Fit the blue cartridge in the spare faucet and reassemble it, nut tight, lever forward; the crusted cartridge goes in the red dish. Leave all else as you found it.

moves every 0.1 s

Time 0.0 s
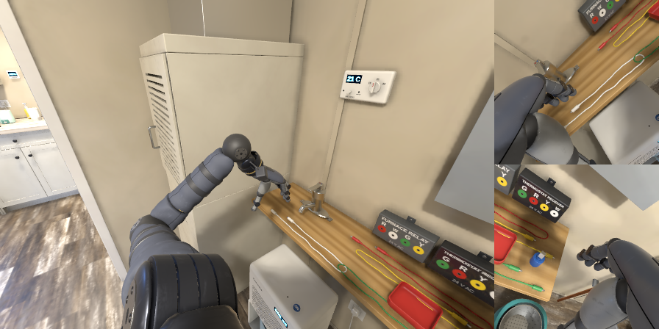C526 R606592278500600500592500540096t515488623i521606624m504606625r487607622l472604602e605557191 L517595373500600500408500460096t515512623i521394624m504394625r487393622l472396602e436596343 E566527

hold
B500500502
B500500506
B500500513
B500500521
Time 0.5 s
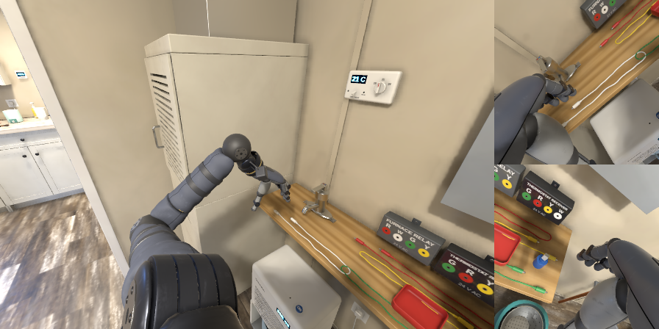C526 R605592278500600500592500540096t515488623i521606624m504606625r487607622l472604602e605557190 L517595373500600500408500460096t515512623i521394624m504394625r487393622l472396602e437596344 E566527

L499500500 B500500528
R499500501 B500500533
L499500500 B500500539
B500500545
L499500500 B500500551
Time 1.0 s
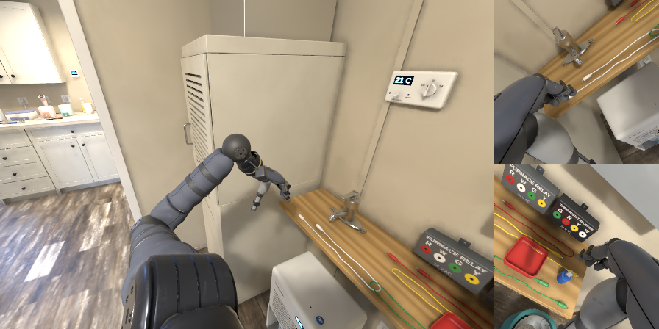C526 R605592279500600500592500540096t515488623i521606624m504606625r487607622l472604602e604557189 L517595373500600500408500460096t515512623i521394624m504394625r487393622l472396602e438596344 E566527

B500500556
B500500561
R499499501 B500500565
B500500569
L499500500 B500500573
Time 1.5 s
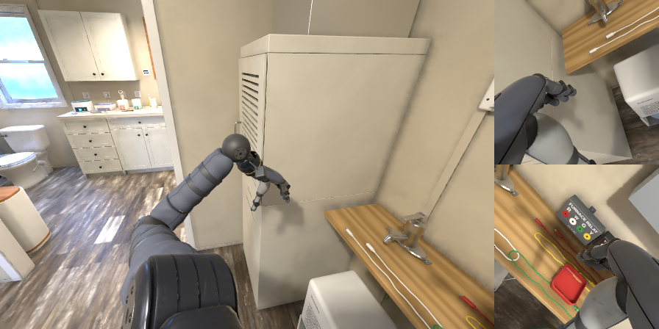C526 R605592279500600500592500540096t515488623i521606624m504606625r487607622l472604602e604557188 L517595373500600500408500460096t515512623i521394624m504394625r487393622l472396602e439596344 E566527

B500500576
B500500579
B500500581
B500500583
L499499500 B500500585
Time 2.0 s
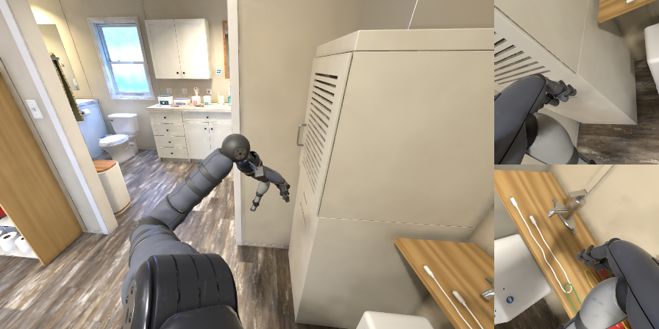C526 R605592279500600500592500540096t515488623i521606624m504606625r487607622l472604602e604557188 L516595373500600500408500460096t515512623i521394624m504394625r487393622l472396602e440596344 E566527

B500500586
B500500586
B500500585
B500500584
B500500583
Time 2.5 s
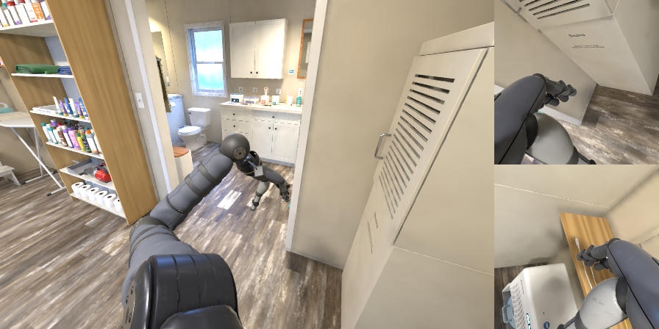C526 R605592279500600500592500540096t515488623i521606624m504606625r487607622l472604602e604557188 L516595373500600500408500460096t515512623i521394624m504394625r487393622l472396602e440596344 E566527

B500500582
B500500579
B500500576
B500500572
L501500499 B500500569
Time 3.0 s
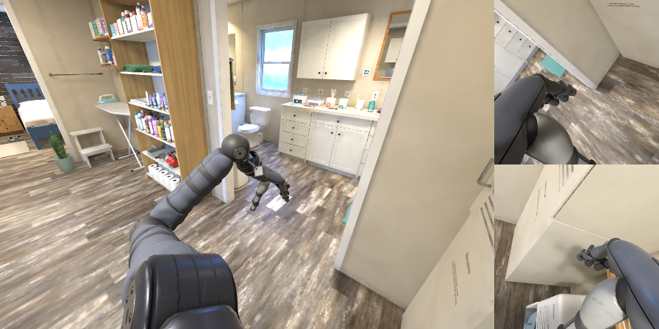C526 R605592279500600500592500540096t515488623i521606624m504606625r487607622l472604602e604557189 L516595373500600500408500460096t515512623i521394624m504394625r487393622l472396602e439596344 E566527

B500500564
B500500560
B500500554
R500500499 B500500549
L501499499 B500500544
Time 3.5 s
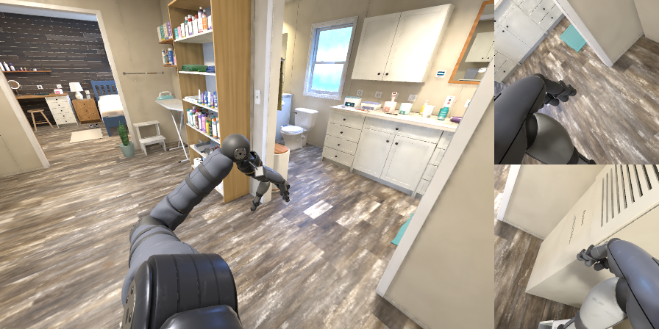C526 R605592279500600500592500540096t515488623i521606624m504606625r487607622l472604602e605557190 L517595373500600500408500460096t515512623i521394624m504394625r487393622l472396602e438596344 E566527

B500500538
R501500499 B500500531
B500500525
B500500519
R500500499 B500500512
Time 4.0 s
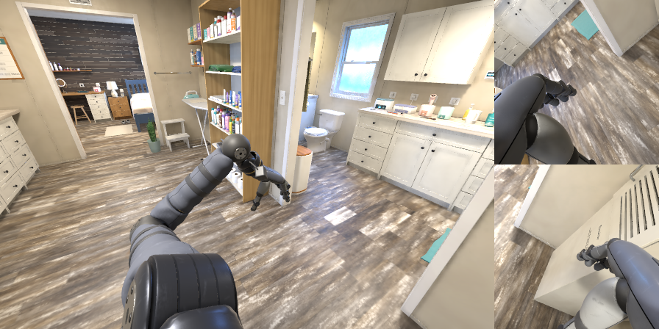C526 R605592279500600500592500540096t515488623i521606624m504606625r487607622l472604602e605557191 L517595373500600500408500460096t515512623i521394624m504394625r487393622l472396602e437596343 E566527

L501500500 B500500505
R501500499 B503500496
R501500499 B510500484
B520500470
R504502499 L505501500 B528499458
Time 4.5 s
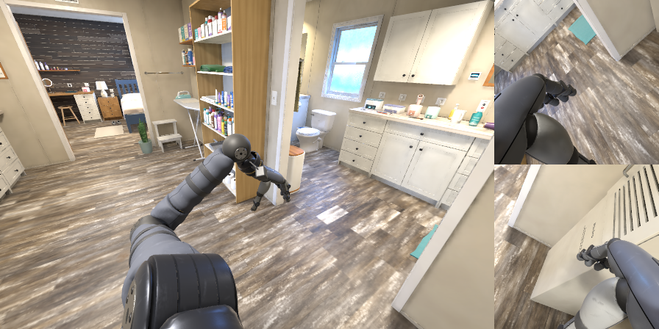C526 R606591278500600500592500540096t515488623i521606624m504606625r487607622l472604602e606557193 L517595373501600500408501460096t515512623i521394624m504394625r487393622l472396602e434596342 E566527

L506501500 B535498446
B541498438
B546497433
L501500499 B549497427
R501500499 L502500499 B551496424
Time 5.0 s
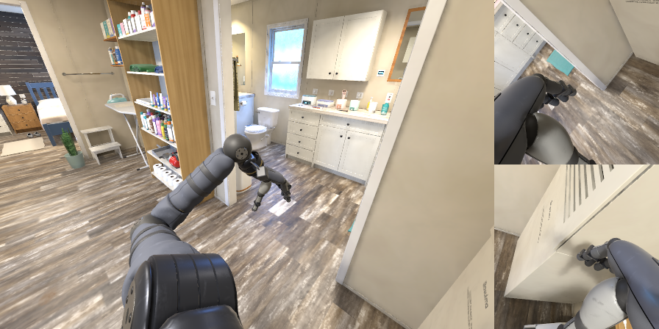C526 R606592278500600500592500540096t515488623i521606624m504606625r487607622l472604602e604557193 L518595373500600500408500460096t515512623i521394624m504394625r487393622l472396602e431596341 E566527

B551496425
B549496427
B546497433
B541497440
B535498448
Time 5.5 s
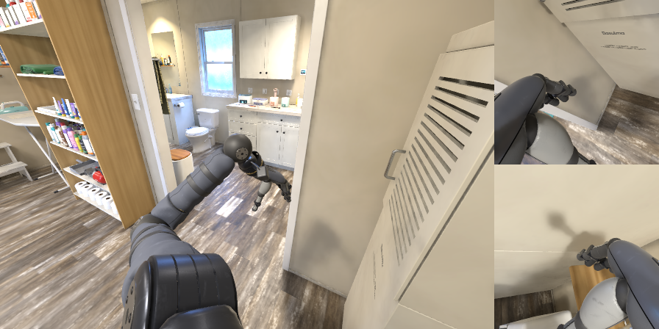C526 R606592278500600500592500540096t515488623i521606624m504606625r487607622l472604602e604557192 L518595372500600500408500460096t515512623i521394624m504394625r487393622l472396602e432596341 E566527

L498499500 B529498458
R498499500 L497499499 B521499471
B512499483
R496499501 L495499500
L495499500
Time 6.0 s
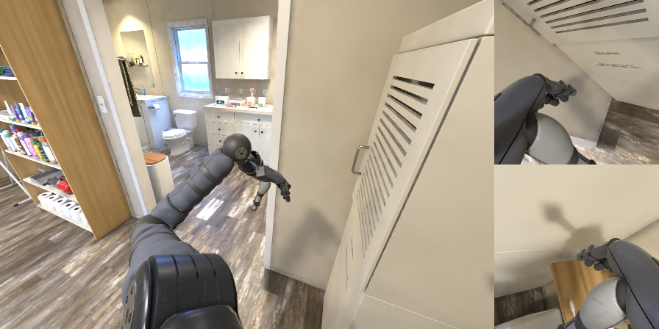C526 R605592278500600500592500540096t515488623i521606624m504606625r487607622l472604602e605557191 L517595373500600500408500460096t515512623i521394624m504394625r487393622l472396602e436596343 E566527

hold
hold
hold
hold
hold
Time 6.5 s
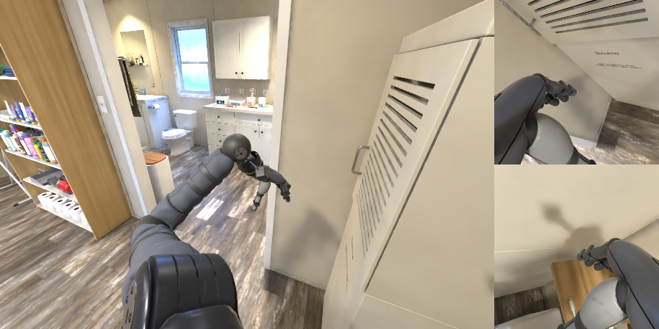C526 R605592278500600500592500540096t515488623i521606624m504606625r487607622l472604602e605557191 L517595373500600500408500460096t515512623i521394624m504394625r487393622l472396602e436596343 E566527

hold
E497500
E483502
E461504
E433507
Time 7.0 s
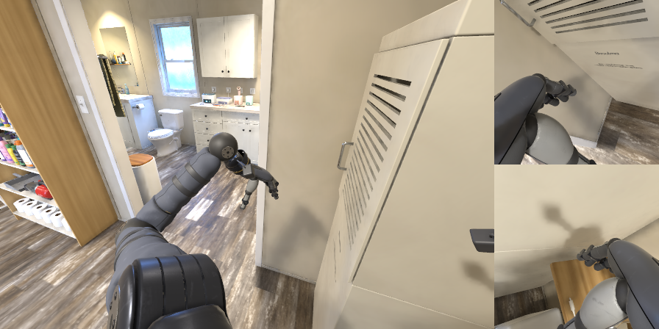C527 R600592288500600500587500548096t515488623i521606624m504606625r487607622l472604602e608557202 L503595374500600500413500452096t515512623i521394624m504394625r487393622l472396602e426596337 E560528

E406509
E380512
E359514
E343516
E332517
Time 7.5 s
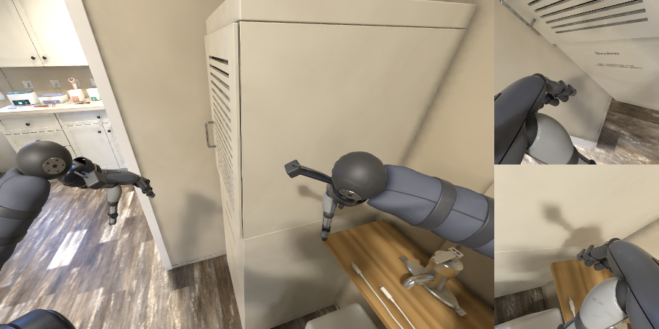C531 R538590341500600500536500593096t515488623i521606624m504606625r487607622l472604602e599555280 L408593345500600500464500407096t515512623i521394624m504394625r487393622l472396602e373594267 E520532

E327518
E327518
E334517
E347515
E366513
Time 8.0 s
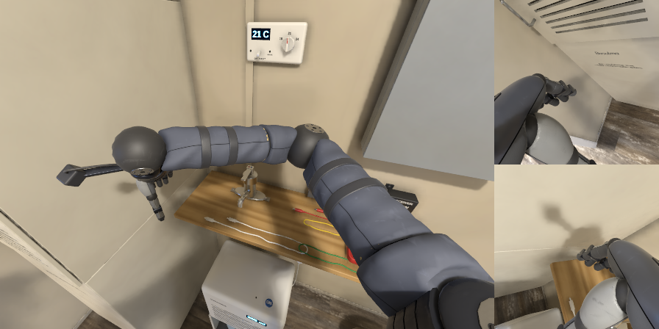C536 R434588332500600500450500586096t515488623i521606624m504606625r487607622l472604602e521554342 L351592233500600500551500414096t515512623i521394624m504394625r487393622l472396602e390593156 E469537

E388511
E415509
E444506
hold
hold
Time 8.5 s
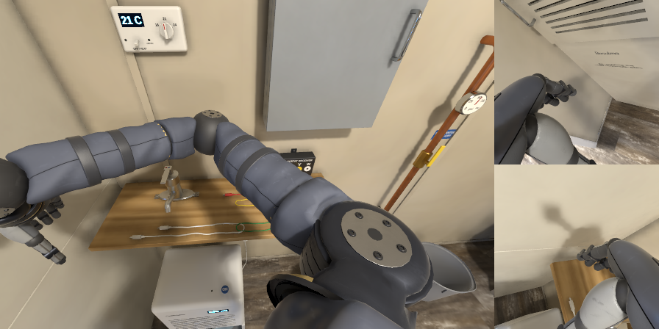C538 R401588302500600500421500562096t515488623i521606624m504606625r487607622l472604602e478553343 L360591179500600500579500438096t515512623i521394624m504394625r487393622l472396602e424592122 E447539

hold
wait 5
Ri501500500r500492501l500499501
Ri502500500m501500500r500462496l502480507
Rm502500500r502438471l505448498
Ri502500500m502500500r502448450l507439471
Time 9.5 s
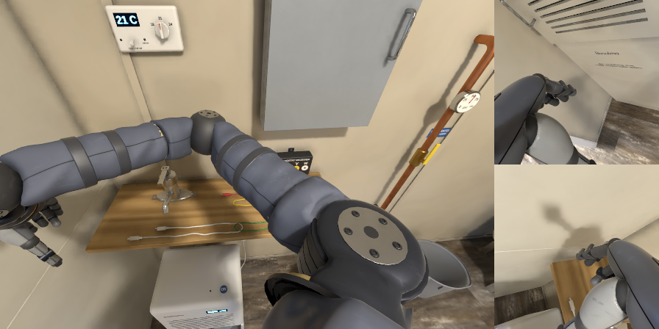C538 R400588301500600500421500561096t515488623i523605624m505606625r487564615l474578609e477553343 L360591178500600500579500439096t515512623i521394624m504394625r487393622l472396602e425592122 E447539

Rr503476452l505461452
Rl502488465
Rl500500484
hold
R501500501500501500500t500508501i500489501m500492500r500500499l500501497
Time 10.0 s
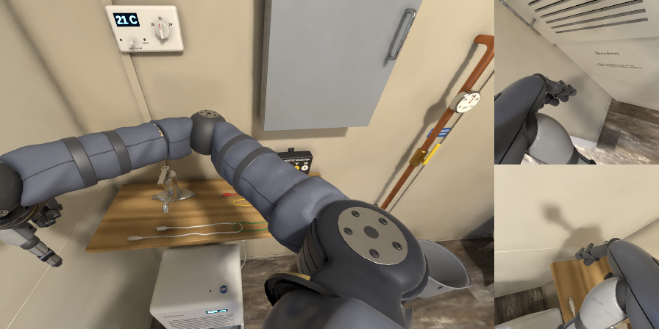C538 R400588301500600500421500561096t515488623i524605624m506606625r490540567l478538561e477553343 L360591178500600500579500439096t515512623i521394624m504394625r487393622l472396602e425592122 E447539

R501500503500503501500t500512501i500485501m500488500
R502501505500504502500t500513501i500487500m500488500
R503501506501505502500t500512500i500489500m500488500
R504501509501508502500t500513500i500488500m500488500
R505502514501512504500t500512500i500495500m500488500
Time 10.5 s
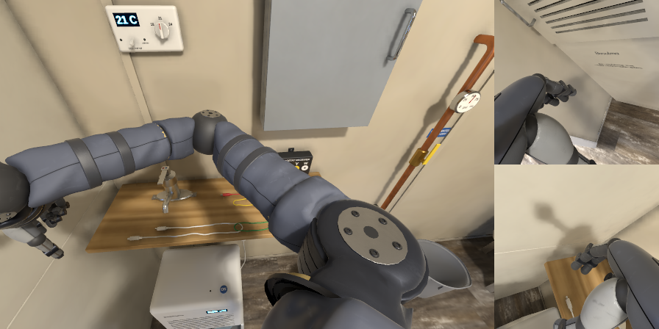C538 R401588304497600501427497568063t515507624i524584626m506587625r490540566l478539560e478553344 L360591178500600500579500439096t515512623i521394624m504394625r487393622l472396602e425592122 E447539

R507503517501515505500t500505500i500495500m500495500
R508503518502517505500t500503500m500495500e505491503
R507503519502518505500t500503500e505486503
R507502519502518506500t501524496i499488498m500487497r500500498l501500498e505484502
R508503518502517506500t500506499i500496499m500497499r499500500l501500499e505486502
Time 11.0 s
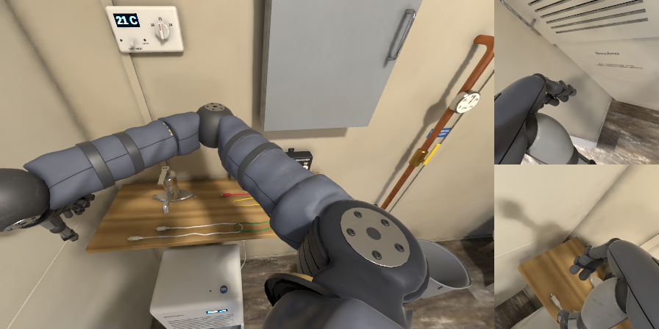C538 R405590314488599506452489587041t515520624i524576625m506576625r490540565l479539559e481549346 L360591178500600500579500439096t515512623i521394624m504394625r487393622l472396602e425592122 E447539

R508503518502517505500t500495500i500502500m500502500r500500501e504486501
R507502519502517505500l500500501e503486500
R507503519502518506500i500504501m500503501e502487499
R507503519501518506500e502487499
R507503518501517505500e500489498
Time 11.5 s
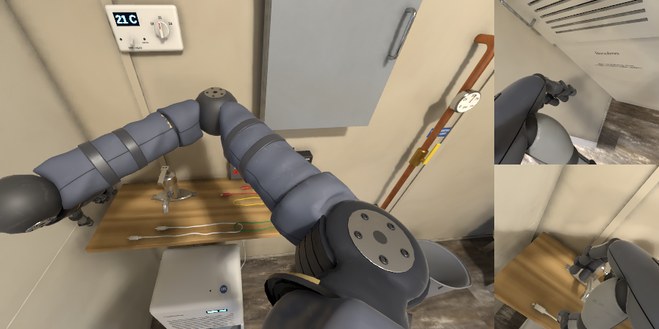C538 R409591324480597514484482597048t515515624i524578626m506578625r490540566l479539560e482542346 L360591178500600500579500439096t515512623i521394624m504394625r487393622l472396602e425592122 E447539

R507503519502517505500e499490497
R507503519502518505500e499490497
R507502518502518506500e499488496
R507503517502517506500e499489496
R507503518502517505500e498491496
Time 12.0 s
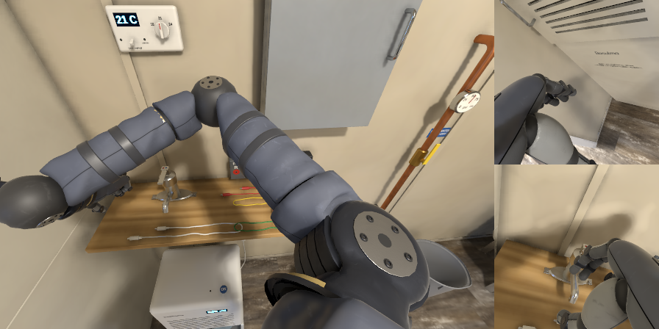C538 R412593335477594525518479596048t515515624i524579626m506578625r490540566l479539560e482536344 L360591178500600500579500439096t515512623i521394624m504394625r487393622l472396602e425592122 E447539

R507503519501517505500e498491496
R507503519501518505500e497491495
R507503518502518506500e497492495
R506503518502517506500e497492495
R506503518502517505500e497493495
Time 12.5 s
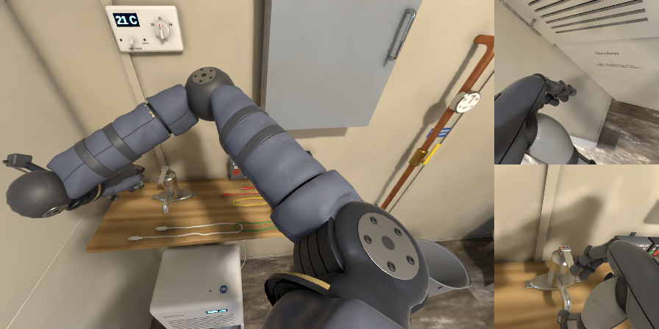C538 R416595345477591535550480584048t515515624i524579626m506578625r490540566l479539560e481532342 L360591178500600500579500439096t515512623i521394624m504394625r487393622l472396602e425592122 E447539

R506503518502517505500e496493494
R507503518501517506500e496493494
R506503518501518506500e497497496
R506503519502518505500
R507503519502517505500
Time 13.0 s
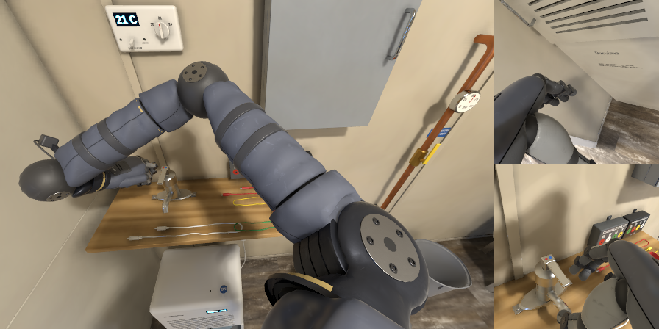C538 R420596356481587545576484562048t515515624i524579626m506578625r490540566l479539560e479530340 L360591178500600500579500439096t515512623i521394624m504394625r487393622l472396602e425592122 E447539

R506503519501517506500
R506503519501517506500
R507503519502517506500
R506503518502518506500
R506504518502518505500
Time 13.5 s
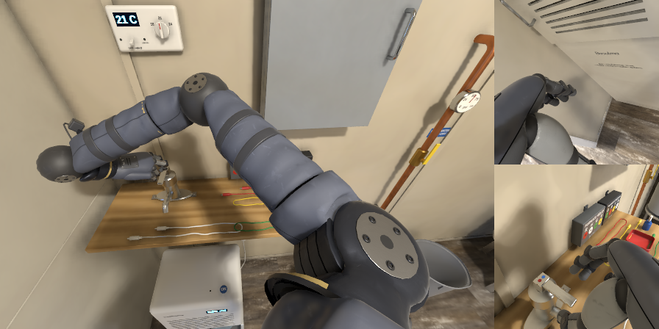C538 R423597366488584553594492534048t515515624i524579626m506578625r490540566l479539560e478535341 L360591178500600500579500439096t515512623i521394624m504394625r487393622l472396602e425592122 E447539

R505503517502516505500
R505502516501514505500
R504501512501510504500
R503501507501506502500
R502501504500504501500
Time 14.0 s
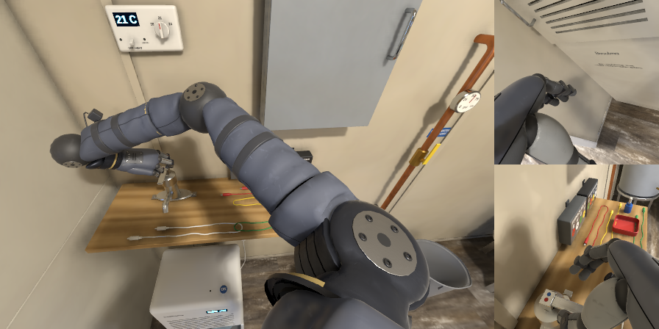C538 R426598373494582557599499512048t515515624i524579626m506578625r490540566l479539560e478539341 L360591178500600500579500439096t515512623i521394624m504394625r487393622l472396602e425592122 E447539

R501501504500504501500
hold
R500500502
hold
hold
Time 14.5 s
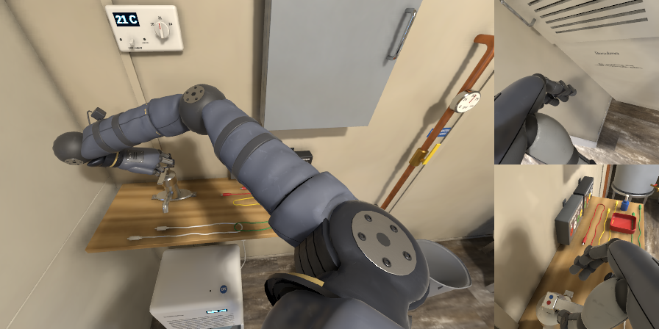C538 R426599375495582557600500508048t515515624i524579626m506578625r490540566l479539560e477539341 L360591178500600500579500439096t515512623i521394624m504394625r487393622l472396602e425592122 E447539

hold
R499507504
R498515508
R498520512
R498522514
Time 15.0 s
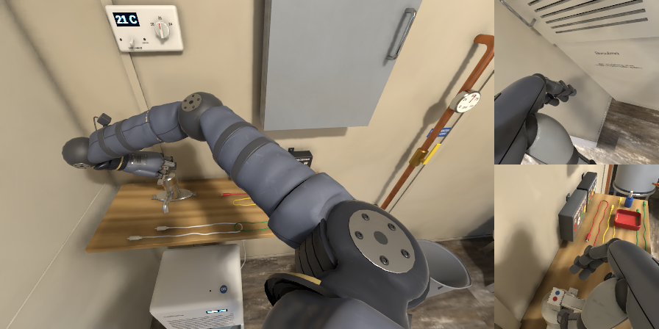C538 R426605379496582557600500508048t515515624i524579626m506578625r490540566l479539560e476543341 L360591178500600500579500439096t515512623i521394624m504394625r487393622l472396602e425592122 E447539

R498520513
R499517511
R499513509
R500509507
R500505504
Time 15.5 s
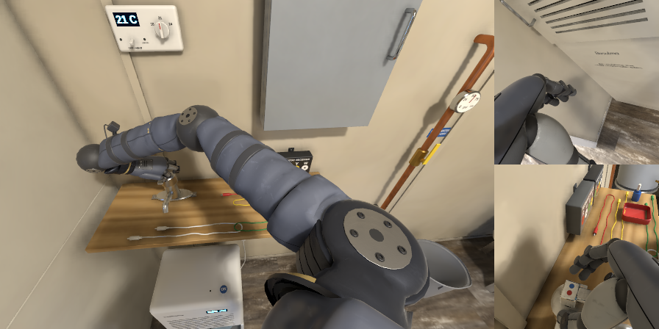C538 R425613384496582557600500508048t515515624i524579626m506578625r490540566l479539560e474549341 L360591178500600500579500439096t515512623i521394624m504394625r487393622l472396602e425592122 E447539

hold
hold
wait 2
Rt500504500i500495500m500496500
Rt500505500m500495500
Ri500494500m500495500
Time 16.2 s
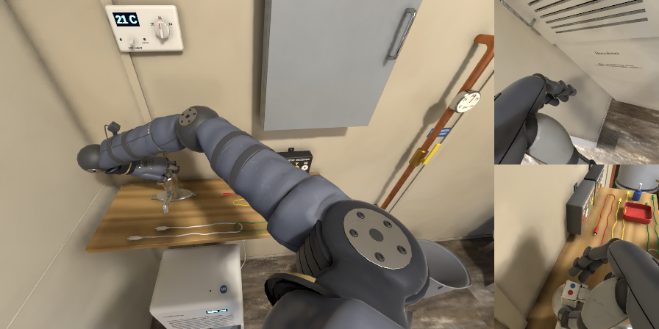C538 R425613384495582557600500508040t515519624i524574626m506574625r490540566l479539560e474549341 L360591178500600500579500439096t515512623i521394624m504394625r487393622l472396602e425592122 E447539

Rt500504500i500494500m500495500
Rt500503500i500494500m500495500
Rt500503500i500494500m500495500
Rt500503500i500494500m500495500
Rt500503500i500494500m500495500
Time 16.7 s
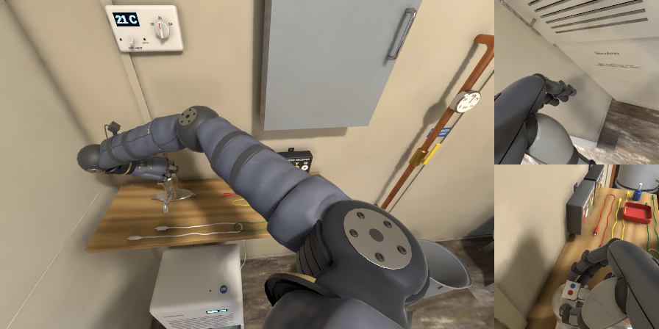C538 R425613384495582557600500508027t515523624i524565626m506567625r490540566l479539560e474549341 L360591178500600500579500439096t515512623i521394624m504394625r487393622l472396602e425592122 E447539

Rt500504500i500494499m500495500
Rt500504500i500499499m500495500
Rt500504500m501500500
Rt500508498i499494498m500496498r500500499l500500499
Rt501517495i498488497m500491496r500500497l500500497
Rt502524492i498484495m499487494l501500497
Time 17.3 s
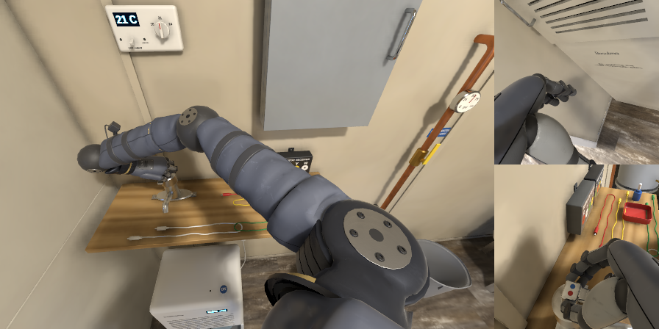C538 R425613384495582557600500508021t515527624i524563625m507563625r490540564l479539558e474549341 L360591178500600500579500439096t515512623i521394624m504394625r487393622l472396602e425592122 E447539

R500499500r500500497
R500494500r500500497l501501498
R500488499m499488495r500500497l500500498
R502480499r500500497l500500498
R507477500501500500500t503524492r500500497l500500498
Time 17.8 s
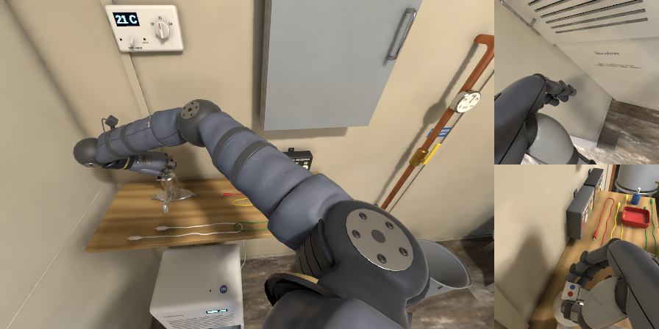C538 R426607384495582557600500508020t515527624i525562625m506563625r491540560l479540554e475546341 L360591178500600500579500439096t515512623i521394624m504394625r487393622l472396602e425592122 E447539

R523484500503497501500
R540496500505493501500i497486496r500501498l500501498
R552503501506491502500
R556506500507490502500
R554513499507489501500r499501499l500501499e550492518
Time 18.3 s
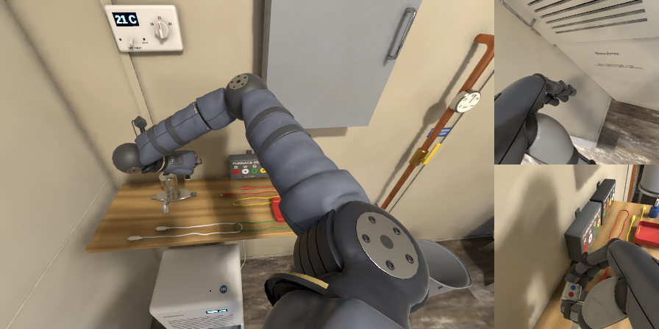C538 R449606384484575565597501523020t515527624i524562626m506562625r491541558l479541552e498537352 L360590178500600500579500439096t515512623i521394624m504394625r487393622l472396602e425592121 E447539

R550521498507489501500
R536534498506491501500
R521547499504494501500r500501499
R509554500502496500500e496538505
R503554500502497500500e493543503
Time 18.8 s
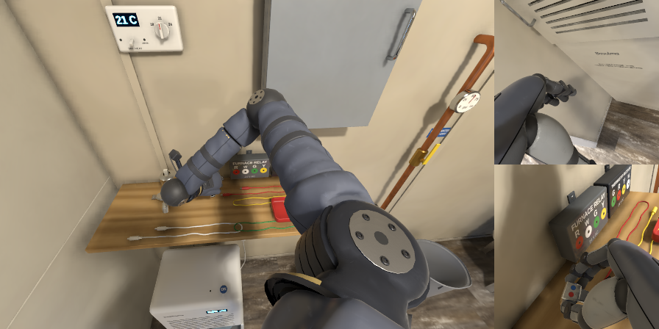C538 R462628384474569568593500536020t515527624i524562626m506562625r490542556l478542551e509547358 L360591178500600500579500439096t515512623i521394624m504394625r487393622l472396602e425592122 E447539

R501547500502498500500e495539502
R500536499501498500500e495529499
R500524499501498501500
R500515499
R501508499
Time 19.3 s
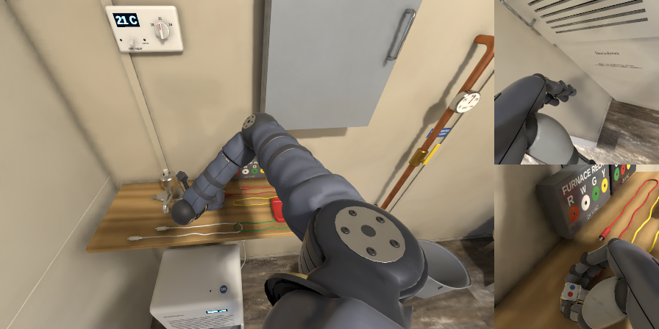C538 R462643384472567569592500538020t515527624i524562626m506562624r490542556l478542551e506561357 L360591178500600500579500439096t515512623i521394624m504394625r487393622l472396602e425592122 E447539

hold
R500501500
hold
Rt503522493i498488496m500491497r500501499
R500500500500500499500t501509498i499495499m500496499
R500500500501499499500t500499500i500501500m500501500r500499500
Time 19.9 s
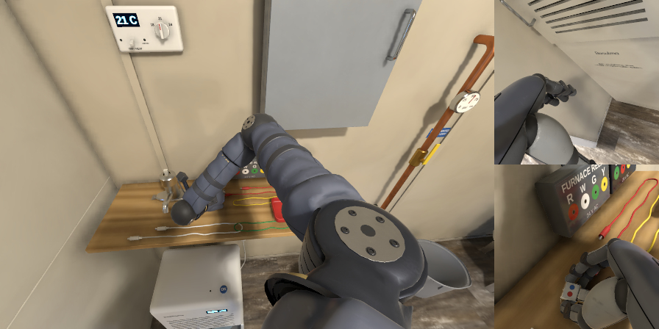C538 R462644384472567569592499538021t516526624i524562626m506562625r490543556l478542551e506561357 L360591178500600500579500439096t515512623i521394624m504394625r487393622l472396602e425592122 E447539

Rt500498500i500502500m500502500r500499500
Rt500498500i500503500m500503500
Rt500497500i500504500m500504500
R500499500t500491500i500512499m500510500r500499502l500499501
R500490500t500486500i500517499m500516500r500499506l500498505
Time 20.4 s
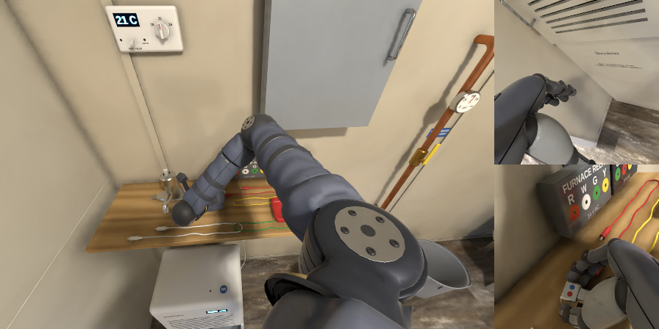C538 R462644384472567569592499539033t515521624i524569626m506569625r490541557l478541552e506561357 L360591178500600500579500439096t515512623i521394624m504394625r487393622l472396602e425592122 E447539

R500477500499500500500t500490500r500499505l500499504
R501463501494497497500
R500452502489491492500t500499500r500500502l500500502
R499445503486487487500r500500502
R496443503484484485500r500500502
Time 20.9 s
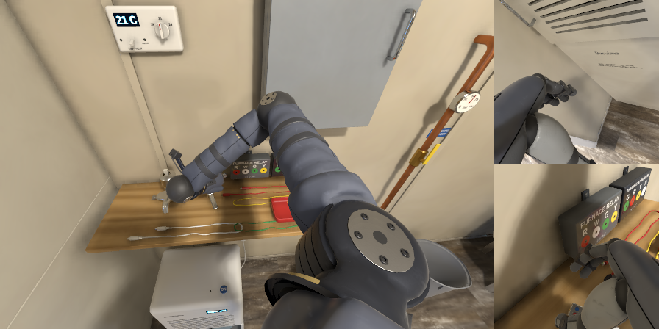C538 R462623384472578555587496550056t515511624i524583625m506582625r490540563l478540557e517546359 L360591178500600500579500439096t515512623i521394624m504394625r487393622l472396602e425592122 E447539

R484449503482483484500r500500502l501500502
R470458503481482483500r500500502
R455473504482483483500r500500502
R446487504484484485500l500499501e453489489
R443497503486486487500
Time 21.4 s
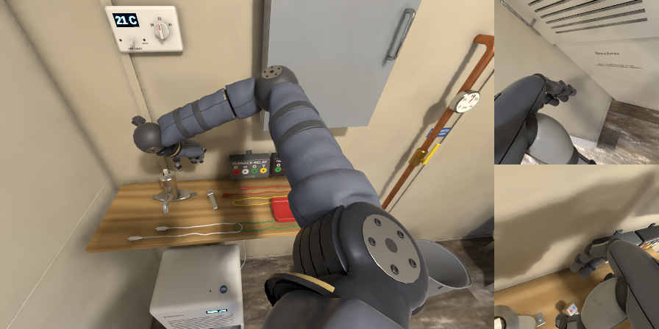C538 R445605384487597519565495576056t515511624i524583625m506582625r490540566l479540559e510534356 L360591178500600500579500439096t515512623i521394624m504394625r487393622l472396602e425592122 E447539

R445499503487487488500
R456500502489489491500
R470500501493492494500
R485500501497496497500
R495500501
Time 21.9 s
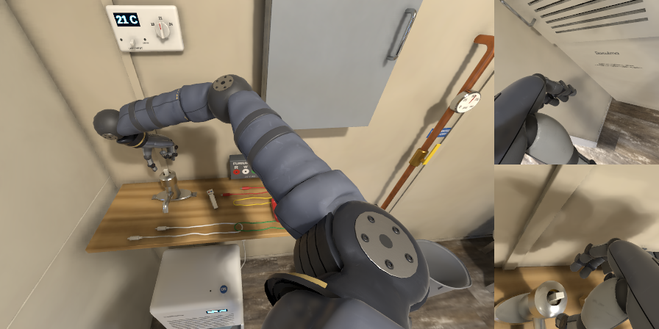C538 R425605385500600500551500586056t515511624i524583625m506582625r490540566l478539559e490537349 L360591178500600500579500439096t515512623i521394624m504394625r487393622l472396602e425592122 E447539

hold
hold
R500508500500500500500t500498500i499502500m500503500
R500518501t500492500i499508500m500509500
R500526501t500493500i500507500
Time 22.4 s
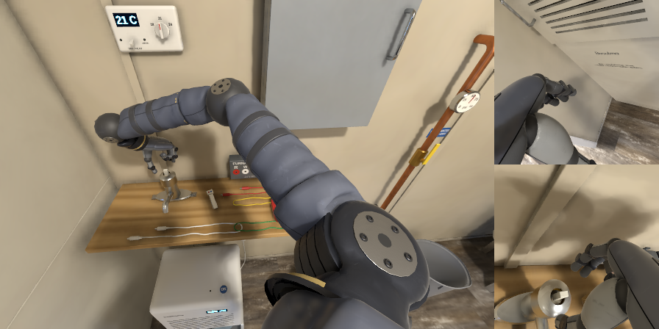C538 R425608385500600500551500586062t515508625i523586625m506586625r490540566l478539559e489539349 L360591178500600500579500439096t515512623i521394624m504394625r487393622l472396602e425592122 E447539

R500528501
R501526500
R501522500
R500517500
R500514500
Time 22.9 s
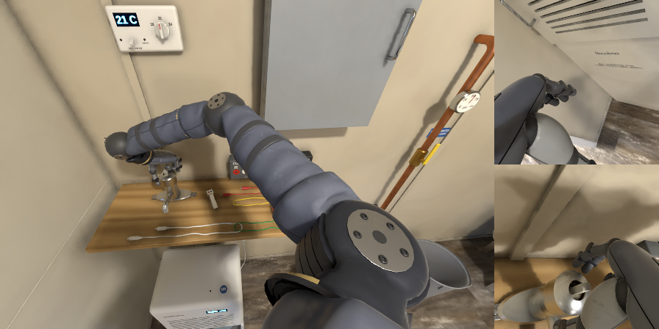C538 R425621385500600500551500586071t515504624i524590625m506591625r490540566l478539559e487546349 L360591178500600500579500439096t515512623i521394624m504394625r487393622l472396602e425592122 E447539

hold
R501502500
hold
hold
R500500500t500504500i500495500m500496500
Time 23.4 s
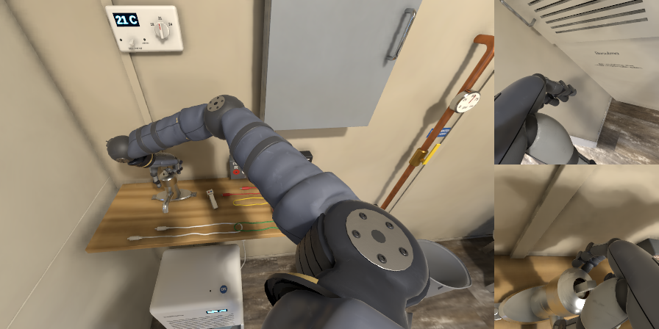C538 R425623385500600500551500586071t515504624i524590625m506591625r490540566l478539559e486547349 L360591178500600500579500439096t515512623i521394624m504394625r487393622l472396602e425592122 E447539

Rt500505500m500495500
Rt500505500i500495500m500495500
Rt500504500i500495500m500495500
Rt500504500i500495500m500495500
Rt500504500i500495500m500495500
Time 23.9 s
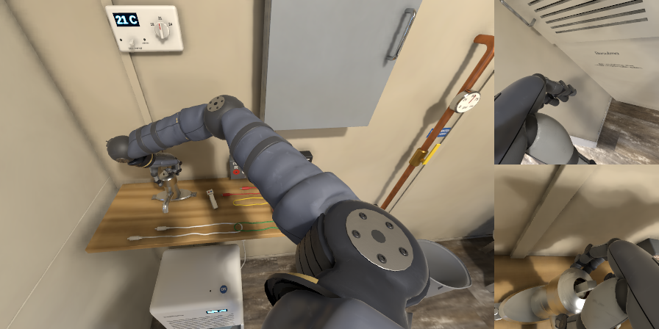C538 R425623385500600500551500586055t515511624i524581625m506582625r490540566l478539559e486547349 L360591178500600500579500439096t515512623i521394624m504394625r487393622l472396602e425592122 E447539

Rt500504500i500495500m500495500
Rt500499500i499500500m500496500
Rt500508500i499496500
Rt502530494i499486498m500488497r500500498l501501498
Rt504547484i498476495m500479493r500500497
Rt505551480i498473493m499475491l501500497
R500499501t505551479i497470492m499473491r500500497l500500498
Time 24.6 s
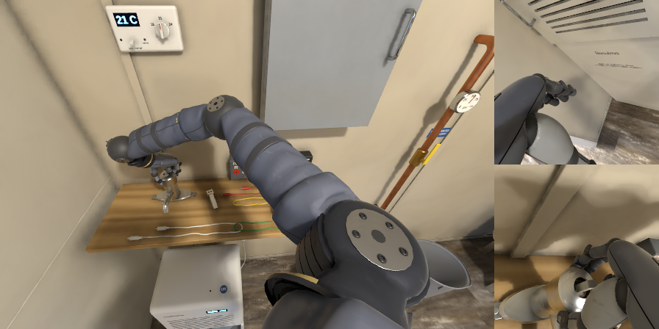C538 R425623385500600500551500586049t515515624i525579625m505579625r490540563l479539557e487547349 L360591178500600500579500439096t515512623i521394624m504394625r487393622l472396602e425592122 E447539

R500494501r500500497l500500498
R501487501t506551479r500500497l500500498
R500476501r500500497l501501498
R501467499
R504466495t506552478r500501497l500501498
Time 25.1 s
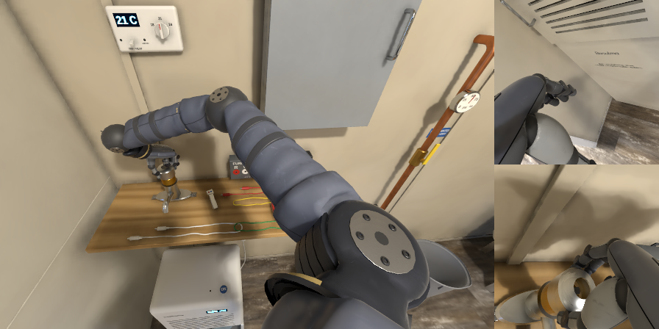C538 R425613385500600501551500586048t515515625i524579625m505578625r491540559l479540554e488543350 L360591178500600500579500439096t515512623i521394624m504394625r487393622l472396602e425592122 E447539

R508468489499498500500
R517480476499494500500
R527495463500490499500r499501499l500501498e531482509
R532509457500488499500e531488509
R530519460500488500500e525497508
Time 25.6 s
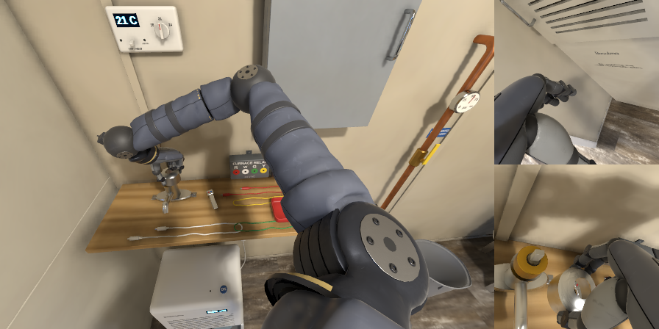C538 R437609368500600501537499593048t515515625i524579625m505578625r490542556l478542551e501534353 L360591178500600500579500439096t515512623i521394624m504394625r487393622l472396602e425592122 E447539

R522535471499491500500r500502499
R513548483499494499500
R505555492499496499500e495534506
R501554497499497500500e492537504
R501546500500498500500
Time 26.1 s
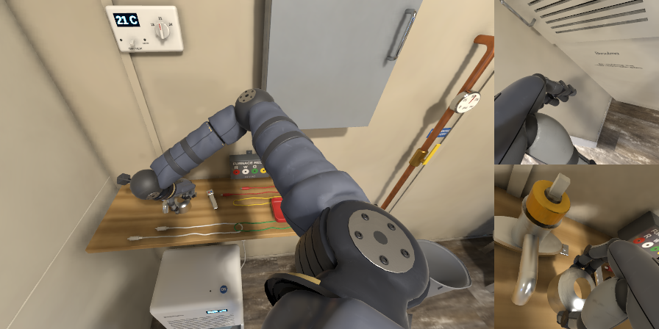C538 R442635361500600500528500596048t515515625i524579625m505578625r490543556l478542551e503546356 L360591178500600500579500439096t515512623i521394624m504394625r487393622l472396602e425592122 E447539

R500535500500498500500
R500523500
R500515500
R500507500
hold
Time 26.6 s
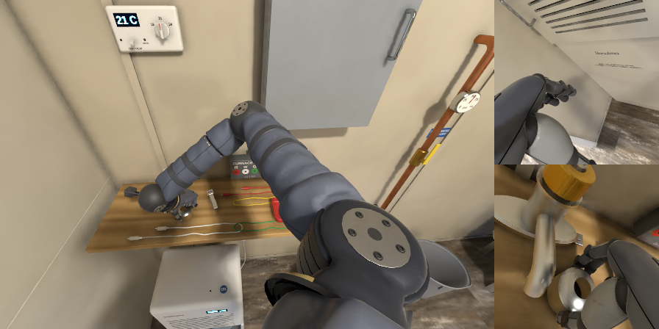C538 R442644361500600500527500596048t515515625i524579625m505578625r490543556l478542551e500553355 L360591178500600500579500439096t515512623i521394624m504394625r487393622l472396602e425592122 E447539

hold
R500500500500499500500t503541487i497477495m501479494
R500500500500498500500t501515498i499492499m500493499
Rt500499500i500501500m500501500
Rt500499500i500502500m499502500
Rt500498500i500503500m500503500
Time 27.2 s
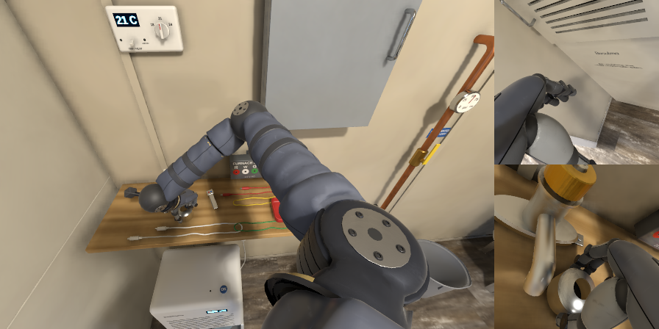C538 R442644361500600500525500597053t515512625i524581625m505580625r490543556l478542551e500552356 L360591178500600500579500439096t515512623i521394624m504394625r487393622l472396602e425592122 E447539

Rt500497499i500504500m500504500
Rt500488499i500511500m501511500r500498504l500498504
Rt500491500r500499503l500499503
Rt500495500i499504500m501504500r500498506l500498505
R500498500t500501500i499499500r500499504
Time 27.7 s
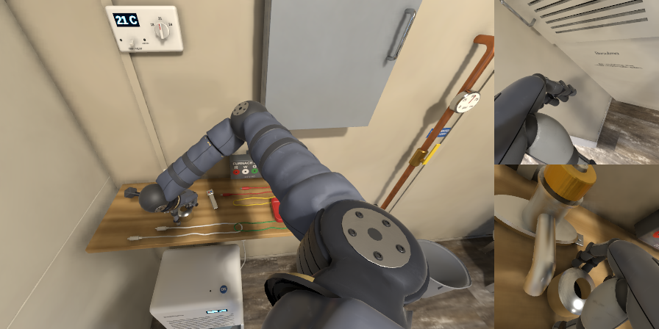C538 R442644361500600500525500597074t515502624i524591625m506591625r490542560l478540554e500552356 L360591178500600500579500439096t515512623i521394624m504394625r487393622l472396602e425592122 E447539

R500490500r500500504l500500502
R500480500500501500500r500500502l501500502
R500468500500502500500r500500502
R500459500500503500500t500501500r500500502l500500502
R500453500500503500500r500500502l500500502
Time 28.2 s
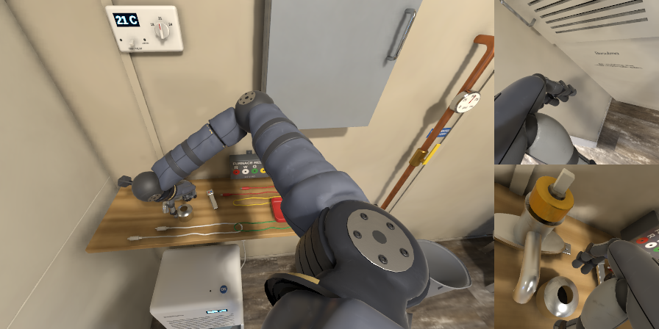C538 R441631361500600500528500596071t515504624i523590625m506590625r490541565l479539558e503546356 L360591178500600500579500439096t515512623i521394624m504394625r487393622l472396602e425592122 E447539

R500451501500504500500r500499501
R497450505500504500500r500499501
R493454510500505500500
R484464521500509500500
R476477531500513500500
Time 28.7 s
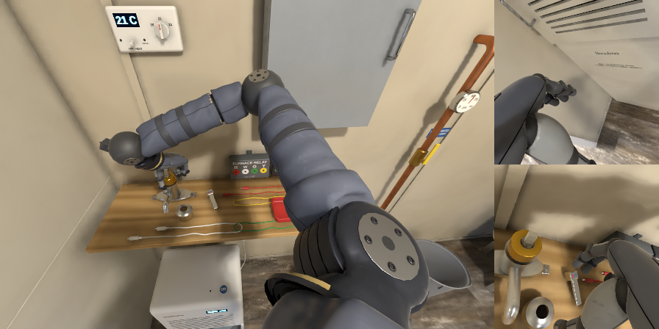C538 R438607366500600500538500593070t515504624i523590625m506590625r490540566l478539559e505536355 L360591178500600500579500439096t515512623i521394624m504394625r487393622l472396602e425592122 E447539

R472490537500515499500e468502489
R471502538500514500500e463508487
R476516532501512500500
R483528524501509500500
R491536513501506500500
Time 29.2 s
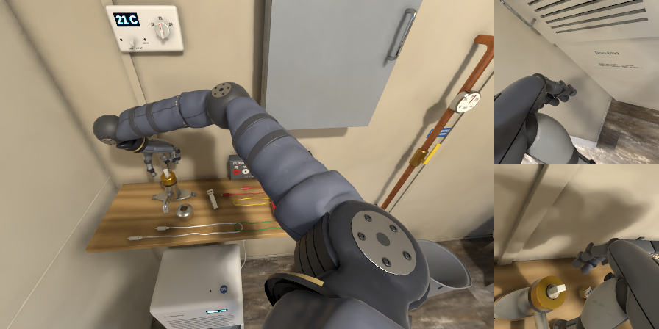C538 R425610384501600499559500581070t515504624i523590625m506590625r490540566l478539559e487542349 L360591178500600500579500439096t515512623i521394624m504394625r487393622l472396602e425592122 E447539

R498536505501503501500
R501529501501501501500
R501519500
R500509499500500500500
R500503500
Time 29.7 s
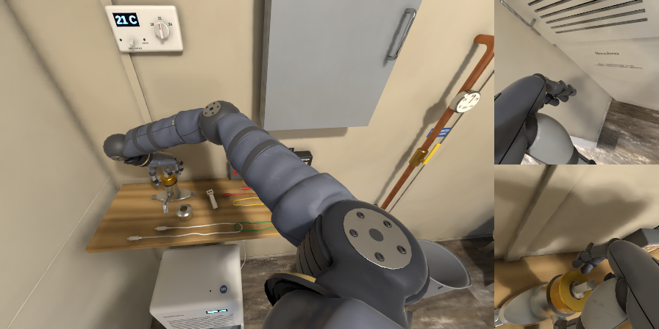C538 R425623385500600500561500579070t515504624i523590625m506590625r490540566l478539559e484550348 L360591178500600500579500439096t515512623i521394624m504394625r487393622l472396602e425592122 E447539

R500500500
hold
Rt500505500i500496500m500496500
Rt500506500m500495500
Rt500506500i500496500m500495500
Rt500505500i500495500m500495500
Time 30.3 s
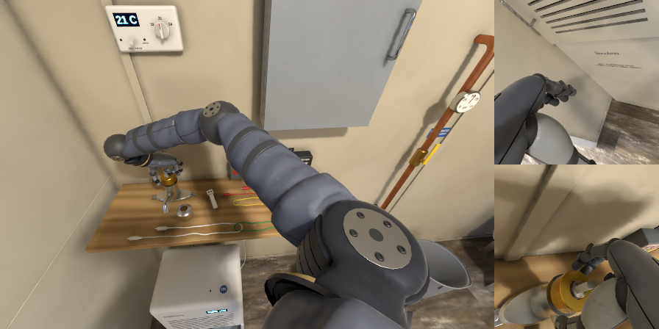C538 R425623385500600500561500579061t515509624i523586625m506585626r490540566l478539559e484550348 L360591178500600500579500439096t515512623i521394624m504394625r487393622l472396602e425592122 E447539

Rt500505500m500495500
Rt500504500i500495500m500495500
Rt500504500i500495500m500495500
Rt500504500i500495500m500495500
Rt500504500i500495500m500495500
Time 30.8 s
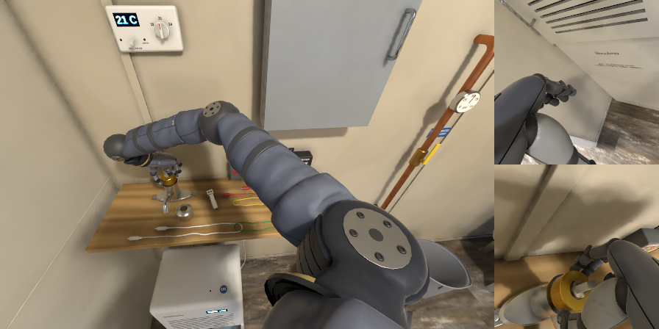C538 R425623385500600500561500579047t515515624i524577626m506577626r490540566l478539559e484550348 L360591178500600500579500439096t515512623i521394624m504394625r487393622l472396602e425592122 E447539

Rt500499500i500498500m500499500
Rt501512498i500494499m500494498r500500499l500500499
Rt502526495i499488498m500488496r500500497l501500497
R500500500500497500500t503536490i498483496m500483494
R500500500500482500500r500500497l501501497
R500500501500466500500t503535489i498481496m500481494r500500497
R500500501500458500500i499481496r500500497l500500498
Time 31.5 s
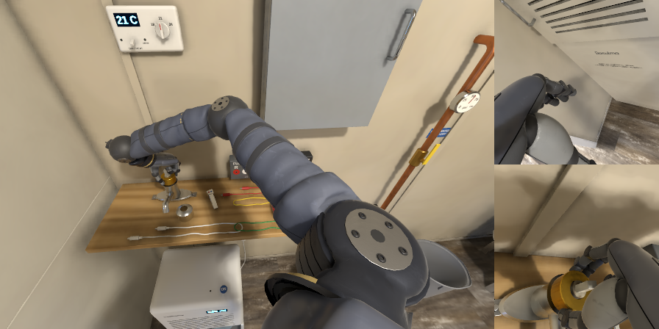C538 R425623385500600500539500592043t515518624i523576625m506576625r490540562l479540556e490547351 L360591178500600500579500439096t515512623i521394624m504394625r487393622l472396602e425592122 E447539

R500500500500456500500r500500497l500500498
R500500500500456500500
R500500500500460500500r500501497l500501498
R500500500500475501500
R500500500500491501500
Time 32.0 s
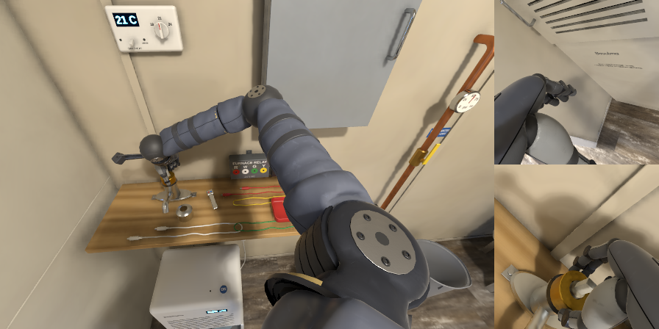C538 R425623385500600500470500595043t515518624i524576625m507576625r491541558l479541553e507544357 L360591178500600500579500439096t515512623i521394624m504394625r487393622l472396602e425592122 E447539

Rt504536489r499501499l500501498
R499500500
R499500500500500500500t503527493i498486497m499486496r500501499l500500499
R499500500500499500500t501510499i499495500m500495499r501500500l500500501
Rt500499500i500501500m500501500
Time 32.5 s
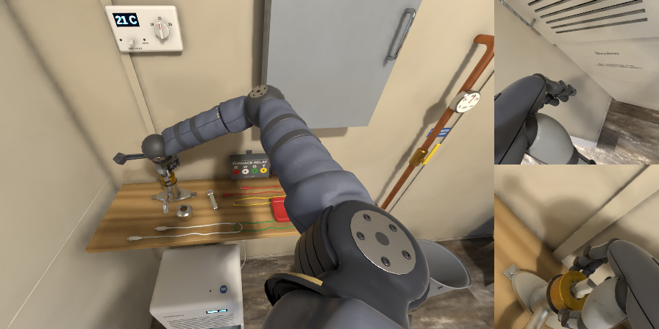C538 R425623385500600500468500595044t515517624i524576625m506576625r490542557l478541551e508544357 L360591178500600500579500439096t515512623i521394624m504394625r487393622l472396602e425592122 E447539

R500500500500499500500t500498500i500502500m500502500r500499501l500500501
Rt500498500i500503500m500503500
Rt500497500i500504500m500504500
R500500500t500489500i500511500m500511500r500500502l500500501
Rt500482500i500518500m500518500r499501505l501498505
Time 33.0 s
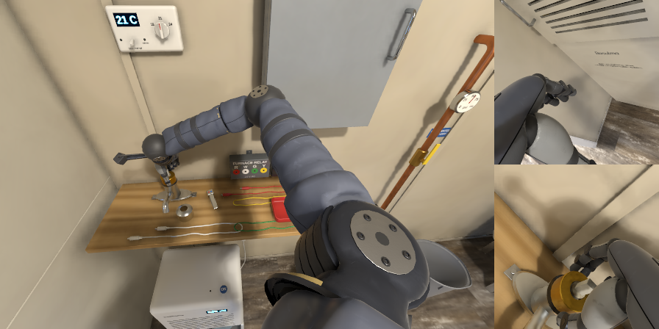C538 R425623385500600500467500594057t515511625i524583626m506583625r491541558l478541552e508544357 L360591178500600500579500439096t515512623i521394624m504394625r487393622l472396602e425592122 E447539

Rt501478499i500519500m500523500l501499503
R502499499499500499500t501483498r500500503
R504497498497500499500i500508498m500509499r500500502l500500502
R505496498497500499500r500500502
R506496498497501499500m500501500r500500502
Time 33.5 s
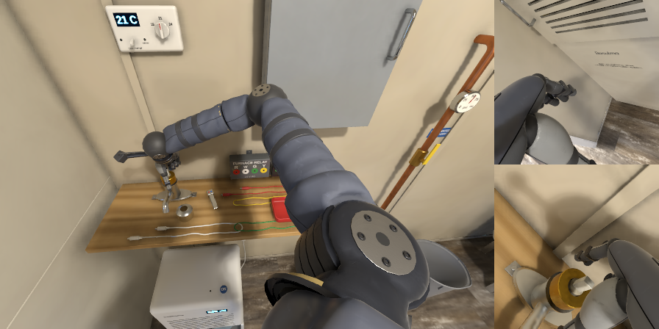C538 R426622384501600497467503594096t515488623i524602625m506606625r490541564l478540557e510544357 L360591178500600500579500439096t515512623i521394624m504394625r487393622l472396602e425592122 E447539

R506496498497501499500r500500502l500500502
R505496498496500499500
R505496498496500499500r500499501
R505496498497501499500t500501500l501499501
R505496498497500499500
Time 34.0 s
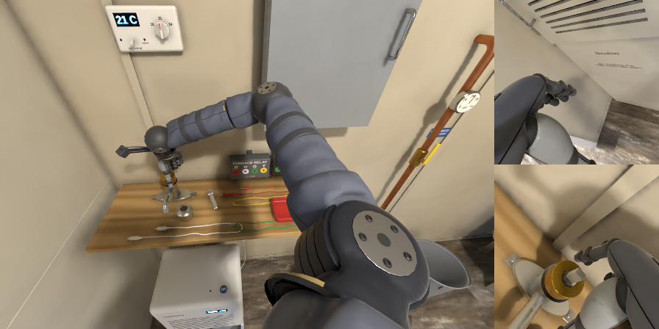C538 R429620383503600491468510594096t516488623i524602626m506606625r490540566l478540559e512543358 L360591178500600500579500439096t515512623i521394624m504394625r487393622l472396602e425592122 E447539

R505496498497500499500
R505497498497501498500
R505497498497500498500
R503498499498500499500
R501499500499500500500
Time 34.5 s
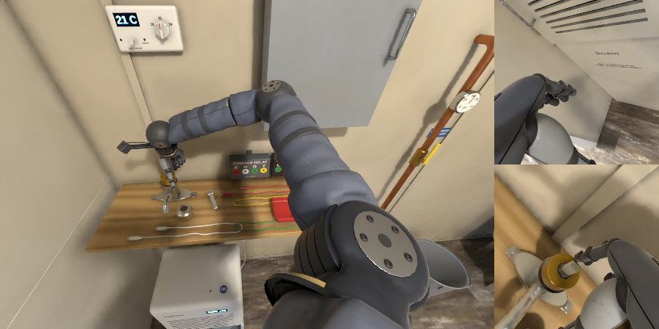C538 R431618382505599486469515594096t515488623i524602626m506606625r490540566l479539560e514542358 L360591178500600500579500439096t515512623i521394624m504394625r487393622l472396602e425592122 E447539

hold
R500500500
hold
hold
R502500493e501494499
R502500487e501494499
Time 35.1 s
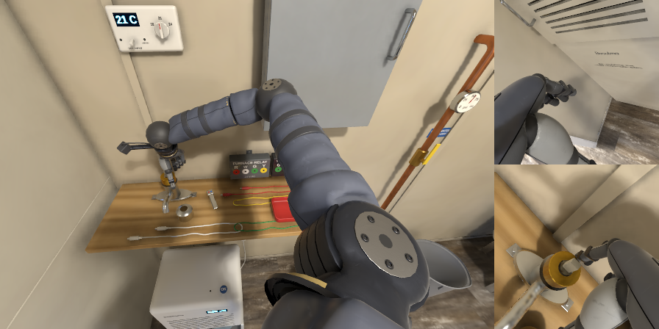C538 R432618380505599485469515594096t515488623i523605624m506606625r490540566l479539560e514541358 L360591178500600500579500439096t515512623i521394624m504394625r487393622l472396602e425592121 E447539

R493500487
R483500489
R477500488
R477500485i503496502
R482500479i502496501 L500501498
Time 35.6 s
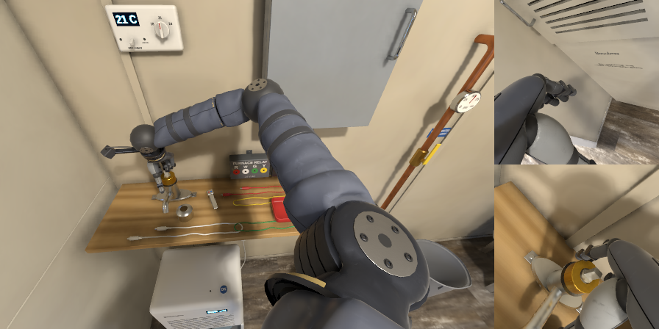C538 R423618375505599486469515594096t515488623i524605625m506613624r490540566l479539560e507541356 L360591178500600500579500439096t515512623i521394624m504394625r487393622l472396602e425592121 E447539

R490500476m501493501 L501500499
R502501474i499501499m500490502
R512501477m498489502
R521501485i500505498m497489502
R526501494m496492501
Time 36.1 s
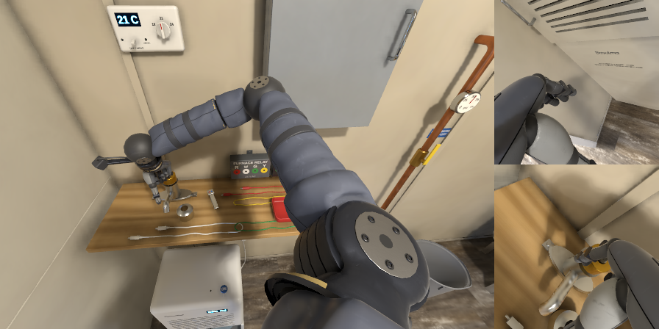C538 R426618364505599486467515593096t516488623i523601626m509602625r490540566l479539560e508540357 L361591178500600500579500439096t515512623i521394624m504394625r487393622l472396602e426592122 E447539

R526501502m495497501
R524501508
R520501513m497504500
R516501517m500505499
R509500521i500507498m502505499
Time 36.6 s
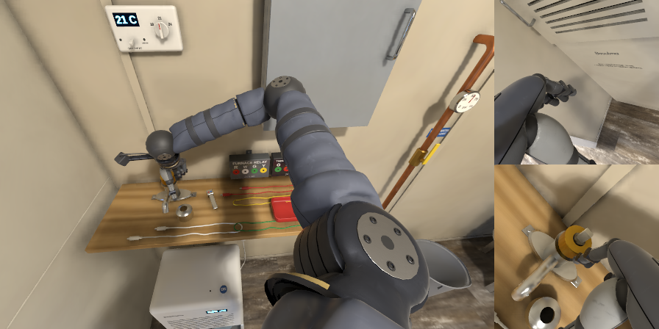C538 R437618369505599485468516594096t516488623i524597627m505604626r490540566l479539560e519540359 L360591178500600500579500439096t515512623i521394624m504394625r487393622l472396602e425592122 E447539

R500500525i499510497e501499500
R488501524i501514495
R478501517i503514495m500501500
R473500505i503511496 L498501500
R473499495i504504498
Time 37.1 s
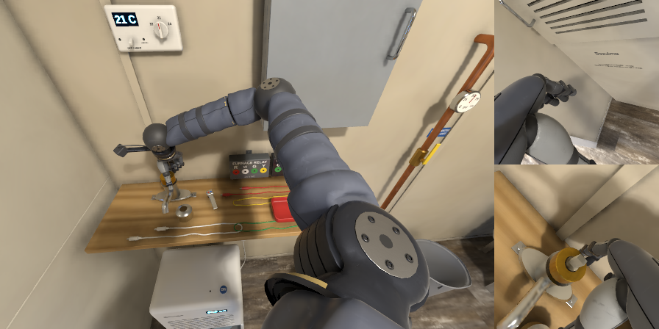C538 R430619377505599485469516594096t516488623i522614621m506607625r490540566l479539560e514541357 L361591178500600500579500439096t515512623i521394624m504394625r487393622l472396602e425592121 E447539

R476499491i504499501
R479499488i503496502
R484499482i501496501m502494501 L500500501
R489500476i499495502m502491502
R500500473m501488502
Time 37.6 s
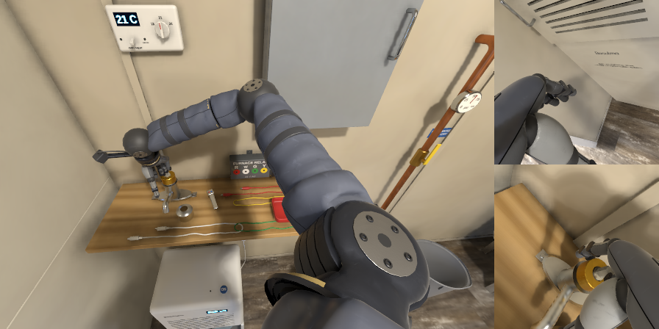C538 R421619370505599485468515594096t516488623i525608623m508613624r490540566l479539560e505541355 L360591178500600500579500439096t515512623i521394624m504394625r487393622l472396602e426592121 E447539

R511499475i499498501m499487503
R521499484m498488502
R525500494m497493501
R525502502
R523502508m496502500e520496503
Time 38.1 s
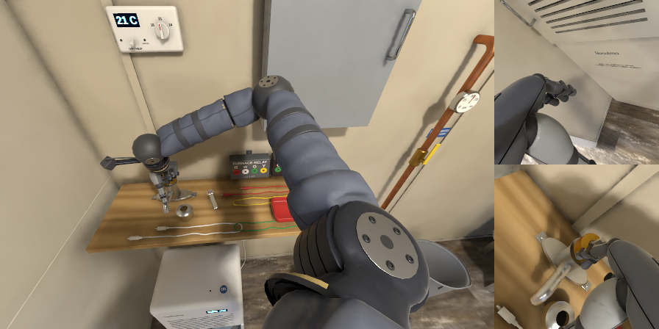C538 R431618364505599486468515593096t516488623i525605625m507598626r490540566l479539560e512540357 L360591178500600500579500439096t515512623i521394624m504394625r487393622l472396602e425592122 E447539

R521502513m497505500e520498503
R518501518m499506500
R510501524i498506498m501505499
R501501528i498509497m501504499
R489502525i500513495
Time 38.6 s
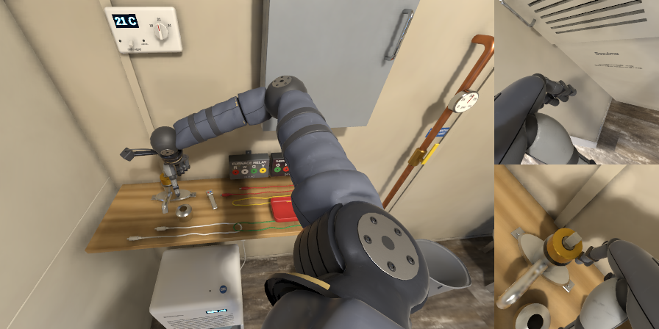C538 R436618375505599485469516594096t516488623i521602626m506606625r490540566l479539560e519540359 L360591178500600500579500439096t515512623i521394624m504394625r487393622l472396602e425592122 E447539

R477501517i503512496 L498501500
R473500505i503508497
R473500494i503505498
R476500490i503499500
R479500488i504496502
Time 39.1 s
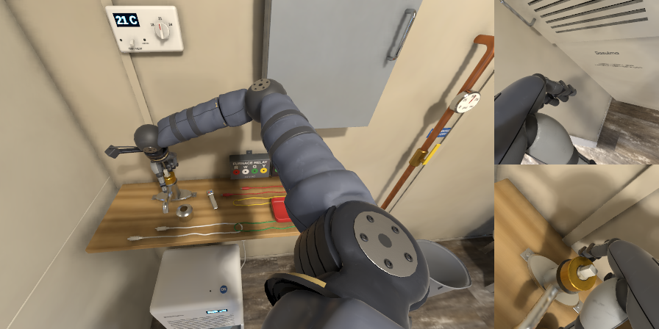C538 R425619376505599485469515594096t516488623i523610622m505612624r490540566l479539560e508541357 L360591178500600500579500439096t515512623i521394624m504394625r487393622l472396602e425592122 E447539

R484500482i503496501m502494501
R490500476i501498501m502492502 L500500500
R501500473i499498501m501489503
R512500475m499488503e506492500
R521500484m497489502e514492502
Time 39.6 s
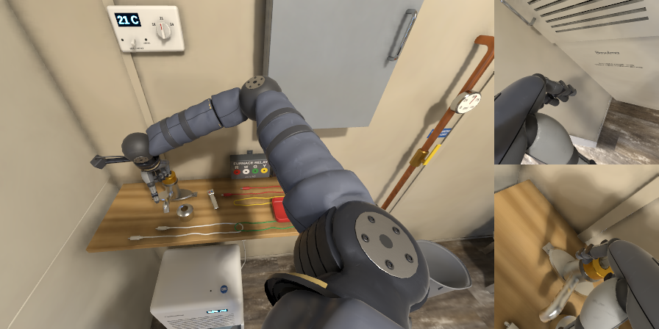C538 R424618365505599486468515593096t516488623i524607624m510605626r490540566l479539560e506539356 L360591178500600500579500439096t515512623i521394624m504394625r487393622l472396602e426592122 E447539

R525500494m496493501e520496504
R526501503e523499505 L501499502
R524502508m496502500e522502505 L501499502
R520502514m496505500e521502504
R517502518m497505499
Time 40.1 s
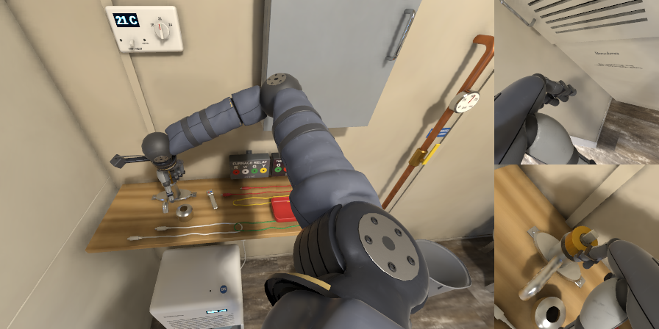C538 R435618367505599485468515593096t516488623i524600626m505602626r490540566l479539560e516539358 L360591178500600500579500439096t515512623i521394624m504394625r487393622l472396602e425592122 E447539

R509500523m500505499
R501500527i499509497m502504499
R489501525i501513496 L499500501
R478501516i503511496
R473500504500499500500 L498501499
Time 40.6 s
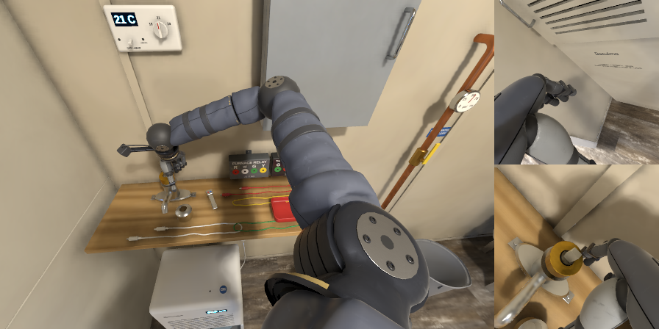C538 R432618378505599485469516594096t516488623i522612622m506606625r490540566l479539560e516540357 L360591178500600500579500439096t515512623i521394624m504394625r487393622l472396602e425592121 E447539

R474500496i503500500
R474499497i503497501
R475500500i502496502
R484501502i500496502m501497501 L500500501
hold
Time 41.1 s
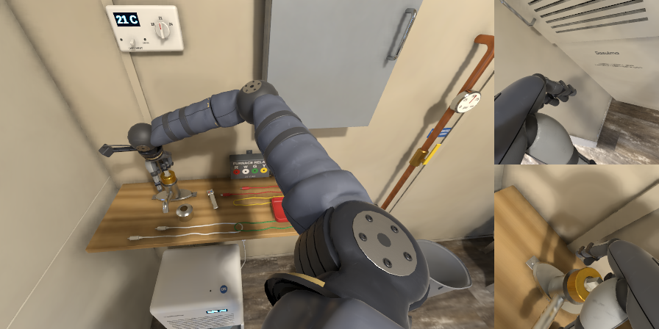C538 R421618378505599485468516594096t515488623i525608623m506606625r490540566l479539560e504541356 L360591178500600500579500439096t515512623i521394624m504394625r487393622l472396602e425592122 E447539

Ri498497501
R501499500
hold
L500500500
hold
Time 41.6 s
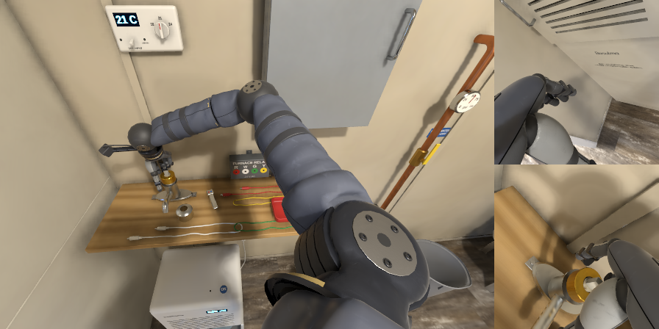C538 R421618378505599485468516594096t515488623i523606624m507606626r490540566l479539560e504541356 L360591178500600500579500439096t515512623i521394624m504394625r487393622l472396602e425592122 E447539

R500500501
hold
R500500500
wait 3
R500500504t499510502i500492502m500496500
R501501509501500500500t499518502i500484502m500488500
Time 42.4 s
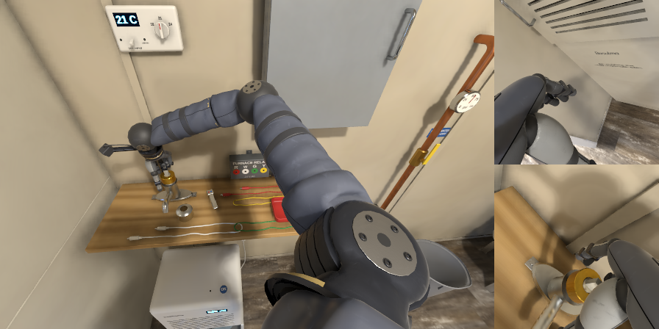C538 R421618379505599485468516594096t515490623i523604625m507605626r490540566l479539560e504542356 L360591178500600500579500439096t515512623i521394624m504394625r487393622l472396602e425592122 E447539

R502503509503500501500t500516501i500486501
R504504507505500502500t500510500i500491499m500489500
R506505506507500503500i500499500m500490500
R506505507507500503500i500497500m500495500
R505505506506500502500t500501500i501500500m500501500
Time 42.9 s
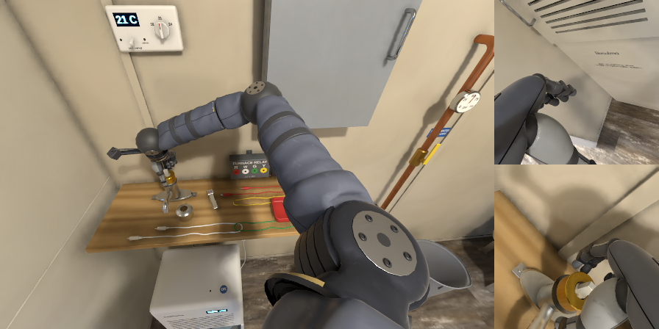C538 R423620383501600495468505595066t515507625i523589626m507588626r490540566l479539560e506542357 L360591178500600500579500439096t515512623i521394624m504394625r487393622l472396602e425592122 E447539

R505505505506500502500t501510500i500496500m500498500r500500499l500500499
R503503503t500500499i500499500r500500501l500500499
Rt500510499i500495500m500493499r500500499
Rt500495500i500500499m500499500r500500501l500500501
Ri500501500
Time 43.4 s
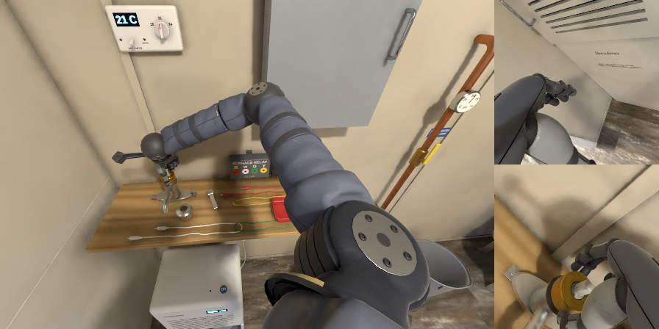C538 R424622385500600500468500595055t515514624i524584626m507584625r490540566l479539559e508543357 L360591178500600500579500439096t515512623i521394624m504394625r487393622l472396602e425592122 E447539

Ri500502500
hold
Rt500505500i500496500m500495500
hold
Rt500505500i500495500m500495500
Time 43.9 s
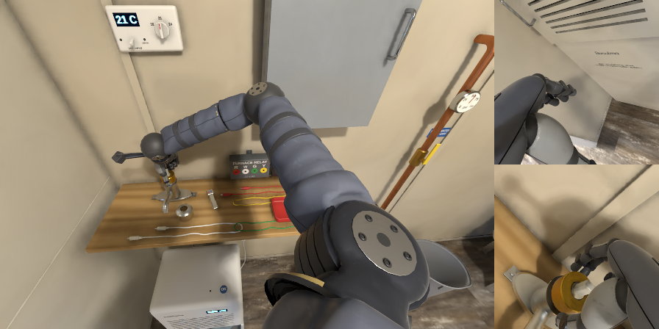C538 R424622385500600500468500595055t515512624i524583626m507581626r490540567l479539560e508543357 L360591178500600500579500439096t515512623i521394624m504394625r487393622l472396602e425592122 E447539

Rt500504500i500495500m500495500
Rt500504500i500495500m500495500
Rt500504500i500495500m500494500
Rt500499500i500495500m500499500
Ri500495500
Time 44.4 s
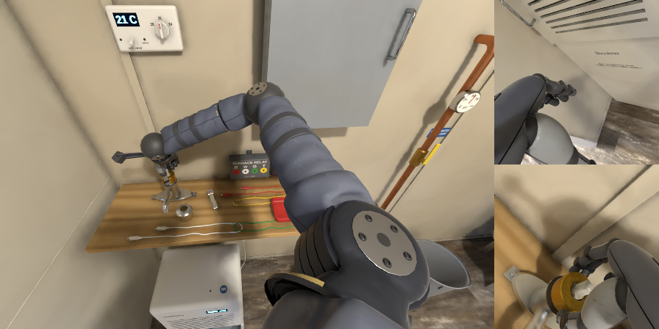C538 R424622385500600500468500595047t515514625i524576626m507577626r490540567l479539560e508543357 L360591178500600500579500439096t515512623i521394624m504394625r487393622l472396602e425592122 E447539

Rt500505500i500498500m500496499r500500499l500500499
Rt500514498i499494499m499492498r500500497l500500498
Rt501521496i499490498m499489497l501500497
Rt501522496i499489498m500488497r500500497
R500497500t501522495i499488497m500487496r500500497l501501497
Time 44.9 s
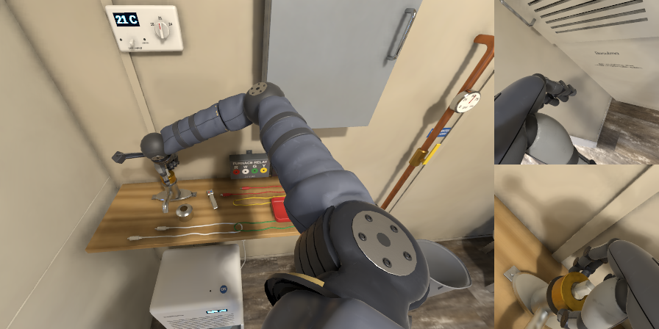C538 R424622385500600500468500595043t515517624i524575626m506576625r490540563l479539557e508543357 L360591178500600500579500439096t515512623i521394624m504394625r487393622l472396602e425592122 E447539

R501491500r500500497
R501483500i499488498r500500497l500500498
R500476500i499489498m500488497r500500497l500500498
R496471496500501500500
R490470489500502500500r500501497l500501498
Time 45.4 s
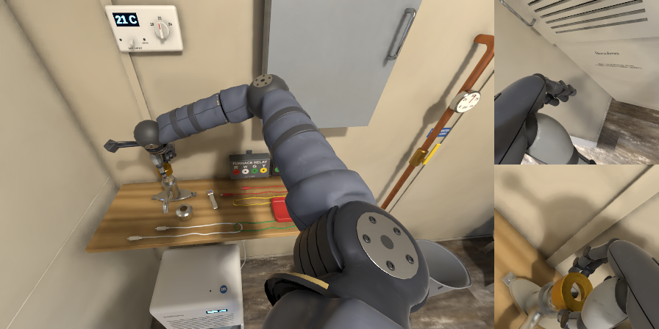C538 R423611384499600500469500595043t515516624i524574625m507576625r490540559l479540553e509539356 L360591178500600500579500439096t515512623i521394624m504394625r487393622l472396602e425592122 E447539

R481477478500505500500
R471492466500508499500
R465506460500509499500r500501499l500501499
R465516460500510500500
R473528468500509500500
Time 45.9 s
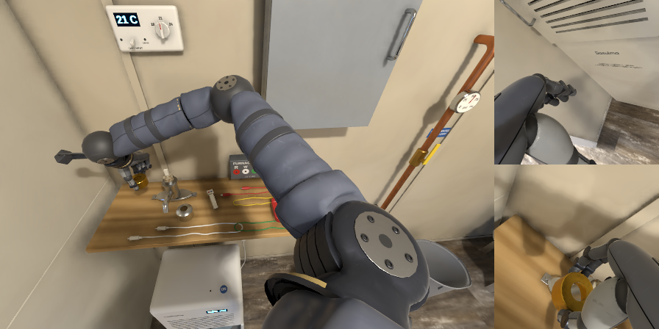C538 R407611365500600500484500599043t515516624i524574625m507576625r490541557l478541551e491538350 L360591178500600500579500439096t515512623i521394624m504394625r487393622l472396602e425592122 E447539

R483541479500506500500t502523496r499501499
R492551490500504500500
R497554497500503500500
R500549500500503501500
R501540500
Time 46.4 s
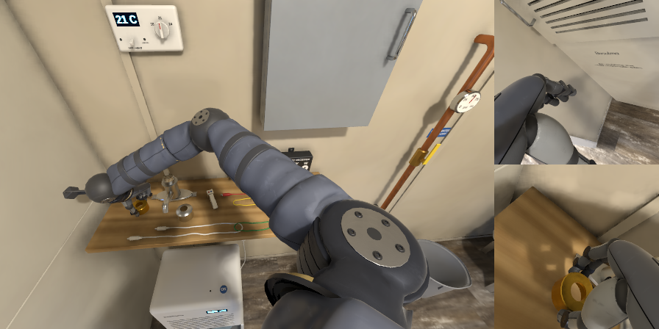C538 R404638361500600500491500600043t515516624i524574625m507575625r490542556l478542551e479552345 L360591178500600500579500439096t515512623i521394624m504394625r487393622l472396602e425592122 E447539

R500528500500501500500
R500518500
R501510500
hold
hold
hold
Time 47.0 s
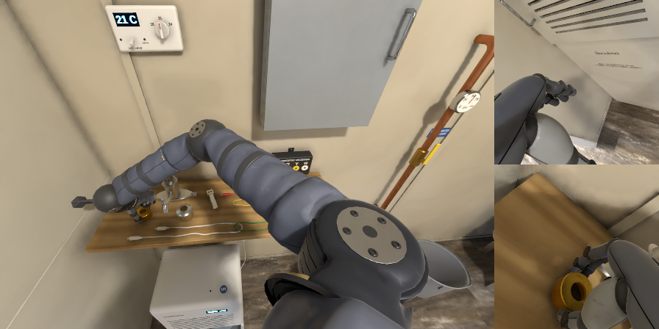C538 R404645361500600500492500600043t515516624i524574625m507575625r490542556l478542551e477558343 L360591178500600500579500439096t515512623i521394624m504394625r487393622l472396602e425592122 E447539

R500500500500499500500t501512498i499495499m500494498
Rt500501500i500499500m500499500
R500500500500499500500t500499500i500501500m500501500
Rt500498500i500503500m500503500
Rt500497500i500504500m500504500
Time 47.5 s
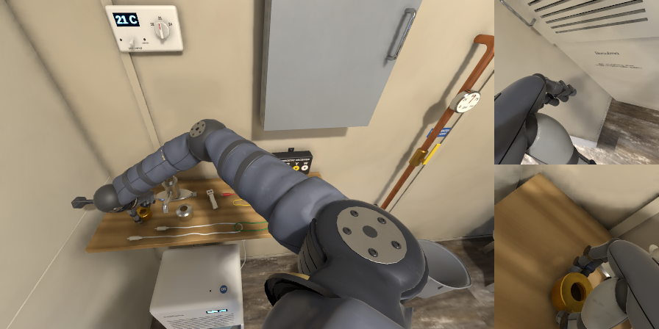C538 R404645361500600500490500600049t515514625i524577625m507578625r490542556l478542551e477558344 L360591178500600500579500439096t515512623i521394624m504394625r487393622l472396602e425592122 E447539

R500498500t500493500i500508500m500507500r500499502l500499502
R500490500t500492500i500510500m500509500r501497503l500498504
R500479500t500495500r500499506l500499503
R500465500r500500504l501498503
R501455500r500499503l501498503e506470503
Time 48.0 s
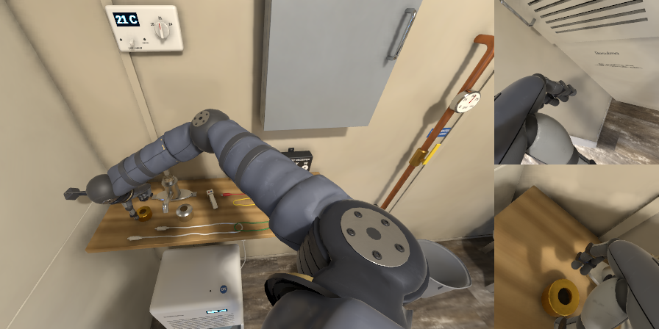C538 R404634361500600500490500600066t515506625i524587625m507588625r490540562l478539556e479553345 L360591178500600500579500439096t515512623i521394624m504394625r487393622l472396602e425592122 E447539

R500449500500501500500r500500502l501499503e508468502
R501448501r500500502
R506450507500501500500r500500502
R513455516m499500500r500500502l500500501
R523470527l500500501
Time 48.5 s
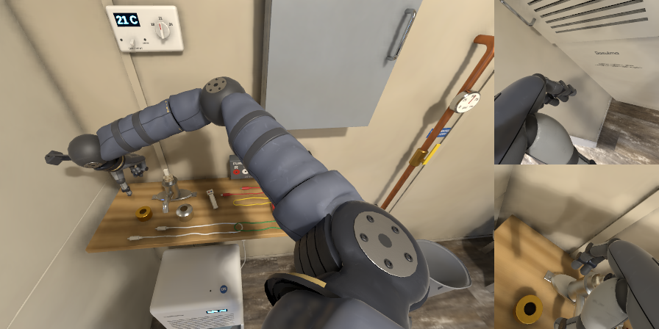C538 R408608366500600500492500600066t515506625i524587625m506588625r490540565l479538559e486538347 L360591178500600500579500439096t515512623i521394624m504394625r487393622l472396602e425592122 E447539

R531485535
R533496538l500501501
R531500536r500500501
R524502529
R517502519
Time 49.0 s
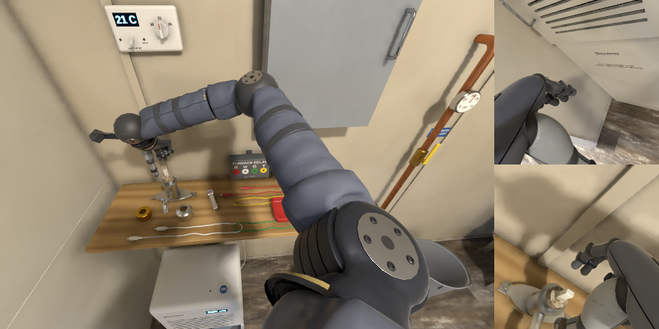C538 R423606383500600500492500600066t515506625i524587625m506588625r490540566l478539560e503537354 L360591178500600500579500439096t515512623i521394624m504394625r487393622l472396602e425592122 E447539

R509501510
hold
hold
hold
hold
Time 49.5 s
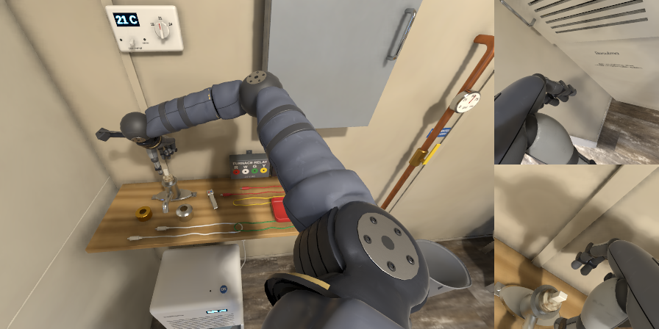C538 R425606385500600500492500600066t515506625i524587625m506588625r490540566l478539560e505537355 L360591178500600500579500439096t515512623i521394624m504394625r487393622l472396602e425592122 E447539

R500511499t500504500i500495500m500496500
R500523498m500495500
R500529499t500504500i500495500m500495500
R500527500t500504500i500497500m500496500
R500522499t500501500i500499500m500499500
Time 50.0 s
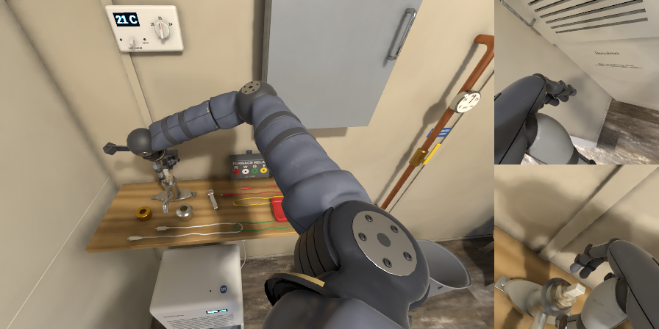C538 R425618384500600500492500600055t515511625i524581625m506581625r490540566l478539560e504542355 L360591178500600500579500439096t515512623i521394624m504394625r487393622l472396602e425592122 E447539

R500516499t500508499i499495500m500496499r500501498l501500499e495504499
R500508500t500502500i500498500m500498500r500501500l501500500
Rt500510499i499494500m500494499r500500498l500500498
Rt500498500i500502500m500501500r500500501l500500501
Rl500500501
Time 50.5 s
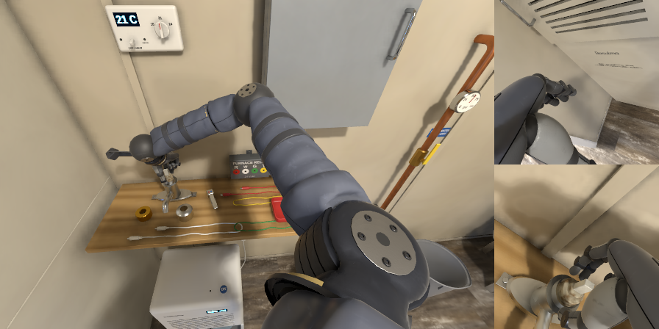C538 R425621384500600500492500600046t515517624i523578625m506578625r490540565l479539559e502543355 L360591178500600500579500439096t515512623i521394624m504394625r487393622l472396602e425592122 E447539

Rt500502501i500496500m500497501r500500501
Rt500505500i500495500m500496500
Ri500495500m500495500
Rt500505500i500495500m500495500
Ri500495500
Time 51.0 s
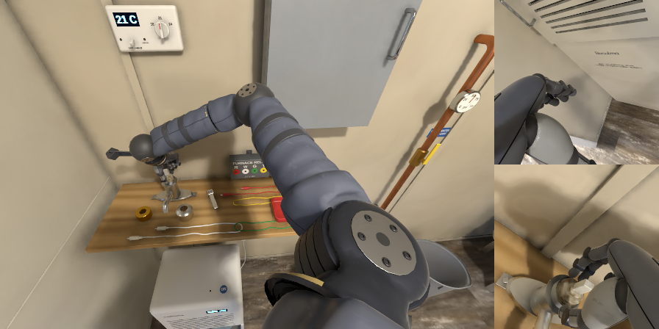C538 R425621384500600500492500600035t515522624i523572625m506572625r490540566l479539560e502543355 L360591178500600500579500439096t515512623i521394624m504394625r487393622l472396602e425592122 E447539

Rt500504500i500495500m500495500
Rt500504500i500495500m500495500
Rt500504500i500499500m500495500
Rt499500500i500499500m500499500
Rt500507498i500495498m500497498r500500499l500500499
Rt501515496i499491498m500493497r500500497l500500497
Rt502520494i499489497m500490496l501500497
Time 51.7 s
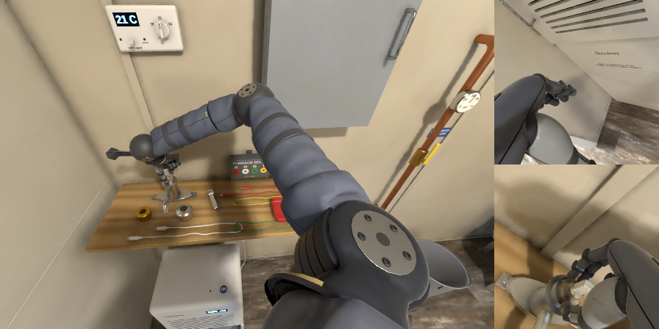C538 R425621384500600500492500600027t515526624i524568625m506569625r490540565l479539559e502543355 L360591178500600500579500439096t515512623i521394624m504394625r487393622l472396602e425592122 E447539

R500499499r500500497
R500493500i499489497m500490497r500500497l501501498
R500487500l500500498
R500482500r500500497l500500498
R501480499l500500498
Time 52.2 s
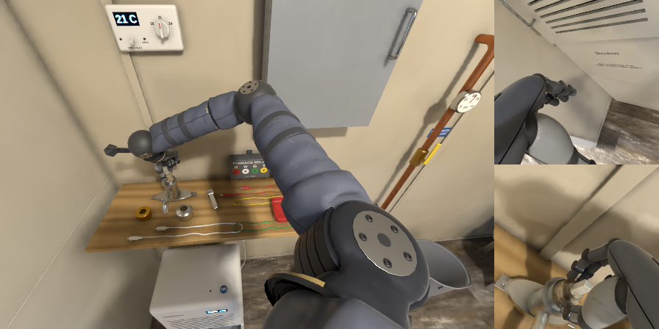C538 R425618384500600500492500600026t516526624i524568625m506568625r490540561l479540555e503541355 L360591178500600500579500439096t515512623i521394624m504394625r487393622l472396602e425592121 E447539

R503478498r500501497l500501498
R509478498
R527488496r500501498l500501498
R544497493
R553502492
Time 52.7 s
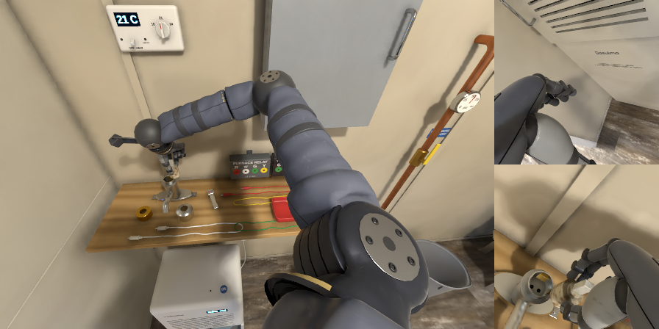C538 R435610382500600500492500600026t516526624i524568625m506568625r490541557l478541552e516537357 L360591178500600500579500439096t515512623i521394624m504394625r487393622l472396602e425592122 E447539

R554502492r499501499l500501499e553510506
R553503491e555514503
R553503491
R552502491
R553503491e556522490
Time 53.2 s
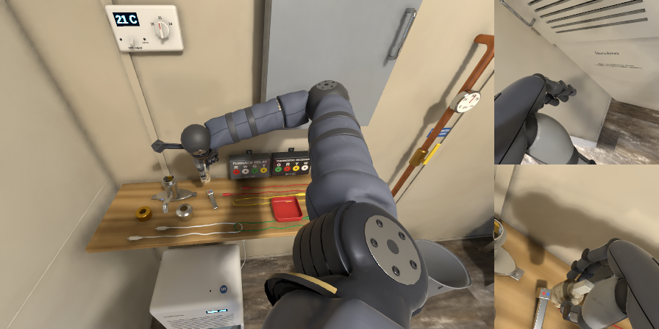C538 R464611377500600500492500600026t516526624i524568625m506568625r490542556l478542551e545543357 L360591178500600500579500439096t515512623i521394624m504394625r487393622l472396602e425592122 E447539

R553503491
R554503491
R553501491
R553502491
R553503491
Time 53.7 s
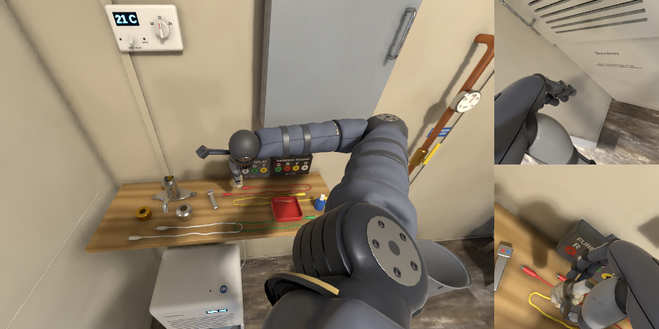C538 R493612372500600500491500600026t516526624i524568625m506568625r490542556l478542551e576558344 L360590178500600500579500439096t515512623i521394624m504394625r487393622l472396602e425592122 E447539

R553503491
R553502491
R553503491e540527440
R553505491e534524436
R550510491e526518437
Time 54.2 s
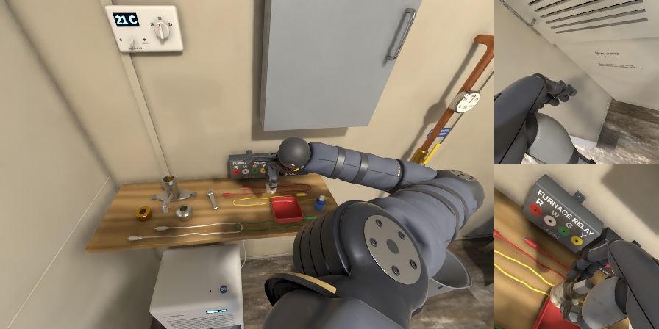C538 R521614367500600500491500600026t516526624i524568625m506568625r490542556l478542551e599574313 L360591178500600500579500439096t515512623i521394624m504394625r487393622l472396602e425592122 E447539

R539523493e518510449
R525534496e509505466
R512534499e503503484
R503527500e501498497
R500515500e500495503
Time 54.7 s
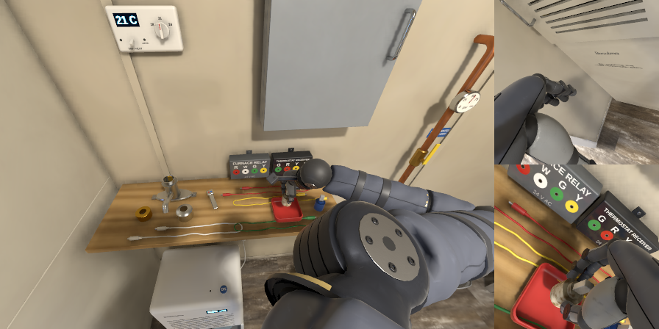C538 R533629365500600500491500600026t516526624i524568625m506568625r490542556l478542551e604577297 L360591178500600500579500439096t515512623i521394624m504394625r487393622l472396602e425592122 E447539

Rt503519494r500501499
hold
hold
R500507500
R500515501
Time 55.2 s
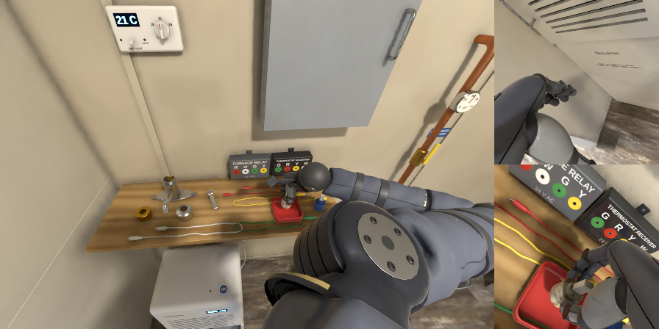C538 R533631365500600500492500600026t517526624i524568625m506568625r490543556l478542551e605576298 L360591178500600500579500439096t515512623i521394624m504394625r487393622l472396602e425592122 E447539

R500516501
R500513500e500497504
R500510500e500494505
R500508500e500494505
R500504500e500494504
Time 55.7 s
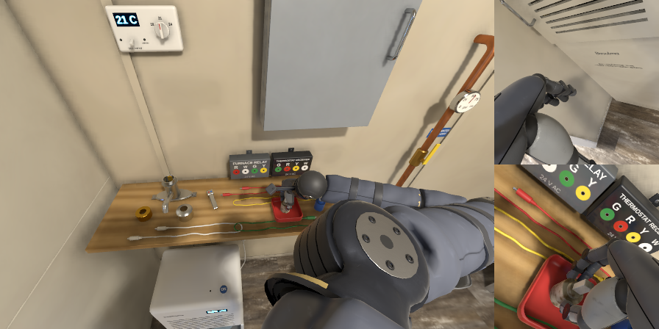C538 R533638365500600500492500600026t517526624i524568625m506568625r490543556l478542551e604574300 L360591178500600500579500439096t515512623i521394624m504394625r487393622l472396602e425592122 E447539

Re500498501
hold
R501500500500501500500
hold
R500500500
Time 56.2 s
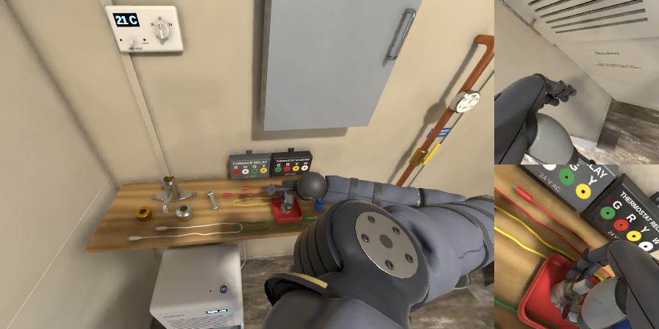C538 R534638365500600500492500600026t517526624i524568625m506568625r490543556l478542551e604574300 L360591178500600500579500439096t515512623i521394624m504394625r487393622l472396602e425592122 E447539

Rt501514496i498492498m499493497
R500499500500499500500t500505499i499497499m500497499
R500499500500498500500t500499500i500501500m500501500
Rt500498500i501502500m500503500
Rt500498500i501503500m500504500
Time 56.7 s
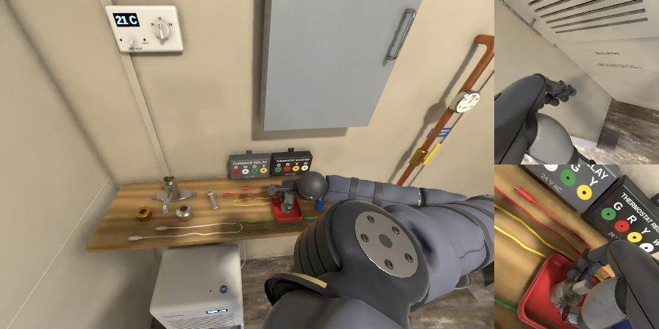C538 R533638365500600500491500600030t516524624i524569625m506569625r490543556l478542551e605573300 L360591178500600500579500439096t515512623i521394624m504394625r487393622l472396602e425592122 E447539

Rt500497500i500504500m500504500
Rt500490500i500510500m500510500r500498504l501498503
Rt499491500r500499503l500499503
R500499500r500498506l501498505
R500489500i499502500r500499504l500499503
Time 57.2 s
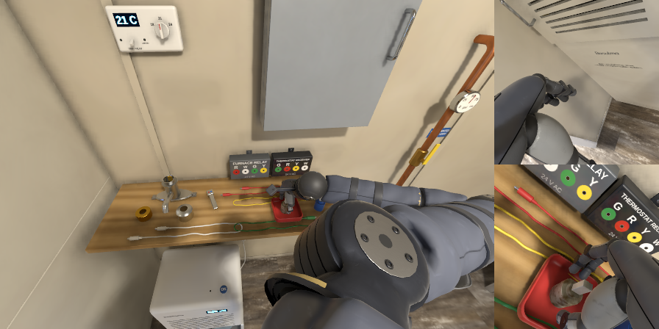C538 R533638365500600500491500600050t516514624i524580625m506580625r490541560l478540554e605573300 L360591178500600500579500439096t515512623i521394624m504394625r487393622l472396602e425592122 E447539

R501477500
R509468501500501500500r500500502l500500502e505492488
R520465502r500500502e507492478
R535476504500501500500r500500502e509491467
R547491505r500500502l501500502e509481463
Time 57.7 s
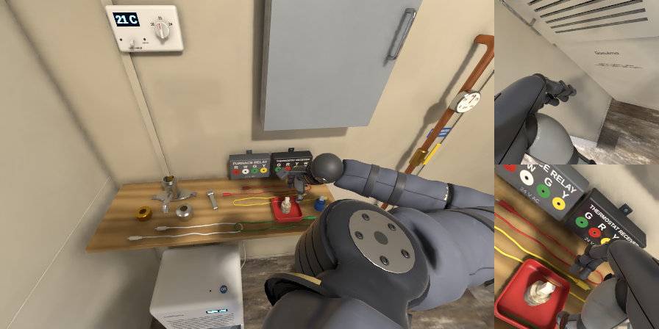C538 R542623366500600500492500600052t515513624i523580625m506581625r490540564l478540558e608568291 L360591178500600500579500439096t515512623i521394624m504394625r487393622l472396602e425592122 E447539

R551501507r500500502e508462470
R548503507e504457479 Le500499500
R538502505e501466487
R526501503e499472495
R513501502
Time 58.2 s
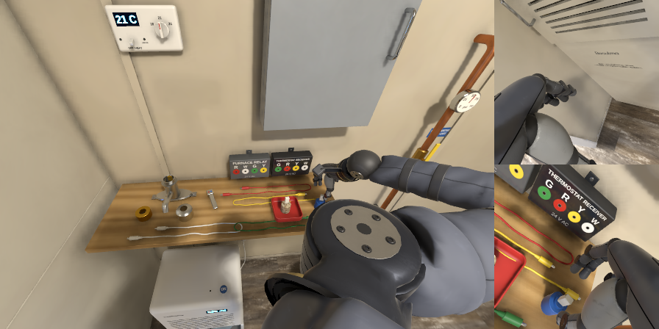C538 R564624369500600500492500600052t515513624i523580625m506581625r490540566l479540559e609550281 L360591178500600500579500439096t515512623i521394624m504394625r487393622l472396602e425592122 E447539

R504500501
Rl500499500
R500500500
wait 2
R501510499
R502521498e500504505
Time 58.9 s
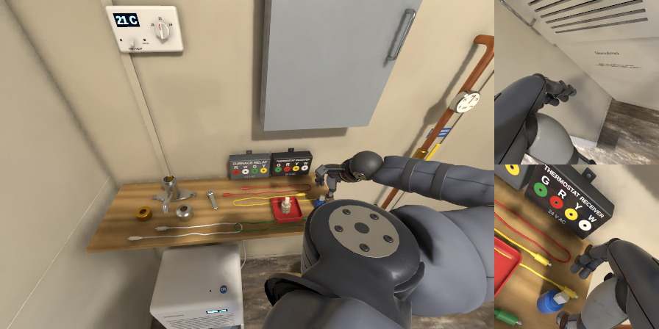C538 R565626369500600500492500600052t515513624i523580625m506581625r490540566l479539559e609550281 L360591178500600500579500439096t515512623i521394624m504394625r487393622l472396602e425592122 E447539

R503528499e500504508
R503529499
R500524500
R500516500
R500508499
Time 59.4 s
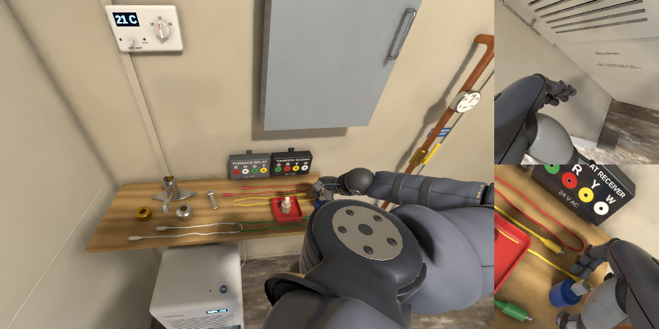C538 R566639368500600500492500600052t515513624i523580625m506581625r490540566l479539559e609555284 L360591178500600500579500439096t515512623i521394624m504394625r487393622l472396602e425592122 E447539

R500503499
hold
hold
Rt500504500i500496500m500496500
Rt500505500i500495500m500495500
Rt500505500i500495500m500495500
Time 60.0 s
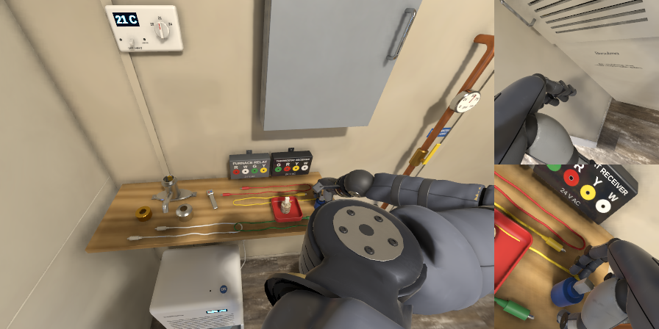C538 R566639368500600500492500600046t515516624i523577625m506577625r490540566l479539559e609555284 L360591178500600500579500439096t515512623i521394624m504394625r487393622l472396602e425592122 E447539

Rt500504500i500495500m500495500
Rt500503500i500495500m500495500
Rt500503500i500495500m500495500
Rt500503500i500495500m500495500
Rt500504500i500495500m500495500
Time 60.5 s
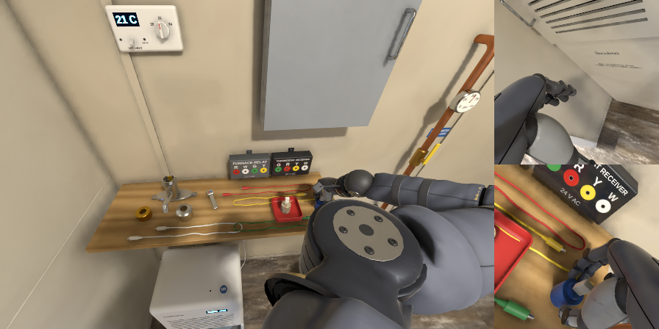C538 R566639368500600500492500600033t516521624i523569625m506569625r490540566l479539559e609555284 L360591178500600500579500439096t515512623i521394624m504394625r487393622l472396602e425592122 E447539

Ri500495500m500495500
Rt499499500i501500500m500495500
Ri500501500m500495500
Rt500505499i500497499m500499499
Rt501514497i499493498m500497498r500500498l500501498
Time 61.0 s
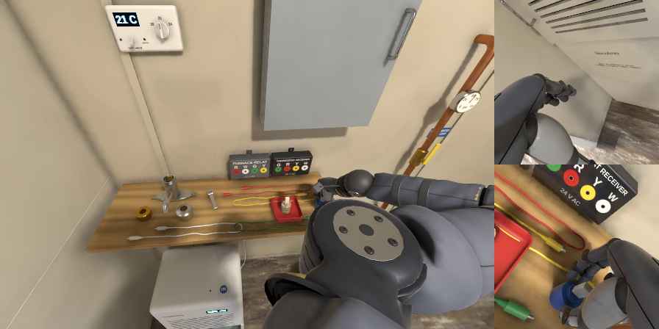C538 R566639368500600500492500600029t515521624i524567625m506564625r490540566l479539559e609555284 L360591178500600500579500439096t515512623i521394624m504394625r487393622l472396602e425592122 E447539

Rr500500497l501500497
R500498501t501513498i499493499m500495498r500500497l501501497
R500490501t501514498m500494498r500500497l501501497
R500481500500499500500t501514497i499492498r500500497
R500469499500497500500t501515497m499493498r500500497l500500498e498471497
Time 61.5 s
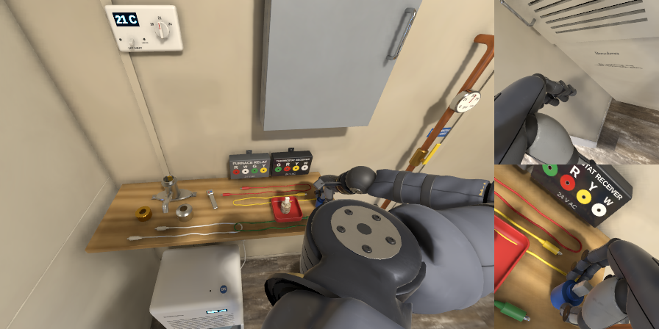C538 R566635368500600500492500600027t515524624i524566626m507565625r490540561l479540555e609551284 L360591178500600500579500439096t515512623i521394624m504394625r487393622l472396602e425592121 E447539

R499459499500495500500r500500497l500500498e496463495
R495452500500495500500t502515496i499492498m500493497l500500498e494460494
R488452501500494500500t502518496i498491498m500492497r500501497l500501498e492463497
R474463503500495500500t502520494i498490497m500491496l500501498
R459477505500496500500i498489497
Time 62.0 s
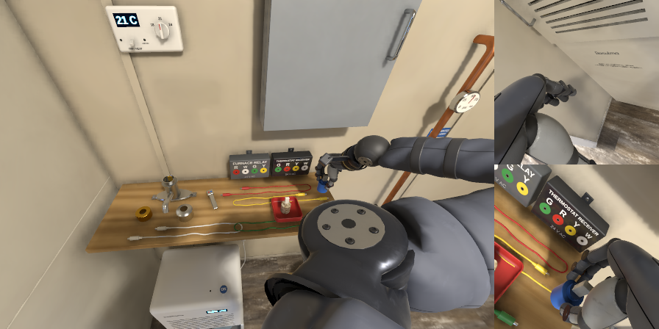C538 R561613369500600500482500598026t515524624i524566626m506564625r490541557l478541552e606534283 L360591178500600500579500439096t515512623i521394624m504394625r487393622l472396602e425592122 E447539

R450490506500497500500r500501499l500501499
R448497506500498500500t502519495
R447500506500498500500e493516545
R447500506r499502499e489518549
R447500506500498501500e484518550
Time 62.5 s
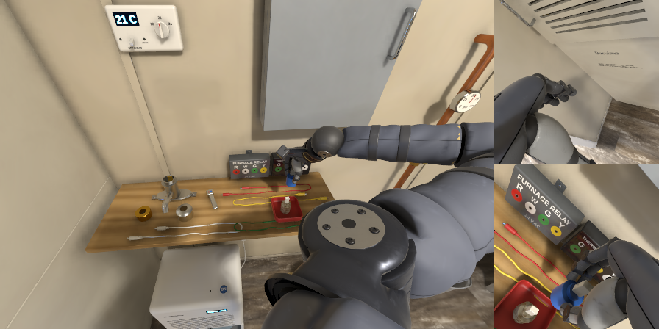C538 R533610372501600500478500598026t515524624i524566625m506564625r490542556l478542551e603540305 L360591178500600500579500439096t515512623i521394624m504394625r487393622l472396602e425592122 E447539

R447500506e479517551
R447500506500498500500e475518551
R447500505e470519550
R447500505500498500500
R447500506
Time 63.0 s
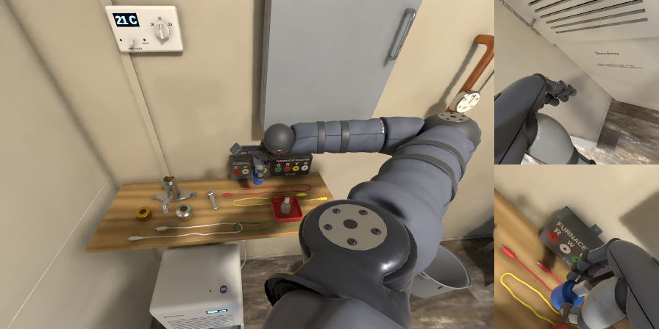C538 R504610375500600500475500597026t515524624i524566625m506564625r490543556l478542551e588550332 L360591178500600500579500439096t515512623i521394624m504394625r487393622l472396602e425592122 E447539

R447500505500498500500
R447500505
R448500505501498500500
R448500505
R447499506500498501500
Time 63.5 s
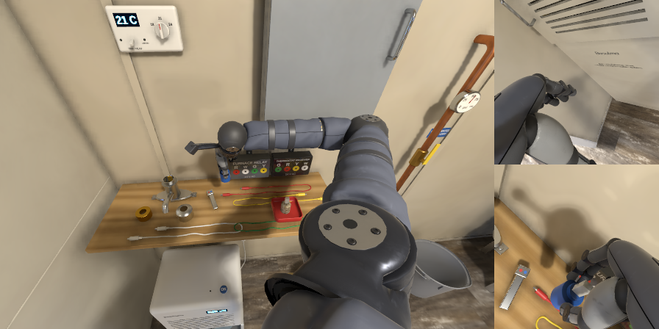C538 R475610379501600500472500596026t515524624i524566625m506564625r490543556l478542551e564560351 L360591178500600500579500439096t515512623i521394624m504394625r487393622l472396602e425592122 E447539

R447500505500498501500
R447500505e448510515
R447500505501498500500e448508511
R447499505e448505508
R448500505500498500500e449505504
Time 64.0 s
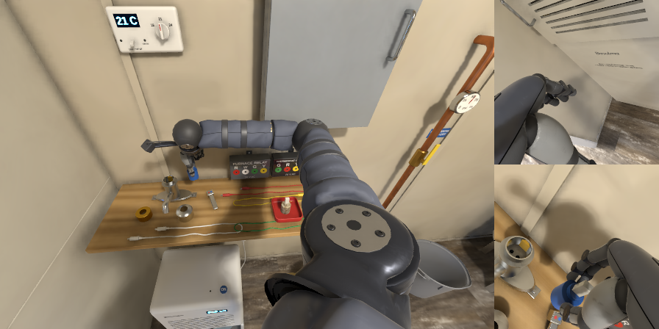C538 R446610382500600500469500595026t515524624i524566625m506564625r490543556l478542551e536565359 L360591178500600500579500439096t515512623i521394624m504394625r487393622l472396602e425592122 E447539

R449499506
R452501505500498501500
R465506504
R480510502
R492508501
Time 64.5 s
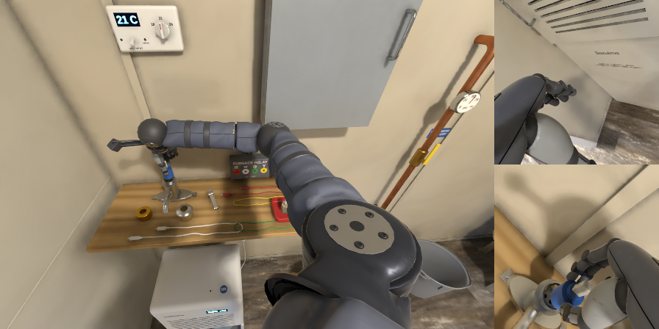C538 R425612384500600499466501594026t515524624i524566625m506564625r490543556l478542551e515568359 L360591178500600500579500439096t515512623i521394624m504394625r487393622l472396602e426592122 E447539

R499503501501500500500
R501500500
hold
hold
hold
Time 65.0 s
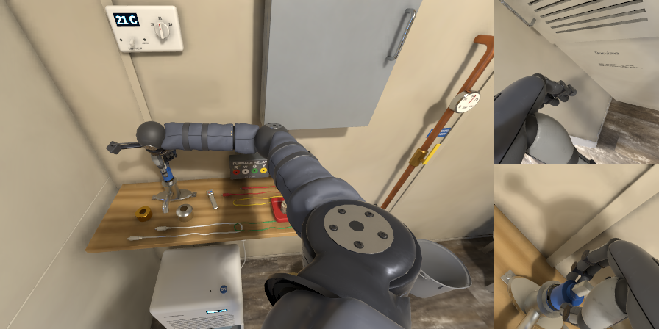C538 R425613385500600500466500594026t515524624i524566625m506564625r490543556l478542551e514568358 L360591178500600500579500439096t515512623i521394624m504394625r487393622l472396602e425592122 E447539

R500502501500502502500
R500504502499504503500t501519495m500492497
R499506502
R499507501
R500508500
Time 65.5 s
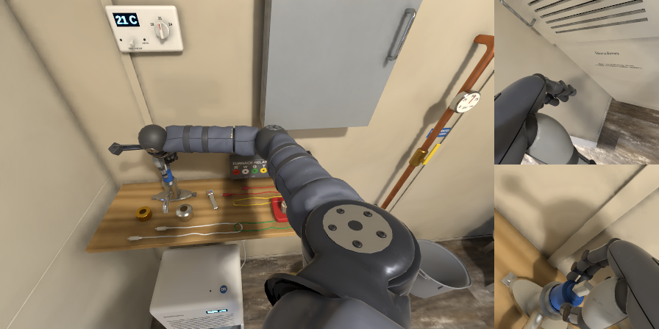C538 R424616385498600500470500595026t515524624i524566625m507564625r490543556l478542551e514569358 L360591178500600500579500439096t515512623i521394624m504394625r487393622l472396602e425592122 E447539

R501508500
R501509500500501500500
R500509500
R500508500
hold
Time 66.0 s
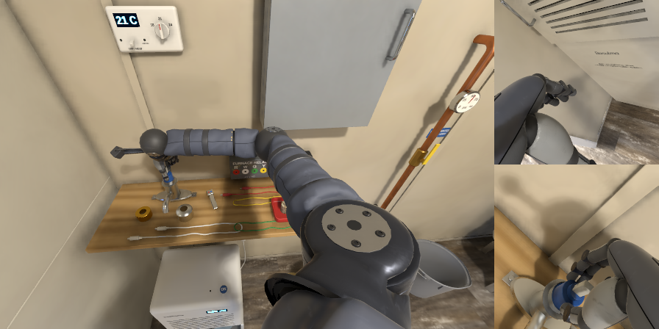C538 R424619385497600500471499596026t515524624i524566625m507564625r490543556l478542551e514571358 L360591178500600500579500439096t515512623i521394624m504394625r487393622l472396602e425592122 E447539

hold
hold
R500507501
R500510501
R500512500
R501512500
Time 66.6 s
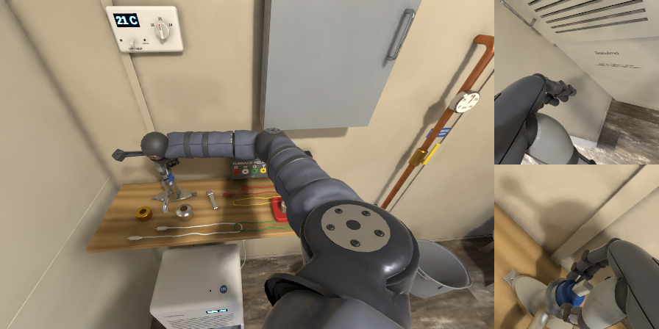C538 R424621385497600500471499596026t515524624i523566625m507564625r490543556l478542551e514571358 L360591178500600500579500439096t515512623i521394624m504394625r487393622l472396602e425592122 E447539

R501510501
Rt503519495
hold
hold
R500506500500499499500t502515497i499492498m499495499
R500506500500498499500t501505499i500497499m500498499
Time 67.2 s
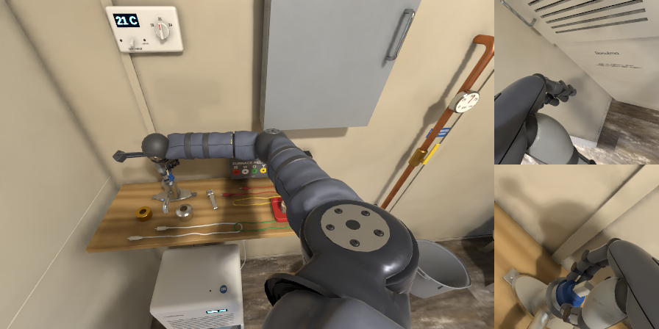C538 R424622386497600500470499595026t515524624i523565625m506564625r490543556l478542551e514572358 L360591178500600500579500439096t515512623i521394624m504394625r487393622l472396602e425592122 E447539

Rt500499500i500501500m500501500
Rt500498500i500502500m501502500
Rt500497500i500503500m500504501
R501503500t500497500i500504500m500506501
R501494500t500489500i500513500m500519502r500498504l501498503
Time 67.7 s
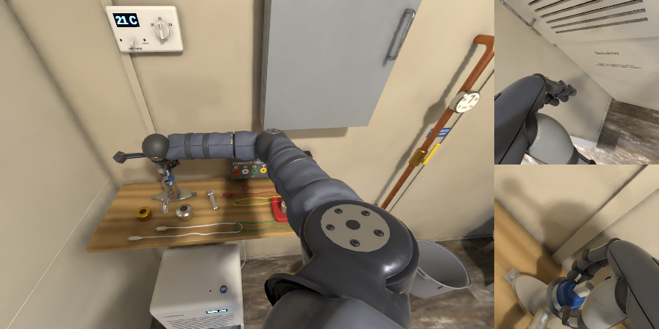C538 R424622385498600500469499595032t515520624i524569625m506565623r490543556l478542551e514572358 L360591178500600500579500439096t515512623i521394624m504394625r487393622l472396602e425592122 E447539

R500482500t500485500i500518500m500529502r500499504l500499503
R499469500499501500500t500489500m500520500r500498507l500498505
R498463497m500506500r500500504
R487472484500497500500m500498500r500500503
R475486470501492499500i500501500r500500502l501500502
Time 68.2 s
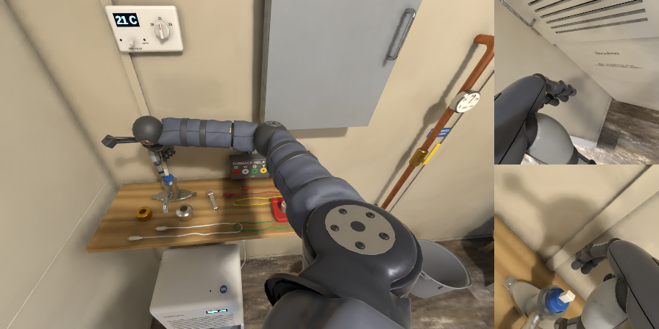C538 R422608383498600500468500595067t514506624i524587625m506589625r490541563l478539556e512566358 L360591178500600500579500439096t515512623i521394624m504394625r487393622l472396602e425592122 E447539

R468498462500490499500r500500502
R467505461500490499500m500499500r500500502l501500502
R469515464500491499500
R474526470500492499500r500499501l500500501
R485537481500495499500r500499501l500500501
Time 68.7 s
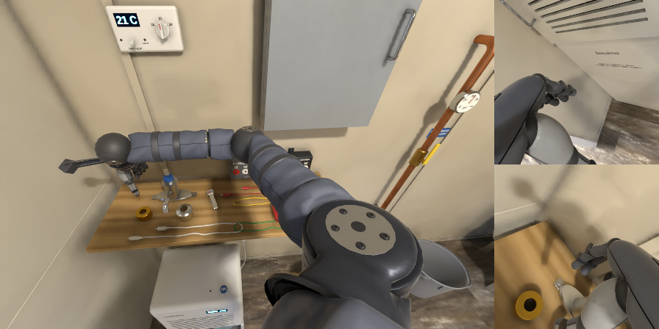C538 R406614364500600500452500588066t515506624i524587625m506588625r490541565l479539559e498569354 L360591178500600500579500439096t515512623i521394624m504394625r487393622l472396602e425592122 E447539

R494542492500498500500
R499537498
R500526501
R500513501
R500504499
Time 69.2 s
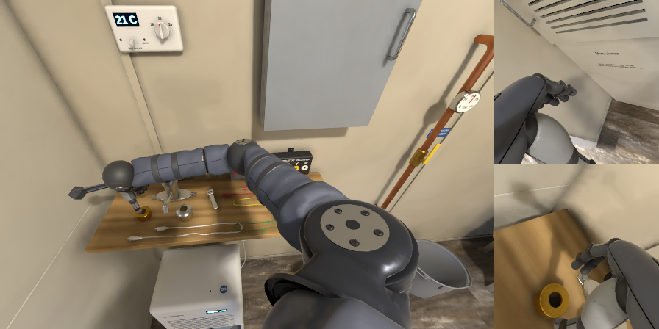C538 R404630361500600500451500587066t515506624i524587625m506588625r490540566l478539560e497576352 L360591178500600500579500439096t515512623i521394624m504394625r487393622l472396602e425592122 E447539

hold
hold
R501510500
R501520500
R501527499
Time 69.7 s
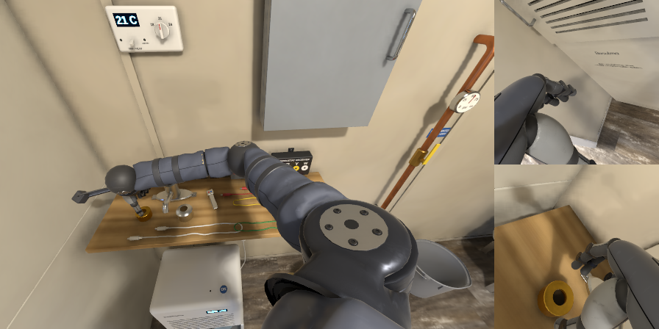C538 R404634361500600500451500587066t515506624i524587625m506588625r490540566l478539560e497578351 L360591178500600500579500439096t515512623i521394624m504394625r487393622l472396602e425592122 E447539

R501529499
R500524499
R500517500
R500508500
hold
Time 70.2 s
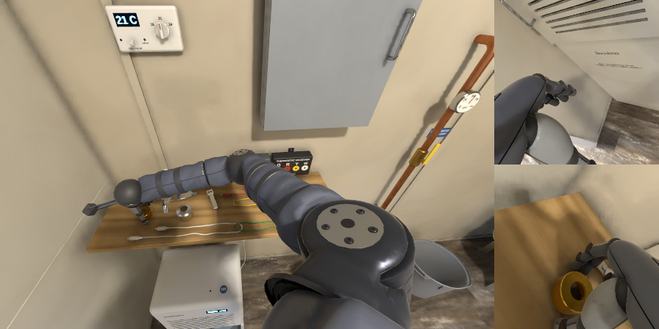C538 R404645361500600500451500587066t515506624i524587625m506588625r490540566l478539560e496582350 L360591178500600500579500439096t515512623i521394624m504394625r487393622l472396602e425592122 E447539

hold
hold
Rt500506500i500495500m500495500
hold
Ri500495500m500495500
Rt500504500i500495500m500495500
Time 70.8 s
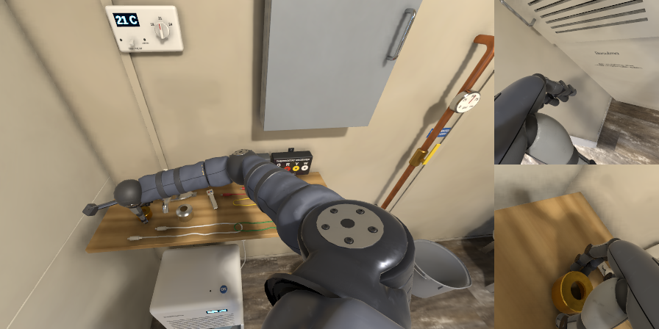C538 R404645361500600500451500587055t515511624i524582625m506582625r490540566l478539560e496582350 L360591178500600500579500439096t515512623i521394624m504394625r487393622l472396602e425592122 E447539

Rt500504500i500495500m500495500
Rt500504500i500495500m500495500
Rt500504500i500495500m500495500
Rt500504500i500495500m500495500
Rt500503500i500499500m500499500
Rt501512498i499496499m500496498r500500498l500500498
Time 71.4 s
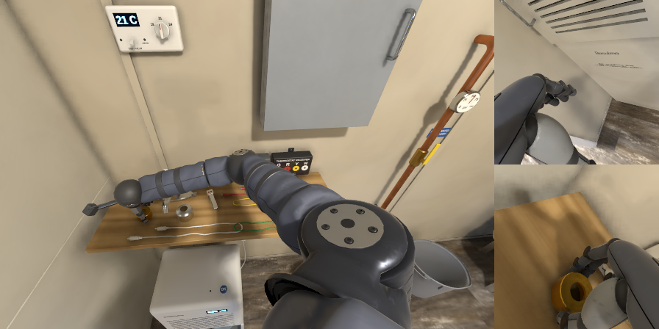C538 R404645361500600500451500587046t515514624i524576626m506576626r490540566l478539560e496582350 L360591178500600500579500439096t515512623i521394624m504394625r487393622l472396602e425592122 E447539

Rt502520496i499492498m500492497r500500497l501500497
Rt502522496i499490498m500490497r500500497
R500494500t501522496i499488498m500488497r500500497l501501497
R500485500500499500500r500500497
R500472501500498500500r500500497l500500498
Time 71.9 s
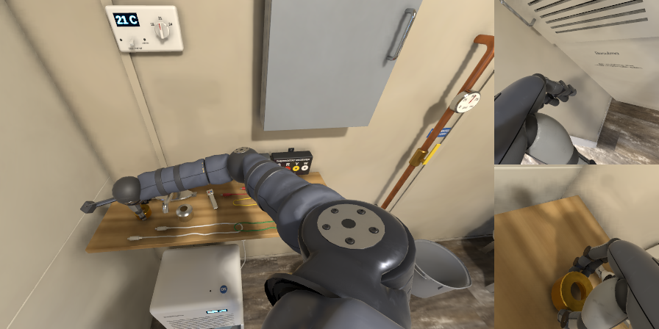C538 R404641361500600500450500586044t515516624i524575625m506576625r490540561l479540555e496581350 L360591178500600500579500439096t515512623i521394624m504394625r487393622l472396602e425592122 E447539

R500459500500497500500r500500497l500500498
R500450500500495500500
R500445500500494500500r500501497l500501498e504479507
R504445504500494500500
R509448509500493500500
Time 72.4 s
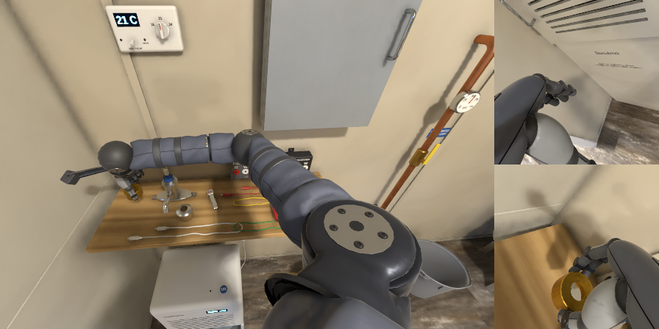C538 R405613362500600500442500581044t515516624i524575625m506576625r490541557l478541552e500570354 L360591178500600500579500439096t515512623i521394624m504394625r487393622l472396602e425592122 E447539

R517459520500492500500r500501499l500501499
R527475533500491500500
R533490540500490500500
R535497542499490500500r499501499l500500499
R529503535499492500500
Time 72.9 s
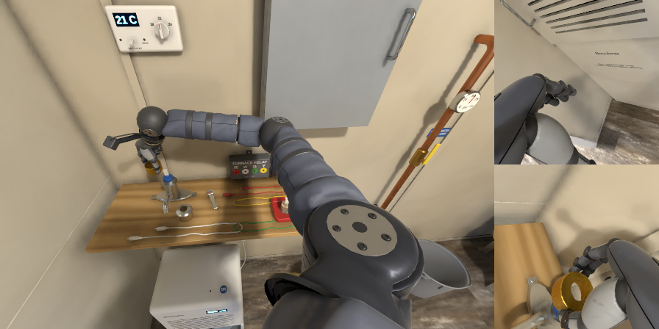C538 R421604380500600500429500570044t515516624i524575625m506576625r490542556l478542551e517564359 L360591178500600500579500439096t515512623i521394624m504394625r487393622l472396602e425592121 E447539

R520509524500495500500
R510510512501497500500
hold
hold
hold
hold
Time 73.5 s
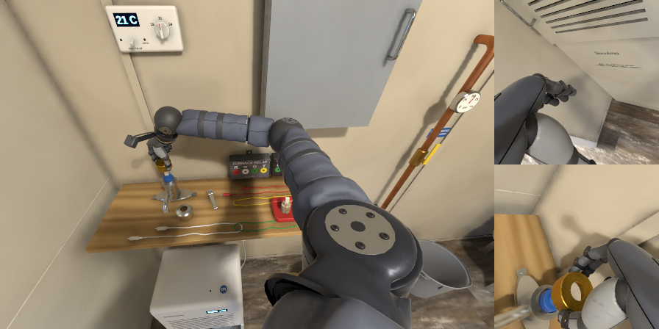C538 R424607385500600500426500567044t515516624i524575625m506576625r489542556l478542551e523565360 L360591178500600500579500439096t515512623i521394624m504394625r487393622l472396602e425592122 E447539

hold
R500509500
R500519500
R500525500
R500525500499500500500
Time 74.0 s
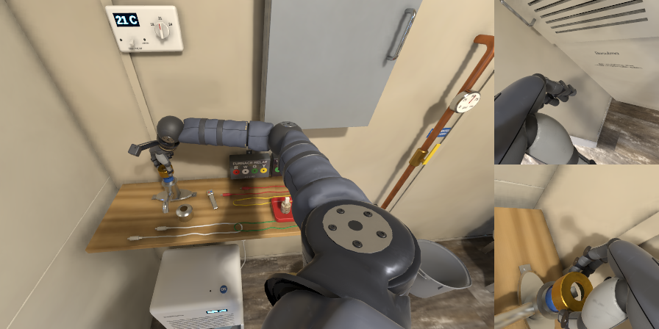C538 R424615385500600500426500567044t515516624i524575625m506576625r489542556l478542551e523568359 L360591178500600500579500439096t515512623i521394624m504394625r487393622l472396602e425592122 E447539

R500520499
R500514499
R500510500
R500509500
R500506500t503522496m499489498r500501500
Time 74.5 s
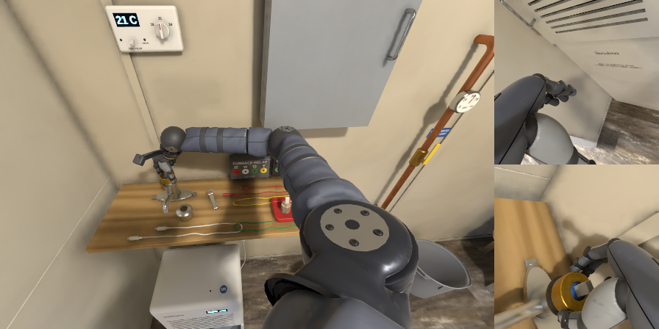C538 R424622385500600500426500567043t515516624i524575625m506576625r489542556l478542551e523571359 L360591178500600500579500439096t515512623i521394624m504394625r487393622l472396602e425592122 E447539

hold
hold
R500501500500520500500
R500501500500539500500
R500501500500547500500
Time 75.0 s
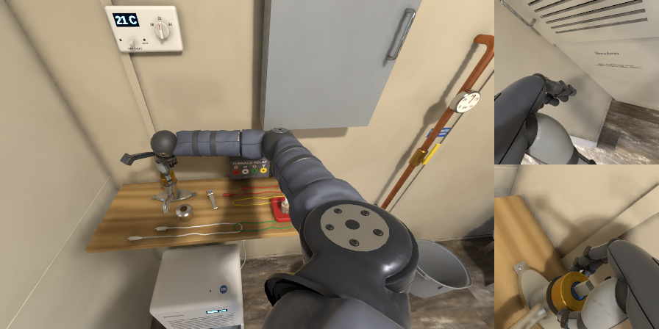C538 R424622385499600499454500589043t515516624i524575625m506576625r490543556l478542551e519571358 L360591178500600500579500439096t515512623i521394624m504394625r487393622l472396602e425592122 E447539

R500501500500548499500
R500501500500548499500
R500501499501544499500
R500501499501528499500
R500501499500511500500
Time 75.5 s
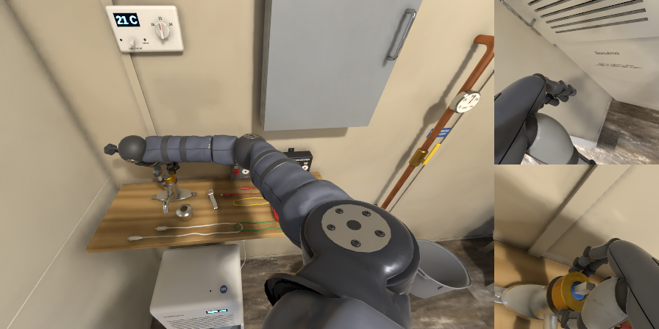C538 R424622385500600500521500598043t515517624i524575625m506576626r490543556l478542551e501573354 L360591178500600500579500439096t515512623i521394624m504394625r487393622l472396602e425592122 E447539

hold
hold
R500501499500499499500t501516497i499491499m500491498
R500501499500498499500t500506500i500497500m500497500
Rt500499500i500501500m500501500
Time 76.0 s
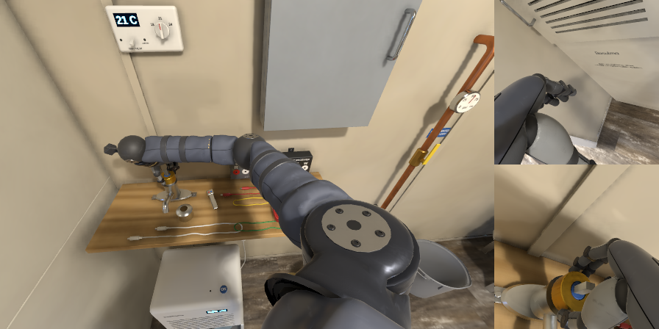C538 R424622385500600500520500598045t515516624i524576626m506577626r490543556l478542551e500573354 L360591178500600500579500439096t515512623i521394624m504394625r487393622l472396602e425592122 E447539

Rt500498500i500502500m500502500
Rt500497500i500503500m500503500
Rt500496500i500504500m500504500
R500498497498498501500t500489500i500511500m500511500r500498503l501499504
R500496495496496501500t500482500i500518500m500518500r501497504l500499503
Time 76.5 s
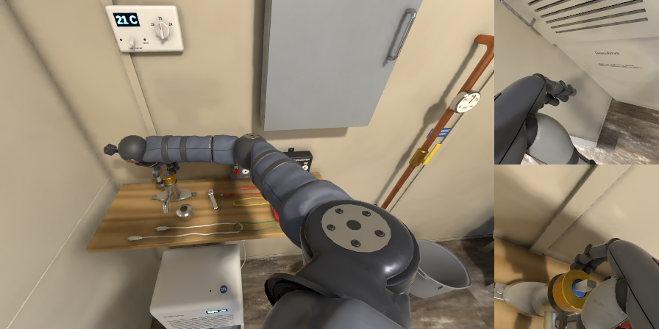C538 R424622384500600498518502598064t515507625i524586626m506586626r490542558l478541553e501573354 L360591178500600500579500439096t515512623i521394624m504394625r487393622l472396602e425592122 E447539

R501496495496495501500t500478499i500523499m500523500r500500505l501498505
R501495495496494500500t500484498m500516499r500500503l500499503
R501496494496495500500l500500503
R500496493496495501500r500500502l500500503
R500496493495495501500r500500502l501500502
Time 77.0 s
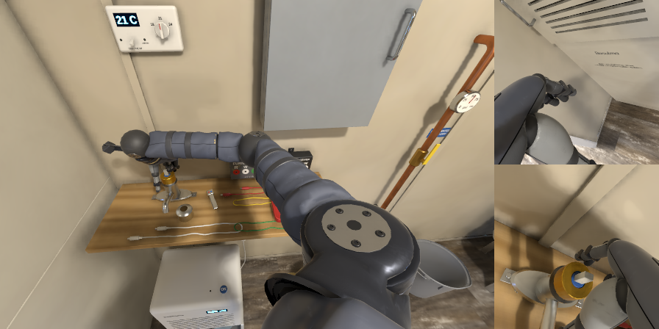C538 R424620380499600490508510599096t515488623i524604625m506606625r490541563l478540558e504572355 L360591178500600500579500439096t515512623i521394624m504394625r487393622l472396602e425592122 E447539

R501496494495495500500r500500502
R500496495496495500500r500500502l501500501
R500497495497495500500
R500498496498497500500
Rr500499501
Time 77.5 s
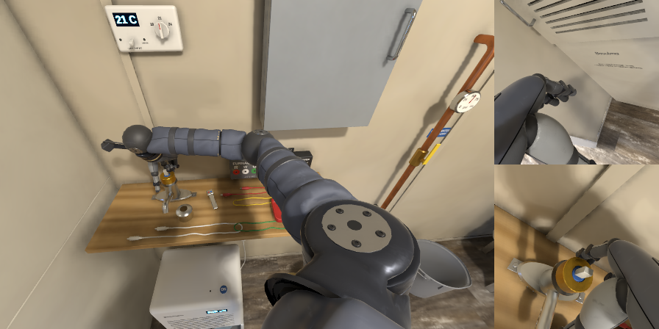C538 R425618378500599485501515599096t515488623i524607624m506606625r490541565l479540559e506571356 L360591178500600500579500439096t515512623i521394624m504394625r487393622l472396602e425592121 E447539

hold
Ri499499500
hold
Ri500498501m501500500
R500500498
R508500495i500498501
R517500492i500497501
R521500487
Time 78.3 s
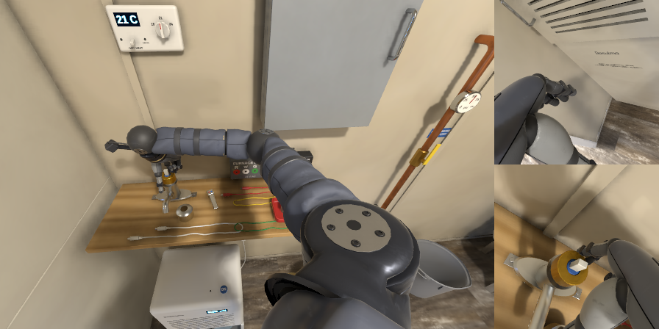C538 R429618376500599485501515599096t515488623i525612622m507607625r490540566l479540559e509571356 L360591178500600500579500439096t515512623i521394624m504394625r487393622l472396602e426592121 E447539

R519500481499500500500i498492503
R509500475i499489504
R498500472i501488504
R487501476i502489504
R479501483
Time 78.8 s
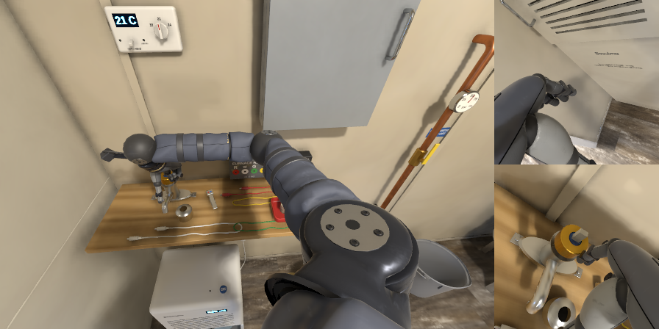C538 R430618365500599485501515599096t515488623i520600626m507606625r490540566l479540559e511572357 L360591178500600500579500439096t515512623i521394624m504394625r487393622l472396602e425592122 E447539

R475502490 L499501500
R476501497i503502499
R477501504i501505498
R477502511i500506498m503506499
R483502519i500507498m503510499 L499500502
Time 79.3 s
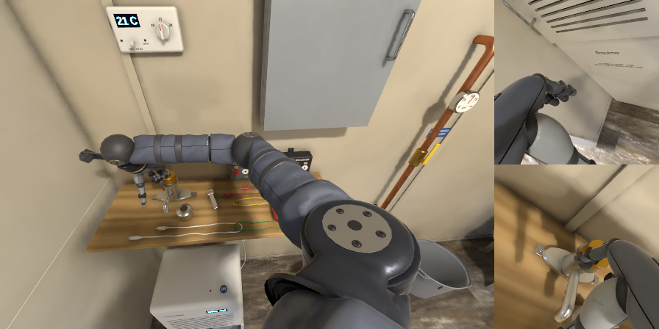C538 R418618366500599484501516599096t515488623i523601626m507599626r490540566l479540559e499572354 L360591178500600500579500439096t515512623i521394624m504394625r487393622l472396602e425592122 E447539

R491503526m502512498
R503502528m500512498
R513501526m498511498
R521501518
R525500508m496502500e523503507
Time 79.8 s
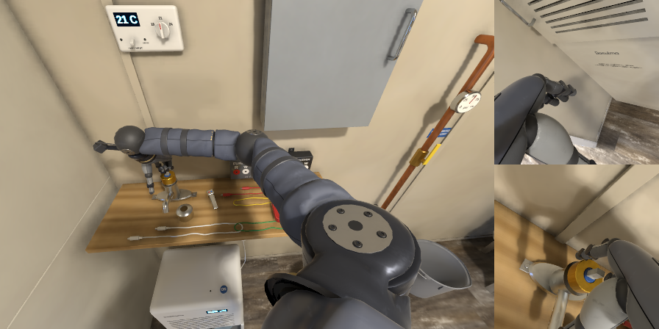C538 R422618376500599484500516599096t515488623i524606624m508614624r490540566l479540559e502571355 L360591178500600500579500439096t515512623i521394624m504394625r487393622l472396602e425592121 E447539

R524500501m496498501e523505506
R524501498m497495501
R523500491i496494502m499494501
R519500482i496491503m501495501
R509500476i498490504
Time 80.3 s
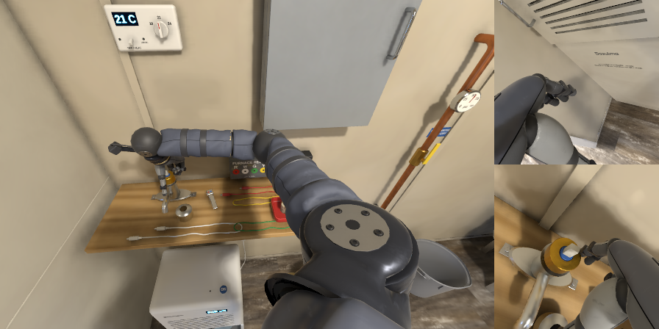C538 R432618372499599485501515599096t515488623i521610622m506607625r490540566l479540559e513572357 L360590178500600500579500439096t515512623i521394624m504394625r487393622l472396602e425592121 E447539

R499500473i500489504
R487501476i501490504
R478501482 L499501499
R474501490
R476501497i504502500
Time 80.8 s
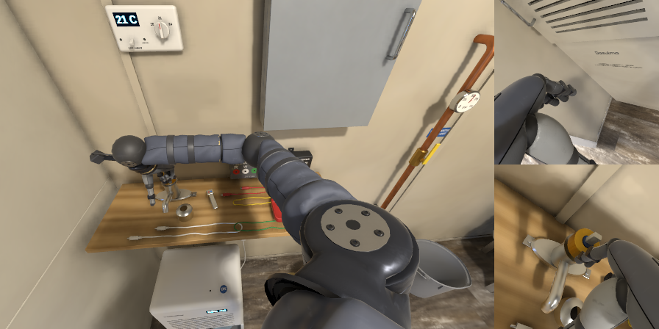C538 R425618364500599484501516599096t515488623i522600626m504603626r490540566l479540559e506573356 L360591178500600500579500439096t515512623i521394624m504394625r487393622l472396602e425592122 E447539

R477501504i502505498
R478501511 L499500502
R483502519i501505498m504509498 L499500502
R490502526m503511497
R503502528m501513497
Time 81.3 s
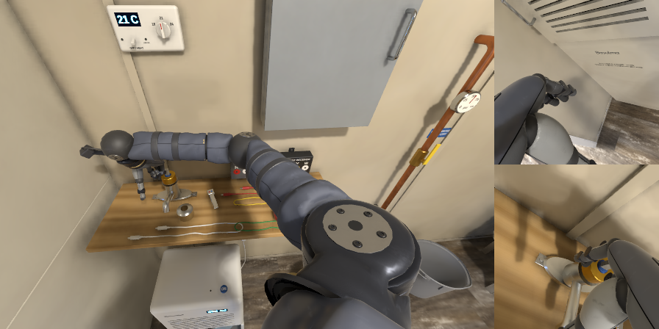C538 R416618371500599484500516599096t515487623i524602626m509603625r490540566l479540559e498572353 L361591178500600500579500439096t515512623i521394624m504394625r487393622l472396602e426592122 E447539

R513501525m498511498
R521500517
R525500509
R524500502m496497501
R525501498i496502499m497496501
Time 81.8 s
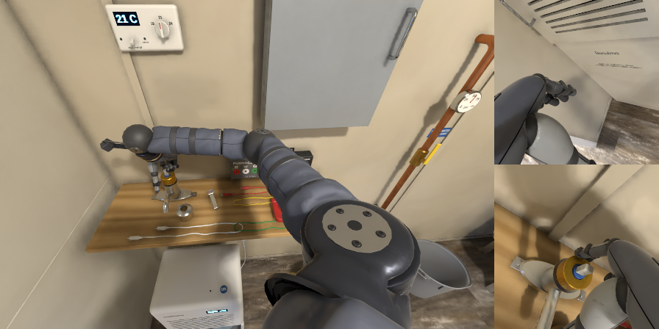C538 R426618377499599485500515599096t515488623i528609623m506612624r490540566l479540559e507571356 L361591178500600500579500439096t515512623i521394624m504394625r487393622l472396602e426592121 E447539

R524501490m499495502
R520501481i495495502m501495501
R509501474i498494502
R498501472i500494502
R487502476
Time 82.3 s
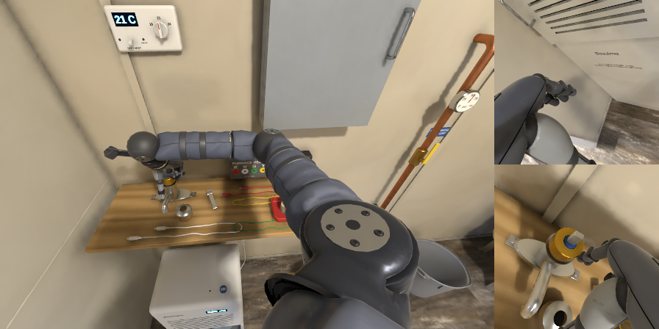C538 R432618367500599485501515599096t515488623i519602625m506607625r490540566l479540559e513572358 L360590178500600500579500439096t515512623i521394624m504394625r487393622l472396602e425592122 E447539

R479501483i502499500
R476500491i504503499 L500500500
R477500497i503506498
R478501503 L500500501
R477501510i501506498m503505500
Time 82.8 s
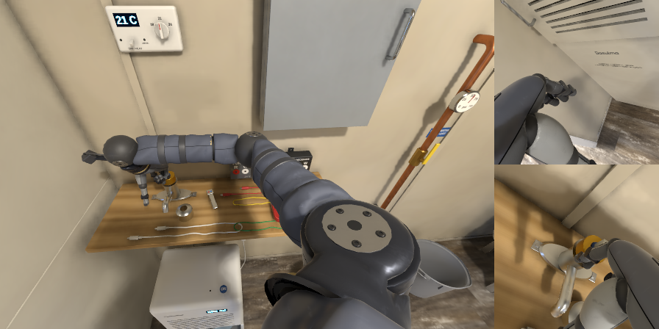C538 R420618364500599484501516599096t515488623i523601626m505600626r490540566l479540559e501572355 L360591178500600500579500439096t515512623i521394624m504394625r487393622l472396602e425592122 E447539

R480502519m503507499
R487502527m502509499
R499501530m500510499
R511500530m499508499
R520500518m498503499e519504506
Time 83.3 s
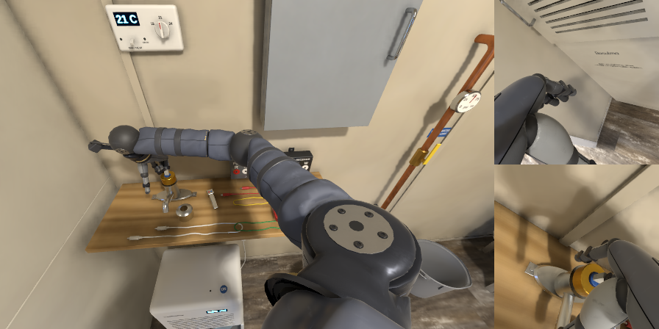C538 R418618377500599484501516599096t515488623i523602625m507611625r490540566l479540559e498570354 L360591178500600500579500439096t515512623i521394624m504394625r487393622l472396602e425592121 E447539

R526500504m499498500e526504508
R527500497m499496500e528502508
R526500496i499502499m499495501
R525501489i495498501m499495501
R521501481
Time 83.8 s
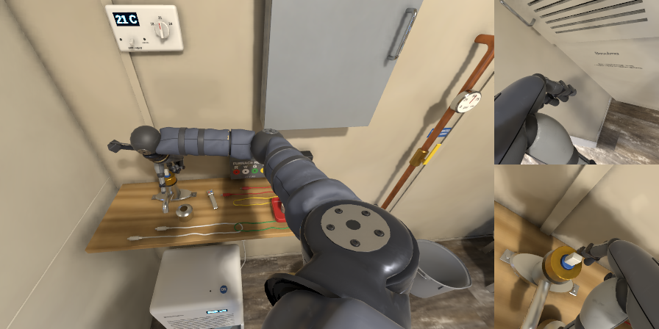C538 R431618375499599485501515599096t515488623i524611622m506606625r490540566l479540559e512572357 L360591178500600500579500439096t515512623i521394624m504394625r487393622l472396602e425592121 E447539

R517501484i497494502m500499500
R513501493i499492503
R508500500i500497501m500501500
Ri501501500
hold
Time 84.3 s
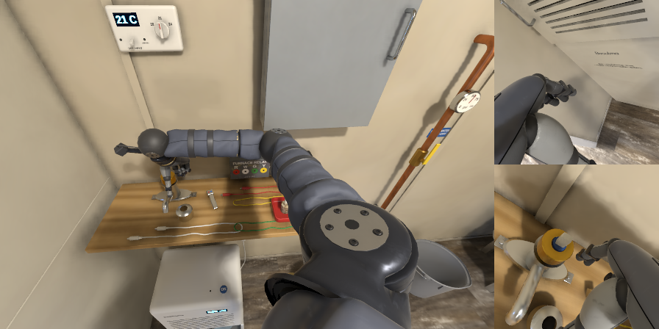C538 R436618372500599484501516599096t515488623i523605624m506606625r490540566l479540559e517572358 L360591178500600500579500439096t515512623i521394624m504394625r487393622l472396602e425592121 E447539

Ri501501500
hold
hold
R500501504501497500500t500512502i500494501m500493500
R500502510502493500500t500517502i500486501m500488500
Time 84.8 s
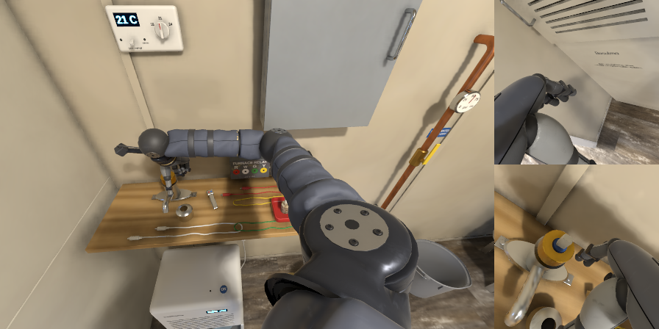C538 R436619374500599485497515599092t515494624i523601625m506602625r490540566l479540559e518572358 L360591178500600500579500439096t515512623i521394624m504394625r487393622l472396602e425592122 E447539

R500503516503490500500t500515501i500487500m500488500
R499503519503487501500t500504500i501490500m500488500
R498504521504485501500t499503500m501495500
R497505522505484501500m501495500
R493505516504483501500t500507500i500499500m500499500
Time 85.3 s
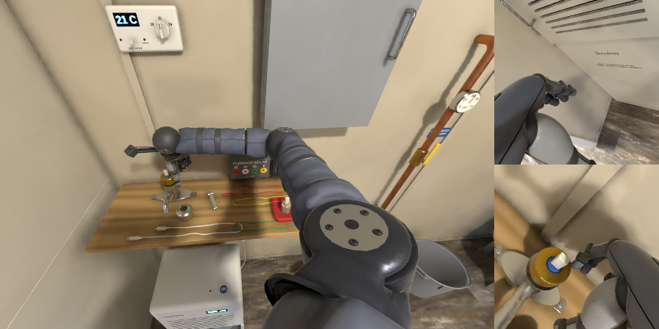C538 R435621384503600492471508595067t515506625i524588626m507589625r490540566l479540559e522571359 L360591178500600500579500439096t515512623i521394624m504394625r487393622l472396602e425592122 E447539

R490504510503483501500t500501500m500498500
R486503504503484502500t500505500i499497500m500496500
R483502501503484502500t500498500i499500500m500499500
R483502498503485502500i500501500
R486502498502486502500
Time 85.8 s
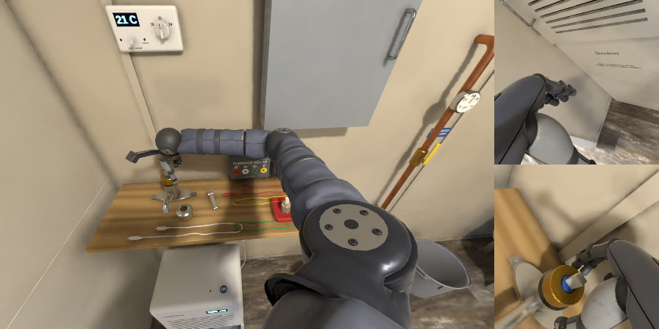C538 R427622386501600498444502583065t515507625i523587626m506587625r490540566l479540559e521572358 L360591178500600500579500439096t515512623i521394624m504394625r487393622l472396602e425592122 E447539

R490503496502489502500
R494502496502492501500
R497501497501496501500
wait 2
R500500500500500500500
Rt500503500i500497500m500496500
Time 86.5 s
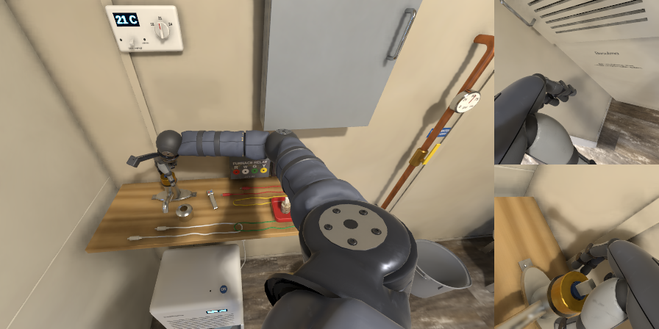C538 R424623385500600500436500577066t515506625i524587626m506587625r490540566l479540559e521572358 L360591178500600500579500439096t515512623i521394624m504394625r487393622l472396602e425592122 E447539

Ri500496500m500495500
Rt500503500i500496500m500495500
Rt500503500i500496500m500495500
Rt500503500i500496500m500495500
Rt500503500i500495500m500495500
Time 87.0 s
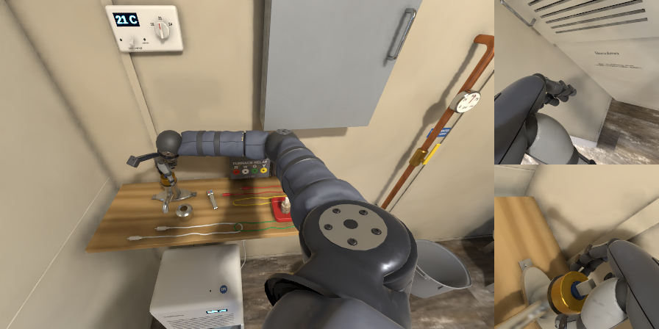C538 R424623385500600500436500577054t515511625i524581626m506579626r490540566l479540559e521572358 L360591178500600500579500439096t515512623i521394624m504394625r487393622l472396602e425592122 E447539

Rt500503500i500495500m500495500
Rt500504500i500495500m500494500
Rt500504500i500494500m500500499
Rt500504500i500499500
Rt500506499i500496499m500495499
Rt501519497i499490498m500487498r500500498l500500498
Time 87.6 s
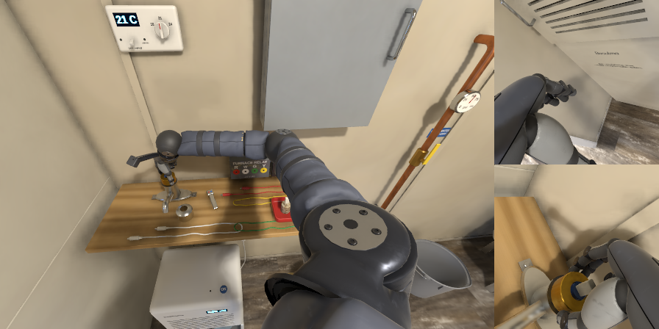C538 R424623385500600500436500577045t515515625i524576626m506576625r490540566l479540559e521572358 L360591178500600500579500439096t515512623i521394624m504394625r487393622l472396602e425592122 E447539

Rt503530492i498483496m499482495r500500497
Rt503533491i498482496m499481494r500500497l501500497
R501499499500502500500t503534490i498481496m499480494r500500497
R501499500500514500500r500500497l501501498
R500500500500528500500r500500497l500500498
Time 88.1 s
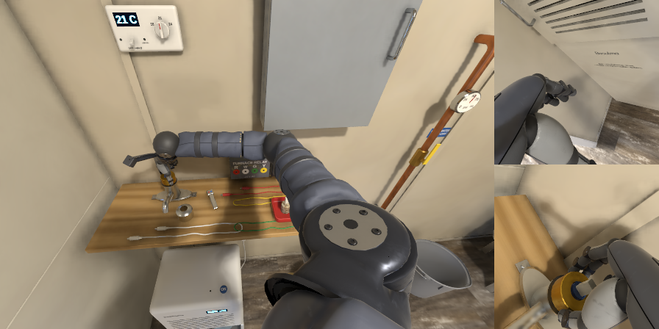C538 R424623385500600500447500585043t514517624i524574625m506575626r490540561l479540555e520573358 L360591178500600500579500439096t515512623i521394624m504394625r487393622l472396602e425592121 E447539

R500500500500534500500r500500497l500500498
R501500500500533500500
R501499500500521499500t507534490m500480493r500501498l500501498
R502499499500509499500
hold
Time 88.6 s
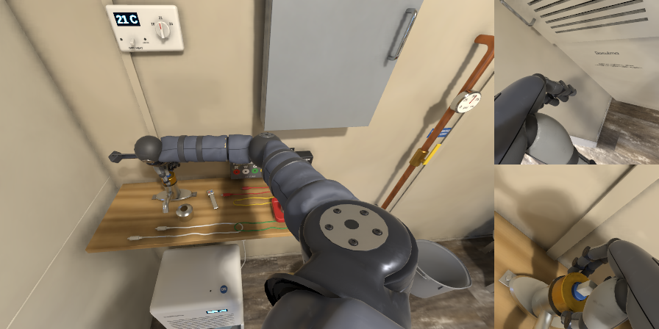C538 R424623385500600501483499599043t510517624i525574626m507575626r490541558l479541552e511574356 L361591178500600500579500439096t515512623i521394624m504394625r487393622l472396602e426592121 E447539

Rt511534490r499501499l500501499
R502500499499503500500
R501500499499519500500
R501500499500534500500t511535490r500501499l500500499
R501500499500527499500
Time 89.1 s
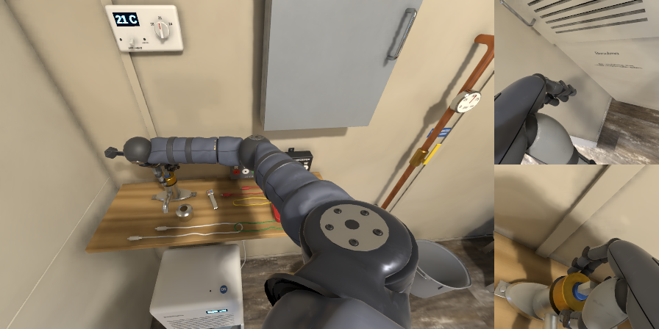C538 R424623385499600501512499599042t513518624i525573626m507577626r490542556l478542551e504575354 L361591178500600500579500439096t515512623i521394624m504394625r487393622l472396602e426592121 E447539

hold
Rt511533490i496483495m498477492r500501499
hold
Rt509526494i497487497m498483495
Rt503509499i499496499m499494499
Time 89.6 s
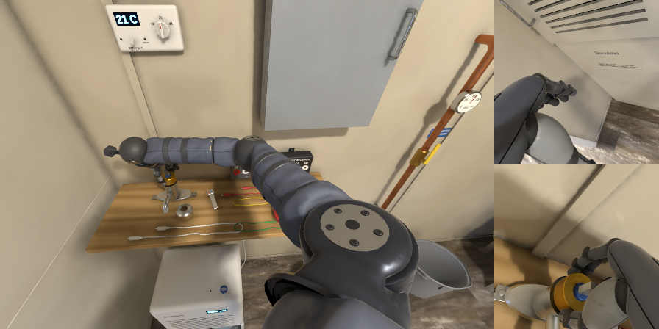C538 R424623385500600501515499599042t513517624i525573625m508577626r490543556l478542551e502575354 L361591178500600500579500439096t515512623i521394624m504394625r487393622l472396602e426592121 E447539

R504499499499500500500t499499500i500501500m500501500r500499500
Rt500498500i500502500m500502500
Rt499497500i500502500m500503500
Rt499497500i500503500m500504500
R500499500t501490500i499512500m500510500r500498503l500499504
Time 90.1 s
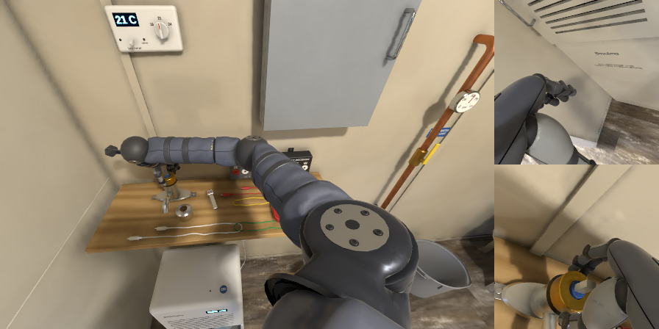C538 R425623385500600500515500599052t512513624i526578626m508582626r490542556l478542551e502575354 L360591178500600500579500439096t515512623i521394624m504394625r487393622l472396602e425592122 E447539

R499490499t502488500i498516499m499511499r500499506l500499503 L500500499
R499479500t502492500i498511500m499507499r500499505l501498505
R500469499500501500500i499503500l500500503
R502465497r500500502l500501503e501479504
R511473485500496500500r500500502l500500502e513483507
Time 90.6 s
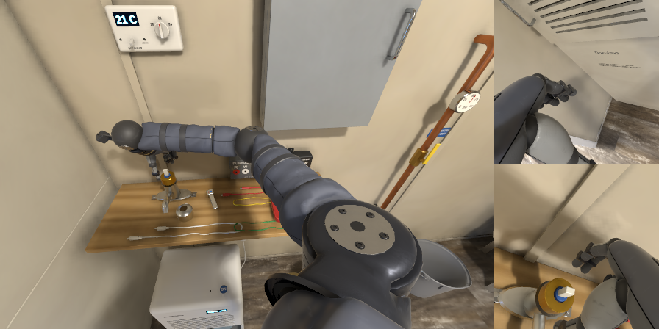C538 R425609383500600500516500599072t515503624i524591625m507591625r490540562l478541557e502568355 L361591178500600500579500439096t515512623i521394624m504394625r487393622l472396602e425592122 E447539

R521485473500491500500r500500502
R529497465500489500500r500500502 L501499501
R531505462500488499500r500500502l501500501
R527516464499488499500r500500502
R522526469499490499500
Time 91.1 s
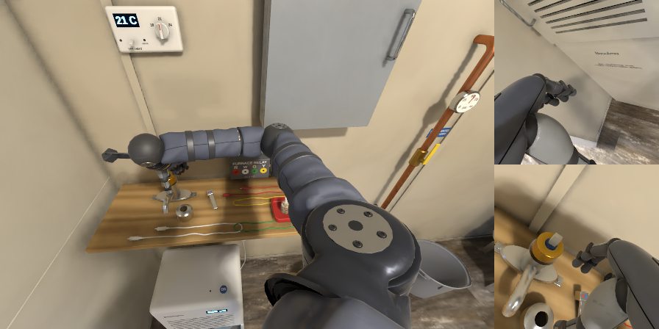C538 R439612365500600500495500600072t515503624i524591626m507591625r490540565l479540559e517568359 L360591178500600500579500439096t515512623i521394624m504394625r487393622l472396602e425592122 E447539

R514536481499494500500l500499501
R506541492
R502536498
R500526500
R500513500
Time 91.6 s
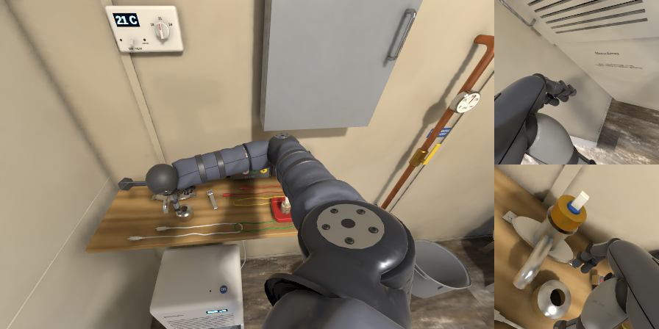C538 R442629361500600500492500600072t515503624i524591626m507591625r490540566l478539560e522575358 L360591178500600500579500439096t515512623i521394624m504394625r487393622l472396602e425592122 E447539

hold
R500500499
hold
R500500500
hold
R500505500 L500500500
R500514500
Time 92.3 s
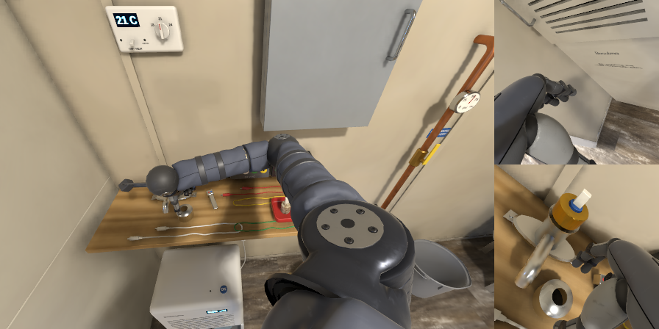C538 R442630361500600500492500600072t515503624i524591626m507591625r490540566l478539560e522576358 L360591178500600500579500439096t515512623i521394624m504394625r487393622l472396602e425592122 E447539

R500524500
R500529500501499500500
R500527500 L500500500
R500520500500500500500
R501512500
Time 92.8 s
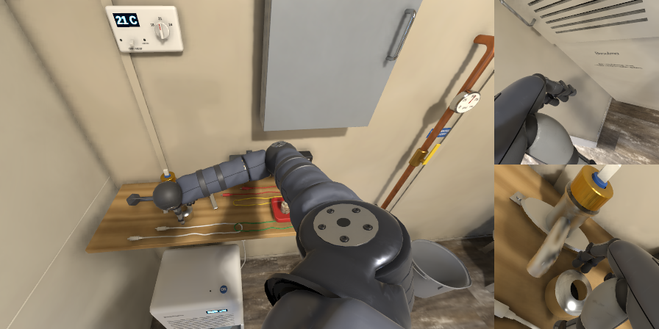C538 R441643361500600500491500600072t515503624i524591626m507591625r490540566l478539560e521581356 L360591178500600500579500439096t515512623i521394624m504394625r487393622l472396602e425592122 E447539

hold
R500501500
hold
hold
Rt500505500i500496500m500495500
hold
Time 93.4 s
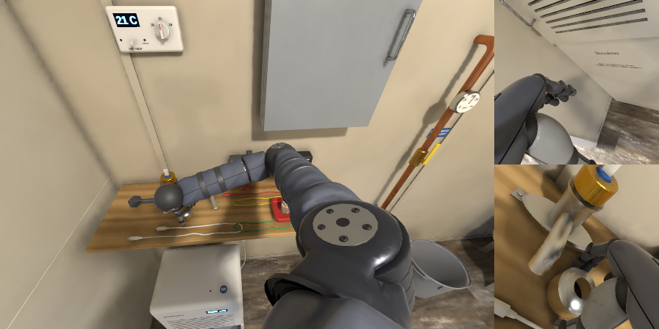C538 R442644361500600500491500600068t515505624i524588626m507588625r490540566l478539560e521581356 L360591178500600500579500439096t515512623i521394624m504394625r487393622l472396602e425592122 E447539

Rt500505500i500496500m500495500
Rt500505500i500495500m500495500
Rt500505500m500495500
Rt500504500i500495500m500495500
Rt500504500i500495500m500495500
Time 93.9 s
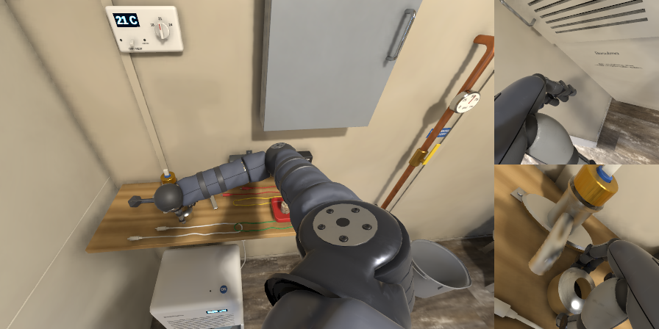C538 R442644361500600500491500600054t515512624i524582626m507581625r490540566l478539560e521581356 L360591178500600500579500439096t515512623i521394624m504394625r487393622l472396602e425592122 E447539

Rt500499500i500495500m499500500
Rt500501500i500499500m500499500
Rt501521497i499492499m500491498r500500499l501500499
Rt504541489i498482496m500481494r500500497l501500497
Rt506552480i498474494m499474491
R500494500r500500497l501500497
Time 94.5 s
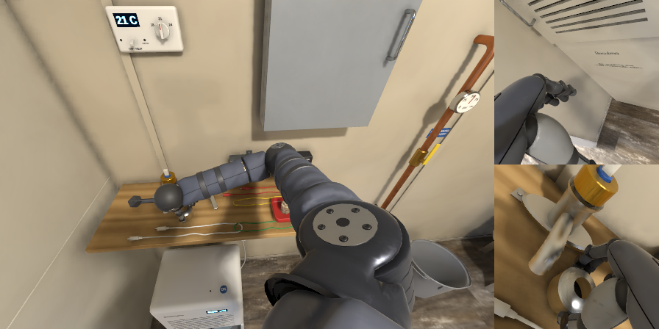C538 R442644361500600500491500600049t515515624i524579625m506579625r490540563l479539557e521581356 L360591178500600500579500439096t515512623i521394624m504394625r487393622l472396602e425592122 E447539

R500485500500501500500t506551479i497471492m499472490r500500497
R500473500500503500500r500500497l500500498
R500462500500505500500i496471493r500500497l500500498
R500453500500507500500
R500448500500508500500t505551479m500473491r500501497l500501498e492476505
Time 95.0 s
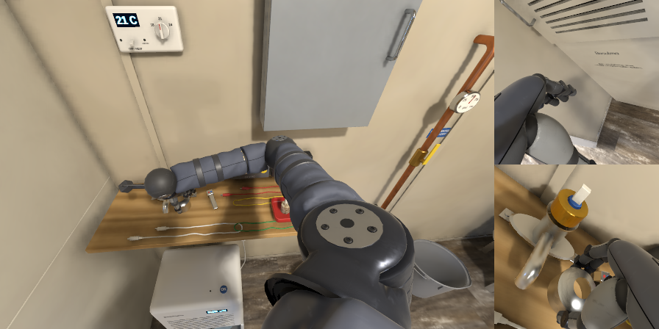C538 R442628361500600500498500600049t516515624i524579625m506579625r490540559l479539554e520576357 L360591178500600500579500439096t515512623i521394624m504394625r487393622l472396602e425592122 E447539

R498447502500508499500e487466505
R494448508500510499500e484457504
R486458518500513500500r499501499l500501499e480458501
R477473531500515500500e473470497
R471486540500516500500e465484492
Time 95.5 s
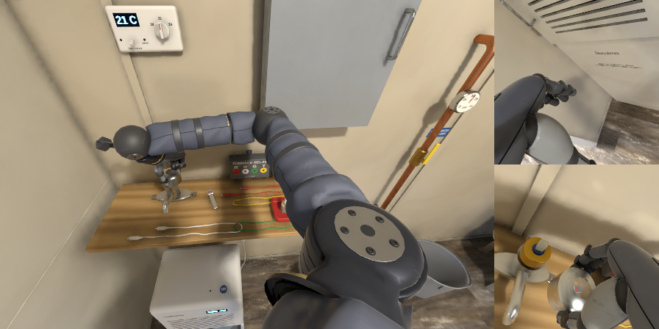C538 R436604369500600500520500598049t515515624i524579625m506579625r490541557l478541552e510557359 L360591178500600500579500439096t515512623i521394624m504394625r487393622l472396602e425592122 E447539

R470496542500517500500r500501499l500501499
R475503535500514500500
R483509523501508500500
R491510513501503500500
R498507505501501500500
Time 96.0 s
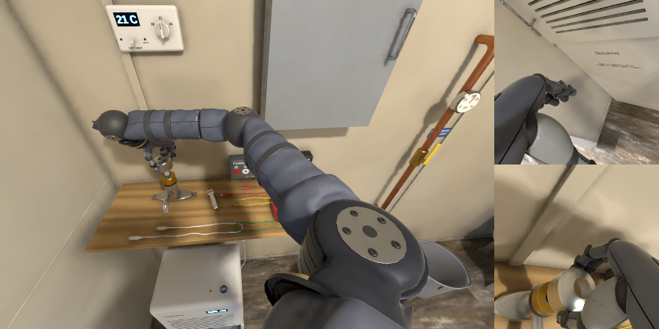C538 R425605385501600500539500592049t515515624i524579625m506579625r490542556l478542551e495556354 L360591178500600500579500439096t515512623i521394624m504394625r487393622l472396602e425592122 E447539

hold
hold
R500500500
R500505500
R499513500500500501500
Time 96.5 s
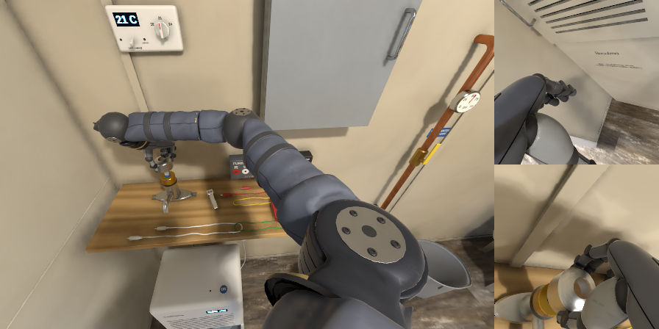C538 R425607385500600500539500592049t515515624i524579625m506579625r490542556l478542551e495557354 L360591178500600500579500439096t515512623i521394624m504394625r487393622l472396602e425592122 E447539

R499519500
R500520500
R500518500
R500514500
R500510499t504551479r500501500
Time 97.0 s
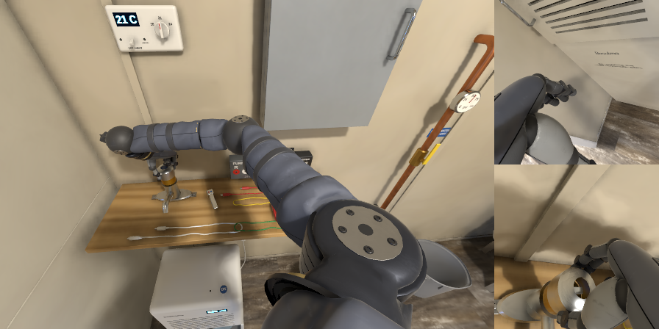C538 R424616385500600500539500592049t515515624i524579625m506579625r490542556l478542551e495561354 L360591178500600500579500439096t515512623i521394624m504394625r487393622l472396602e425592122 E447539

hold
hold
hold
hold
R500506500
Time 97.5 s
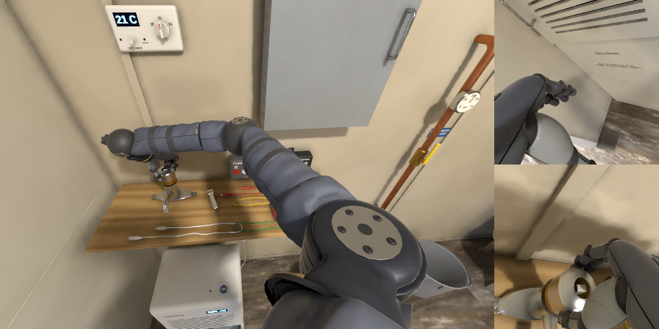C538 R424618385500600500539500592049t514515624i524579625m506579625r490543556l478542551e495562354 L360591178500600500579500439096t515512623i521394624m504394625r487393622l472396602e425592122 E447539

R500512500
R500515500
R500513500
R500511500
R500510500
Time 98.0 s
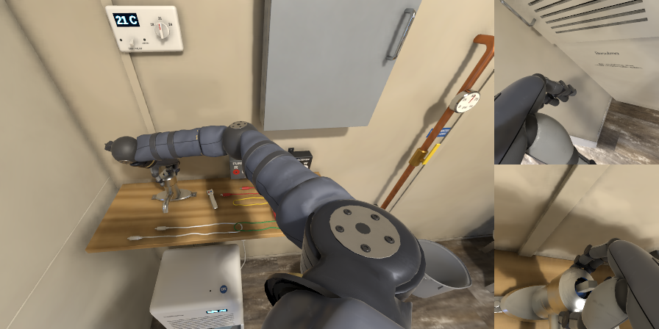C538 R424623385499600501539500592049t514515624i524579625m506579625r490543556l478542551e494564354 L360591178500600500579500439096t515512623i521394624m504394625r487393622l472396602e425592122 E447539

R500514500
R500518500
R500522500t507552479
R500525500
R500524500
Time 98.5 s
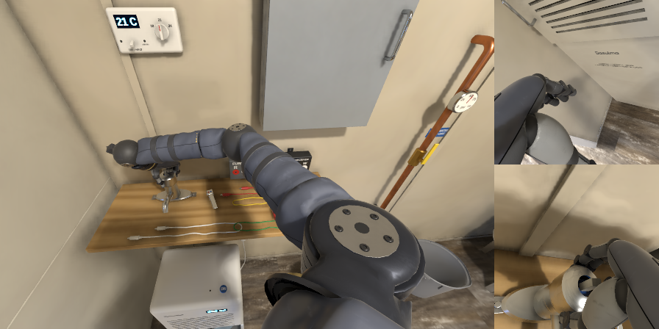C538 R424626386499600502539499592048t512515624i524579625m506579625r490543556l478542551e493566354 L360591179500600500579500439096t515512623i521394624m504394625r487393622l472396602e425592123 E447539

hold
hold
hold
R500511500
R500506500
R500502500
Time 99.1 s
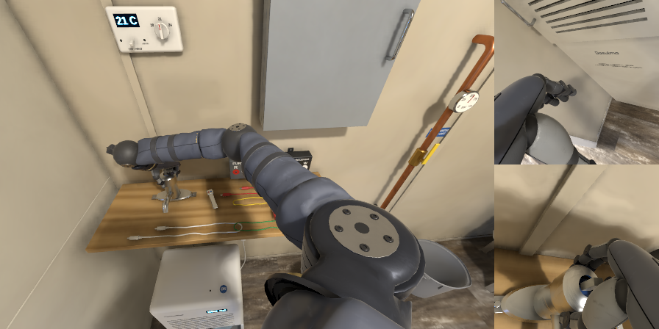C538 R424625385499600502539499592048t512515624i525579625m506579625r490543556l478542551e494565353 L360591178500600500579500439096t515512623i521394624m504394625r487393622l472396602e425592122 E447539

R500498500
R500497500
hold
hold
Rt503529494i498486498m500486497
R500498500499499500500t499500500i500499500m500499500
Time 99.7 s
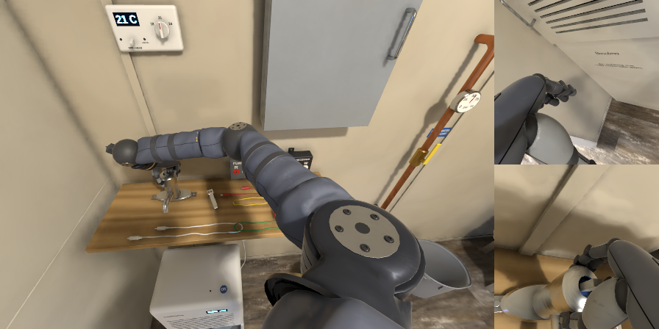C538 R425625385500600501539499592050t512514624i525579625m506579625r490543556l478542551e494565353 L360590178500600500579500439096t515512623i521394624m504394625r487393622l472396602e425592121 E447539

Rt500499500i500501500m500501500
R500498499t500498500i500503500m500503500
Rt500498499i500504500m500504500
R500500499500499500500t501492499i499508500m500507500r500499502l500499501
Rt502488500i499513500m501513500r500499504l500500503
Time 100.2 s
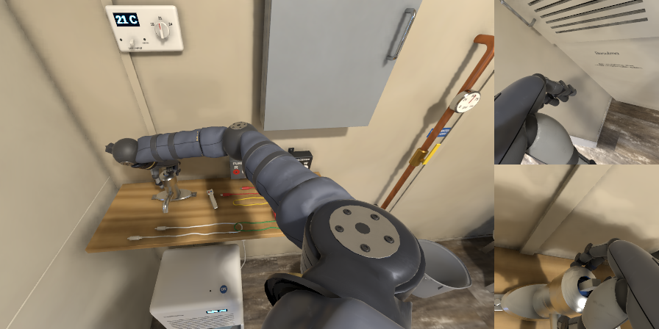C538 R424625385500600500538500593064t513507624i524587626m506586625r490542557l478541552e495565353 L360591178500600500579500439096t515512623i521394624m504394625r487393622l472396602e425592122 E447539

R500499500500500500500t502492500i499508500m501509500l500499504
R501489500t502498500i500501500m500502500r500499506l501497504
R500477500500501500500l501498505
R501465500i500498500r500499505
R503461499500502501500m500499500r500500502
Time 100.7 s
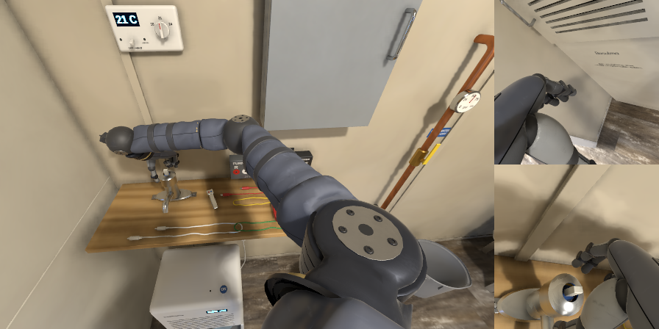C538 R425613385500600500539500592073t515502624i524590626m506591625r490540565l479539558e495560354 L360591178500600500579500439096t515512623i521394624m504394625r487393622l472396602e425592122 E447539

R513469497503505503500r500500502l500500501
R523483494506508506500t500501501
R532494492508510508500
R537500490509511509500t500501500
R538503489510512510500e536495509
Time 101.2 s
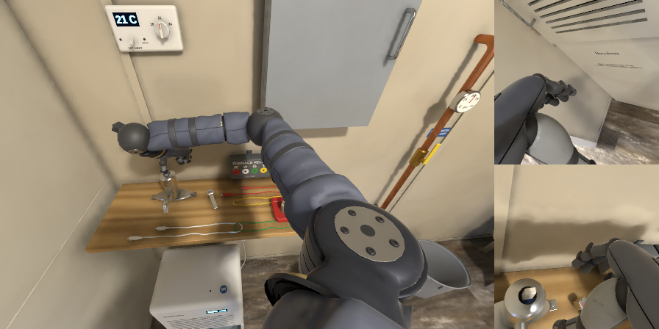C538 R439607381487598515554494584072t515504625i524590626m506591625r490541566l478539559e509558358 L360591178500600500579500439096t515512623i521394624m504394625r487393622l472396602e425592122 E447539

R538503488510512510500e532488506 Le500499500
R538503488509512510500e530487504 Le500499500
R537504489509512509500e525488502
R534506490509512509500e521488501
R530508491509512510500e515492500
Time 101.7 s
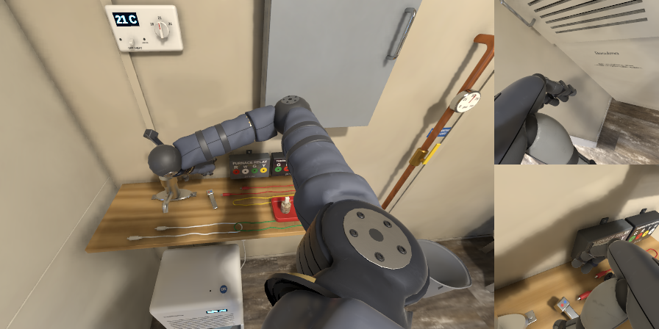C538 R458609376475590537572492569072t515504624i524590626m506591625r490541566l478539559e524551360 L360590178500600500579500439096t515512623i521394624m504394625r487393622l472396602e425591122 E447539

R526512492509512510500e510500500
R521517493509513510500e502506500
R515526495510513509500e493508501
R509531496510512509500e484515500
R504534497509511509500e482519499
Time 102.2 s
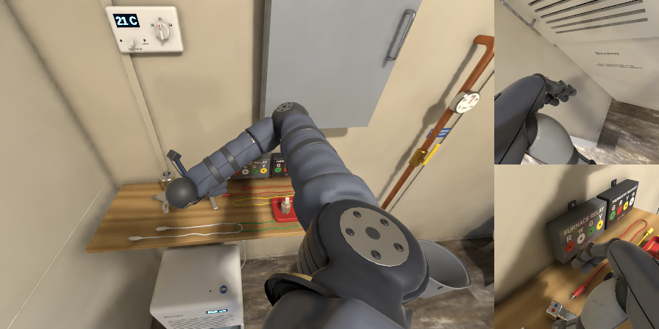C538 R466621373471576558587495549072t515504624i524590626m506591625r490541566l478539559e524555360 L360591178500600500579500439096t515512623i521394624m504394625r487393622l472396602e425592122 E447539

R501533498509511509500
R500526499507509508500
R500518499505506505500e487510498
R500509500502503503500e492501499
Re498499500
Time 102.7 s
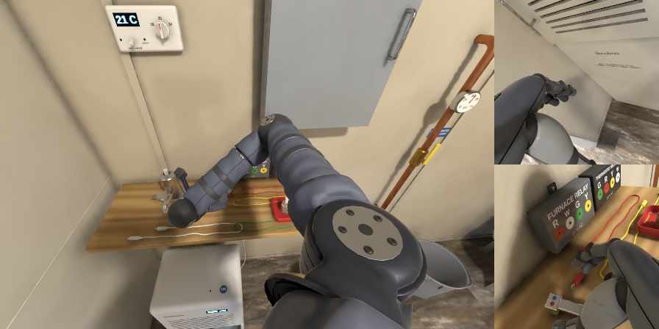C538 R466631373471567569592500538072t515504624i524590626m506591625r490541566l478539559e516562359 L360591178500600500579500439096t515512623i521394624m504394625r487393622l472396602e425591122 E447539

hold
hold
R497508507500499500500t500505500i500496500m500496500
R494518514t500506500m500495500
R492524519500498499500t500506500i500496500m500495500
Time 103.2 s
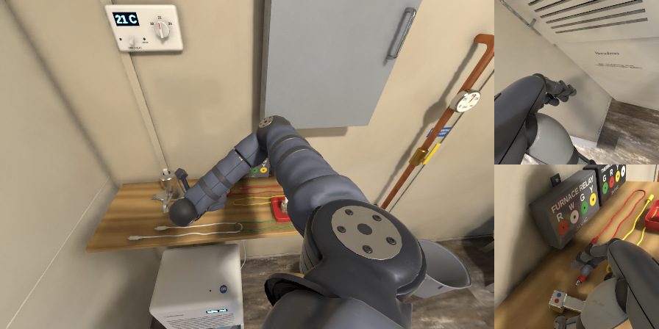C538 R465635377471567568592500539063t515508624i524587626m506587625r490541566l478539559e515563359 L360590178500600500579500439096t515512623i521394624m504394625r487393622l472396602e425591122 E447539

R491525520t500505500i500495500m500495500
R493521516m500495500
R495514510500499500500t500504500i500498500m500498500
R498507505t501520497i499491499m500491498r500500498l501500499
Rt500508500i500496500m500495499r500500499l501500500
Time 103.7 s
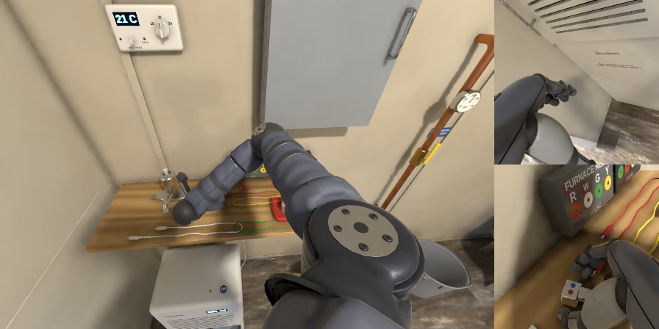C538 R462644384470567568591499541040t516522623i523578625m506578624r490541565l479539559e512567358 L360590178500600500579500439096t515512623i521394624m504394625r487393622l472396602e425591122 E447539

R500500500t499495500i500501500m500501500r500499500
Rt499488501r500500501l500500501
Rm501505501
Rm500502500
hold
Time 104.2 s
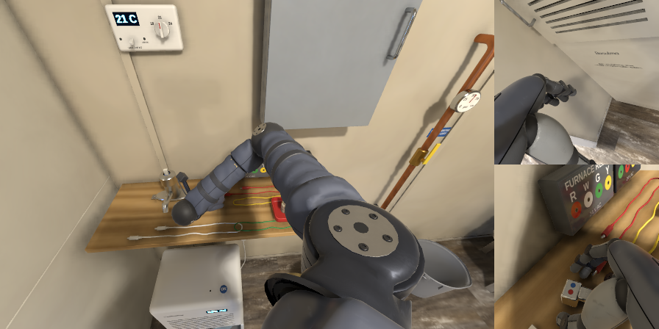C538 R462644384470567568591500541054t515512624i524581625m506582625r490540566l479539560e512567358 L360590178500600500579500439096t515512623i521394624m504394625r487393622l472396602e425591122 E447539

Rm500499500
Rt500506500i500495500m500495500
hold
Ri500495500m500495500
Rt500504500i500495500m500495500
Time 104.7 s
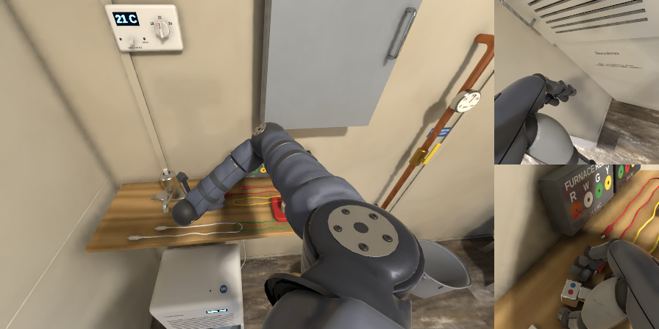C538 R462644384470567568591500541043t515518624i524576625m506576625r490540566l479539560e512567358 L360590178500600500579500439096t515512623i521394624m504394625r487393622l472396602e425591122 E447539

Rt500503500i500495500m500495500
Rt500503500i500495500m500495500
Rt500503500i500495500m500495500
Rt500504500i500495500m500495500
Ri500495500m500495500
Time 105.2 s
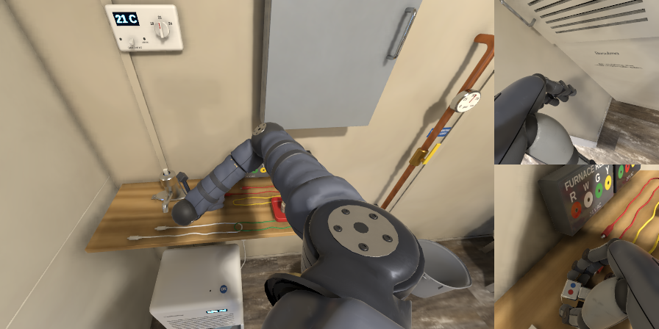C538 R462644384470567568591500541030t515523624i524568625m506568625r490540566l479539560e512567358 L360590178500600500579500439096t515512623i521394624m504394625r487393622l472396602e425591122 E447539

Rt500504500i500495500m500495500
Rt500504500i500495500m500495500
Rt500504500i500495500m500495500
Rt500499500i500499500m500499500
Rt501508498i499496498m500497498r500500499l500500499
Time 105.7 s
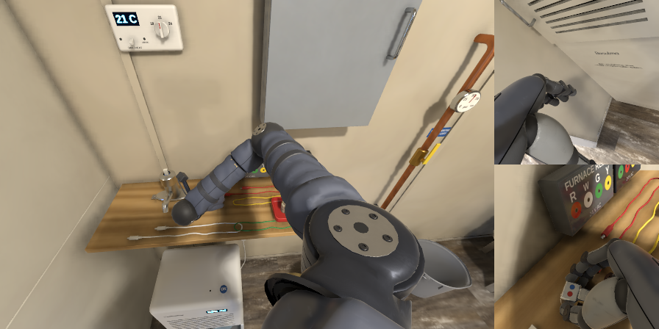C538 R462644384470567568591500541024t515524625i524563626m506563626r490540566l479539560e512567358 L360590178500600500579500439096t515512623i521394624m504394625r487393622l472396602e425591122 E447539

Rt501518495i499493497m500494497r500500497l500500497
Rt502524493i499490497m500491496l501500497
R500496500r500500497
R500487500i498489497m499490496r500500497l501501498
R500476500499502500500l501500498
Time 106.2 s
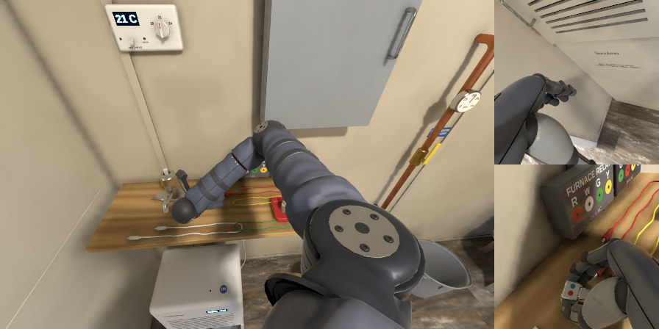C538 R462640384470567568591500541020t515527624i524563625m506563625r490540562l479540556e513566358 L360590178500600500579500439096t515512623i521394624m504394625r487393622l472396602e425591121 E447539

R500465500498503500500r500500497l500500498
R500457500497504499500l500500498
R500451500496505499500r500500497l500500498
R498449501496505499500e506473501 Le500500501
R493449501496505499500r499501498l500501498e498468499
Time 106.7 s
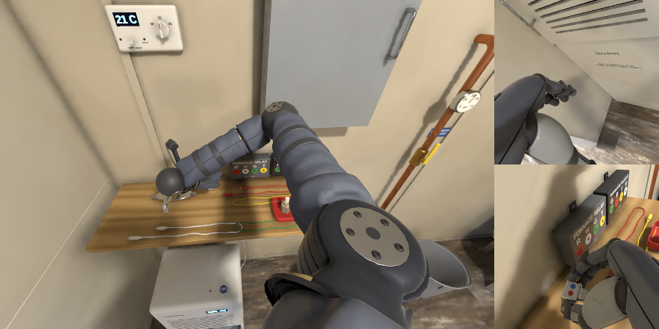C538 R461616384476572565594501533020t515527624i523563625m506563625r491540558l479539553e518555360 L360591178500600500579500439096t515512623i521394624m504394625r487393622l472396602e425592122 E447539

R483455500496506498500e482465495
R468467500494508498500e461467489
R455480500494509498500r500501499l500501499e449476484
R449491500494508498500e444491481
R448498500494508498500
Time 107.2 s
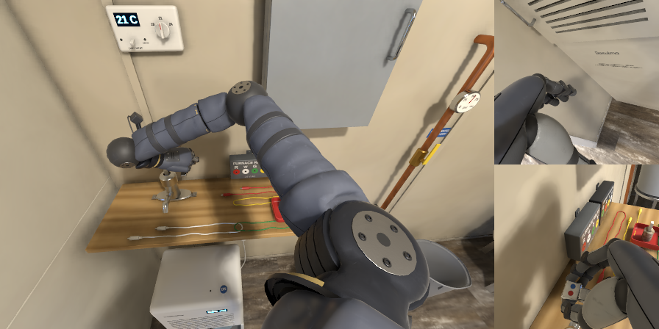C538 R441604384488579560598500519020t515527624i523563625m506563625r490542556l478541551e498541354 L360591178500600500579500439096t515512623i521394624m504394625r487393622l472396602e425592122 E447539

R450500501494508499500r500502499l500501500
R458502501496506499500
R472507500498503499500
R486509500499501500500
R496506501
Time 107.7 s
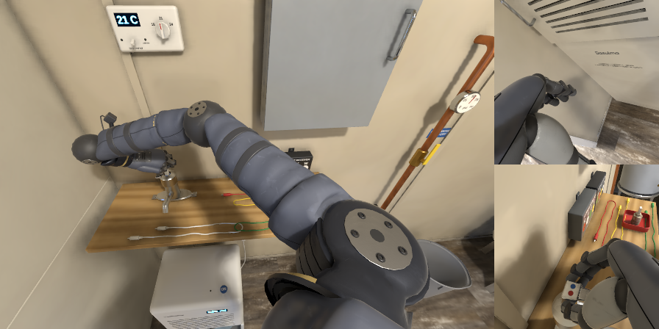C538 R425606384494583555599500511020t515527624i523563625m506563625r490543556l478542551e477548343 L360591178500600500579500439096t515512623i521394624m504394625r487393622l472396602e425592122 E447539

hold
hold
hold
R500503501500501500500
R501508501499502500500
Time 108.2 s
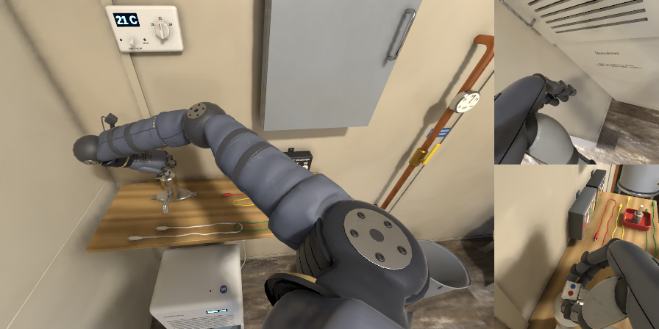C538 R425608384494583555599500510020t515527624i523563625m506563625r490543556l478542551e477548343 L360591178500600500579500439096t515512623i521394624m504394625r487393622l472396602e425592122 E447539

R501510501
R500508501
R500504500
hold
hold
R500503500
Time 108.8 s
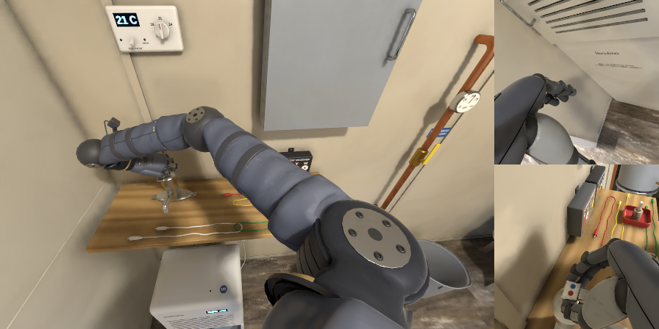C538 R425611384495583555600500510020t515527624i523563625m506563625r490543556l478542551e476550343 L360591178500600500579500439096t515512623i521394624m504394625r487393622l472396602e425592122 E447539

R500506500
R500508500
R500507500
R500507500
R500506500
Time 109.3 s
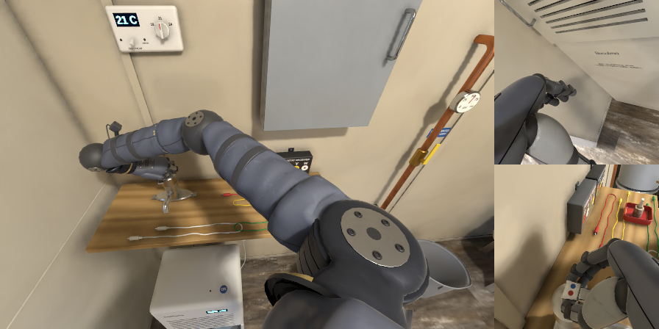C538 R425614384495583555600500509020t515527624i523563625m506563625r490543556l478542551e476552342 L360591178500600500579500439096t515512623i521394624m504394625r487393622l472396602e425592122 E447539

R500506500
hold
hold
R500506500499499499500t500511497i499494498m500495498
Rt499500500i500499500m500499500
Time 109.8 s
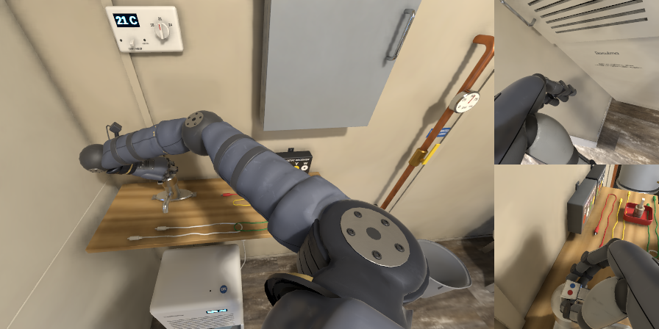C538 R425614384495583555599500510021t516527624i524563625m506563625r490543556l478542551e475553343 L360591178500600500579500439096t515512623i521394624m504394625r487393622l472396602e425592122 E447539

R500506501499499499500t499499500i500501500m500502500
R500504501500499499500t499498500i500503500m500503500
Rt500497500i500504500m500504501
R500501500t500493500i500510500m500510501r500499502l500499502
R500493499t500485500i500516500m500520500r500496504l501497504
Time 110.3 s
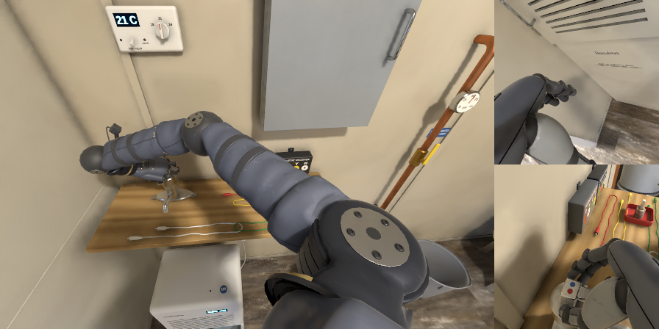C538 R425614384495584555599498511036t516520624i524571626m506571625r490542557l478541552e475553342 L360591178500600500579500439096t515512623i521394624m504394625r487393622l472396602e425592122 E447539

R500483498500501500500i500515500m500518500r500499505l500498505
R501472496500501501500m500510500r500499503l501497504
R501465492500501501500m500502500r500501504l500499504e505477501
R502467482l501500504e503472498
R503475471i500501500r500500503e502470495
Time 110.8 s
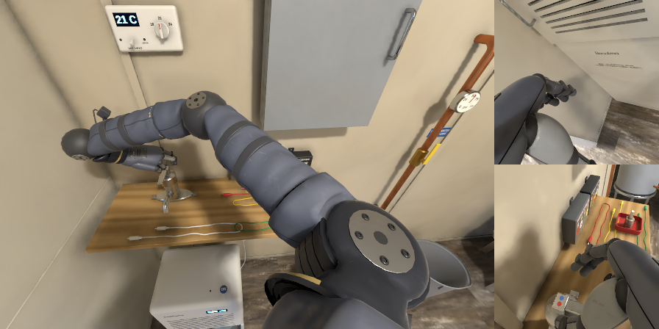C538 R426599378495584555600500510060t515509624i524584626m507585625r490541564l479539559e477543342 L360591178500600500579500439096t515512623i521394624m504394625r487393622l472396602e425592122 E447539

R503485464e500473493
R503492462r500499501e497478491
R503497468r500499501e497485492
R503498478
R502499489r500500501
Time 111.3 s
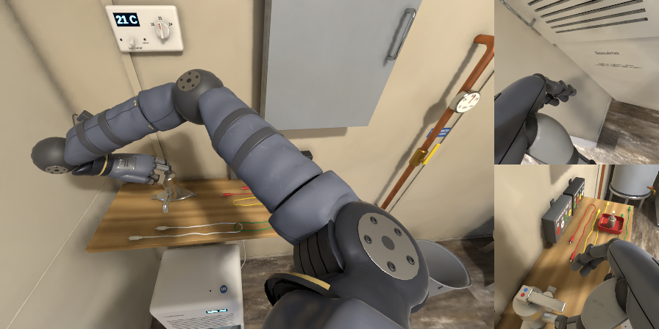C538 R427596362495583555600499510060t515509624i524584626m507585625r490540565l479539560e477532339 L360591178500600500579500439096t515512623i521394624m504394625r487393622l472396602e425592122 E447539

hold
hold
hold
hold
hold
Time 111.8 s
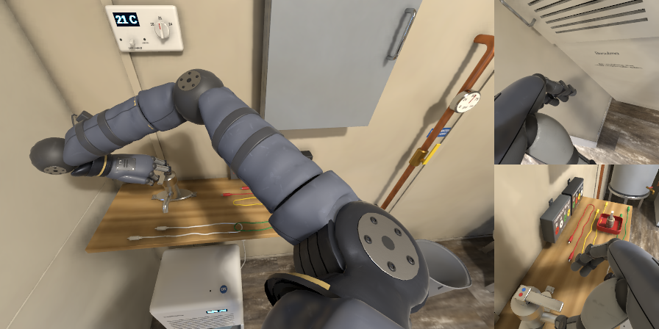C538 R427596362495584555600499510060t515509624i524584626m507585625r490540566l479539560e477532339 L360591178500600500579500439096t515512623i521394624m504394625r487393622l472396602e425592122 E447539

hold
hold
R500500500
hold
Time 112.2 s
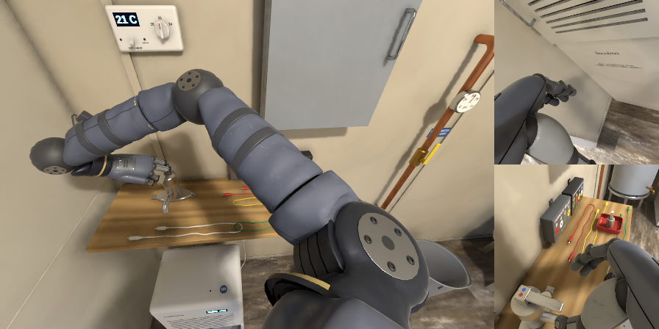C538 R427596362495584555600499510060t515509624i524584626m507585625r490540566l479539560e477532339 L360591178500600500579500439096t515512623i521394624m504394625r487393622l472396602e425592122 E447539

hold
hold
hold
hold
hold
hold
hold
hold
hold
hold
R500500500
done
